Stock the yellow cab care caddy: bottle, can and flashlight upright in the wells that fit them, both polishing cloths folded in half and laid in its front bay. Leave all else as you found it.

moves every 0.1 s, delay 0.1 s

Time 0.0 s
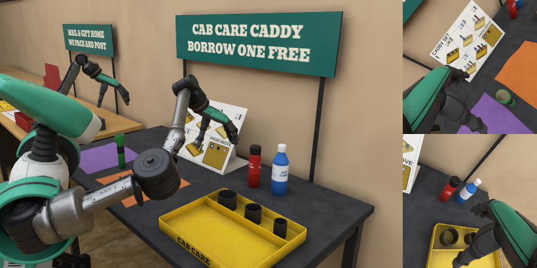C519 R512596506500600500595500532096t515488623i521606624m504606625r487607622l472604602e475584422 L405585596501600499406500467096t515512623i521394624m504394625r487393622l472396602e338606576

hold
R499496500e498494499 L499496499
R498487499500500499500e495482496 L498489499500500499500e506496504
R497477499e491473497 L497480499e511491507
R498474499e489471498 L496474499e511484506
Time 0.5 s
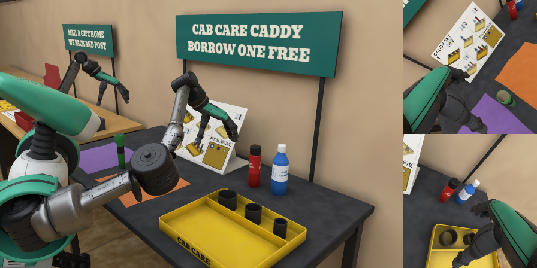C519 R512592506501600500595499532096t515488623i521606624m504606625r487607622l472604602e473581421 L404582596502600499405501467096t515512623i521394624m504394625r487393622l472396602e339605577

R498478499e491474499 L498478499501500500500e505482502
R500485499e493480499 L500484500e500484501
R501486500e494482499 L500486500e499485500
R501485501e494481499 L500485500e499484500
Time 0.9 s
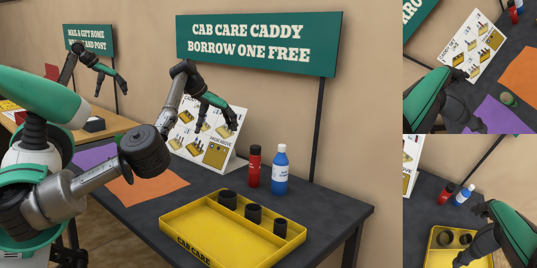C519 R512583505501600500595499532096t515488623i521606624m504606625r487607622l472604602e469570421 L403573596502600500405502467096t515512623i521394624m504394625r487393622l472396602e341598578

R500483500e492477499 L500482500e498480499
R500481500e491475500 L500480500e498478499
R501485500e493479500 L500484500500499501500e499482500
R502489501e494481500 L502487501e499485500
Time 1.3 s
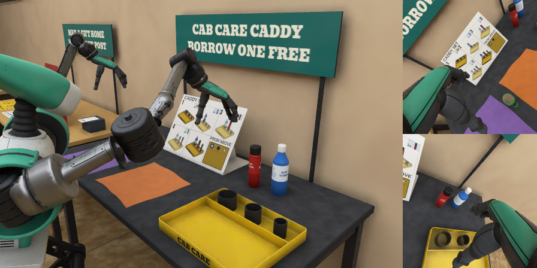C519 R512575505501600500595499532096t515488623i521606624m504606625r487607622l472604602e466560421 L403566596502600500405501467096t515512623i521394624m504394625r487393622l472396602e341590578

R502494501500500501500e496484499 L503492501e499490500
R501500500 Le501498500
hold
hold
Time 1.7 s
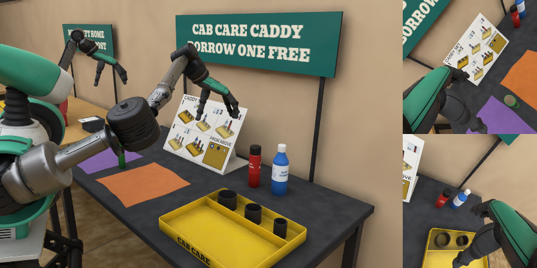C519 R512574506500600500595500532096t515488623i521606624m504606625r487607622l472604602e464554421 L404563596501600500406501467096t515512623i521394624m504394625r487393622l472396602e340586578

hold
hold
hold
L501499499
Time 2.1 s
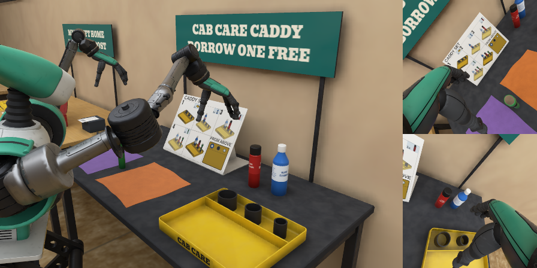C519 R512574506500600500595500532096t515488623i521606624m504606625r487607622l472604602e464555421 L405563596501600500406501467096t515512623i521394624m504394625r487393622l472396602e341586578

L505499498501501500500
L509499496502501501500
L512498494502501501500
L514498492503502500500
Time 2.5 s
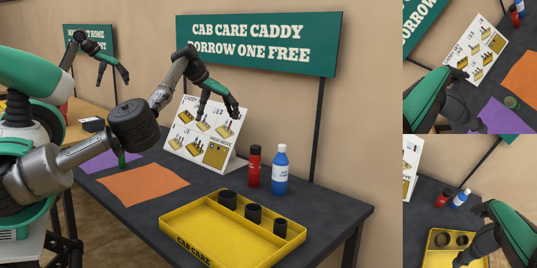C519 R512574506500600500595500532096t515488623i521606624m504606625r487607622l472604602e464555421 L407563595500600501405501468096t515512623i521394624m504394625r487393622l472396602e341585578

Re500499500 L516498491503502500500e505494502
L518499490504502501500e505491502
Re500499499 L520499489505502501500e504490501
L521501488505502501500e503489501
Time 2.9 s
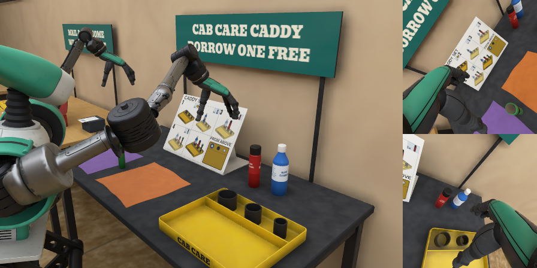C519 R512573506500600500595500532096t515488623i521606624m504606625r487607622l472604602e464555421 L415563592499600507404501471096t515512623i521394624m504394625r487393622l472396602e343582578

L520501488505502500500
L520503488505502501500
R500499500 L518505489505501501500
L516508490504501501500
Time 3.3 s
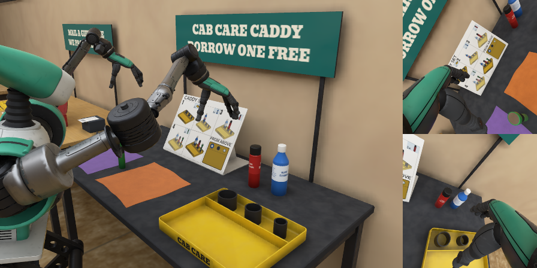C519 R512573506500600500595500532096t515488623i521606624m504606625r487607622l472604602e464555421 L423564587497599515404501474096t515512623i521394624m504394625r487393622l472396602e344576578

L514510492504500501500e499492498
L511511494504499501500e487483494
L508512496503498500500e484484493
L504517499502497500500e483487492
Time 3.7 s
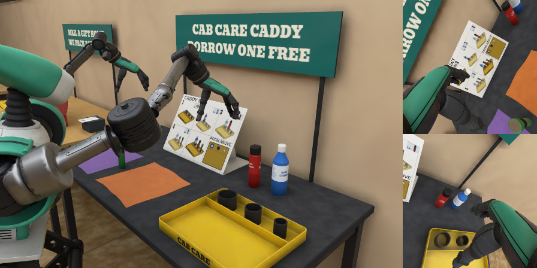C519 R513574506500600500595500532096t515488623i521606624m504606625r487607622l472604602e464554421 L429568584495598520404501474096t515512623i521394624m504394625r487393622l472396602e343571578

L501519501501497501500e485491493
L499521503500497501500e486494493
L497521505499496500500e484497493
L495522506498496499500e483498492
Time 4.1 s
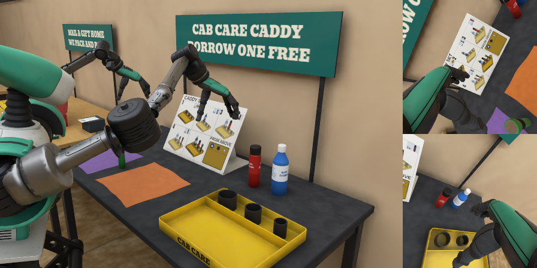C519 R512574506500600500595500532096t515488623i521606624m504606625r487607622l472604602e464555421 L430576585493597521405500469096t515512623i521394624m504394625r487393622l472396602e336567574

L493522506497496499500e482499492
L491523505496495499500e483502492
L490522505495495498500e483504492
L491522504494495498500e484505492
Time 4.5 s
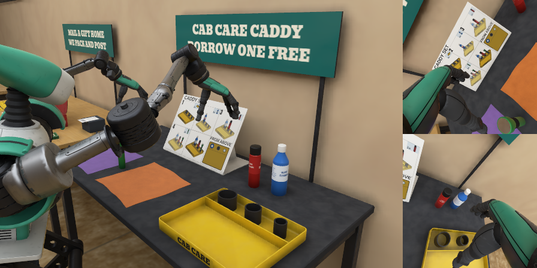C519 R512574506500600500595500532096t515488623i521606624m504606625r487607622l472604602e464554421 L427586587494598516407500463096t515512623i521394624m504394625r487393622l472396602e328567571

L491521503494496498500e485505492
L492521502495496498500e487506493
L493517501495497497500e488508494
L494515500495497498500e489508495
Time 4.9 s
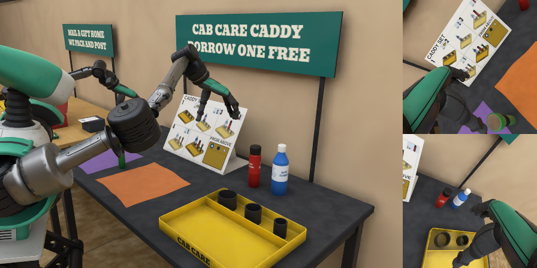C519 R512573506500600500595500532096t515488623i521606624m504606625r487607622l472604602e464555421 L424595588497600508410500457096t515512623i521394624m504394625r487393622l472396602e322569567

L495514499495497498500e492507496
L496512499496498498500e494506496
L497507500497499499500e495504497
L498505499e497504499
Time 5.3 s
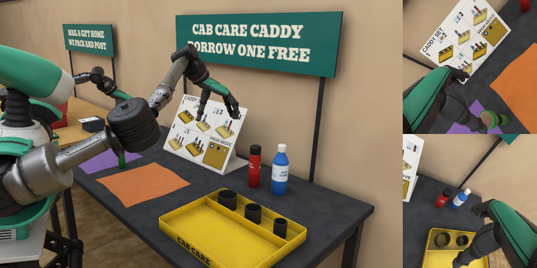C519 R512574506500600500595500532096t515488623i521606624m504606625r487607622l472604602e464554421 L422601587500600501411500454096t515512623i521394624m504394625r487393622l472396602e318572565

L499502499499499500500
hold
L500500500500500500500
hold
hold
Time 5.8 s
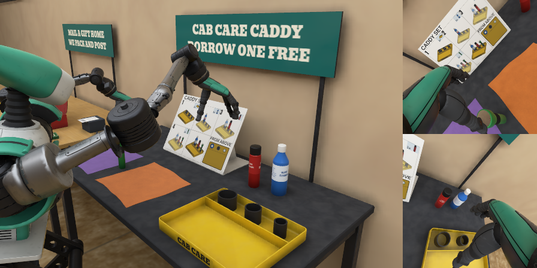C519 R512574506500600500595500532096t515488623i521606624m504606625r487607622l472604602e464555421 L422602587500600500411500453096t515512623i521394624m504394625r487393622l472396602e318573565

R513508487t500505501i500495501m500495500r500495500l500497502 L500501500t500495501i500505501m500505500r500505500l500503502
R527517474t500510501i500490501m500489500r500489500l500492504 L499502500t500490501i500510501m500511500r500511500l500508504
R534522466t500508501i500493501m500488500r500489500l500491504 L500503499t500489501i500512501m500512500r500512500l500509504
R533522466t500506500i500495500m500495500r500495500l500498501 L501503499t500487500i500512500m500512500r500512500l501508504
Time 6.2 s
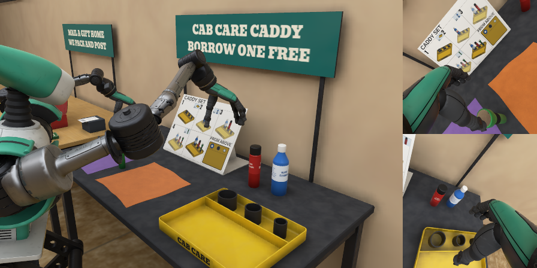C519 R520578499500600500595500532088t515495624i521598626m504599625r488599622l472599605e466557417 L421602587500600500411500454087t515505624i521403626m504402625r488401622l472401605e318573565

R532521468t500504501r500497500l500499501 L500503499t500494500i500503500m500502500r500506500
R532521469t500516501i500491501m500497500l500499501 L499503500t500489500i500505500m500503500r500506500l500506502
R532521469t500501500i500501500m500499500l501499501 L499503501t500497500i500502500m500502500r500502500l500506502
R532521468t500511500i500495500m500496500l501498501 L500503500t500497500i500504500m500505500r500504500
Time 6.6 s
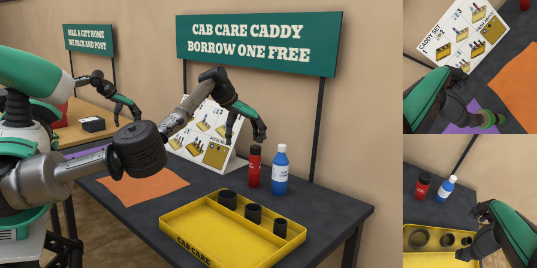C519 R534588485500600500595500532072t515506625i521591626m504594625r488594622l472596607e469563407 L421604587500600500411500454068t515493624i521411626m504408625r488411622l472409609e317573565

R532521468t500493499i500502499m500499500 L500503500i500503500m500505500
R530519470m500501500 L500503500t500492500i500504500m500502500
R518512481m500501500 L499502500500500499500t501478498i500510500m500505500
L499501500t500501500i500501500m500501500
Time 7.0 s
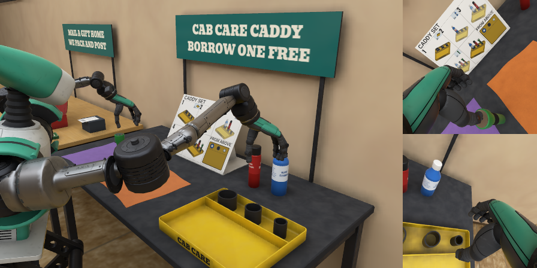C519 R547596472500600500595500532076t515502625i521593625m504593625r488594622l473595607e471568401 L422605587500600500411500454059t515488624i521415626m504413625r488414622l472412609e317573564

R500499500 Li500498500m500501500
Li500495500
hold
hold
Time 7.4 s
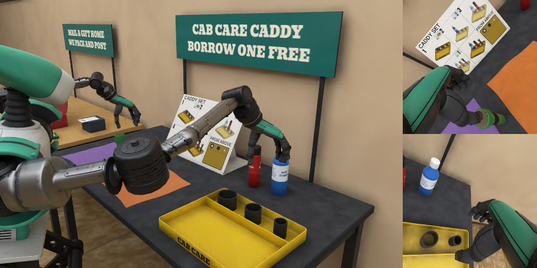C519 R547596472500600500595500532078t515500624i521593625m504593625r488594622l473595607e471569401 L421606587501600500411500453060t515491624i521415626m504415625r488414622l472412609e316573564

B504496507
B511490518
B520483530
B527477541
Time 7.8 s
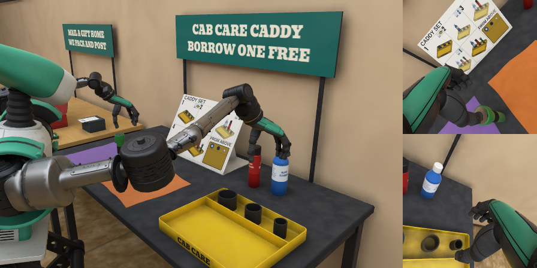C519 R550596479501600500593499536078t515500624i521593625m504593625r488594622l473595607e479569404 L419605588501600500414501449061t515491624i521415626m504415625r488414622l472412609e316573559

B533473550
B536470556
B538468560
B539468561
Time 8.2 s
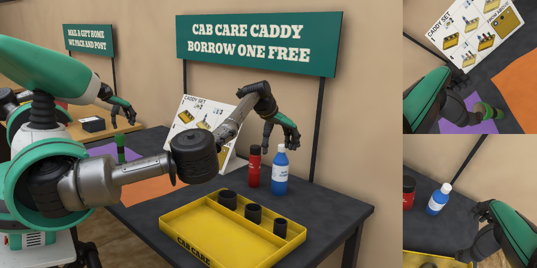C519 R563597501500600500586500551078t515500624i521593625m504593625r488594622l473595607e503569415 L416606587501600500423500436061t515491624i521415626m504415625r488414622l472412609e318573542

B537470557
B533472551
B528476543
B521482532
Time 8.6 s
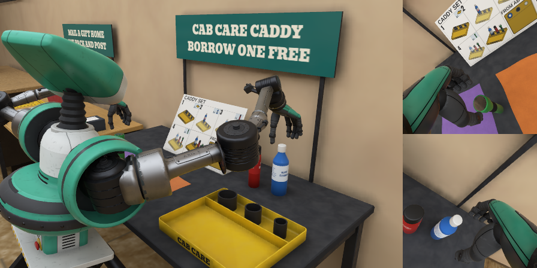C519 R571597522500600500578500562078t515500624i521593625m504593625r488594622l473595607e521569427 L413606587500600500433500426061t515491624i521415626m504415625r488414622l472412609e321573530

B512490520
hold
hold
hold
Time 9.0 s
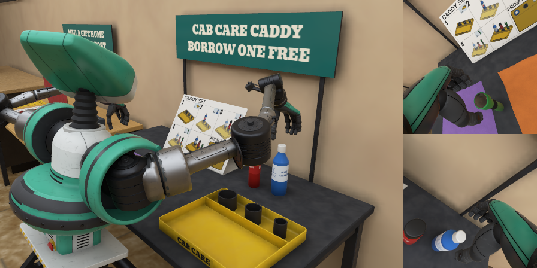C519 R572597530500600500575500566078t515500624i521593625m504593625r488594622l473595607e529569435 L412606587500600500437500423061t515491624i521415626m504415625r488414622l472412609e324573524

hold
hold
hold
hold
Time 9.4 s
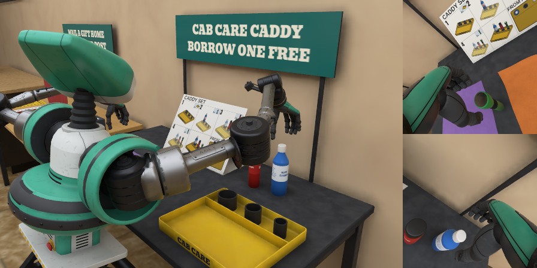C519 R572597530500600500575500566078t515500624i521593625m504593625r488594622l473595607e529569434 L411606587500600500437500423061t515491624i521415626m504415625r488414622l472412609e324573524

hold
R499516499t500501500i500499500r500497500l500498501 L501509499t500498500i500502500m500502500r500503500l500502500
R499533499t500508501i500495501m500498500 L503519499t500493500i500503500
R500541500t500502500i500498500r500498500 L504523499t500498500i500501500r500502500
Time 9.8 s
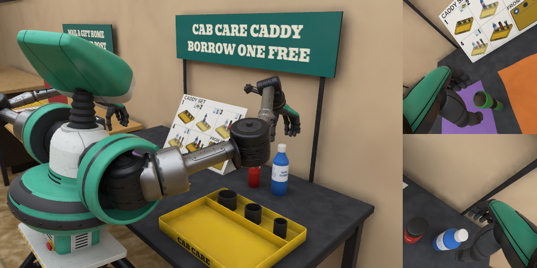C519 R572603530500600500575500566075t515502625i521592625m504593625r488592622l473593608e530572433 L412610587501600500437500423058t515489624i521416626m504416625r488416622l472414610e323572524

R501538500t500506500i500496500m500498500r500495500l500496501 L502521499t500494500i500502500m500502500r500505500l500504500
R500536500t501517499i500491500m500495500r500495500l500496501 L500516499t501483498i500509499m500506499r500506500l500506500
R499533500t500502500i500497500l500497501 L499510500t500496500i500505500m500505500r500504500l500503500
R499525499t500501500i500496500m500495500r500496500l500497500 L499507500t500499500i500505500m500505500r500504500l500503500
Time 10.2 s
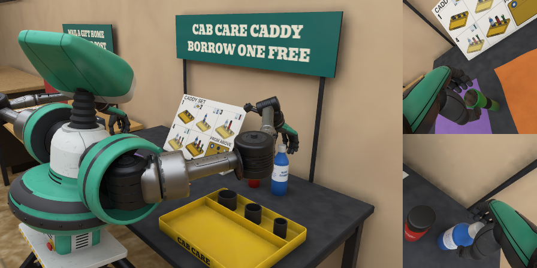C519 R572617530500600500575500566059t516513625i521585626m504589625r488587622l473589609e531577432 L412616586501600500437500423042t516478624i521422625m504420625r488421622l472419610e323572524

R499516499t499497500i500500499m500499500l500497500 L500506500t500499500i500502500m500501500l500503500
R500507500t501514499i500493500m500497500 L500504499t501485497i500509499m500503499
Rt500500499i500499500 Lt500499500i500502500m500501500
Rt500497500i500501500m500497500 Lt499506500i500499500m500502500
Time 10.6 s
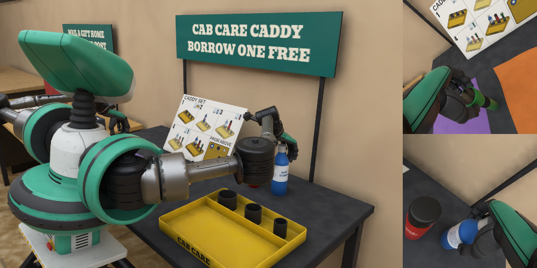C519 R572623530500600500575500566053t515516625i521582625m504586625r488584622l473586609e532580431 L412619586500600500437500423036t516475624i521425625m504423625r488424622l472422610e323571523

Rt500498500i500499500m500497500r500497500l500497500 Lt500498500i500503500m500500501r500503500l500501500
Rt500501500i500499500m500499500r500494500l500494500 Lt501480496i500511498m500504499r500505500l500505500
Rt501516498i500492499m500496499l500495500 Lt503466489i499518496m500507498
Rt502530494i500485499m500493499 Lt503465487i499520495m500509498
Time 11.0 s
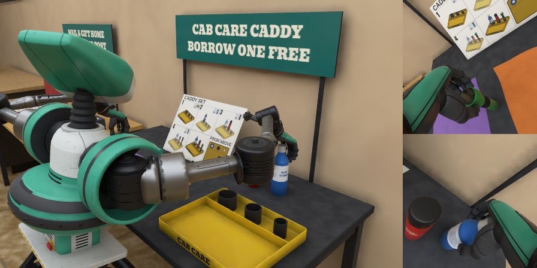C519 R572623530500600500575500566054t515514624i521582625m504584625r488580622l473581609e532580431 L412619586500600500437500423035t515475624i521426625m504424625r488427622l472425610e323571523

Rt503537489i499480497m500489498 Lt504466487i499522494m500511497r500502500l500502500
Rr500494499 Li499523494r500502500l500502500
Rt502535488i499478495m500485497l500497500 Lm501512497
Ri499477495
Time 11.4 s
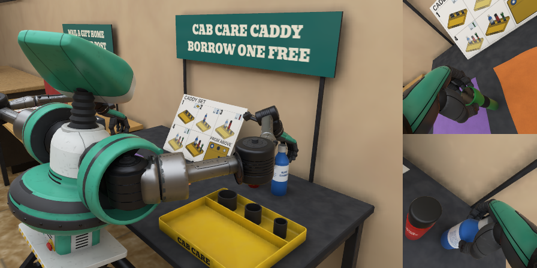C519 R572623530500600500575500566048t516519624i521580625m504584625r487579622l473580609e532580431 L412619586501600500437500423033t515473624i521426625m503424625r488430622l472428610e323571523

Rm501485497r501494499
Rt501536488i499478496
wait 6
R497483498 L500483500
R491468495 L500468500
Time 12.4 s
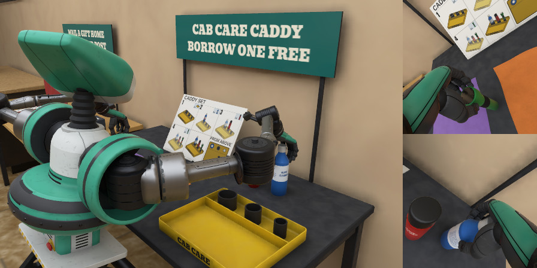C519 R572623530500600500575500566047t516519624i521579625m504583625r487578621l473577609e532580431 L412618586500600500437500423033t515474624i521426625m504424625r488430622l472429610e323571523

R478465489 L499474499
R464474483 L499490499
R457480480
R456483480
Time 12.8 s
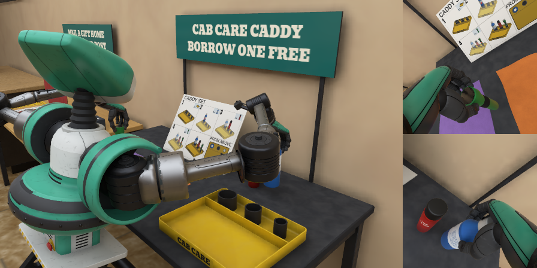C519 R561611524500600501575499566047t516519624i521579625m504583625r487578621l473577609e533575425 L412610586501600500437500423033t515474624i521426625m504424625r488430622l472429610e324572524

R456484480t500536488
R456484480
R456485479 L499499499
R456486479
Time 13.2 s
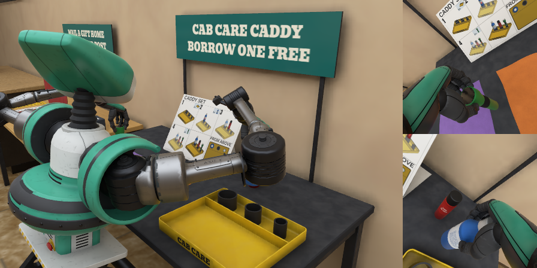C519 R542605516501600501575499566047t516519624i521579625m504583625r487578621l473577609e534572416 L412610587501600500437500423033t515474624i521426625m504424625r488430622l472429610e324572524

R455490479498500501500
R456494480
R465505484
R476513489 L500499500
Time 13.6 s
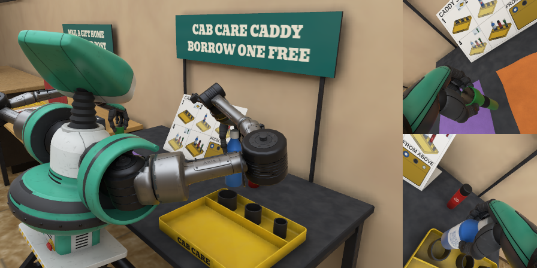C519 R524602507500600500575500566047t516519624i521579625m504583625r487578621l473577609e534570412 L412610586501600500437500423033t515474624i521426625m504424625r488430622l472429610e323572524

R488511494
R496503498
hold
hold
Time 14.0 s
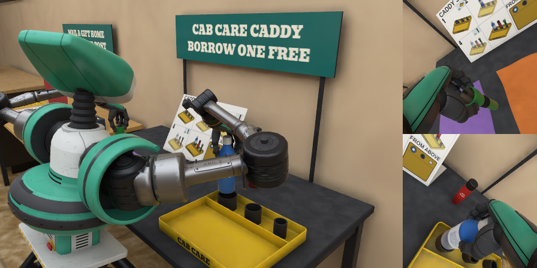C519 R520606505500600499575501566047t515519624i521579625m504583625r487578621l473577609e534571411 L412610587500600500437500423033t515474624i521426625m504424625r488430622l472429610e324572524

R500499500
R500501499
R501503497
R501503496501500500500
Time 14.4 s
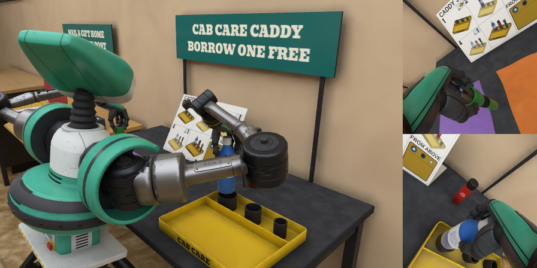C519 R520607505500600499575501566047t515519624i521579625m504583625r487578621l473577609e534571411 L412610587501600500437500423033t515474624i521426625m504424625r488430622l472429610e324572524

R501503497
R501503498
R501504498
R502504499
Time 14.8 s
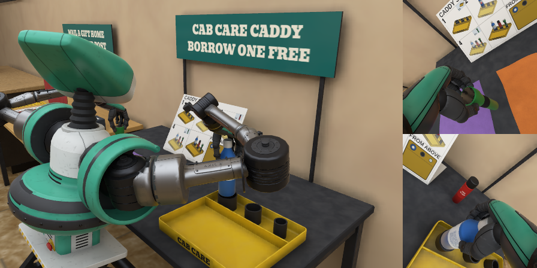C519 R520609504500600500575500566047t515519624i521579625m504583625r487578621l473577609e535572409 L412610586501600500437500423033t515474624i521426625m504424625r488430622l472429610e324572524

R502504499
R501504499
R499504499
R499502500
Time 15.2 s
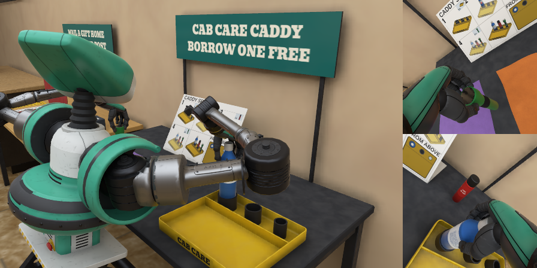C519 R521611504500600500575500566047t515519624i521579625m504583625r487578621l473577609e535573408 L412610587501600500437500423033t515474624i521426625m504424625r488430622l472429610e324572524

R499500500e500497499
Re500497499
Rt499536488
R500499499
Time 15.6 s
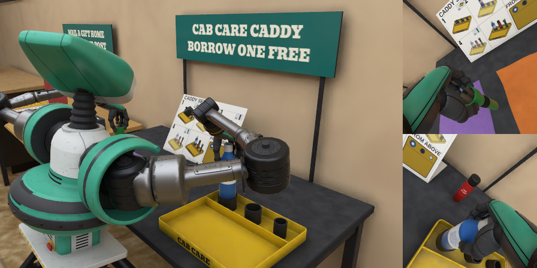C519 R521612504500600500575500566047t515519624i521579625m504583625r487578621l473577609e535573408 L412610587501600500437500423033t515474624i521426625m504424625r488430622l472429610e324572524

R500506499
R499514499
R499518499
R500518499
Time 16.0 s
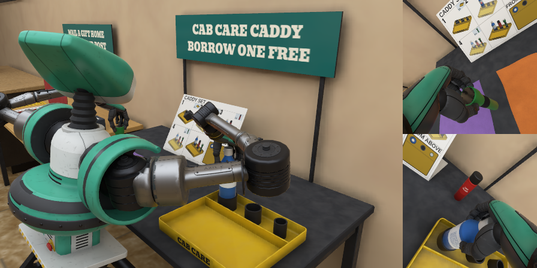C519 R521616503500600500575500566047t514518624i521578625m504583625r487578621l473577609e535574408 L412610587501600500437500423033t515474624i521426625m504424625r488430622l472429610e324572524

R500513500
R500509500t502530492i499483497m501489498r501495500
R499505500t500512498i500494499m500496499r500498500
Rt500499500i500501500m500501500r500501500
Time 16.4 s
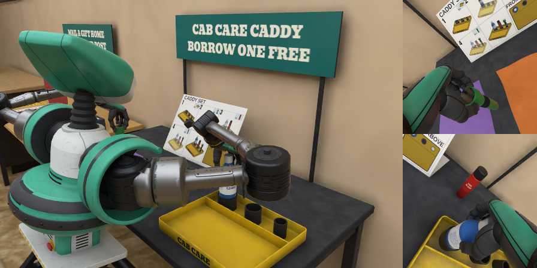C519 R521622504500600500575500566048t514518624i521578625m504583625r487579622l473577609e535577408 L412610587501600500437500423033t515474624i521426625m504424625r488430622l472429610e324572524

Rt500499500l500502500
R500500499t500499500i500502500m500502500r500502500l500503500
Rt500499500i500502500m500502500r500502500l500503500
Rt500495500i500505500m500505500r500505500l500506500
Rt501487500i500510500m500510500r500510500l500511500
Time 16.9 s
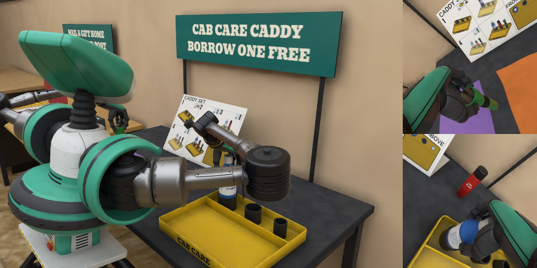C519 R521622503500600500575500566054t514515624i521582625m504586625r487581622l472580609e535577408 L412610587501600500437500423033t515474624i521426625m504424625r488430622l472429610e324572524

Rm500508500l500510499
Rt501493500i500504500m500503500r501505500
R500497500t501503500i500497500m500496500r501497500l500498501
R500481500i499495500l500497501
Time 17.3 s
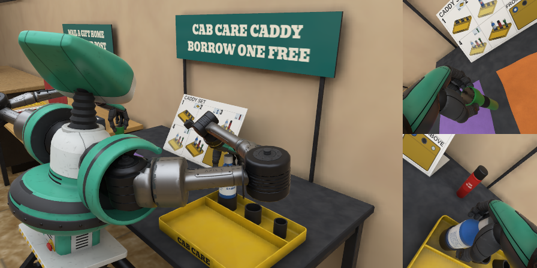C519 R521622503500600500575500566074t515504624i522590625m504594625r487590622l472591608e535577408 L412610586501600500437500423033t515474624i521426625m504424625r488430622l472429610e324572524

R500464500t500504500m500495500
R500456500i500498500m500495500
R501457502t500502500m500499500
R504462510t500511500i500495500m500498500
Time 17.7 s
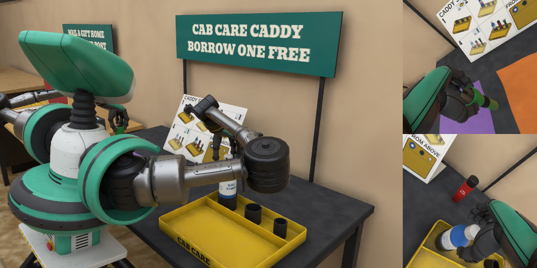C519 R521605504500600500575500566063t515508624i521586625m504587625r488586622l473585610e534571409 L412610586501600500437500423033t515474624i521426625m504424625r488430622l472429610e324572524

R510469522t500502500i500499500e496483521
R518483534t500497500i500501500m500498500l499504499
R524497542t500494500
R529506544l499504499
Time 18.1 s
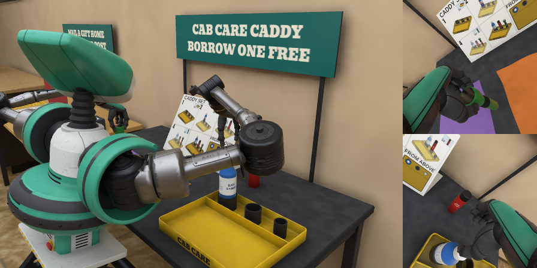C519 R526597514499600500575501566060t515510625i521585626m504586625r488586622l473586610e533566416 L412610586501600500437500423033t515474624i521426625m504424625r488430622l472429610e323571524

R534509542l499503499
R536510539l500502499
R537511538
R538511538
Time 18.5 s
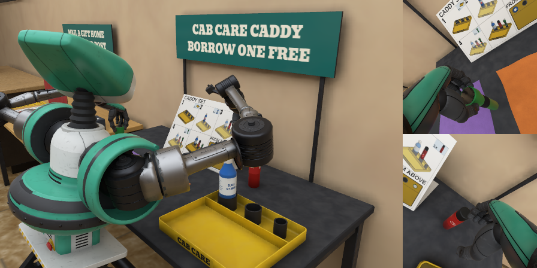C519 R540600532499600499575502566062t515508625i521585625m504586625r488586622l472588610e530568431 L412610587500600500437500423033t515474624i521426625m504424625r488430622l472429610e324571524

R536511535l499502499
R523507521l499502499
R508503507
Rl500502499
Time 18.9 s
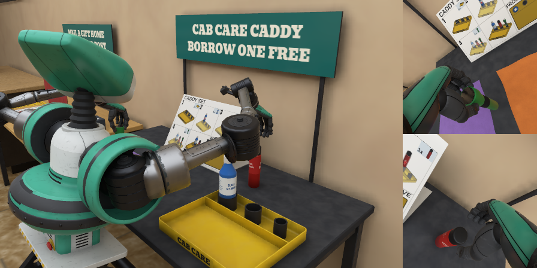C519 R552603544499600499575501566062t515508625i521585625m504586625r488586622l473586610e525570444 L412610587500600500437500423033t515474624i521426625m504424625r488430622l472429610e324571524

R500500499l499503499
hold
R500503500t500502500i500498500m500497500r500497500l499503499
R500513500t500504500m500499500l500501499
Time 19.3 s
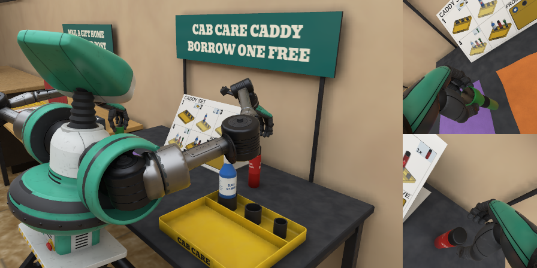C519 R552604544500600500575500566062t515508625i521585625m504586625r488586622l473585610e525570444 L412610586501600500437500423033t515474624i521426625m504424625r488430622l472429610e323571524

R499524499t501514499i500493500m500496500r500494500l500497499
R499527498t500503500i500496500m500496500r500496500l499502499
R500524498t500504500i500495500m500495500r500495500l499497498
R500517500t499501500i500495500m500495500r500495500l499500499
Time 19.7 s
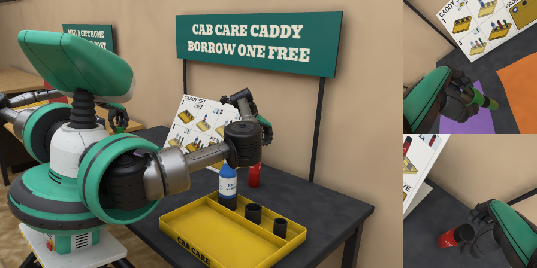C519 R552613544500600500575500566049t515516624i521580626m504581625r488581622l473584610e526574443 L412610586501600500437500423033t515474624i521426625m504424625r488430622l472429610e323571524

R500512500t500501500i500499500m500499500l500497499
Rt501515498i500492499m500496499l500497500
Rt500501500i500499500m500497500l500498500
R500500499t500508498i500494499m500496499r500495500l500494500
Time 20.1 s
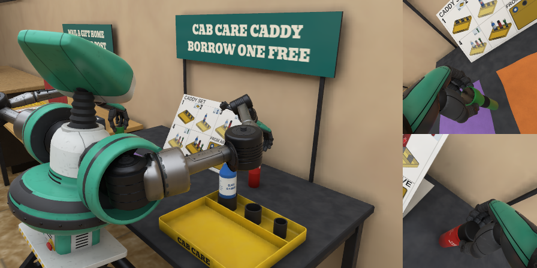C519 R552617544500600500575500566038t516523624i521575625m504577625r488576622l472579609e527576442 L412610587501600500437500423033t515474624i521426625m504424625r488430622l472429610e323571524

Rt501519495i499487498m500494499r500494500l500493500
Rt503534488i499481495m500491497
Ri499481495m501490497
Rt504533488i500479494m501488497r500497500l500497500
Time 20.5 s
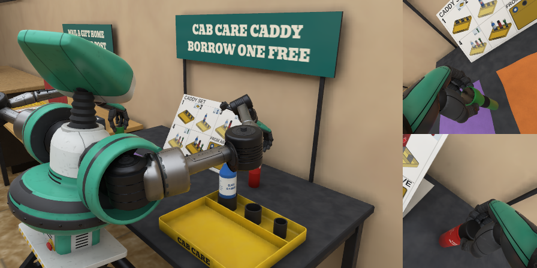C519 R552617544500600500575500566035t515525623i521574625m503575625r488571622l472573609e527576442 L412610587501600500437500423033t515474624i521426625m504424625r488430622l472429610e323571524

Ri500478494m501487497
Ri499478494
hold
R499491497
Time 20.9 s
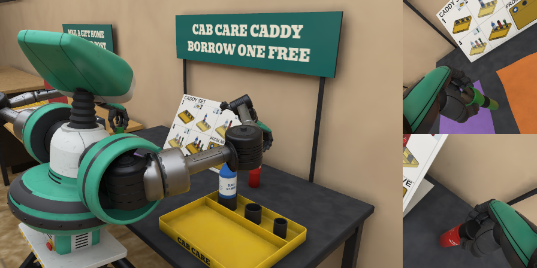C519 R552617544500600500575500566034t515525624i522573625m504575625r488568622l472570609e527576442 L412610586501600500437500423033t515474624i521426625m504424625r488430622l472429610e323571524

R498475491
R496467478
R493473462
R492481452
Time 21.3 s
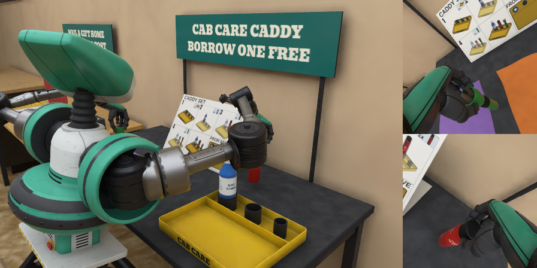C519 R550608537500600500575500566034t515525624i522573625m504575625r488568622l472570609e528573438 L412610587501600500437500423033t515474624i521426625m504424625r488430622l472429610e324571524

R492484449500500500500
R491485449
R491485449
R491486449
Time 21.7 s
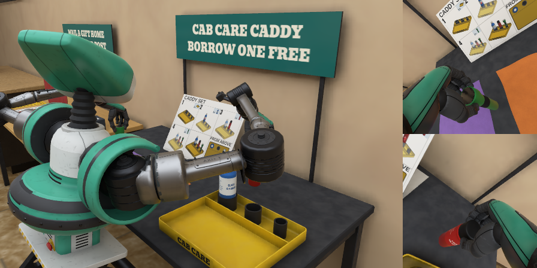C519 R547602516501600501575499566034t516525624i522573625m504575625r488568622l472570609e534571418 L412610586501600500437500423033t515474624i521426625m504424625r488430622l472429610e323571524

R490486449
R490488449
R491492448
R492500454
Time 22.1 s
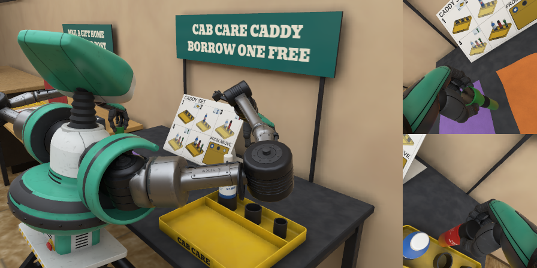C519 R543597494501600501575499566034t516525624i522573625m504575625r488568622l472570609e534571398 L412610587501600500437500423033t515474624i521426625m504424625r488430622l472429610e323571524

R494511465
R496514479
R498508491
hold
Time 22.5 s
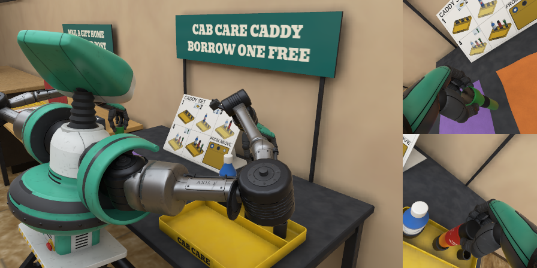C519 R541601481500600501575499566034t516525624i522573625m504575625r488568622l472570609e530575383 L412610586501600500437500423033t515474624i521426625m504424625r488430622l472429610e323571524

hold
Lt505467486m501511497
R499500499
R499502499499500499500
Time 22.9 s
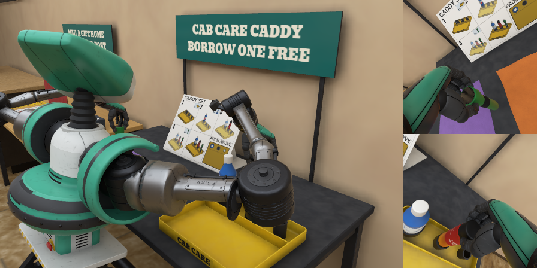C519 R541601481500600500575500566034t516525624i522573625m504575625r488568622l472570609e530575382 L412610587501600500437500423033t515473624i521426625m504424625r488430622l472429610e323571524

R499504499
R499505500
R500505500
R501504499
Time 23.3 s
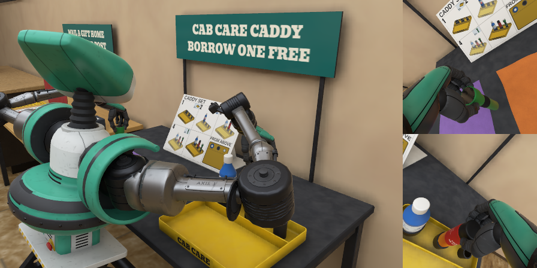C519 R541603481501600499575500566034t516525624i522573625m504575625r488568622l472570609e530575382 L412610587501600500437500423033t516473624i521425626m504424625r488430622l472429610e323571524

R501504499
R501505499
R500505500
hold
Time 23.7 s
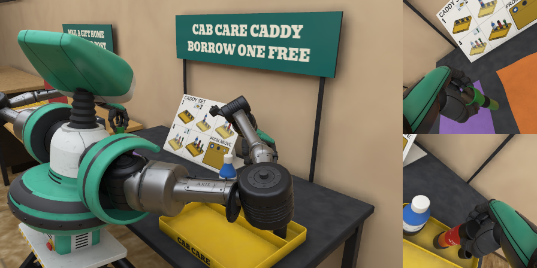C519 R541606481501600499575500566034t516525624i522573625m504575625r488568622l472570609e530576382 L412610586501600500437500423033t516473624i521425626m504424625r488430622l472429610e323571524

hold
hold
R499507499 Lt503468487i499524493
R499516499
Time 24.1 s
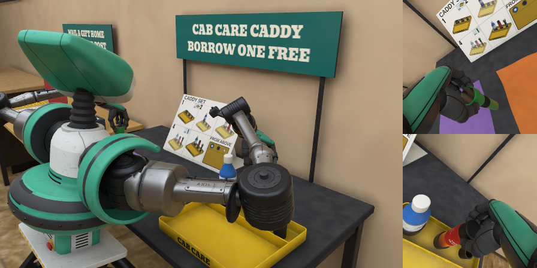C519 R541606481501600499575500566034t516525624i522573625m504575625r488568622l472570609e530576382 L412610587501600500437500423033t516473624i521425626m504424625r488430622l472429610e323571524

R500520499
R500518500
R499513500
R499509500t503525492i499484496m501490497
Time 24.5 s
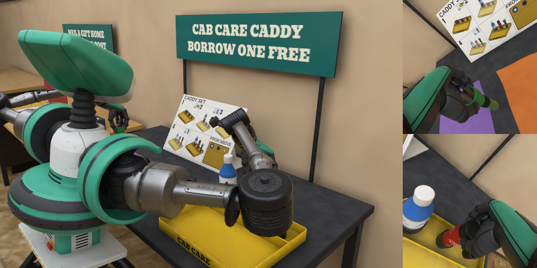C519 R541614481501600499575500566034t516525624i522573625m504575625r488568622l472570609e529578380 L412610586501600500437500423033t516473624i521425626m504424625r488430622l472429610e323571524

R500504499t501509498i500495499m500497499
R500502499t500499500i500501500m500501500r500501500l500501500
Ri500501500r500502500l500502500
R500500500t500499500i500502500m500502500r500503500l500503500
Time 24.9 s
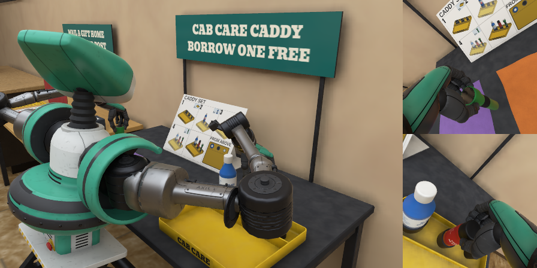C519 R541616481501600499575500566037t516523624i522574625m503576625r488568622l472571609e529579380 L412610586501600500437500423033t516473624i521425626m504424625r488430622l472429610e323571524

Rt500498500i500502500m500502500r500503500l500503500
Rt500493500i500505500m500506500r500507500l500507500
Rt499489500i499508500m500507500r500511500l501508500
Rt499492500i499505500m500504500l501507500
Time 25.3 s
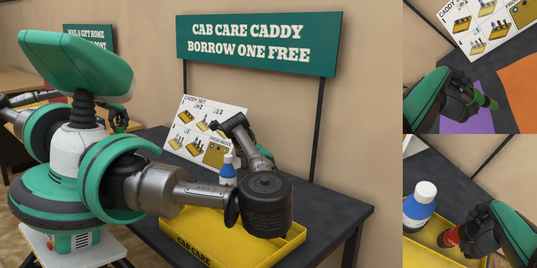C519 R541616481501600499575500566046t516518624i522578625m503580625r488574622l472576609e529579380 L412610587501600500437500423033t516473624i521425626m504424625r488430622l472429610e323571524

Ri499501500m501500500l500506500
R500496500i500499500 L504497498
R500480500e500491501 L522491490e509506517
R503466497500501500500m500499500 L539484482500501500500t502468487e519509532
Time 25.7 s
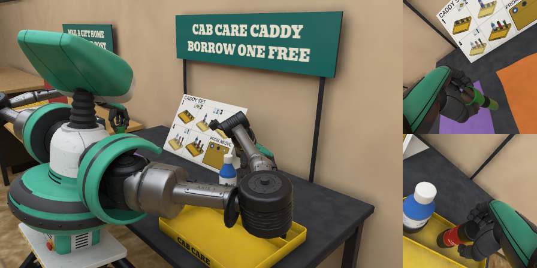C519 R541613481501600500575500566055t515512624i521581625m504582625r488581622l472584609e529578380 L416608585501600500437500423033t516473624i521425626m504424625r488430622l472429610e325572527

R513468486500504500500 L548480479500502500500e525511540
R523478474500506500500 L549480478e534512544
R531490465500507500500 L548481477500501500500e542515545
R534497460500508500500 L548480477501501500500
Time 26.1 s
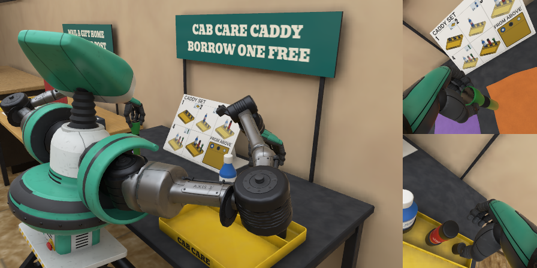C519 R547603474501600500579499561054t515512624i521581625m504582625r488582622l472584609e528576377 L434601577500600500435500424033t515473624i521425625m504424625r488430622l472429610e334576541

R535500459500509500500 L548480478501502500500
R532499464500508500500 L548481478
R519500479 L548481478500501499500
R506500493 L548481478500502499500e564502520
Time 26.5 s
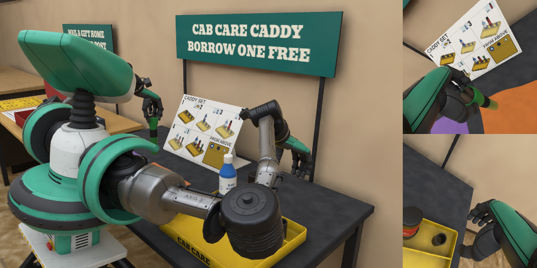C519 R561603458501600500586499552054t515512624i521581625m504581625r488582622l472584609e521578366 L454593567500600501434500425033t515473624i521425625m504424625r488430622l472429610e358583558

R500500499 L548481478e563495513
L548481478500502500500e560492507
R500499500500501500500 L548480477e554483501
L547481477500501500500e549477496
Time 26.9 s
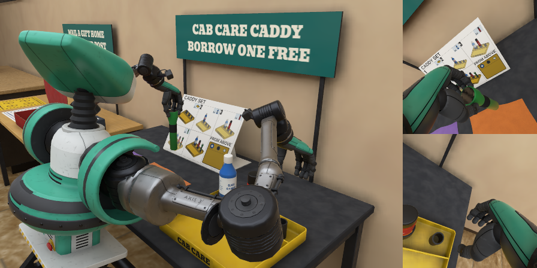C519 R562603457501600500586500551054t515512624i521581625m504581625r488582622l472584609e521579365 L478584557500600500432500427033t515473624i521425625m504424625r488430622l472429610e391579564

L547480478500501500500e544473492
L547480478500502499500e544472487
L547481478e543477484
L548481478500502499500
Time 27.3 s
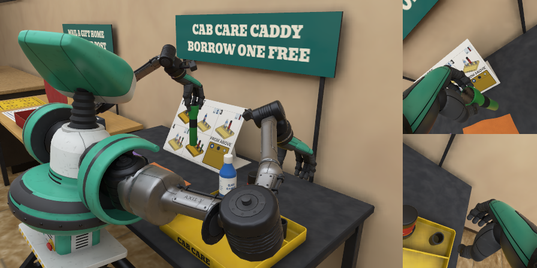C519 R562603457501600499586500551054t515512624i521581625m504581625r488582622l472584609e521579365 L495576549499600500430500428033t515473624i521425625m504424625r488430622l472429610e406571561

L548481478
L548479478501502499500
L547480478
L547481479500501499500
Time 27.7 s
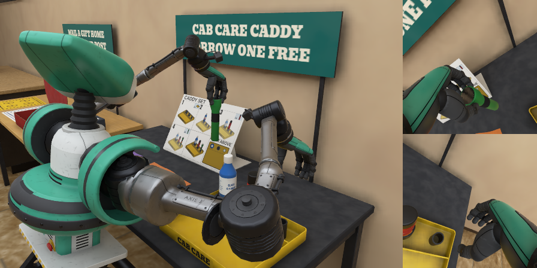C519 R562603457501600499586500551054t515512624i521581625m504581625r488582622l472584609e521579365 L516568539499600501429500430033t515473624i521425625m504424625r488430622l472429610e426562551

L548481479500502499500
L544482481
L526489488
hold
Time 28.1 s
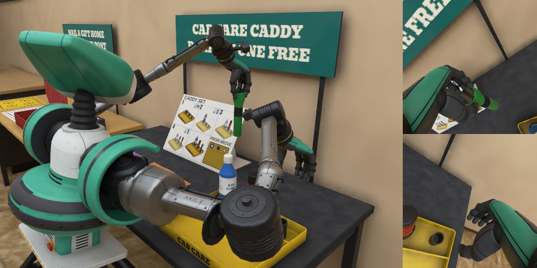C519 R562603457501600499586500551054t515512624i521581625m504581625r488582622l472584609e521579365 L535561530498600501428499431033t515473624i521425625m504424625r488430622l472429610e443554531

hold
hold
L500499501
hold
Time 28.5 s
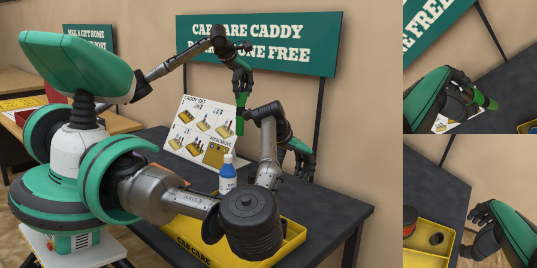C519 R562603457501600499586500551054t515512624i521581625m504581625r488582622l472584609e521579365 L535561531500600501428500431033t515473624i521425625m504424625r488430622l472429610e444554529

B500498500
B498493500
B494487500
B491481500
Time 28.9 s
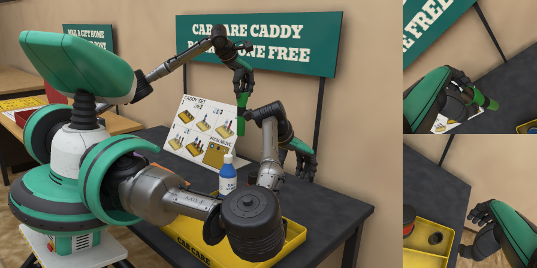C519 R563603456501600499586500551054t515512624i521581625m504581625r488582622l472584609e521579364 L536561530500600501428500431033t515473624i521425625m504424625r488430622l472429610e444554528

B489476499
B487470499
B485466499
B483462500
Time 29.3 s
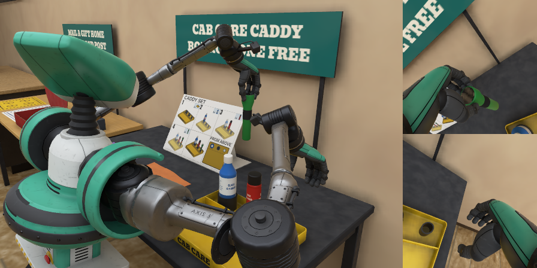C519 R566603443501600499586500551054t515512624i521581625m504581625r488582622l472584609e525579353 L540561517500600501427501431033t515473624i521425625m504424625r488430622l472429610e448554517

B482458499
B481456499
B480455499
B480455499
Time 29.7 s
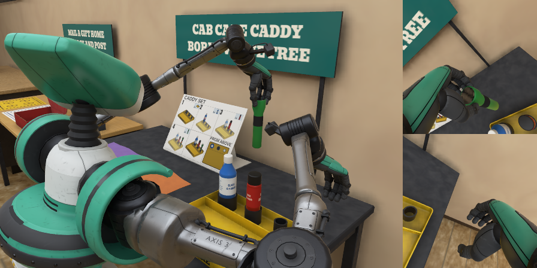C519 R573603424501600499586500551054t515512624i521581625m504581625r488582622l472584609e530579335 L547561498500600501427500431033t515473624i521425625m504424625r488430622l472429610e454554499

R499499500 B481455499
B481457499
B482459500
B484462499
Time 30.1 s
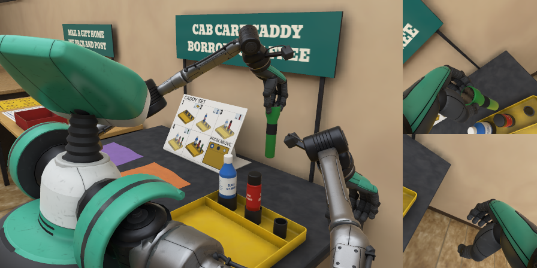C519 R579603404501600500586500550054t515512624i521581625m504581625r488582622l472584609e537579315 L553561478500600501427500431033t515473624i521425625m504424625r488430622l472429610e461554479

B485466499
B487472499
B490477500
B493483500
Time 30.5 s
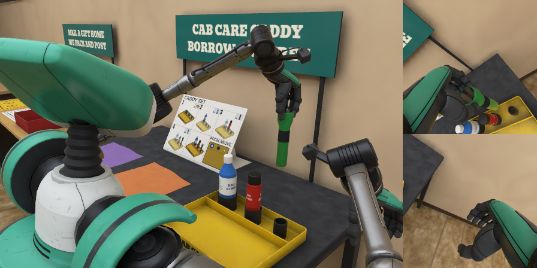C519 R584603389501600500586500550054t515512624i521581625m504581625r488582622l472584609e541579300 L558561463500600501427501432033t515473624i521425625m504424625r488430622l472429610e466554464

B495489500
hold
hold
hold
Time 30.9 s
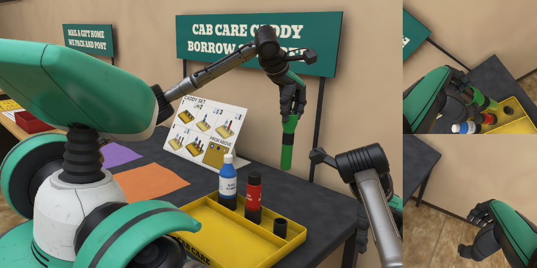C519 R585603385501600500586500550054t515512624i521581625m504581625r488582622l472584609e543579294 L559561459500600501427501432033t515473624i521425625m504424625r488430622l472429610e467554459

hold
hold
hold
L500522499
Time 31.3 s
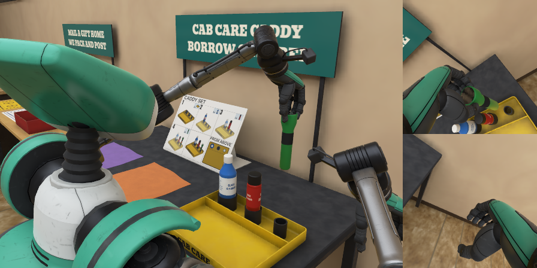C519 R585603386501600499586500550054t515512624i521581625m504581625r488582622l472584609e543579294 L559561459500600501427501432033t515473624i521425625m504424625r488430622l472429610e467554459

L500546500t504468488
L501558502
L502556501
L501554499499500501500e495526515
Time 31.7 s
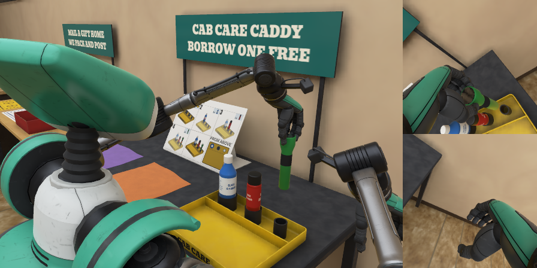C519 R585603386501600499586500550054t515512624i521581625m504581625r488582622l472584609e543579294 L560580460500600501427501432033t515473624i521426625m504424625r488430622l472429610e466563466

L500551497
L499540496
L500527497
L500513498
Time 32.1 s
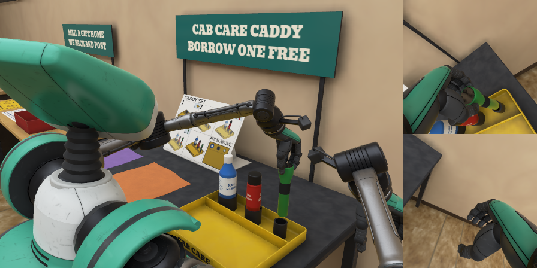C519 R585603386501600500586500550054t515512624i521581625m504581625r488582622l472584609e543579294 L560599459499600500427500432033t515473624i521426625m504424625r488430622l472429610e465574471

hold
hold
hold
hold
hold
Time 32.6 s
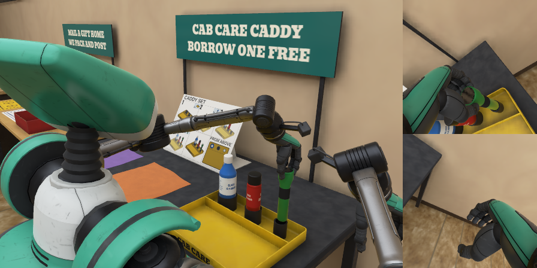C519 R585603386501600499586500550054t515512624i521581625m504581625r488582622l472584609e543579294 L560602458499600500427499432033t515473624i521426625m504424625r488430622l472429610e464576472

L500498500
hold
hold
L499499500
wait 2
L498501500500500499500
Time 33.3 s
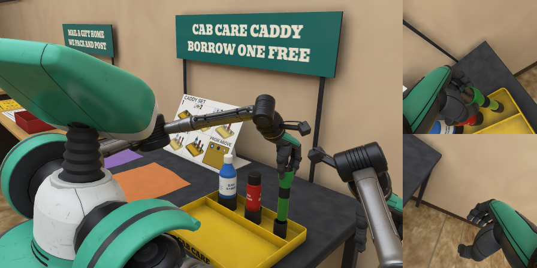C519 R585603386501600499586500550054t515512624i521581625m504581625r488582622l472584609e543579294 L560601458499600500427499432033t515473624i521426625m504424625r488430622l472429610e464576472

L497503500
L497504501
L499504502
L500505502
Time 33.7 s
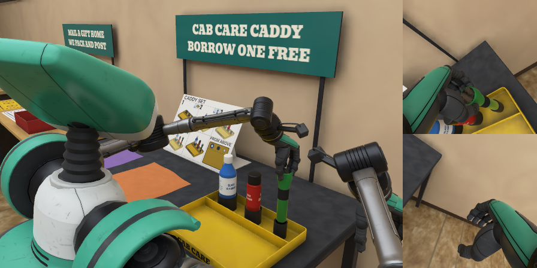C519 R585603386501600499586500550054t515512624i521581625m504581625r488582622l472584609e543579294 L559603459500600500427500432033t515473624i521426625m504424625r488430622l472429610e463577473

L500505502
L499505501
L499504500
L500503499
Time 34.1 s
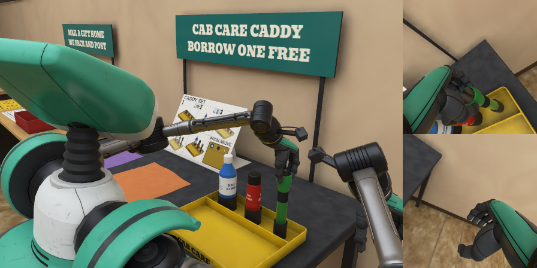C519 R585603386501600499586500550054t515512624i521581625m504581625r488582622l472584609e543579294 L559605459500600500427500432033t515473624i521426625m504424625r488430622l472429610e463578473

hold
hold
hold
L499507500
L499515500501500500500
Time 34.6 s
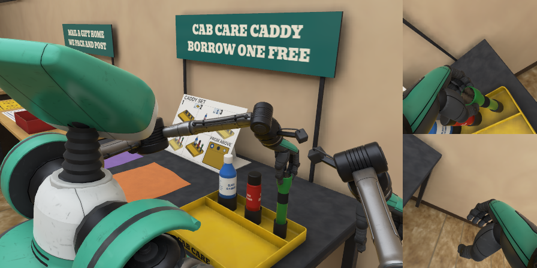C519 R585603386501600499586500550054t515512624i521581625m504581625r488582622l472584609e543579294 L559606459500600500427500432033t515473624i521426625m504424625r488430622l472429610e463579473

L500520500
L500519499
L499514499e498503502
L499508500t504475492i499518496m500509498
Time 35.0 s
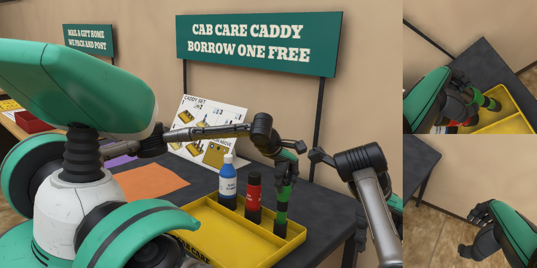C519 R585603386501600499586500550054t515512624i521581625m504581625r488582622l472584609e543579294 L559614459500600501427501432033t515473624i521426625m504424625r488430622l472429610e463583474

L500503500t501491498i500506499m500503499
L500502500t500501500i500499500m500499500r500499500l500499500
Lt499501500m500498500r500498500l500498500
Lt500501500i500498500m500498500r500497500l500497500
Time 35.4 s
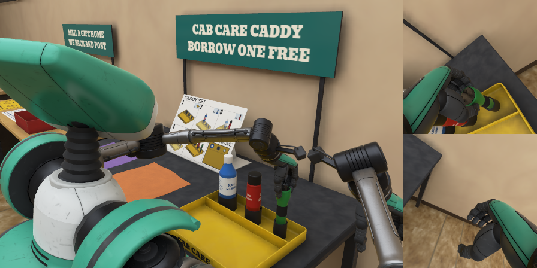C519 R585603386501600499586500550054t515512624i521581625m504581625r488582622l472584609e543579294 L559616459500600501427501432036t515475624i521425626m504424625r488430622l472429610e462583474

Lt500501500i500498500m500498500r500497500l500497500
Lt500506500i500495500m500495500r500493500l500493500
Lt500512500i500492500m500492500r500491500l501492500
Li500494500m500495500r500492500l500493500
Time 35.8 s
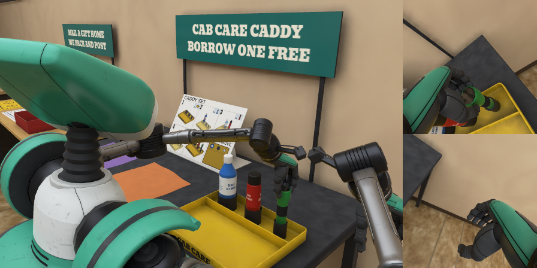C519 R585603386501600499586500550054t515512624i521581625m504581625r488582622l472584609e543579294 L559616459500600501427501432041t515478624i521422626m504420625r488426622l472424610e462583474

Li500499500m500499500l500495500
Lt500502500i500502500m500503500
hold
hold
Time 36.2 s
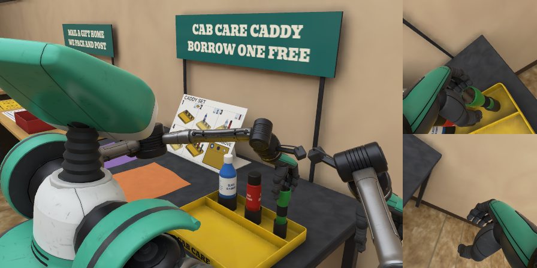C519 R585603386501600499586500550054t515512624i521581625m504581625r488582622l472584609e543579294 L559616459500600501427501432056t515488624i521417626m504416625r488418622l472416610e462583474

R489500520500498500500t500495500i500505500m500505500r500506500l500505500 L498481501t500506500i500495500m500495500r500494500l500495499
R478500539500497500500t500491500i500509500m500509500r500509500l501506499 L494464504t500509500i500492500m500492500r500491500l501495499
R473500548500496500500 L480464513500501500500
R474500548500496500500l500503499 L465474523499503500500m500496500
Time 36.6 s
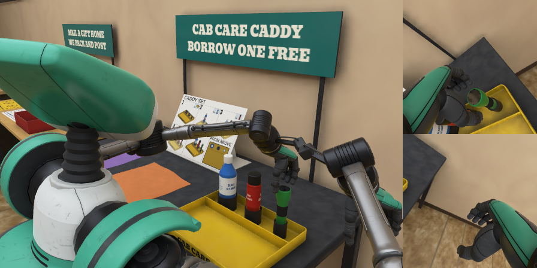C519 R579603396501600500585500553067t515506624i521588625m504588625r488588622l473589609e549577304 L557607460500600501427501432067t515494624i521412626m504412626r488411622l473411609e460579476

R474500548500497501500l499503499 L456480528499503501500e461496529
R473500547500497501500 L453483530499503501500e457497528
R474500547500496500500l500501500e512490543 L453484529500503501500e454498525
R474501546500496500500 L454485529500503501500
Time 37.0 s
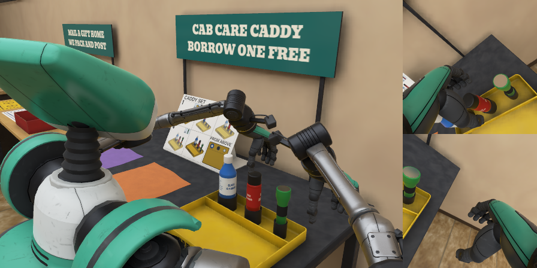C519 R569603414500600499582501557072t515503624i521590625m504590625r488590622l472592608e554575317 L541599470500600500424500435072t515497624i521410626m504410625r488409622l473411609e447578486

R475499547501496500500 L454484529499503501500
R476501543501497500500 L457487527499503501500
R485500527501498500500 L473491517
R495500509 L490497506
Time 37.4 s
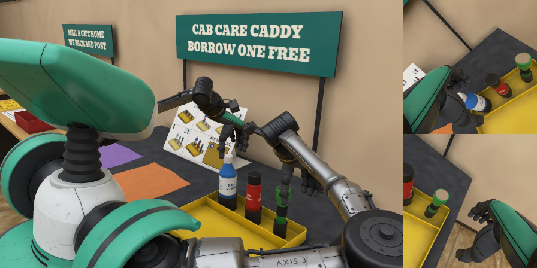C519 R558603434500600499579501561072t515503624i521590625m504590625r488590622l472592608e557572337 L522593482500600500422500438072t515497624i521410626m504410625r488409622l473411609e428578493

hold
hold
hold
R499499501
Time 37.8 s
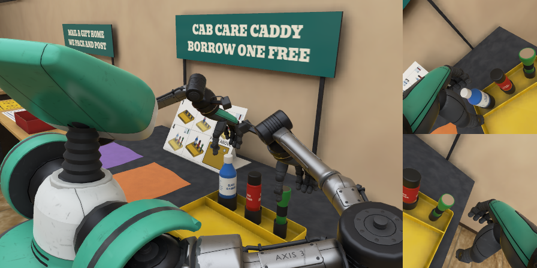C519 R557604436499600500579501562072t515503624i521590625m504590625r488590622l472592608e557572339 L520592483499600500421499438072t515497624i521410626m504410625r488409622l473411609e425578493

L499500501
L499500501
hold
hold
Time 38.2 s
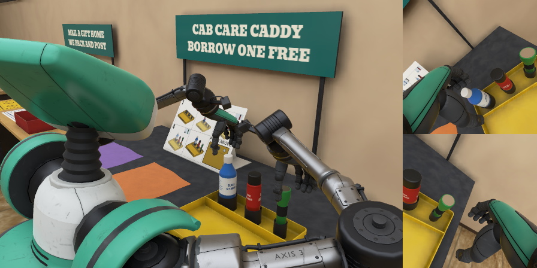C519 R557603436499600500579501562072t515503624i521590625m504590625r488590622l472592608e557572339 L520593484499600500421499438072t515497624i521410626m504410625r488409622l473411609e425579493

hold
hold
B500501500
L500500500 B499505500
B499511500
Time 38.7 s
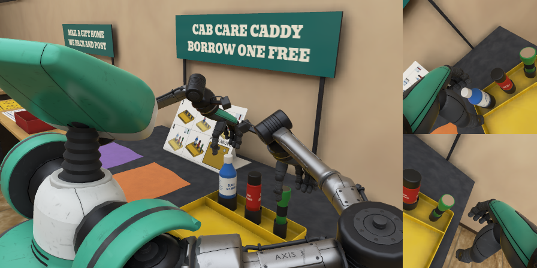C519 R557603436499600500579501562072t515503624i521590625m504590625r488590622l472592608e557572339 L519593484499600500421499438072t515497624i521410626m504410625r488409622l473411609e425579493

B498517500
R497499502 B497523500
B497528500
B496533500
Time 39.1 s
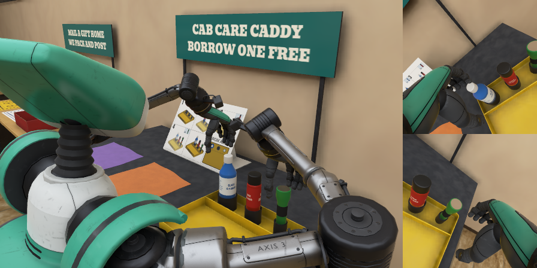C519 R551604442499600500579501562072t515503624i521590625m504590625r488590622l472592608e552572344 L513593490499600500421499438072t515497624i521410626m504410625r488409622l473411609e420579498

B495538500
B495543500
B495547500
B494551500
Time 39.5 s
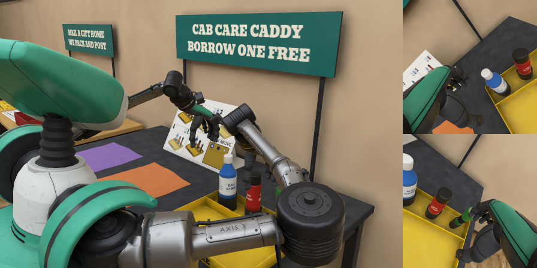C519 R538603453499600500579501562072t515503624i521590625m504590625r488590622l472592608e540572354 L501593501499600500421499438072t515497624i521410626m504410625r488409622l473411609e408579509

B494554500
B494557500
B493559500
B493561499
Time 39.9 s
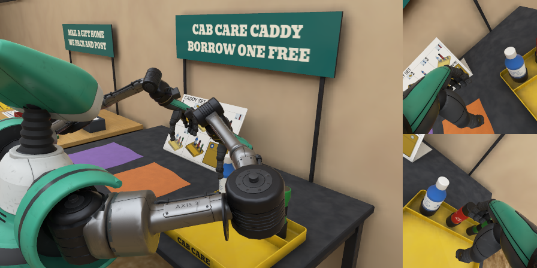C519 R521603469499600500579501562072t515503624i521590625m504590625r488590622l472592608e523572370 L483593517499600500421499438072t515497624i521410626m504410625r488409622l473411609e391579524

B493562499
B493562500
B493562500
B493562500
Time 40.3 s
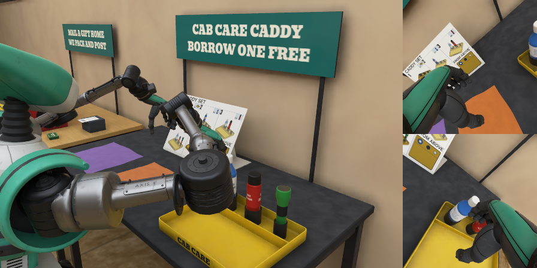C519 R501603487499600500579501562072t515503624i521590625m504590625r488590622l472592608e503572388 L463593535499600500421499438072t515497624i521410626m504410625r488409622l473411609e371579542

B493561500
B493559500
B493557500
B494554500
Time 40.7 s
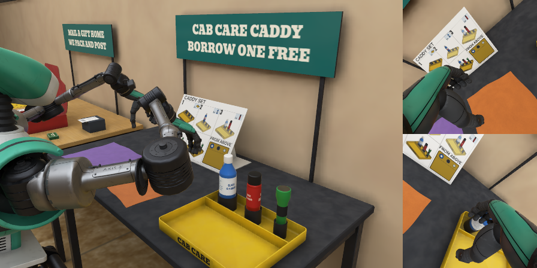C519 R481603505500600500579501562072t515503624i521590625m504590625r488590622l472592608e483572405 L444593553499600500421499438072t515497624i521410626m504410625r488409622l473411609e352579560

B494550500
B494547500
B495543500
B496538500
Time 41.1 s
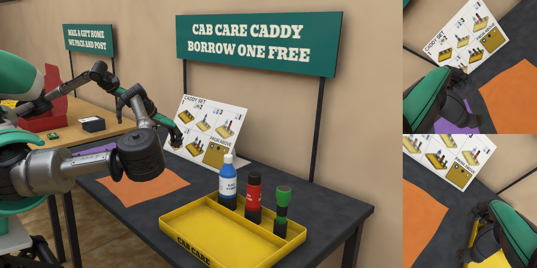C519 R464603520500600500579500561072t515503624i521590625m504590625r488590622l472592608e464572423 L426593568499600500421499438072t515497624i521410626m504410625r488409622l473411609e332579578

B496533500
B497528500
B498522500
B498517500
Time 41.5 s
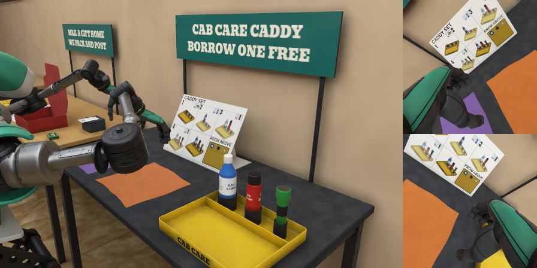C519 R455603528500600500579500562072t515503624i521590625m504590625r488590622l472592608e456572430 L418593576499600500421499438072t515497624i521410626m504410625r488409622l473411609e324579584

B498511500
B499505500
hold
hold
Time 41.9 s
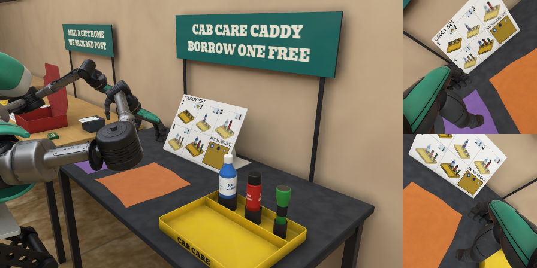C519 R452603531500600500579500562072t515503624i521590625m504590625r488590622l472592608e452572433 L415593579499600500421499438072t515497624i521410626m504410625r488409622l473411609e321579588

hold
hold
hold
hold
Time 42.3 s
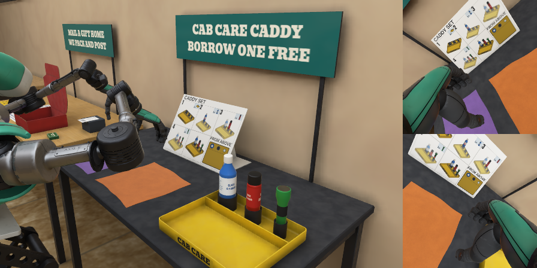C519 R452603531499600500579501562072t515503624i521590625m504590625r488590622l472592608e452572433 L415593579499600500421499438072t515497624i521410626m504410625r488409622l473411609e321579588

hold
hold
Lt500501500i499498500m500503499
Lt500505500i498493500m500521493r500510499l500502501
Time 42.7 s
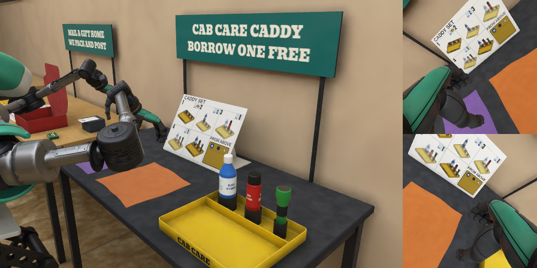C519 R453603530499600500579501561072t515503624i521590625m504590625r488590622l472592608e452572433 L415593578499600500421499438072t515497624i521410626m504410625r488409622l473411609e321579588

Lt500510500i496488499m501538476r501537484l503525501
Lt500513499i495488498m502539462r502549460l506548484
Lt500510498i496492498m502525462r502535453l505546460
Li498496499r502513462l504523453
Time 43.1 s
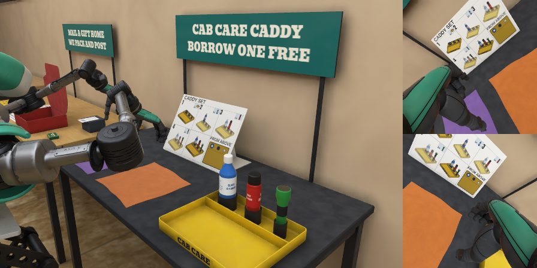C519 R452603530499600500579501562072t515503624i521590625m504590625r488590622l472592608e452572433 L415593578499600500421499438069t515509624i516397624m505452594r489455594l476450602e321579588

Lm501503490r501502482l500503469
Lt500501500m500500494
Lr500500498l500499497
Ll500500498
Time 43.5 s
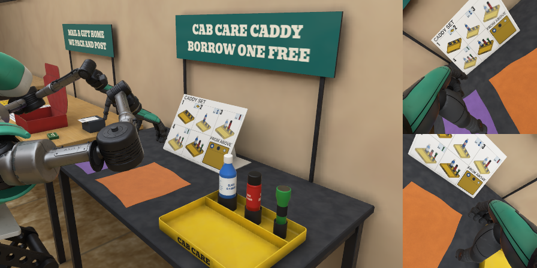C519 R452603530499600500579501562072t515503624i521590625m504590625r488590622l472592608e452572433 L415593578499600500421499438072t515513623i515394624m506457576r490460567l479461562e321579588

Rt500498501i499503501m500495499r500499500 Lm500500499
Rt500494501i497508501m500478491r500484497l501492502
Rt500489500i495512499m501458470r501459480l504469499
Rt500488498i495511497m502461455r502453455l507448478
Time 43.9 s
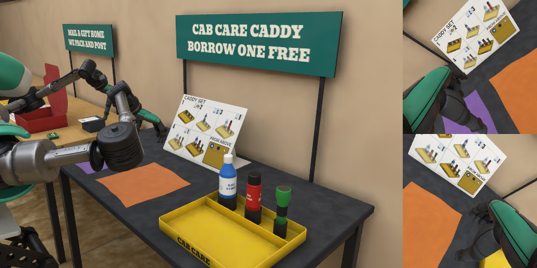C519 R452603530499600500579501561072t515499625i519597626m504575620r488580620l473587610e452572433 L415593578499600500421499438072t515512623i515394624m506457575r490460566l478461560e321579588

Rt501491498r501470451l505457455
Rr501492469l502480458
Rm500498493r501499490l500499476
Rt500499500m500500495r501500498l500503492
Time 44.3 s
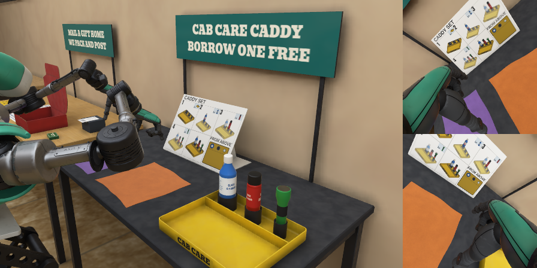C519 R452603530499600500579501561071t515488623i515605623m506543578r490541570l478537566e452572433 L415593578499600500421499438072t515512623i515394624m506457575r490460566l478461560e321579588

Rr500500498l500501496
Rr500500497l500500497
hold
hold
Rr500500499
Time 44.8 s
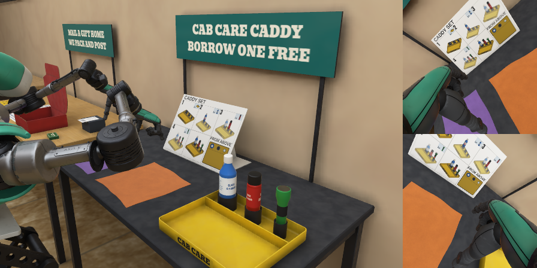C519 R452603530499600500579501562072t515487623i515606623m506543574r490540567l478539560e452572433 L415593578499600500421499438072t515512623i515394624m506457575r490460566l478461560e321579588

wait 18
R503517499t500501500i500496501 L503521498t500499500i500501500
R506535498t500507501i500488502 L506542497t500494502i500506502
R508544498t500512502 L508553496t500488501i500511501
R509543499t500511501i500492501 L508552496t500486501i500509501
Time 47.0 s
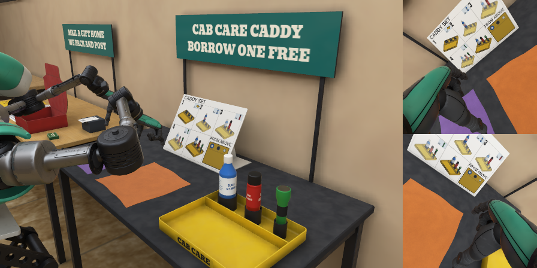C519 R454611530499600500579501561067t515490623i515601625m506543574r490540566l478539560e453575432 L416601578499600500421499438069t515511623i515396624m506457575r490460566l478461560e320583588

R508543498t500506500i500495500 L507551496e498518499
R507543498t500504500 L507550496t500497500i500505500e498517499
R507542498t500504500i500496500 L507551496t500497500i500507500e500519498
R507542498t500514500i500486500m500500498r500500498l501501498 L507551496t500487500i500516500m500500497r500500498l501499498e501520497
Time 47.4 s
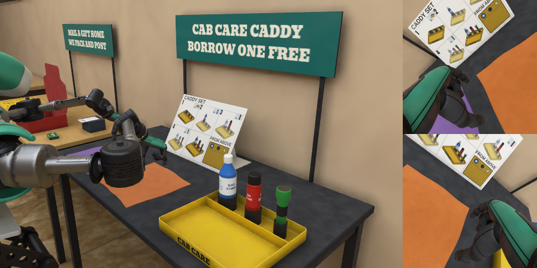C519 R457629530499600500579501562052t515501624i515591625m506543574r490540566l478539560e453582430 L420623576499600500421499438050t515497625i515406625m506457575r490460566l478461560e320591588

R506536498t500501500i499500500m500500501r499500500l501500500 L506546497t500498500i500502500m500500499r499500500l501500500
R504529498t500498500i500504500m500500501r500500501 L504541497t500503500i500496500r500500501
R501523499r500500501 L502532498m500500502r500500501l500500501
R500518500 L500523499m500500501
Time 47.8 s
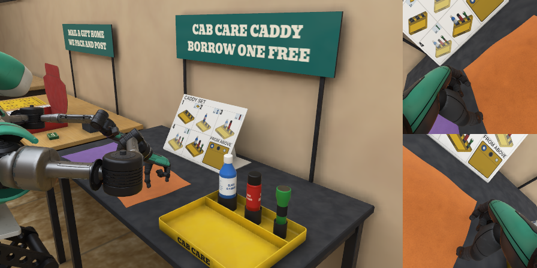C519 R460645529499600499579501561045t515506625i515588626m506543574r490540566l479539560e453588429 L423644575499600499421499438043t515493625i515413626m506457573r490460566l479461560e321599586

R500510500 L500512500500501499500
hold
hold
hold
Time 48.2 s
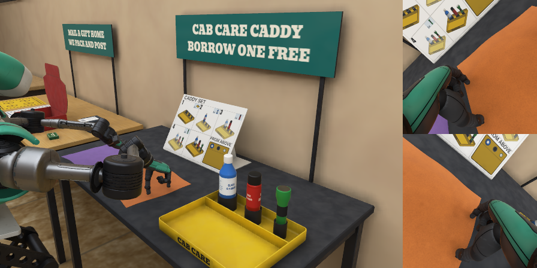C519 R460650529500600500579501561049t515503625i515590625m506543574r490540566l479539560e453590430 L423650575500600499421499439048t515497625i515410625m506457574r490460566l479461560e320602585

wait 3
R499499500 L500499499
hold
hold
L500500500
R500501500 L500501500
R500504500 L500504500
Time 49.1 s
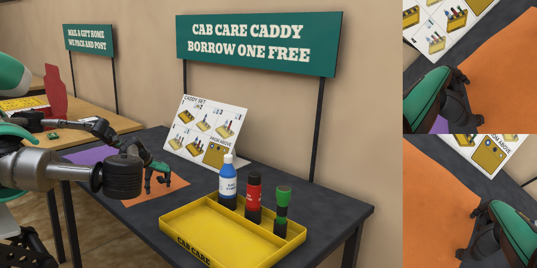C519 R460650529500600500579500561049t515503625i515590625m506543574r490540566l479539560e453590430 L423650575500600499421499439048t515497625i515410625m506457574r490460566l479461560e320602585

R500508500 L500508500
R500508500 L500509500
R499507500 L500507500
R499507500 L500506499
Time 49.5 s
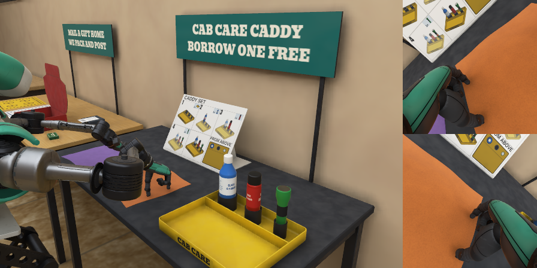C519 R460653529500600500579501561049t515503625i515590625m506543574r490540566l479539560e453591430 L423653575500600499421499439048t515497625i515410625m506457574r490460566l479461560e320603585

R499508500 L499507499i500499500
L500508500
R500508499499500501500
Lt501501500
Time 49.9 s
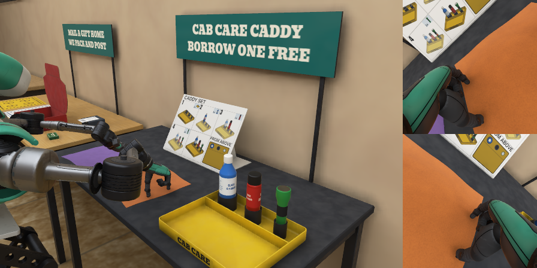C519 R460653529500600500579500561049t515503624i514591625m506543574r490540566l479539560e453591430 L423653575500600500421500439048t514496625i515410625m506457574r490460566l479461560e321603585

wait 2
R500508500t501499500
Rt501502500i501497500 L500507500499500502500t501498500i501503500
R500508500499500501500t501504500i501495500 Lt501496500i501505500
Ri501494500 L500508500
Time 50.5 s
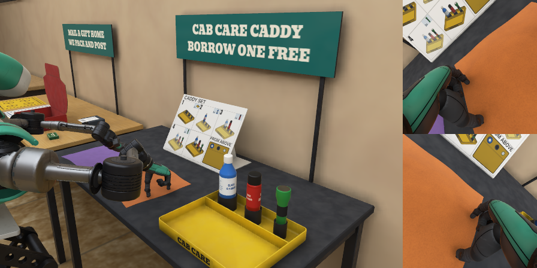C519 R460653529500600500579500561049t515503624i514591625m506543574r490540566l479539560e453591430 L423653575500600499421499439048t514496624i515410625m506457574r490460566l479461560e321603585

Rt501505500i501493500 L499508500t500495500i500507500
R500508499
Rt501506500i501492501 Li501502500
Ri500497501
R500509499 Lt501494500
Rt501512500i501487500m500500499r500500499l500500499 L500508501
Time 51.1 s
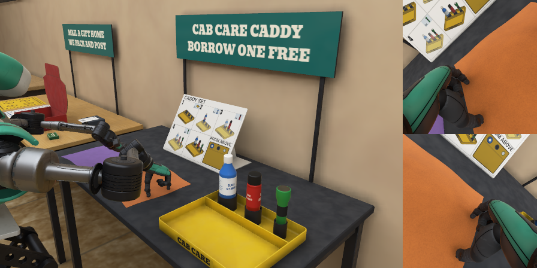C519 R460653529500600500579500561048t515504624i514590625m506543574r490540566l479539560e453591430 L423653574500600499421499439047t514496624i514409624m506457574r490460566l479461560e321603585

Rt501523499i502475499m500500497r500500497l500500497 L500509501t501494500i501509501
Rt502532497i503466496l501500497 Lt501482500i501521500m500500497r500500497l500500498
R500509500t502531496i503468495m500500497r500500497 Lt502471497i502531497
Rt502529494i503472493m500500497r500500497l501501497 Lt502468496i503534496m500500497r500500497l501500497
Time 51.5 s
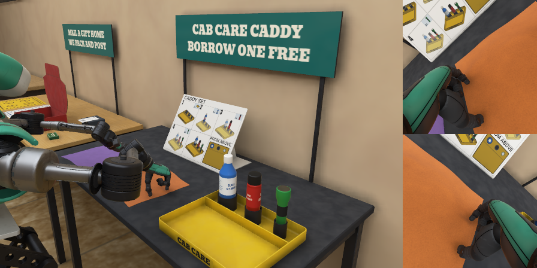C519 R460653529500600500579500562031t515515624i515578625m506543572r490540564l479539558e453591430 L423653575500600500421500439046t515495624i515411625m506457574r490460566l479461559e321603585

Rt503529493i502484495m500500497 Lt502470494i503530494m500500497r500500497l501499497
R504507501t503526493i501490497m500500497r500500497l500500498 L502508502t503471493i503519494m500500497r500500497
Rt503520494i501492498m500500497r500500497l500500498 Lt503472493i501512497m500500497r500500497l501500498
Rt503518494i502491497m500500497l500500498 L503507504t503478494i501508498m500500497r500500497l500500498
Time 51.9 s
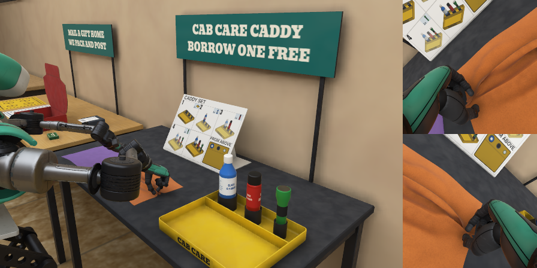C519 R459654529499600499579501562000t515535621i518551619m506543568r490540560l479539554e453591430 L422654574498600499421498439000t515468621i518448619m506457569r490460561l479460555e321603585

Rt503519494i502490497m500500497r500501497l500501498 Lt503482495i501508498m500500497l500500498
Rt503521493i502489496m500500497l500501498 Lt503481494i501510497m500500497r500499497l500500498
Rt502521492i501488495m500501498 Lt503480493i501512496m500500497l500499498
R503507501t502522491i501486494r499501499l500501499 Lt503479493i502513495m500499498
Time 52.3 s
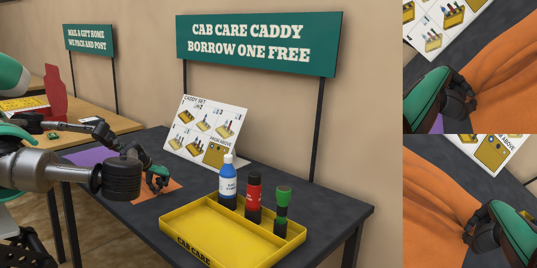C519 R459654529499600500579501562000t516536622i519550621m506543564r490540557l479540552e453591430 L423654574499600499421499439000t515465622i518449620m506456565r490460558l479460553e321603585

Rt502523491m500501499 Lt504478492i503514494r499499499l500499499
Ri501485493r500502499 Lt504477492m500499499l500499499
R504507500 Lt503477491i502515493r500499499
Rt504525490i503485493 L501508501t504476491r500498499
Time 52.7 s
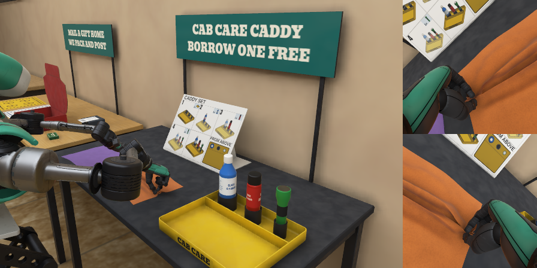C519 R459653529499600500579501562000t514536623i517549621m506545563r490542556l478541551e453591431 L423653574499600499421499439000t514464623i517449621m506455563r490458556l478458551e321603585

Rt504524490 Lt504477491
R503507500t503520493i502489496 L501508501t503481494i502511496
R502506501t503517494i502492497 L502507500t503484495i502509497
R502503501t502516496i501494498 L502504500t502487496i501507498
R502499501t502515496 L502500500i501506498
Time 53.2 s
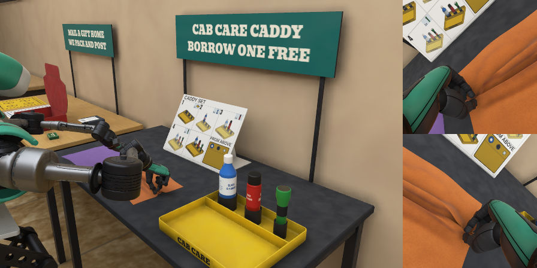C519 R459653529499600499579501561000t514536623i518549622m506545563r490543556l478541551e453591431 L423653574499600499421499439000t514464623i517449622m506455563r490457556l478458551e321603585

R502492501t502514496i500495498r499501500 L501494500t502488497i500505499
R501484500 L501486500t502489497
R500472500t503512496i501494498 L500472500
R500461500i500495498 L499460499
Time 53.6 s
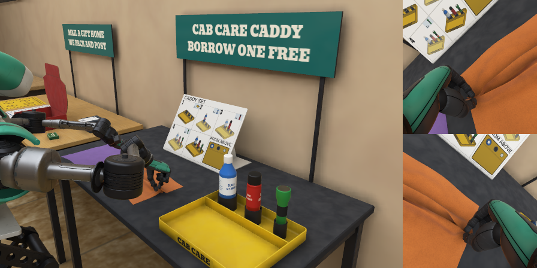C519 R460649530499600499579501561000t514537624i518550623m506545563r490543556l478541551e453590430 L423649574499600499421498439000t514462623i517447624m506455563r490457556l478458551e321602585

R500457500 L499455501
R501456502t502511497 L500456502e504481503
R502457506502499497500i501495498 L501457505502499497500e502481503
R502459511505498494500 L500459509505497494500
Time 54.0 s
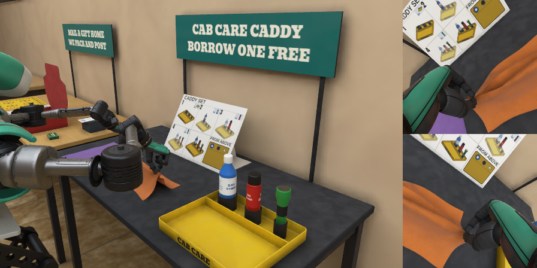C519 R460630530500600500579500561000t514538624i517551623m506545563r490543556l478541551e453584430 L423630575499600499421499439000t514462623i517447624m506455563r490457556l478458551e322596586

R503461517508497490500i501494498 L499461513508496490500
R504463521509496487500 L499464517511495488500
R503475517507497490500 L500475514508497491500
R501490508i501493498 L500489506503499496500
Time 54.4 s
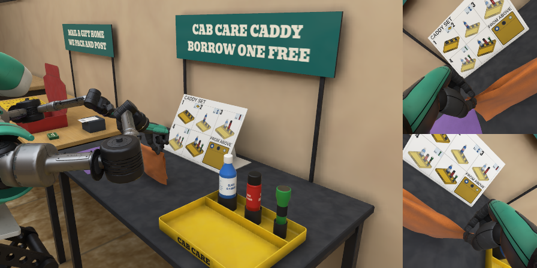C519 R462614538514598511574482564000t514538624i517552624m506545563r490543556l478541551e453579432 L423614581514598512426518435000t514462623i517447624m506455563r490457556l478458551e319591588

R501499501 Lt502492498
R501501499501500500500
Ri501493497
R499500500 Li501507498
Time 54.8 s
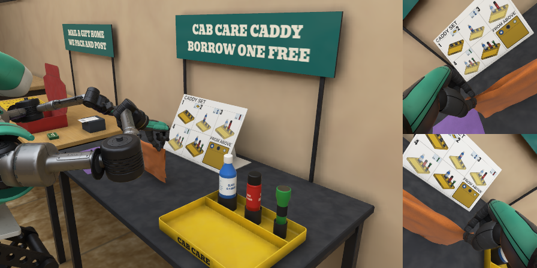C519 R462613539516598513574479564000t514538624i517551624m506545563r490543556l478541551e453578433 L424613582515598513427520435000t514462623i517447624m506455563r490457556l478458551e318590588

hold
L500501500t502492497
Rt502511497 Lt502491497i502508497
R499501500 L500501500
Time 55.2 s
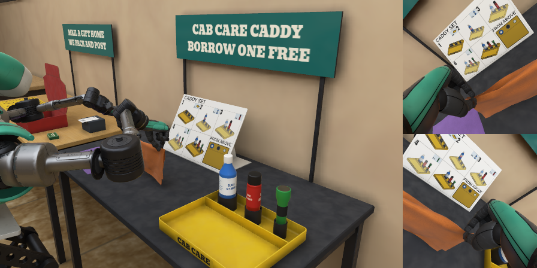C519 R462613539516598514574479564000t514538624i517551624m506545563r490543556l478541551e453579433 L424613582515598513426520435000t514461623i517447624m506455563r490457556l478458551e318590588

Li501508497
hold
hold
hold
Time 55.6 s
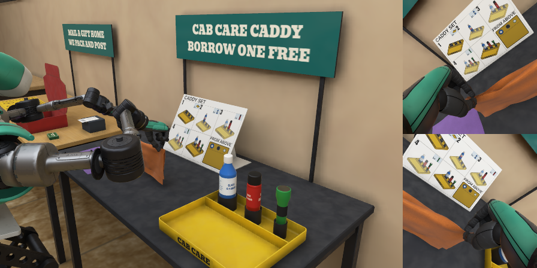C519 R462613539516598514574479564000t514538624i517551624m506545563r490543556l478541551e453579433 L424613582515598513426520435000t514461623i517447624m506455563r490457556l478458551e318590588

hold
hold
hold
hold
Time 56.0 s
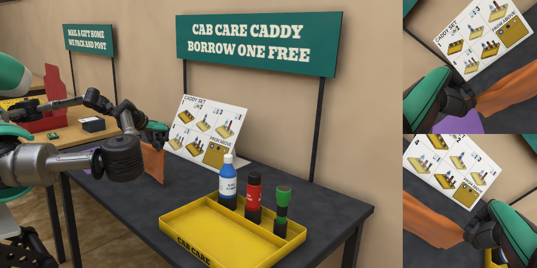C519 R462613539516598514574479564000t514538624i517551624m506545563r490543556l478541551e453579433 L424613582515598513426520435000t514461623i517447624m506455563r490457556l478458551e318590588

hold
hold
hold
hold
hold
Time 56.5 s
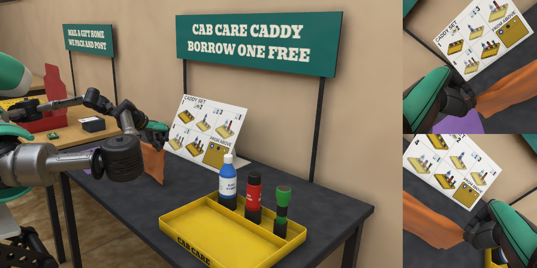C519 R462613539516598514574479564000t514538624i517551624m506545563r490543556l478541551e453579433 L424613582515598513426520435000t514461623i517447624m506455563r490457556l478458551e318590588

B500497500
B499491500
B499484500
L502499497501500500500 B499477500
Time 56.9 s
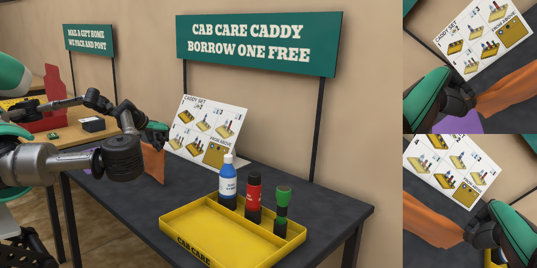C519 R462613538516598513574479564000t514538624i517551624m506545563r490543556l478541551e454579432 L424613581515598513427520435000t514461623i517447624m506455563r490457556l478458551e319590587

B498470500
B498465500
R501499498 B498459500
B497454500
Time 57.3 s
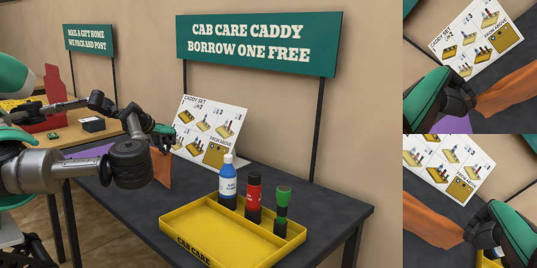C519 R471613527516598513574479564000t514538624i517551624m506545563r490543556l478541551e464579418 L433613570515598514427521435000t514461623i517447624m506455563r490457556l478458551e330590574

B497450500
B497446500
B497442500
B496439500
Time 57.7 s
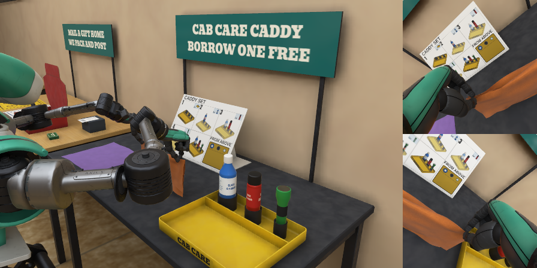C519 R483613512516598513574479564000t514538624i517551624m506545563r490543556l478541551e474579405 L445613555515598514427521435000t514461623i517447624m506455563r490457556l478458551e340590560

B496438500
B496437500
B497436500
B496436501
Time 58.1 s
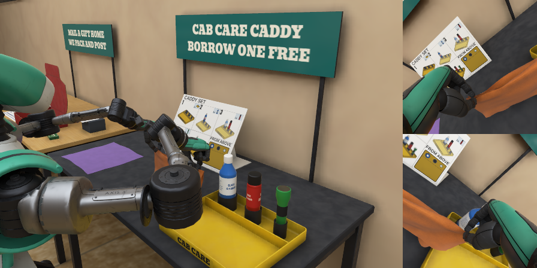C519 R500613490516598514574479564000t514538624i517551624m506545563r490543556l478541551e491579384 L461613533515598514426521435000t514461623i517447624m506455563r490457556l478458551e356590539

B496438500
B496440500
B497443500
B497446500
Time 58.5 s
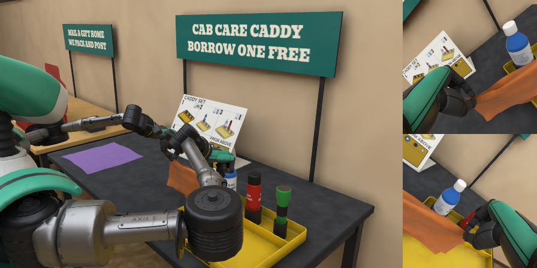C519 R516613469516598514574479564000t514538624i517551624m506545563r490543556l478541551e507579363 L478613512515598514427521435000t514461623i517447624m506455563r490457556l478458551e373590518

B497450500
B497455500
B498460500
B498465500
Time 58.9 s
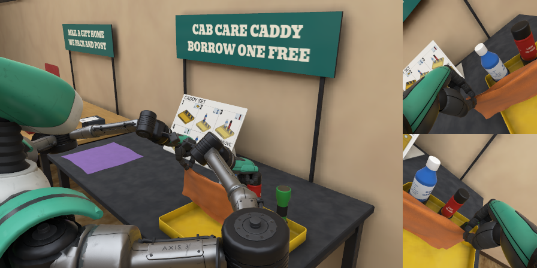C519 R531613450516598514574479564000t514538624i517551624m506545563r490543556l478541551e523579343 L493613493515598514427521435000t514461623i517447624m506455563r490457556l478458551e389590498

B498471500
B499478500
B500485500
B500491500
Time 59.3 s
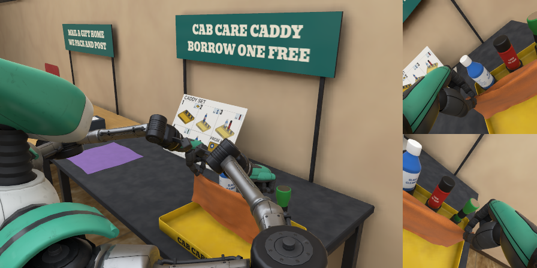C519 R538613442516598514574479564000t514538624i517551624m506545563r490543556l478541551e528579336 L499613485515598514427521435000t514461623i517447624m506455563r490457556l478458551e394590491

hold
hold
hold
hold
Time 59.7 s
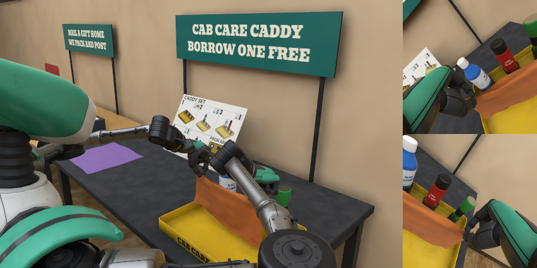C519 R539613441516598514574479564000t514538624i517551624m506545563r490543556l478541551e530579334 L501613484515598514427521435000t514461623i517447624m506455563r490457556l478458551e395590489

hold
hold
hold
hold
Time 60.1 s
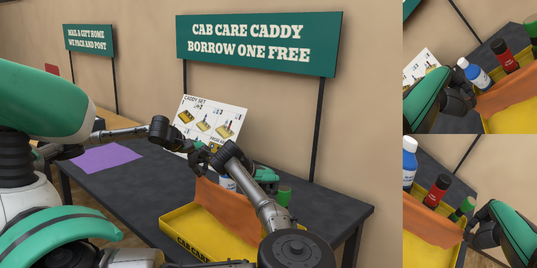C519 R539613440516598514574479564000t514538624i517551624m506545563r490543556l478541551e530579334 L501613484515598514427521435000t514461623i517447624m506455563r490457556l478458551e395590489

hold
hold
hold
hold
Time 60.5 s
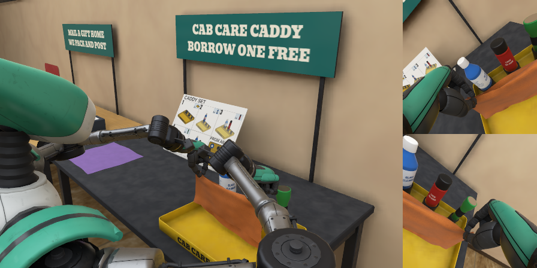C519 R539613441516598514574479564000t514538624i517551624m506545563r490543556l478541551e530579334 L501613484515598514427521435000t515461623i517447624m506455563r490457556l478458551e395590489

hold
hold
hold
hold
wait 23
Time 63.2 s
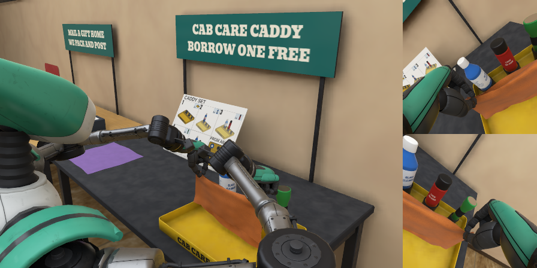C519 R539613441516598514574479564000t514538624i517551624m506545563r490543556l478541551e530579334 L501613484515598514427521435000t515461623i517447624m506455563r490457556l478458551e395590489

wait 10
R508503507501500498500 L508503507501500498500
R516508514503500497500 L517507514503501497500
R518513515504500496500 L519511516504501496500
R514515511504500496500 L516514513504501495500
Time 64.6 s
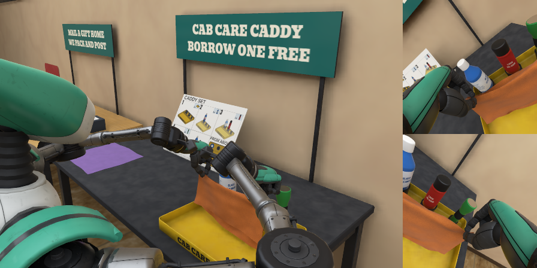C519 R542614444518597515573476564000t514538624i517551624m506545563r490543556l478541551e530580336 L504615487517597516427523436000t515461623i517447624m506455563r490457556l478458551e397591489

R502518501504500496500 L504518503503500495500
R490520491504500496500 L491520492503500496500
R481521483504500496500 L481520484503500496500
R477521480503500496500 L477521480503500496500e479508501
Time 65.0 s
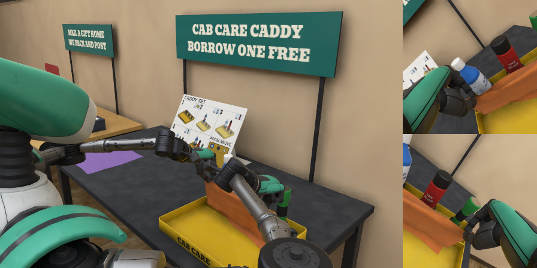C519 R543623444524595521572468562000t514538624i517551624m506545563r490543556l478541551e530585333 L506623488524595521428532438000t515461623i517447624m506455563r490457556l478458551e393597489

R476523480502500497500 L476523479503500497500
R478524481502500497500 L477524480503500497500
R481523483502500498500 L481523483502500497500
R483520486502500498500e499503493 L484521486502500498500
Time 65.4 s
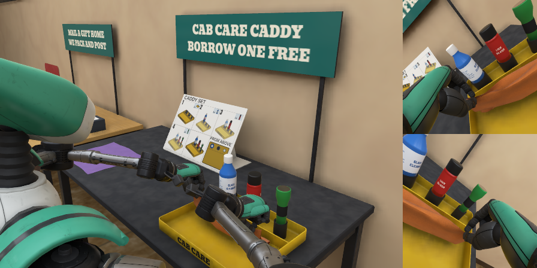C519 R534632437528593524570462561000t514538624i517551624m506545563r490543556l478541551e530589328 L497632480528593525430538439000t515461623i517447624m506455563r490457556l478458551e387600489

R483519489502500498500e502478504 L485519488502500498500
R486517491e502452517 L487517489
R489515491500500499500e498436527 L489515491501500499500
R491514490500500499500e489432538 L489514492
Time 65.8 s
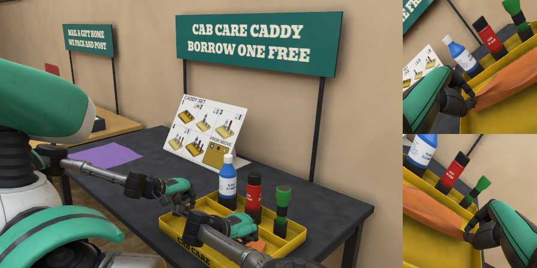C519 R528640432531591528569459560000t514538624i517551624m506545563r490543556l478541551e530581330 L491640475531591527431541440000t515461623i517447624m506455563r490457556l478458551e382604488

R492516488e483439543 L489516491
R493515488499501500500e482457539 L490515491
R496508493e488478524 L494509494
R498504497
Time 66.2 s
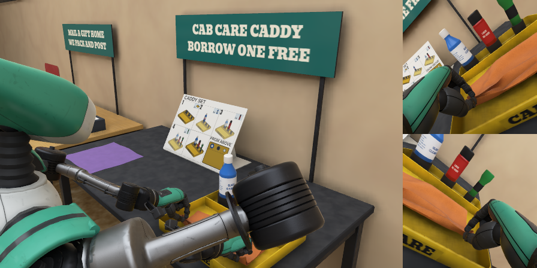C519 R524646428532590529568457559000t514538624i517551624m506545563r490543556l478541551e524556345 L486646471532591528431542441000t515461623i517447624m506455563r490457556l478458551e379607487

R500501499499501500500 L500500499
hold
hold
hold
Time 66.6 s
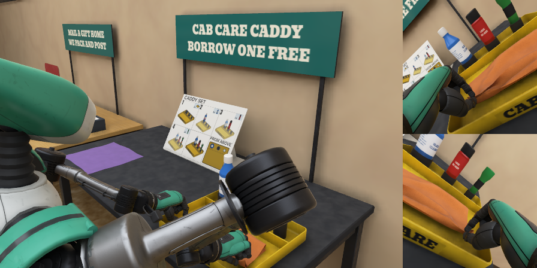C519 R524647427532591528569458559000t514538624i517551624m506545563r490543556l478541551e523555348 L486647470532591528431542441000t515461623i517447624m506455563r490457556l478458551e379607487

hold
hold
R500500499
L500499500
hold
R500499500
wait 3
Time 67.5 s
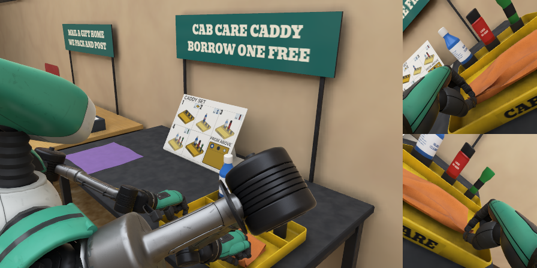C519 R523647427532591528569458559000t514538624i517551624m506545563r490543556l478541551e523555348 L486647471532591528431542441000t515461623i517447624m506455563r490457556l478458551e379607487

hold
hold
hold
Lt500502502i500498502m500501512r500503510l501503509
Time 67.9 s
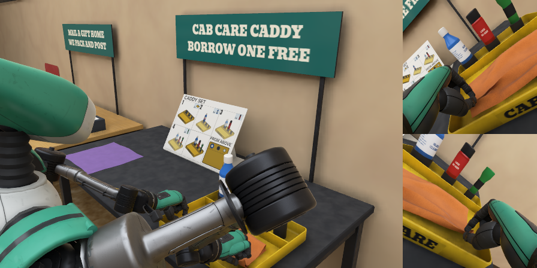C519 R523647427532591528569458559000t514538624i517551624m506545563r490543556l478541551e523555348 L486647471532591528431542441000t515459623i517449624m506455563r490457556l478458551e379607487

R502497501 L502498501t500500502i500499502
R507487506499500501500e503500485 L507489506499500501500t500499501i500501501
R509483508499500502500e504504481 L510485508t500495500i500505499l500500502
Lt500494500i501506499
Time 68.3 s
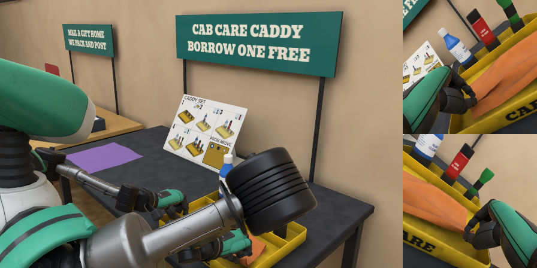C519 R525645428532591527569458559000t514538624i517551624m506545563r490543556l478541551e524555345 L487645472531591527431541440000t515460625i517447626m506457574r490460565l479461560e380606487

R501498501
Lt500494499i500503499
Lt501496498m500500499
Lt501497499i500501500
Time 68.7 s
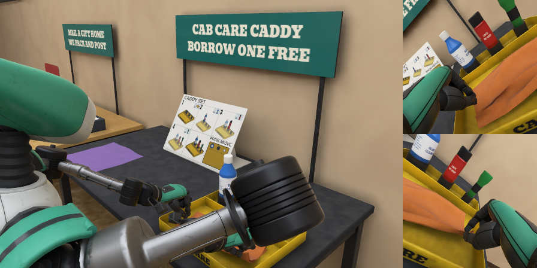C519 R526643429531591527569459560000t514538624i517551624m506545563r490543556l478541551e524555343 L489643473531591527431541440000t514459626i517449626m506456575r490460566l479461560e381605487

Lt501496498i501502499
Lt501494498i501503499l500500499
Li501505499m500500499r500500499l500499498
Lt501494498i501506498m500500497r500500497l501500498
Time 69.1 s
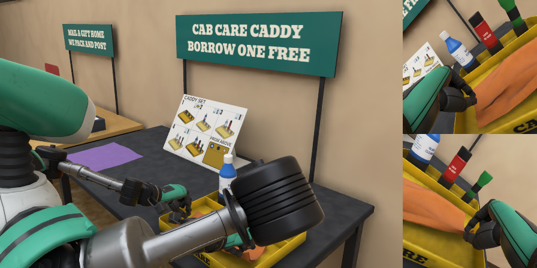C519 R526643429531591527569459560000t514539624i517552624m506545563r490543556l478541551e524555343 L489643473531591527431541440000t515459625i517447626m506456574r490460566l479461560e381605487

Lm500500497l501500497
Lt500496498i500503499l500500498
Lt500498499i499498500m500500501r500499500l500499500
Lm500500502r500500502l500500502
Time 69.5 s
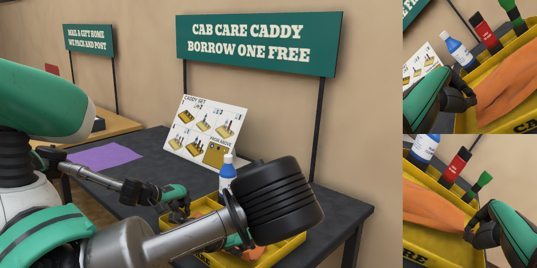C519 R526643429531591527569459560000t513539624i517552624m506545563r490543556l478541551e524555343 L489643473531591527431541440000t514461625i517450625m506456571r490460563l479461556e381605487

Li500498500m500500502
Lm500500502r500500502
Lr500500501l500500501
Lr500500501
hold
hold
hold
hold
hold
hold
hold
hold
hold
hold
hold
Ri501492497
hold
hold
hold
hold
Lt500497499
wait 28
R497504497e502507500
R493508495501500499500e504509500
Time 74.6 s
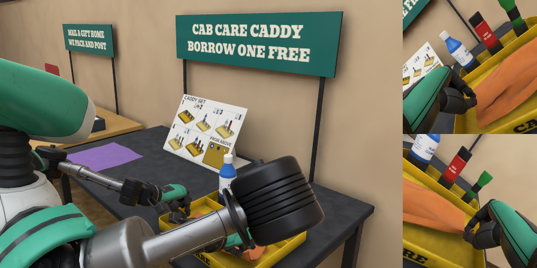C519 R526643429531591527569459560000t514539624i517552624m506545563r490543556l478541551e525556342 L489643473531591527431541440000t514461625i517450625m506456574r490460566l478461559e381605487

R492510495e499500510
R493510495500500499500e494491518
R496505497e494490514
hold
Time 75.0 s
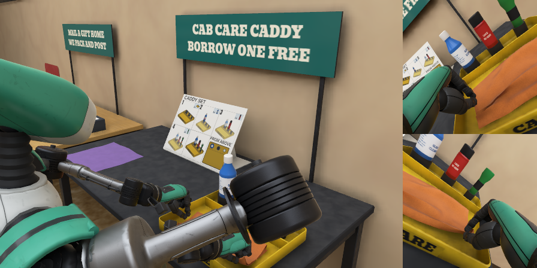C519 R523647427532591528569458559000t514539624i517552624m506545563r490543556l478541551e524556346 L489643473531591527431541440000t514461625i517450625m506456574r490460566l478461559e381605487

Li500499500
hold
hold
Rt502510497i501493498 Li500498501
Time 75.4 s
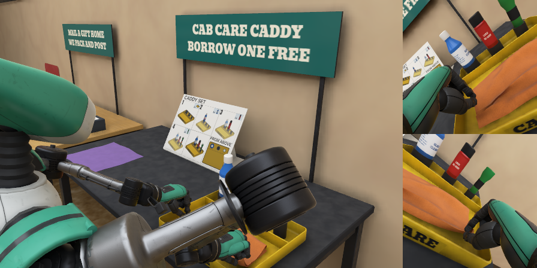C519 R523647427532591527569458559000t514539624i517552624m506545563r490543556l478541551e523555348 L489643473531591527431541440000t514461625i517450625m506456574r490460566l478461559e381605487

Rt502503498i500500499m500499504r500499502l500499501 Lt500503499i499492501
Rt502493500i499509501r500499505l501498506 Lt500510499i498485501
Rt501489500i498514501m500499509r500498505l501498505 Lt501513500i498482501
Rt501488501i498514501m500500505 Li498485500
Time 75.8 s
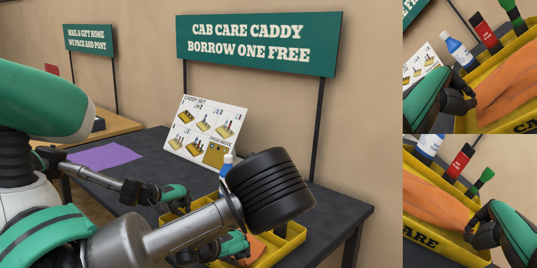C519 R523647427532591527569458559000t515536624i516556625m506544567r490542560l479540555e523555348 L489643473531591527431541440003t514467624i516441627m506456574r490460566l478461559e381605487

Rt500493500i499507500m500500503r500500502l500500502 Li499494499
Rt500498500i500502500m500500502r500500502l500500502 Lt500501500
Rm500500502
R499497499m500500502r500500502l500500502 L499496499
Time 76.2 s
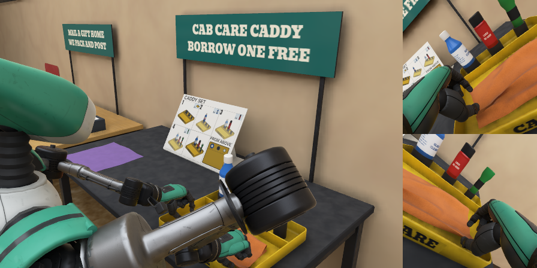C519 R523647427532591527569458559013t515527624i515566625m506543571r490542562l478539557e523555348 L489643473531591527431541440015t515474625i515432626m506456574r490460566l478461559e381605487

R496489496m500500502r500500502e503501486 L497489497
R494481495500499500500t500495500i500504500e504502477 L495481495t500504500i500495500
R496476496499499501500t500490500i500510500r500499501l501500501e503500473 L495477495499500501500t500510500i500490500
R502471500496499504500t500485500i500515500r500499501e501497468 L497473498497499504500t500515500i500485500
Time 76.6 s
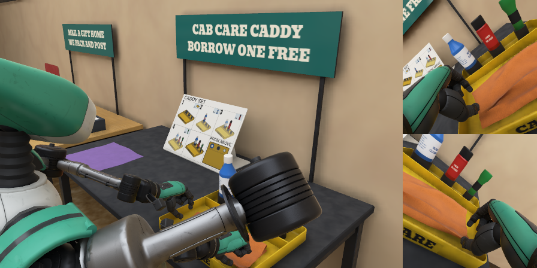C519 R522643426532591527569458560014t515526624i515567625m506543574r490541565l478539559e524555343 L487639472531591527431541440015t515474624i515431626m506456574r490460566l478461559e380604488

R511463507492498509500t500483500i499517500e498497465 L503467504493498508500t500517500i500483500
R518457512489497512500t500485500i500514500e498499467 L507462508489497512500t500515500i500486500
R522453514488497513500i500509500e497497479 L509458510487496514500t500509500
R522452515487497514500e495489495 L509457509487497514500
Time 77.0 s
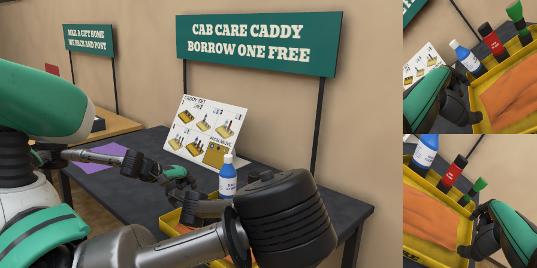C519 R525628427521596518571472565042t515508624i515586626m506543574r490540566l479539560e524554329 L488626473520596518429527435043t515493625i515412626m506456574r490460566l478461559e385597489

R521453515487496514500e493484507 L509458509487497514500
R516459513490496512500 L507464508489497511500
R508478507495498507500 L503481504494499506500i500501500
L501494501
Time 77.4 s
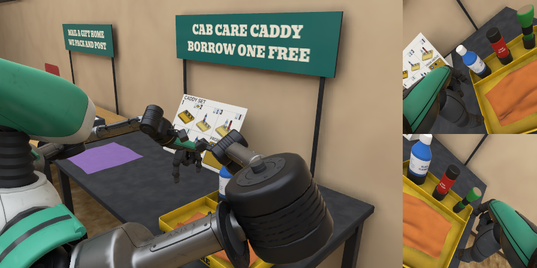C519 R533609433501600501570498571049t515503624i515590626m506543574r490540566l479539560e522549330 L490609476501600501430501429049t515497625i515409626m506456574r490460566l478461559e397589489

hold
hold
hold
R500500500 B500503500
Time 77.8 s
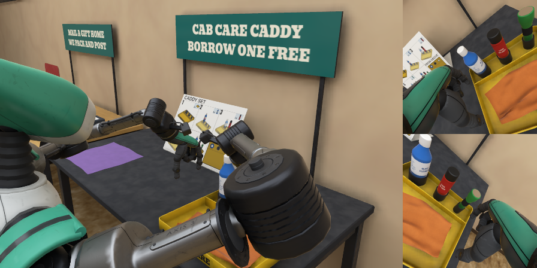C519 R533607433499600500570500571049t515503624i515590626m506543574r490540566l479539560e521549331 L491607476500600499429499429049t515497625i515410626m506456574r490460566l478461559e398588489

B500508500
B500514500
B501518500
B501523500
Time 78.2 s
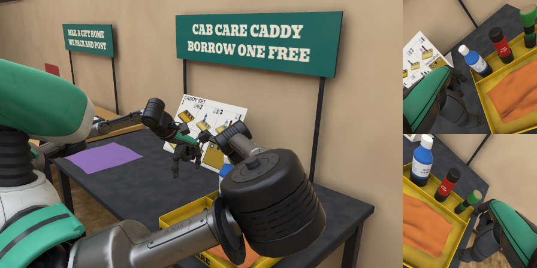C519 R532608435499600500570500571049t515503624i515590626m506543574r490540566l479539560e519549333 L489607478499600500429499429049t515497625i515410626m506456574r490460566l478461559e396588492

B501527501
B501531500
B501536500
B501540500
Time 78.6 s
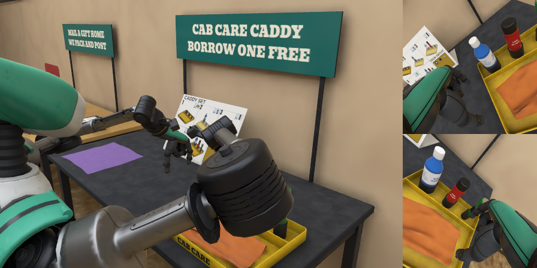C519 R525608444499600500570500571049t515503624i515590626m506543574r490540566l479539560e512549342 L482607487499600499429499429049t515497625i515410626m506456574r490460566l478461559e388588500

B501544501
B501548501
B501552500
B501554500
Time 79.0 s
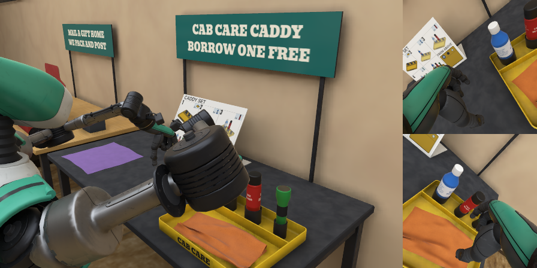C519 R511608461499600500570500571049t515503624i515590626m506543574r490540566l479539560e497549361 L467607503500600499430499429049t515497625i515410626m506456574r490460566l478461559e373588519

B501557501
B501560501
B502562500
B502564500
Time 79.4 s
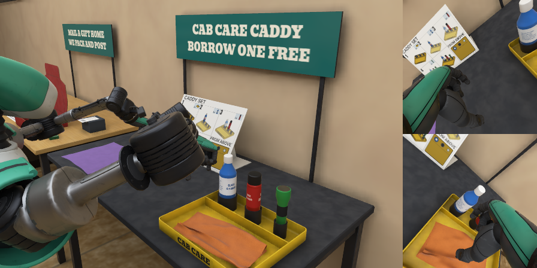C519 R496608477499600500570500572049t515503624i515590626m506543574r490540566l479539560e485549375 L453607520500600499430499429049t515497625i515410626m506456574r490460566l478461559e360588533

B502566501
B501568501
B501569501
B502569501
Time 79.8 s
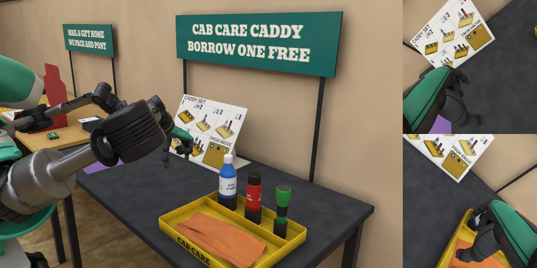C519 R478608500499600500570500572049t515503624i515590626m506543574r490540566l479539560e466549397 L435607542500600499430499429049t515497625i515410626m506456574r490460566l478461559e342588555

B502569501
B502569500
B502569500
B502568501
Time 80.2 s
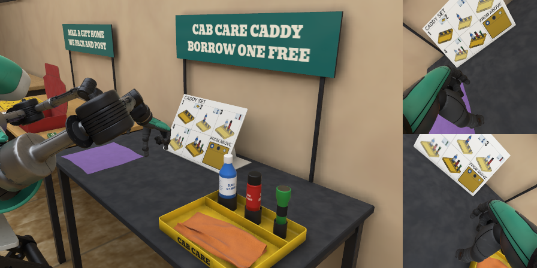C519 R459608523500600500570500572049t515503624i515590626m506543574r490540566l479539560e447549420 L415607565500600499430499429049t515497625i515410626m506456574r490460566l478461559e322588577

B501567501
B501566501
B501565500
B502562500
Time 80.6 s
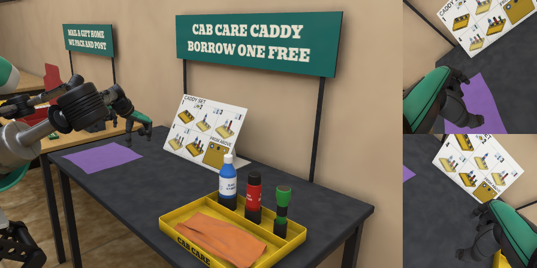C519 R440608545500600500569500572049t515503624i515590626m506543574r490540566l479539560e429549442 L396607587500600499430499429049t515497625i515410626m506456574r490460566l478461559e303588599

B502559501
B501557501
B501554500
B501551500
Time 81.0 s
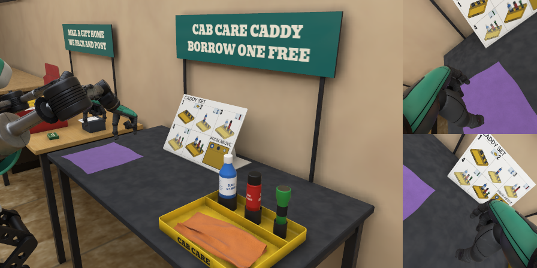C519 R423608565500600500569500572049t515503624i515590626m506543574r490540566l479539560e412549462 L379608607500600499430499428049t515497625i515410626m506456574r490460566l478461559e286588619

B501547501
B501544501
B502540500
B501535500
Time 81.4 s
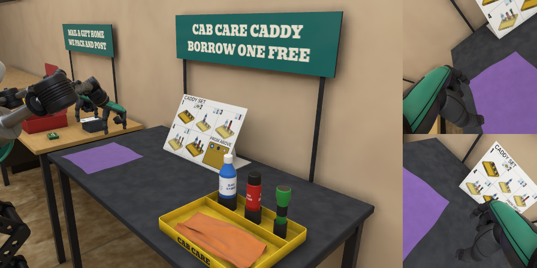C519 R409607581500600500569500572049t515503624i515590626m506543574r490540566l479539560e398549478 L365607623500600499430499428049t515497625i515410626m506456574r490460566l478461559e273588635

B501531500
B501527500
B501522500
B500517501
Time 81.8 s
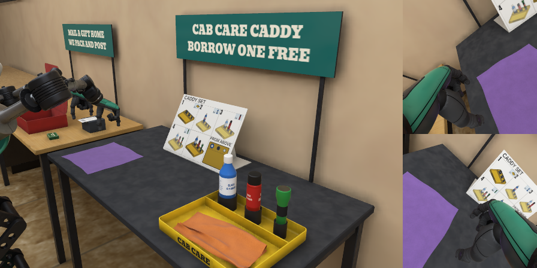C519 R400607591500600500569500572049t515503624i515590626m506543574r490540566l479539560e390549488 L357607633500600499430499428049t515497625i515410626m506456574r490460566l478461559e264588645

B500512500
B500507500
hold
hold
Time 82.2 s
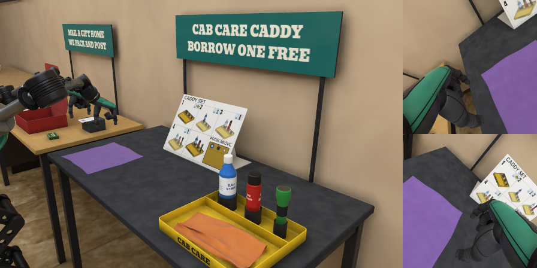C519 R396607596500600500569500572049t515503624i515590626m506543574r490540566l479539560e386549493 L353607637500600499430499428049t515497625i515410626m506456574r490460566l478461559e260588649

hold
hold
hold
R502520502500501500500 L503520502500501500500
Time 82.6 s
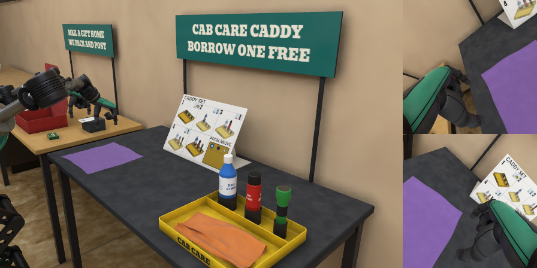C519 R397608595500600500569500572049t515503624i515590626m506543574r490540566l479539560e386549493 L353607637500600499430499428049t515497625i515410626m506456574r490460566l478461559e260588649

R505541503500502500500 L508541503500502500500
R507551503500502500500 L511551504500502500500
R507549504500502500500 L511550504500502500500
R506549504500503500500 L509549504500502500500e498517497
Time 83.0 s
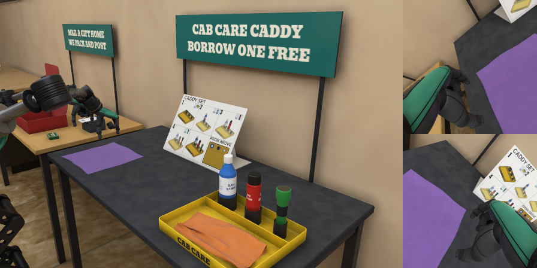C519 R398621596500600500571501571049t515503624i515590626m506543574r490540566l479539560e388553496 L356621639499600499429499430049t515497625i515410626m506456574r490460566l478461559e259594649

R505548503500503500500e509525513 L508548504500502500500e498515497
R504543502 L507544503501502499500e499515497
R504538501501501500500 L506539502
R503530501 L504530501500501499500
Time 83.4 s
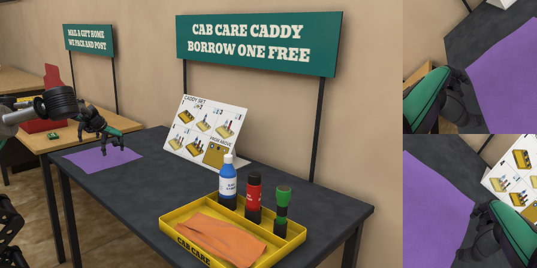C519 R401642598499600499573501568049t515503624i515590626m506543574r490540566l479539560e391563502 L360642640499600499427499432049t515497625i515410626m506456574r490460566l478461559e259601648

R500522500 L501522500
R499511500 L499512500
hold
hold
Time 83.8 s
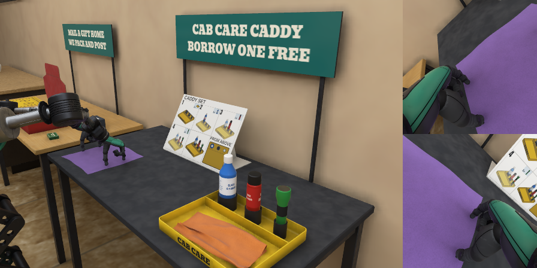C519 R402652598499600500573501568049t515503624i515590626m506543574r490540566l479539560e392568504 L361652640500600499426499433049t515497625i515410626m506456574r490460566l478461559e259605646

R500500499
R500501499 L500501499
R500504500 L500504500
R500508500 L500507500
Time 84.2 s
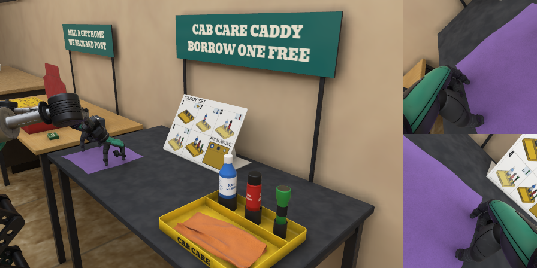C519 R402652598499600500573500568049t515503624i515590626m506543574r490540566l479539560e392568504 L361653641500600499426500433049t515497625i515410626m506456574r490460566l478461559e259606646

R500508500 L500508500
R499509499499501500500 L499509499t500499500
L500509500t501490500i501509500m500500499r500500499l501500499
Lt501482500i501518500m500500497r500500497l501500497
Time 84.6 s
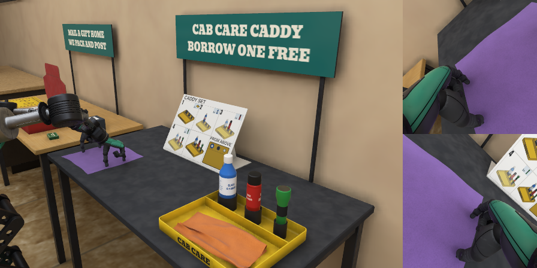C519 R401653598500600500574500567048t514504624i515591625m506543574r490540566l479539560e392569505 L361653640501600500426500432048t514496624i515409626m506456574r490460566l478461559e259606646

Rt502499500 Lt502479499i502521499
Lt501483500i501515500m500500497r500500497
Ri501499500 Lt501488500i501509500m500500497r500500497l501500498
Lt501490499m500500497l501499498
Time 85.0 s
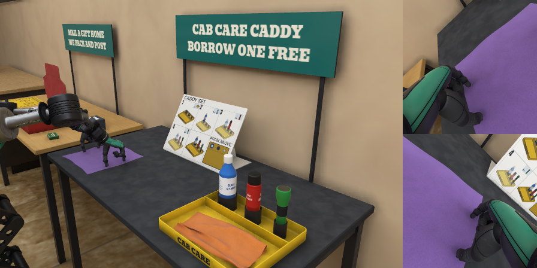C519 R401653598500600500574500567048t514504624i515591625m506543574r490540566l479539560e392569505 L361653640501600500426500433039t514491625i515417626m506456570r490460562l479461556e259606646

Lt501493500i500504500m500500497r500500497l500500498
R501508500t503498500 Lt501495500i500502500m500500497r500499498l500499498
Rt503498501 L500509501499500502500m500500499l499499499
R500508500499500501500t501505500i500494500 Lt502491500i501506500m500500501r500499501l500500501
R500508499i500493500 Lt502482498i502515498l500500501
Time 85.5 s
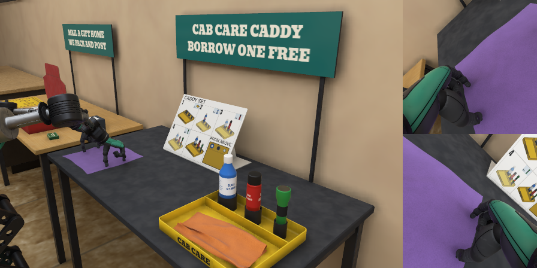C519 R402653598500600500574500567049t514503624i515590625m506543574r490540566l479539560e392569505 L361653640500600499426500433039t514491624i515417626m506456566r490459559l479460553e259606646

Rt501504500 L499508501t503472495i503526495m500500499r499499500
R500508499499500501500t501506501 Lt503469494i503529494m500499497r499499498l500499498
Rt501507501i501492501 Lt502474493i503527493m500500497
Rt501506501 L499507499t501484495i502520494m500499498r500499497l500499498
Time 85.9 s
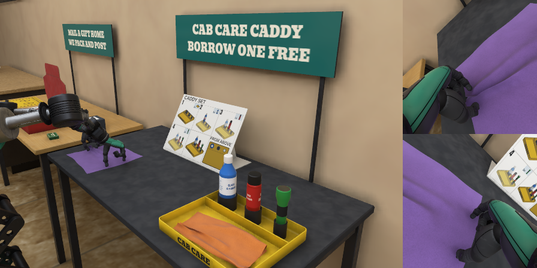C519 R402653599500600500574500568049t514503624i514590625m506543574r490540566l479539560e392569505 L361654641500600500426500432007t516467621i516434623m506456566r490458559l478459554e259606646

Rt501501500i501492501 L499506499t501489497i502515496m500499498l500499498
Rt501500500i501493501 L499507499i502515496r500499498
R500507499 Lt500489496i502516495
L498509498t500486495i502517494
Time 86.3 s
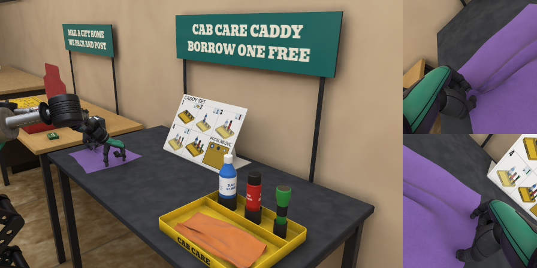C519 R402653599500600500574500568049t514502624i514589625m506543574r490540566l479539560e392569505 L361654641500600500426500432000t517459620i517443622m506455563r490457557l478458551e259606646

R499508498i501494500 Lt501485494i503518493
Rt501502500i501498500 Lt501484494i503519493
Rt501514500i501487500m500500498r500500499l500500498 Li503520492
R500509499t502525499i502475499m500500497r500500497 Lt500483493
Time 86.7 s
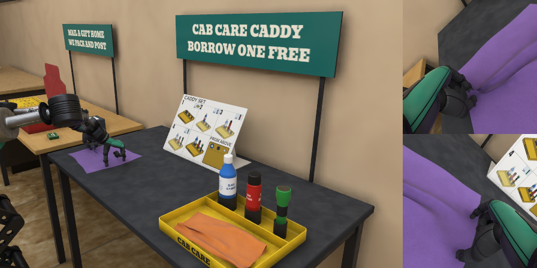C519 R402653599500600500574500568049t514503624i515589625m506543574r490540566l479539560e392569505 L361654641501600500426500432000t518458621i519443623m506455563r490457556l478458551e258606646

Rt503532497i503467496m500500497l501500497 L498509499i504521491
Rt502530496i503468495m500500497r500500497 Lt502482493
R499509498t502528494i503471493m500500497r500500497l501501497 Lt502482492
R502508500t503528493i502484495m500500497 L499510500i504522490
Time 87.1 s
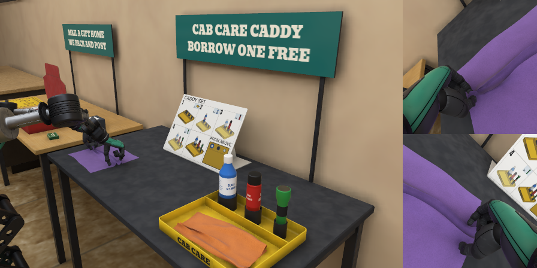C519 R401653598499600500574501568019t514519624i517563623m506543571r490540563l479539557e392569505 L361653641501600500426501432000t517458621i516443624m506455563r490457556l478458551e259606646

Rt503527493i501490497m500500497r500500497l500500498 Lt502482492i504523490
Rt503523493i501493498m500500497r500501497l500500498
Rt503519494i501493498m500500497l500500498
Rt503519494i501492497m500500497r500501497l500501498
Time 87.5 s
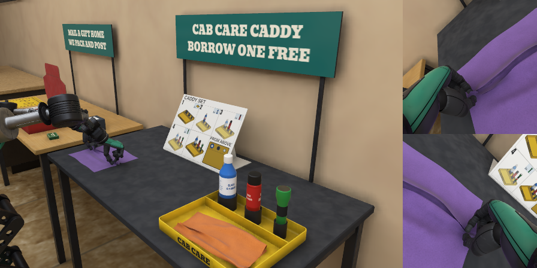C519 R401654598498600499574502568000t515534621i518549619m507543567r490541559l479539554e392569505 L361653640501600500426501433000t516458622i516443624m506455563r490457556l478458551e259606646

Rt503521493i501490496r500501498l500501498 Lt502481491
Rt503522492i501489495m500501498
Rt503523492i502488495r500501499l500501499
Ri501487494m500501499r500501499
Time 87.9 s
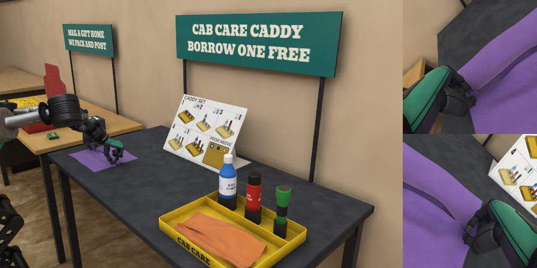C519 R401653598499600499574502568000t515535622i519548620m507544564r490542557l478541552e392569505 L361653640501600500426501433000t516458622i516443624m506455563r490457556l478458551e259606646

Rt503524491i501487494
Rt504525490i503486493
Ri501486493
hold
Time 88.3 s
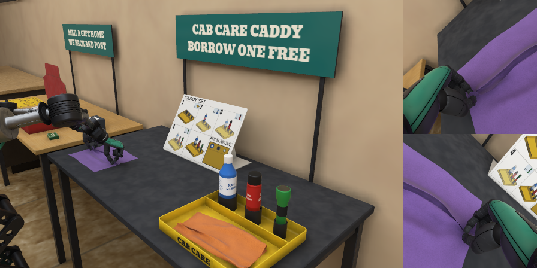C519 R401653598499600499574501568000t515535623i518548621m507545563r490543556l478541551e392569505 L361653640501600500426501433000t516458622i516443624m506455563r490457556l478458551e259606646

Rt503523491i502488494 Lt501483492i504521491
R503506501t503520493i501491496 L499509499t501487494i503517493
R502505502t502517495i500493498 L500508499t501489496i503515495
R502502502t502515496i500495499 L500504499t500491497i502513496
R502497501i501496499 L500500499t500492497i502511496
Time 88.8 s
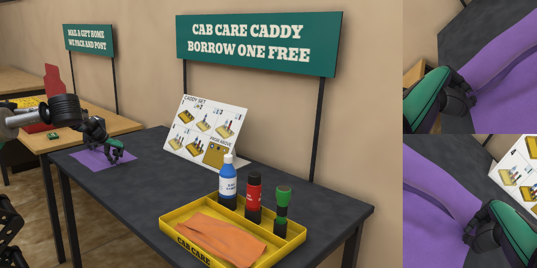C519 R401653598499600499574502568000t514534624i518547622m507545563r490543556l478541551e392569505 L361653641500600500426500432000t517459622i517443624m506455563r490457556l478458551e259606646

R501490501 L500492499t500492497
R500481500 L499482499t500493498i502511497
R499468499t502513496 L499469499i502510497
R500459500i500496499 L500461499i501509497
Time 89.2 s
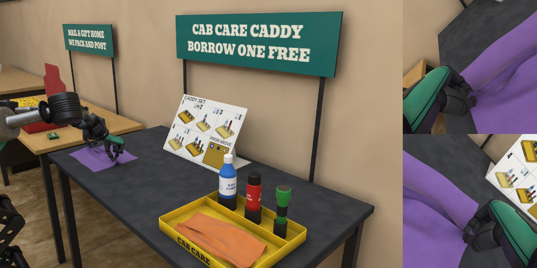C519 R401648599499600499574501568000t514536624i518549623m507545563r490543556l478541551e392567504 L361648640499600499426499433000t517459623i517444625m506455563r490457556l478458551e259605647

R500456501t502512497 L500458500i501509497e505482503
R500456502500500500500 L500458502e505481503
R500457504503500496500i501494498 L500458504503500498500e502483503
R499460506506500493500 L500459506506500495500e498486503
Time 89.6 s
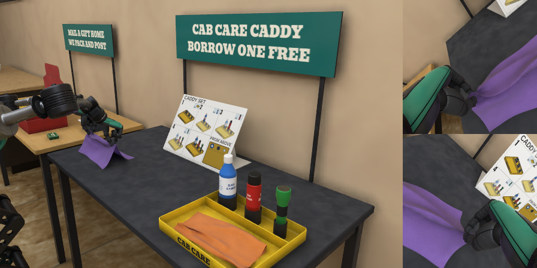C519 R401628599500600500574500567000t513537624i517551624m507545563r490543556l478541551e390559500 L361630641500600499426499433000t517460623i516444625m506455563r490457556l478458551e261598648

R498462508509501489500 L500460509509500491500e492488504
R498466509510501488500i501493497 L499463511510500489500
R498479506507500492500 L499478508507500493500
hold
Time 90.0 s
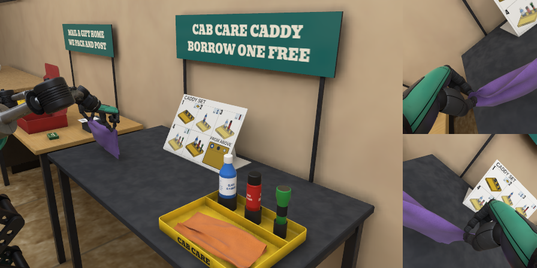C519 R401613603515598513573480566000t513537624i517551624m507545563r490543556l478541551e389554497 L361614645512598512427517434000t517460623i516444625m506455563r490457556l478458551e258593649

Rt503511497 L501500500
hold
hold
L499500500500500499500
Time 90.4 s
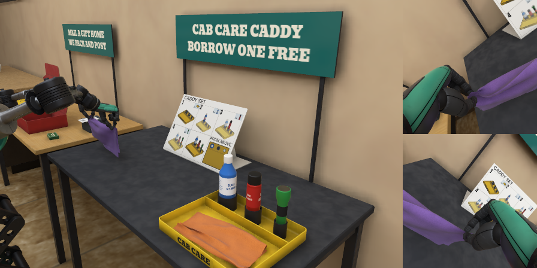C519 R401612603516598514572479566000t513538624i517551624m507545563r490543556l478541551e388554497 L362613645513598513427518434000t517460623i516444625m506455563r490457556l478458551e258593649

hold
R500500500 L500500500
hold
hold
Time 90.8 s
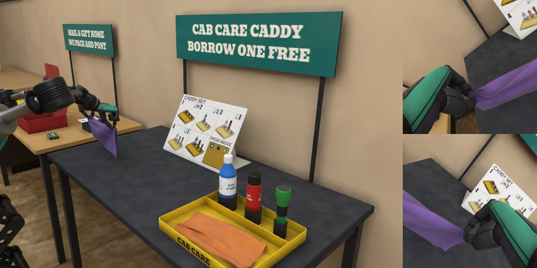C519 R401612603516598514572479566000t513538624i517551624m507545563r490543556l478541551e388554497 L361613645514598513427519434000t517460623i516444625m506455563r490457556l478458551e257593649

hold
hold
hold
hold
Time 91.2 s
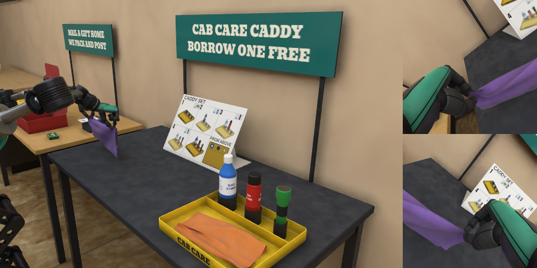C519 R401612603516598514572479566000t513538624i517551624m507545563r490543556l478541551e388554497 L362613645514598513427519434000t517460623i516444625m506455563r490457556l478458551e257593649

hold
hold
hold
hold
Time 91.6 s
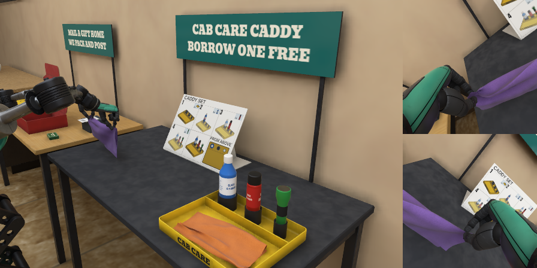C519 R401612603516598514572479566000t513538624i517551624m507545563r490543556l478541551e388554497 L362613645514598513427519434000t517460623i516444625m506455563r490457556l478458551e257593649

hold
hold
hold
hold
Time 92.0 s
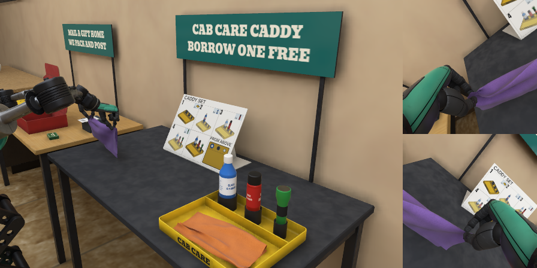C519 R401612603516598514572479566000t513538624i517551624m507545563r490543556l478541551e388554497 L362613645514598513427519434000t517460623i516444625m506455563r490457556l478458551e257593649

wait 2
B500497500
B500493500
B500488500
B500483500
B500479500
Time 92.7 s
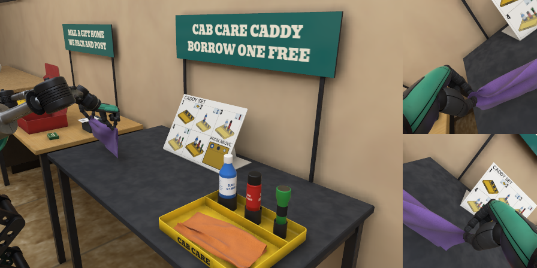C519 R403612601516598514572479566000t513538624i517551624m507545563r490543556l478541551e390554495 L363614644514598513427519434000t517460623i516444625m506455563r490457556l478458551e259593647

B499475500
B499470500
B500466500
B500462500
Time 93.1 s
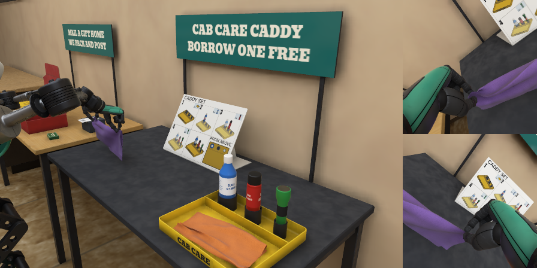C519 R411612592516598514572479566000t513538624i517551624m507545563r490543556l478541551e400554484 L371613634514598513427519434000t517460623i516444625m506455563r490457556l478458551e269593637

B499458500
B499454500
B499451499
B499448500
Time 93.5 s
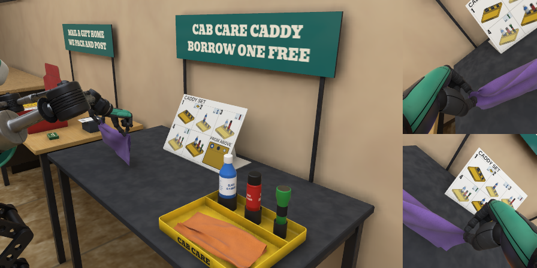C519 R422613580516598514572479566000t513538624i517551624m507545563r490543556l478541551e409554473 L382614622514598513427519434000t517460623i516444625m506455563r490457556l478458551e278593626

B499445500
B500443500
B500440500
B499438500
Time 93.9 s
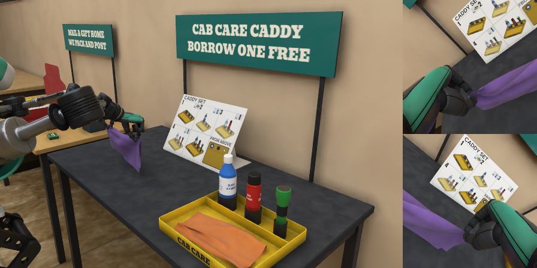C519 R437612562516598514572479566000t513538624i517551624m507545563r490543556l478541551e424554456 L397613604514598513427519434000t517460623i516444625m506455563r490457556l478458551e294593609

B499436500
B499435499
B499433499
B499433500
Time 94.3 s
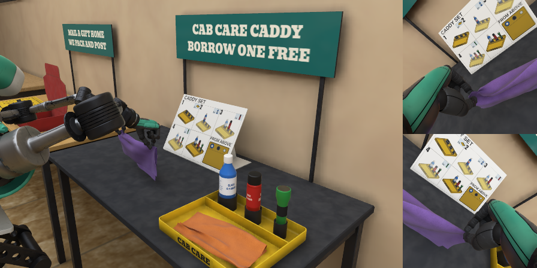C519 R455612542516598514573479566000t513538624i517551624m507545563r490543556l478541551e442554435 L416613584514598513427519434000t517460623i516444625m506455563r490457556l478458551e312593588

B499432500
B499432500
B499432500
B499432500
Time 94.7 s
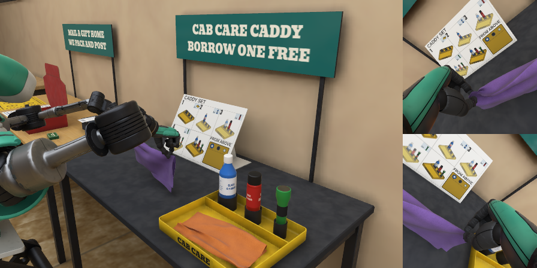C519 R475613520516598514573479565000t513538624i517551624m507545563r490543556l478541551e462554413 L435614562514598513427519434000t517460623i516444625m506455563r490457556l478458551e331593566

B499433500
B499435500
B499436499
B499437500
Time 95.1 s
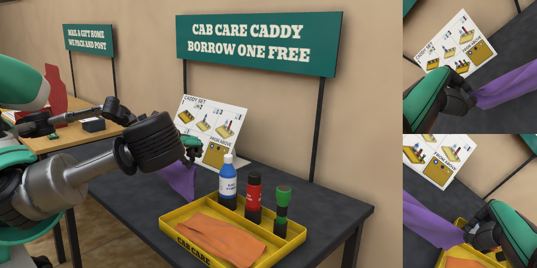C519 R494613498516598514573479565000t513538624i517551624m507545563r490543556l478541551e480554392 L454613540514598513427519434000t517460623i516444625m506455563r490457556l478458551e350593544

B499439500
B499442500
B500445500
B500447500
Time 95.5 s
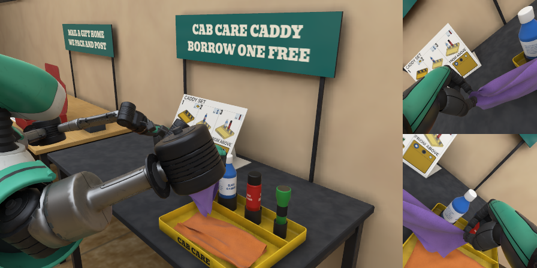C519 R511613478516598514573479565000t513538624i517551624m507545563r490543556l478541551e498554372 L471613520514598513427519434000t517460623i516444625m506455563r490457556l478458551e367593525

B499450499
B499454500
B499457500
B499461500
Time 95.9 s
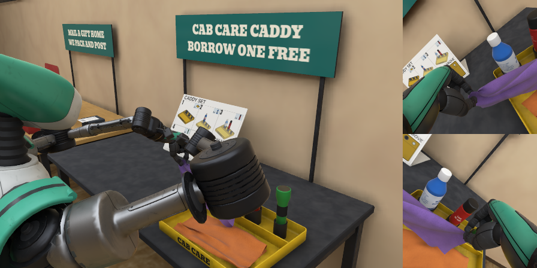C519 R525613462516598514573479565000t513538624i517551624m507545563r490543556l478541551e512554356 L486614504513598513427519434000t517460623i516444625m506455563r490457556l478458551e381593509

B500465500
B500469500
B500473500
B500478500
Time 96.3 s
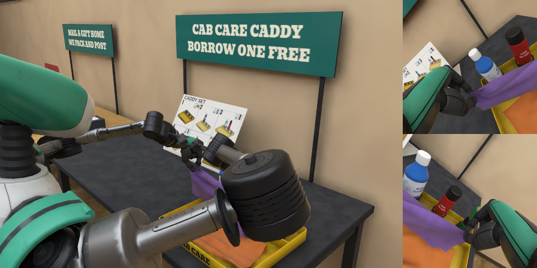C519 R535613450516598514573479565000t513538624i517551624m507545563r490543556l478541551e522554344 L496613492514598513427519434000t517460623i516444625m506455563r490457556l478458551e392593497

B500482500
B499487500
B499491500
hold
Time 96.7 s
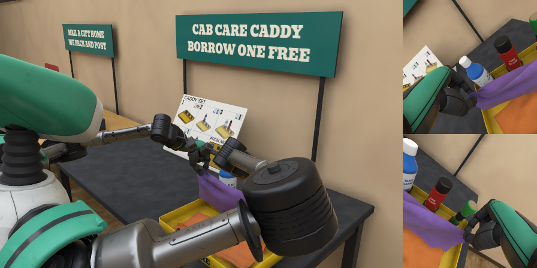C519 R541613444516598514573479565000t513538624i517551624m507545563r490543556l478541551e527554338 L501613486513598513427519434000t517460623i516444625m506455563r490457556l478458551e397593491

hold
hold
hold
hold
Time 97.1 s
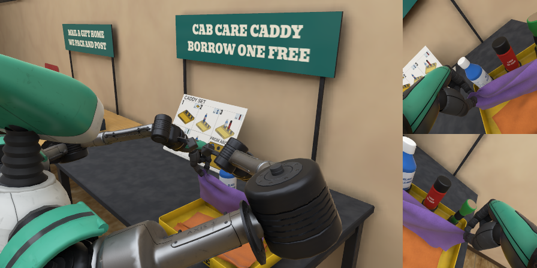C519 R541612443516598514573479565000t513538624i517551624m507545563r490543556l478541551e528554337 L501614485514598513427519434000t517460623i516444625m506455563r490457556l478458551e398593490

hold
hold
hold
hold
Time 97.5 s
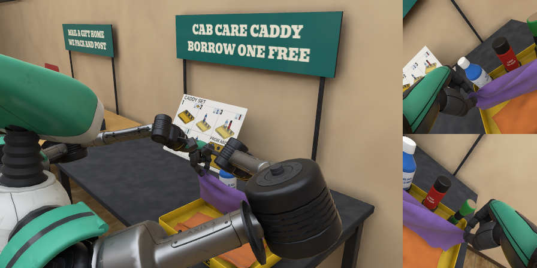C519 R541612443516598514573479565000t513538624i517551624m507545563r490543556l478541551e528554337 L502613485514598513427519434000t517460623i516444625m506455563r490457556l478458551e397593490

R505503504501501499500 L507508503502501498500
R511506508503502497500 L513517506504502495500
R512509510503501497500 L514523508504502495500
R510509509503500497500 L511523509503501496500
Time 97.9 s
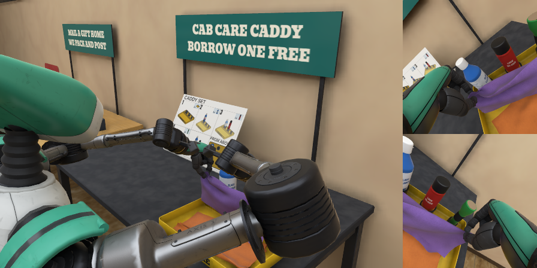C519 R543614445518597515573476564000t513538624i517551624m507545563r490543556l478541551e528555339 L504617487517597516427523436000t517460623i516444625m506455563r490457556l478458551e398595490

R504512504503500496500 L507523506503500496500
R498514498504500496500 L501523500503500496500
R489516490504500497500 L492520493503500496500
R482517484503500497500 L485517487503500497500
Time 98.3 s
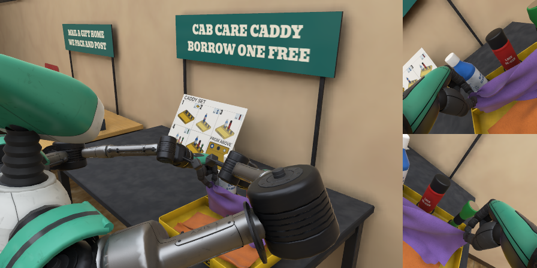C519 R546619447523595520572470563000t513538624i517551624m507545563r490543556l478541551e529558340 L508627489522595520428530437000t517459623i516444625m506455563r490457556l478458551e397600489

R478518481502500497500 L481515484503500497500e483505500
R477520480502500497500 L480515483502500497500
R477522480503500497500 L480516483502500497500
R478525481503500497500 L480519483503500497500
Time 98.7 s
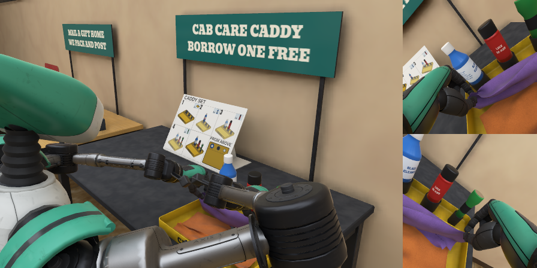C519 R537627440527593524570464561000t513538624i517551624m507545563r490543556l478541551e531562336 L501634483527593524430536439000t517459623i516444625m506455563r490457556l478458551e389603489

R479526482503500497500e503512501 L482519484503500497500
R480527483502500497500 L483518485503500497500
R481525485501500498500e501505510 L485515488
R483522487e495484522 L488512490
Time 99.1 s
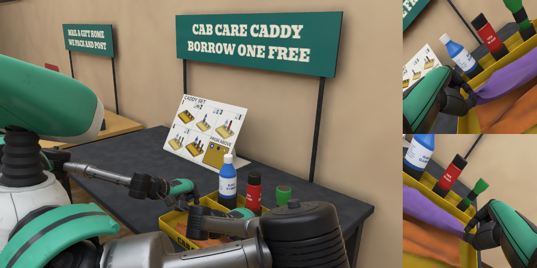C519 R529638432531591528569458560000t513538624i517551624m507545563r490543556l478541551e532568336 L493642477531591528431542440000t517459623i516444625m506455563r490457556l478458551e383607487

R488517490e491471529 L491509492e495500500
R493512492e489472526 L494506495
R496505495e493484515 L497501498
Re498496505
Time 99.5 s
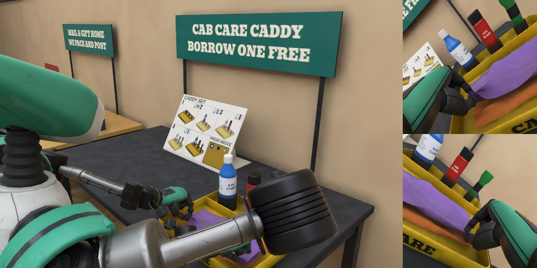C519 R523645428532590529568457559000t513538624i517551624m507545563r490543556l478541551e529559345 L489646473532590528432543441000t517459623i516444625m506455563r490457556l478458551e381608487

hold
hold
hold
hold
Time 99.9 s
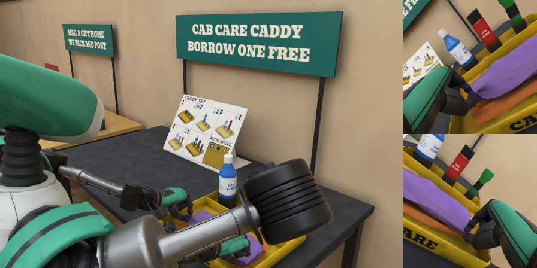C519 R523646427532591528568458559000t513538624i517551624m507545563r490543556l478541551e529558347 L489646473532591528431542441000t517459623i516444625m506455563r490457556l478458551e381608487

R500499501
hold
R500499500
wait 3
R501496501 L502496501
R502492503e501503494 L504492503
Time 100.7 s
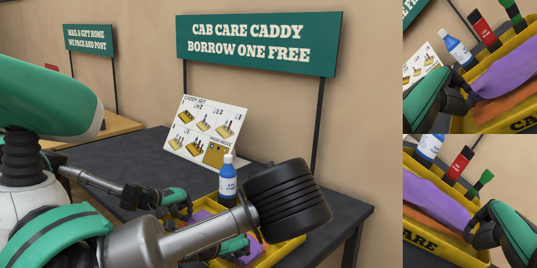C519 R523646427532591528568458559000t513538624i517551624m507545563r490543556l478541551e529558347 L489646473532591528432542441000t517459623i516444625m506455563r490457556l478458551e381608487

R506484507499501500500e504505485 L506486505499500500500
R510477509498501501500e505508478 L509480507498500501500
R515469513498500502500e504507475 L513474510498500502500
R519464516e500499482 L516470513499500502500
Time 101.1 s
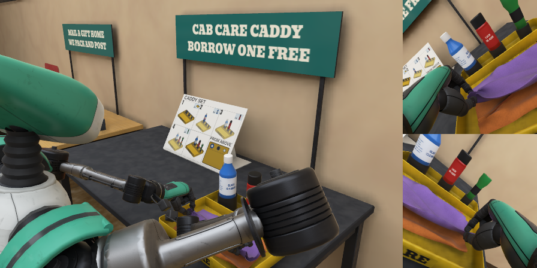C519 R525640430532591526569459560000t513538624i517551624m507545563r490543556l478541551e530560341 L491641475531591527431541440000t517459623i516444625m506455563r490457556l478458551e382606488

R523462519499500502500e496488490 L517470516499500502500
R525461521499500502500e494483495 L519469517498500501500
R525461523499499502500 L520470518498500501500
R526464523499500501500 L521473518499500502500
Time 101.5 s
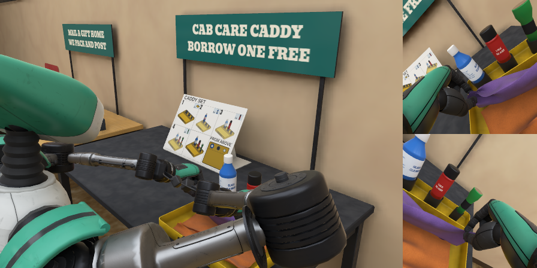C519 R534624438529593524570462560000t513538624i517551624m507545563r490543556l478541551e529556336 L499628481529593524430538439000t517459623i516444625m506455563r490457556l478458551e388601489

R525471521499500501500 L519479516499500502500
R522479518499500501500 L516485513499500501500
R516488513499500501500 L511492510
R510494509 L506495506500500500500
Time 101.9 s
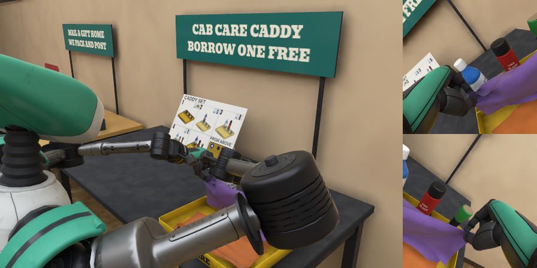C519 R545611447526594523571465561000t513538624i517551624m507545563r490543556l478541551e527552339 L507619488526594522429534438000t517459623i516444625m506455563r490457556l478458551e396598489

L502498502
R501499501
L500500500
hold
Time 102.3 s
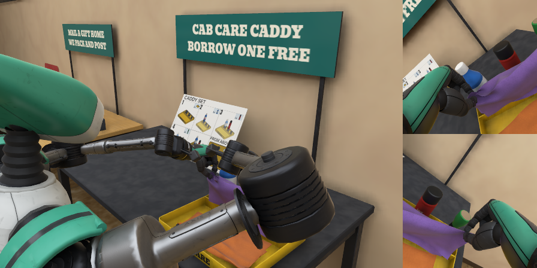C519 R547610449526594522571466562000t513538624i517551624m507545563r490543556l478541551e527552341 L508618490526594522429534438000t517459623i516444625m506455563r490457556l478458551e397597489

hold
hold
hold
hold
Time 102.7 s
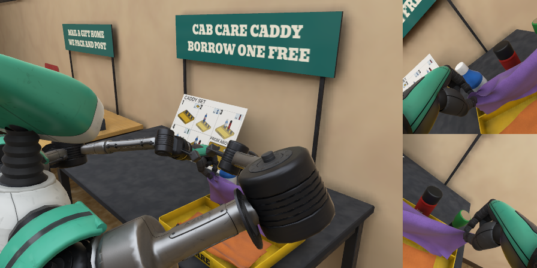C519 R547610449526594522571466562000t513538624i517551624m507545563r490543556l478541551e527552341 L508618490526594522429534438000t517459623i516444625m506455563r490457556l478458551e397597489

hold
hold
hold
hold
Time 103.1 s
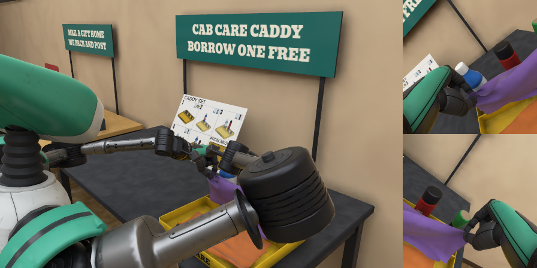C519 R547610449526594522571466562000t513538624i517551624m507545563r490543556l478541551e527552341 L508618490526594522429534438000t517459623i516444625m506455563r490457556l478458551e397597489

hold
hold
hold
hold
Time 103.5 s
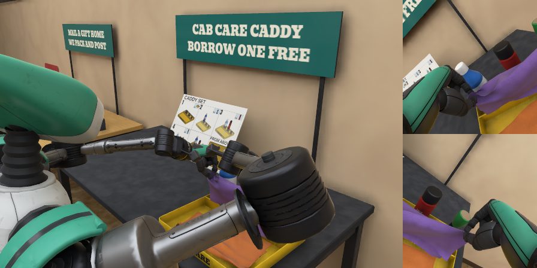C519 R547610449526594522571466562000t513538624i517551624m507545563r490543556l478541551e527552341 L508618490526594522429534438000t517459623i516444625m506455563r490457556l478458551e397597489

hold
R503502503501500499500 L499504499501500499500
R506505505503500498500 L498509498502500498500
R506509506503500498500 L497514498502500497500
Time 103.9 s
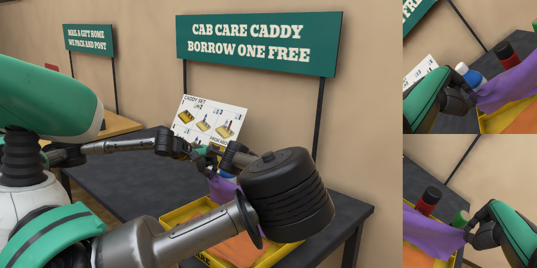C519 R548610450527594523571465561000t513538624i517551624m507545563r490543556l478541551e527552341 L508619490526594523429535439000t517459623i516444625m506455563r490457556l478458551e397598489

R505512504502500498500 L498516497502500497500
R502515502501500498500 L498518498
R498516498 L498517499e496504500
R490517491e502504497 L494515495
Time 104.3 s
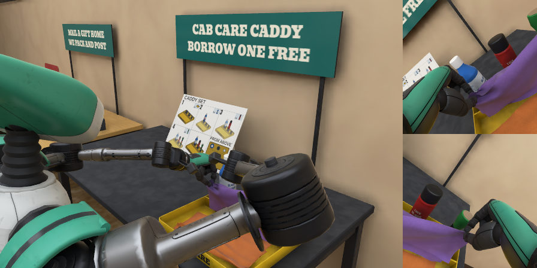C519 R550615452529592525570461560000t513538624i517551624m507545563r490543556l478541551e528555343 L508625489529592525431539439000t517459623i516444625m506455563r490457556l478458551e394601489

R483517485501500500500e502503492 L489513490
R479517482e502503491 L486513488
R477519480e503507492 L485514487
R477519481500500499500e504509492 L485514487501500499500
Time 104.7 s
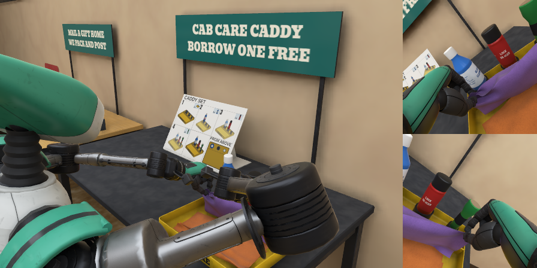C519 R544623446530592526570460560000t513538624i517551624m507545563r490543556l478541551e529557341 L504632486530592525431539439000t517459623i516444625m506455563r490457556l478458551e391603489

R477520480501500499500e503509495 L484515486
R478522480501500499500 L484515486501500499500
R478522481501500498500 L485514486501500498500
R479525482 L485515487501500499500
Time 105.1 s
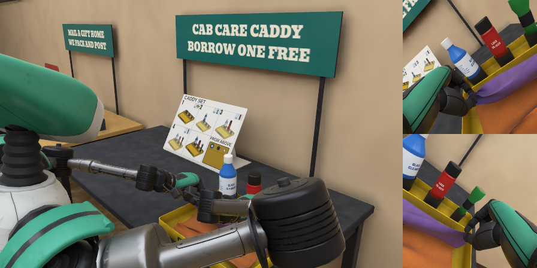C519 R535631438531591528569458559000t513538624i517551624m507545563r490543556l478541551e530561338 L497638480531591527431541440000t517459623i516444625m506455563r490457556l478458551e386605488

R481524483 L485514489
R483521485e502508505 L487512490
R484518487e496490517 L489510491
R487514490e491477525 L491507493
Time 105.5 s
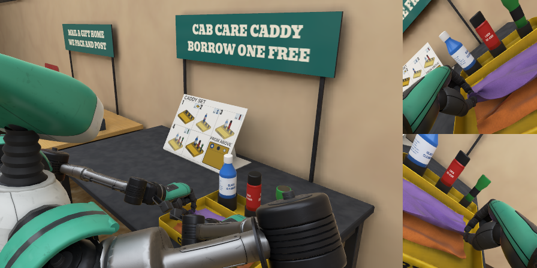C519 R526641430532590528569457559000t513538624i517551624m507545563r490543556l478541551e532566339 L491644475532591528432542440000t517459623i516444625m506455563r490457556l478458551e381608487

R492510492e489475524 L493505495
R496505495e494485512
R499501498e497494505 L499500499
hold
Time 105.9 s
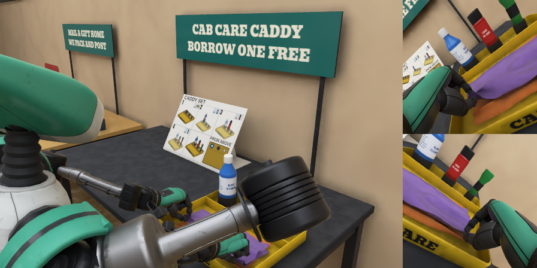C519 R522646427532590528568457559000t513538624i517551624m507545563r490543556l478541551e528557347 L488646473532591527432542440000t517459623i516444625m506455563r490457556l478458551e380609487

hold
hold
hold
Rt503505498i501498499m500500502r500499502l500499501 Lt499498499i500505498m500500502r500501502l500501501
Rt502496500i499508501m500499507r500498506l500499503 Lt499507501i500496500m500501507r500504504l501502505
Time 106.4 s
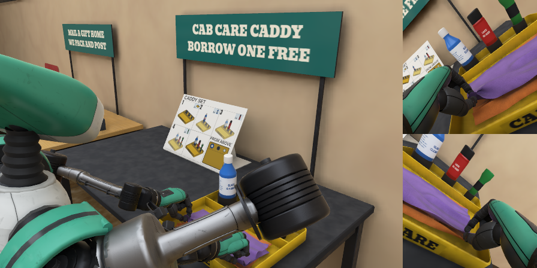C519 R522646427532590528568457559000t513538624i517551624m507545563r490543556l478541551e528557348 L488646473532591527432542440000t517459623i516444625m506455563r490457556l478458551e380609486

Rt502490500i498514501l500499505 Lt499512501i499490500r500502508
Rt502489500i498515501m500499508l501499504 Lt499513502i499489501r500501507
Ri498509501r500500502 Lt499508501i499493501m500500502l500500502
Rt500497500i500503500r500500502l500500502 Lm500500502r500500502l500500502
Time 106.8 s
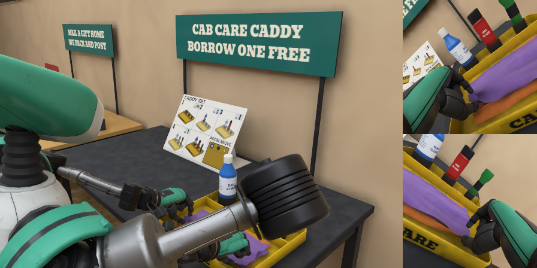C519 R522646427532590528569457559011t515529624i515565625m507543572r490541562l478540556e528557348 L488646473532591527432542440011t515471624i515435625m506456570r490460564l479460556e380609486

Rm500500502r500500502l500500502 Lm500500502r500500502
R499498499r500500502 L500498499m500500502r500500501l500500502
R497492497r500500502l500500502e503501489 L497492497m500500502
R495485496t500496500i500504500r500500502e504503482 L495485496t500502500i500499500
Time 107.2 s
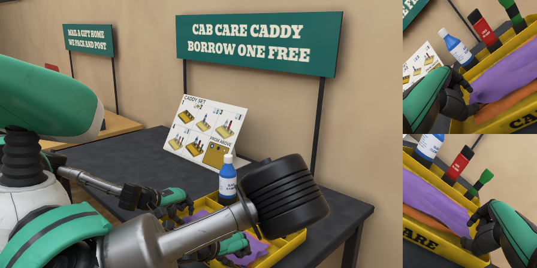C519 R522646427532590528568457559013t515527624i516566625m507543574r490541564l478540558e528557348 L488646472532591527432542440013t515473625i515433626m506456572r490460566l478460558e380609487

R495480495t500491500i500510500l501500501e504504478 L494480496t500507500i500493500m500500502l501501501
R497476496499500501500t500486500i500515500e503503474 L495477497t500512500i500488500
R504465499497500504500t500483500i499517500e501501463 L498466503497500503500t501516500i500484500
R511456502495500506500t500482500i500517500e499502459 L500456507495500507500t501518500i500483500
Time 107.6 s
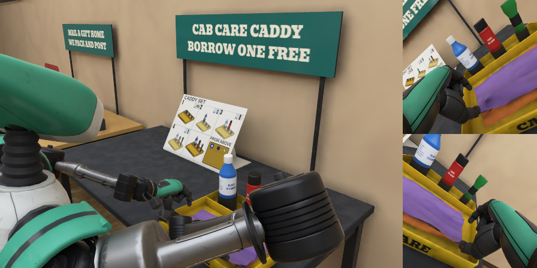C519 R521636425531591527569459560029t515516624i516578625m507543574r490541566l479540559e530558339 L486637471532591527431542440026t515482625i515424626m506456574r490460566l479461559e379606487

R516451503494500507500t500482500i500517500e495496465 L501449510494500508500t500518500i500482500
R517450504493500508500t500482499i500516499e491485476 L502449511493500508500t500518499i500482499
R516450505493499508500t500486499i500513499 L502450512493500508500t500516498i500484498
R514453505494499507500 L502453511494500507500
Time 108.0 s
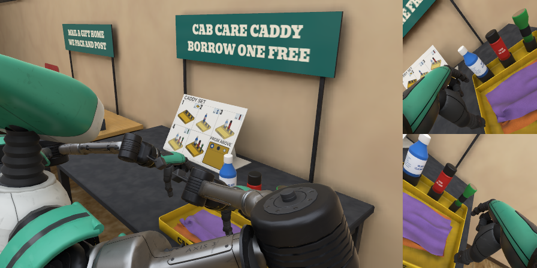C519 R527616426521596518573473563063t515493624i515600625m507543574r490541566l479540559e528556324 L486616475521596518428528437061t515504624i515400625m506456574r490460566l479461559e382596490

R509470503496500505500 L501470507496500504500
Rt500499500i500501500 L500489502
R500499500500500500500 Lt500501500
hold
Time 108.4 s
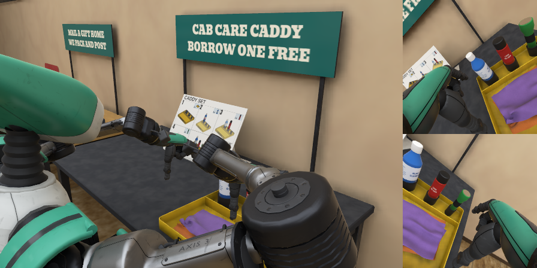C519 R530605427515598513574480564072t515488623i515606624m507543574r490541566l479540559e525552322 L486605477516598513426521436070t515512623i515396624m506456574r490460566l479461559e386591491

hold
hold
R500501499
hold
hold
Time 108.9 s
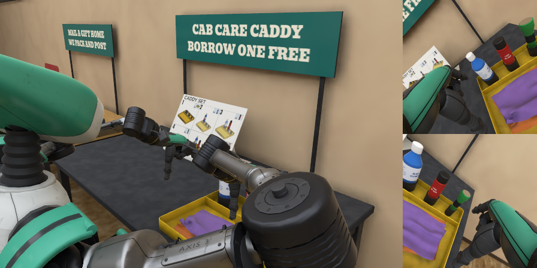C519 R530606427515598514574480564072t515488623i515606624m507543574r490541566l479540559e525552322 L486605477516598514426521436071t515512623i515396624m506456574r490460566l479461559e386591491

hold
hold
hold
hold
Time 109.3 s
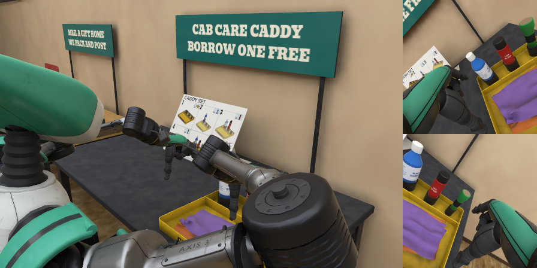C519 R530606427515598514574480564072t515488623i515606624m507543574r490541566l479540559e525552322 L486605477516598514426521436071t515512623i515396624m506456574r490460566l479461559e386591491

hold
hold
hold
hold
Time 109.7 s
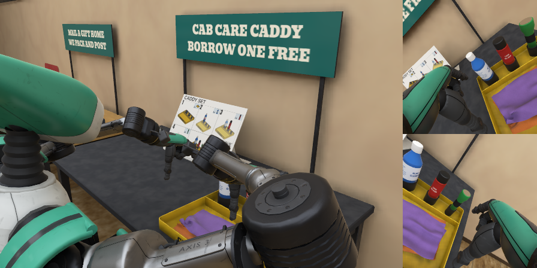C519 R530606427515598514574480564072t515488623i515606624m507543574r490541566l479540559e525552322 L486605477516598514426521436071t515512623i515396624m506456574r490460566l479461559e386591491

done
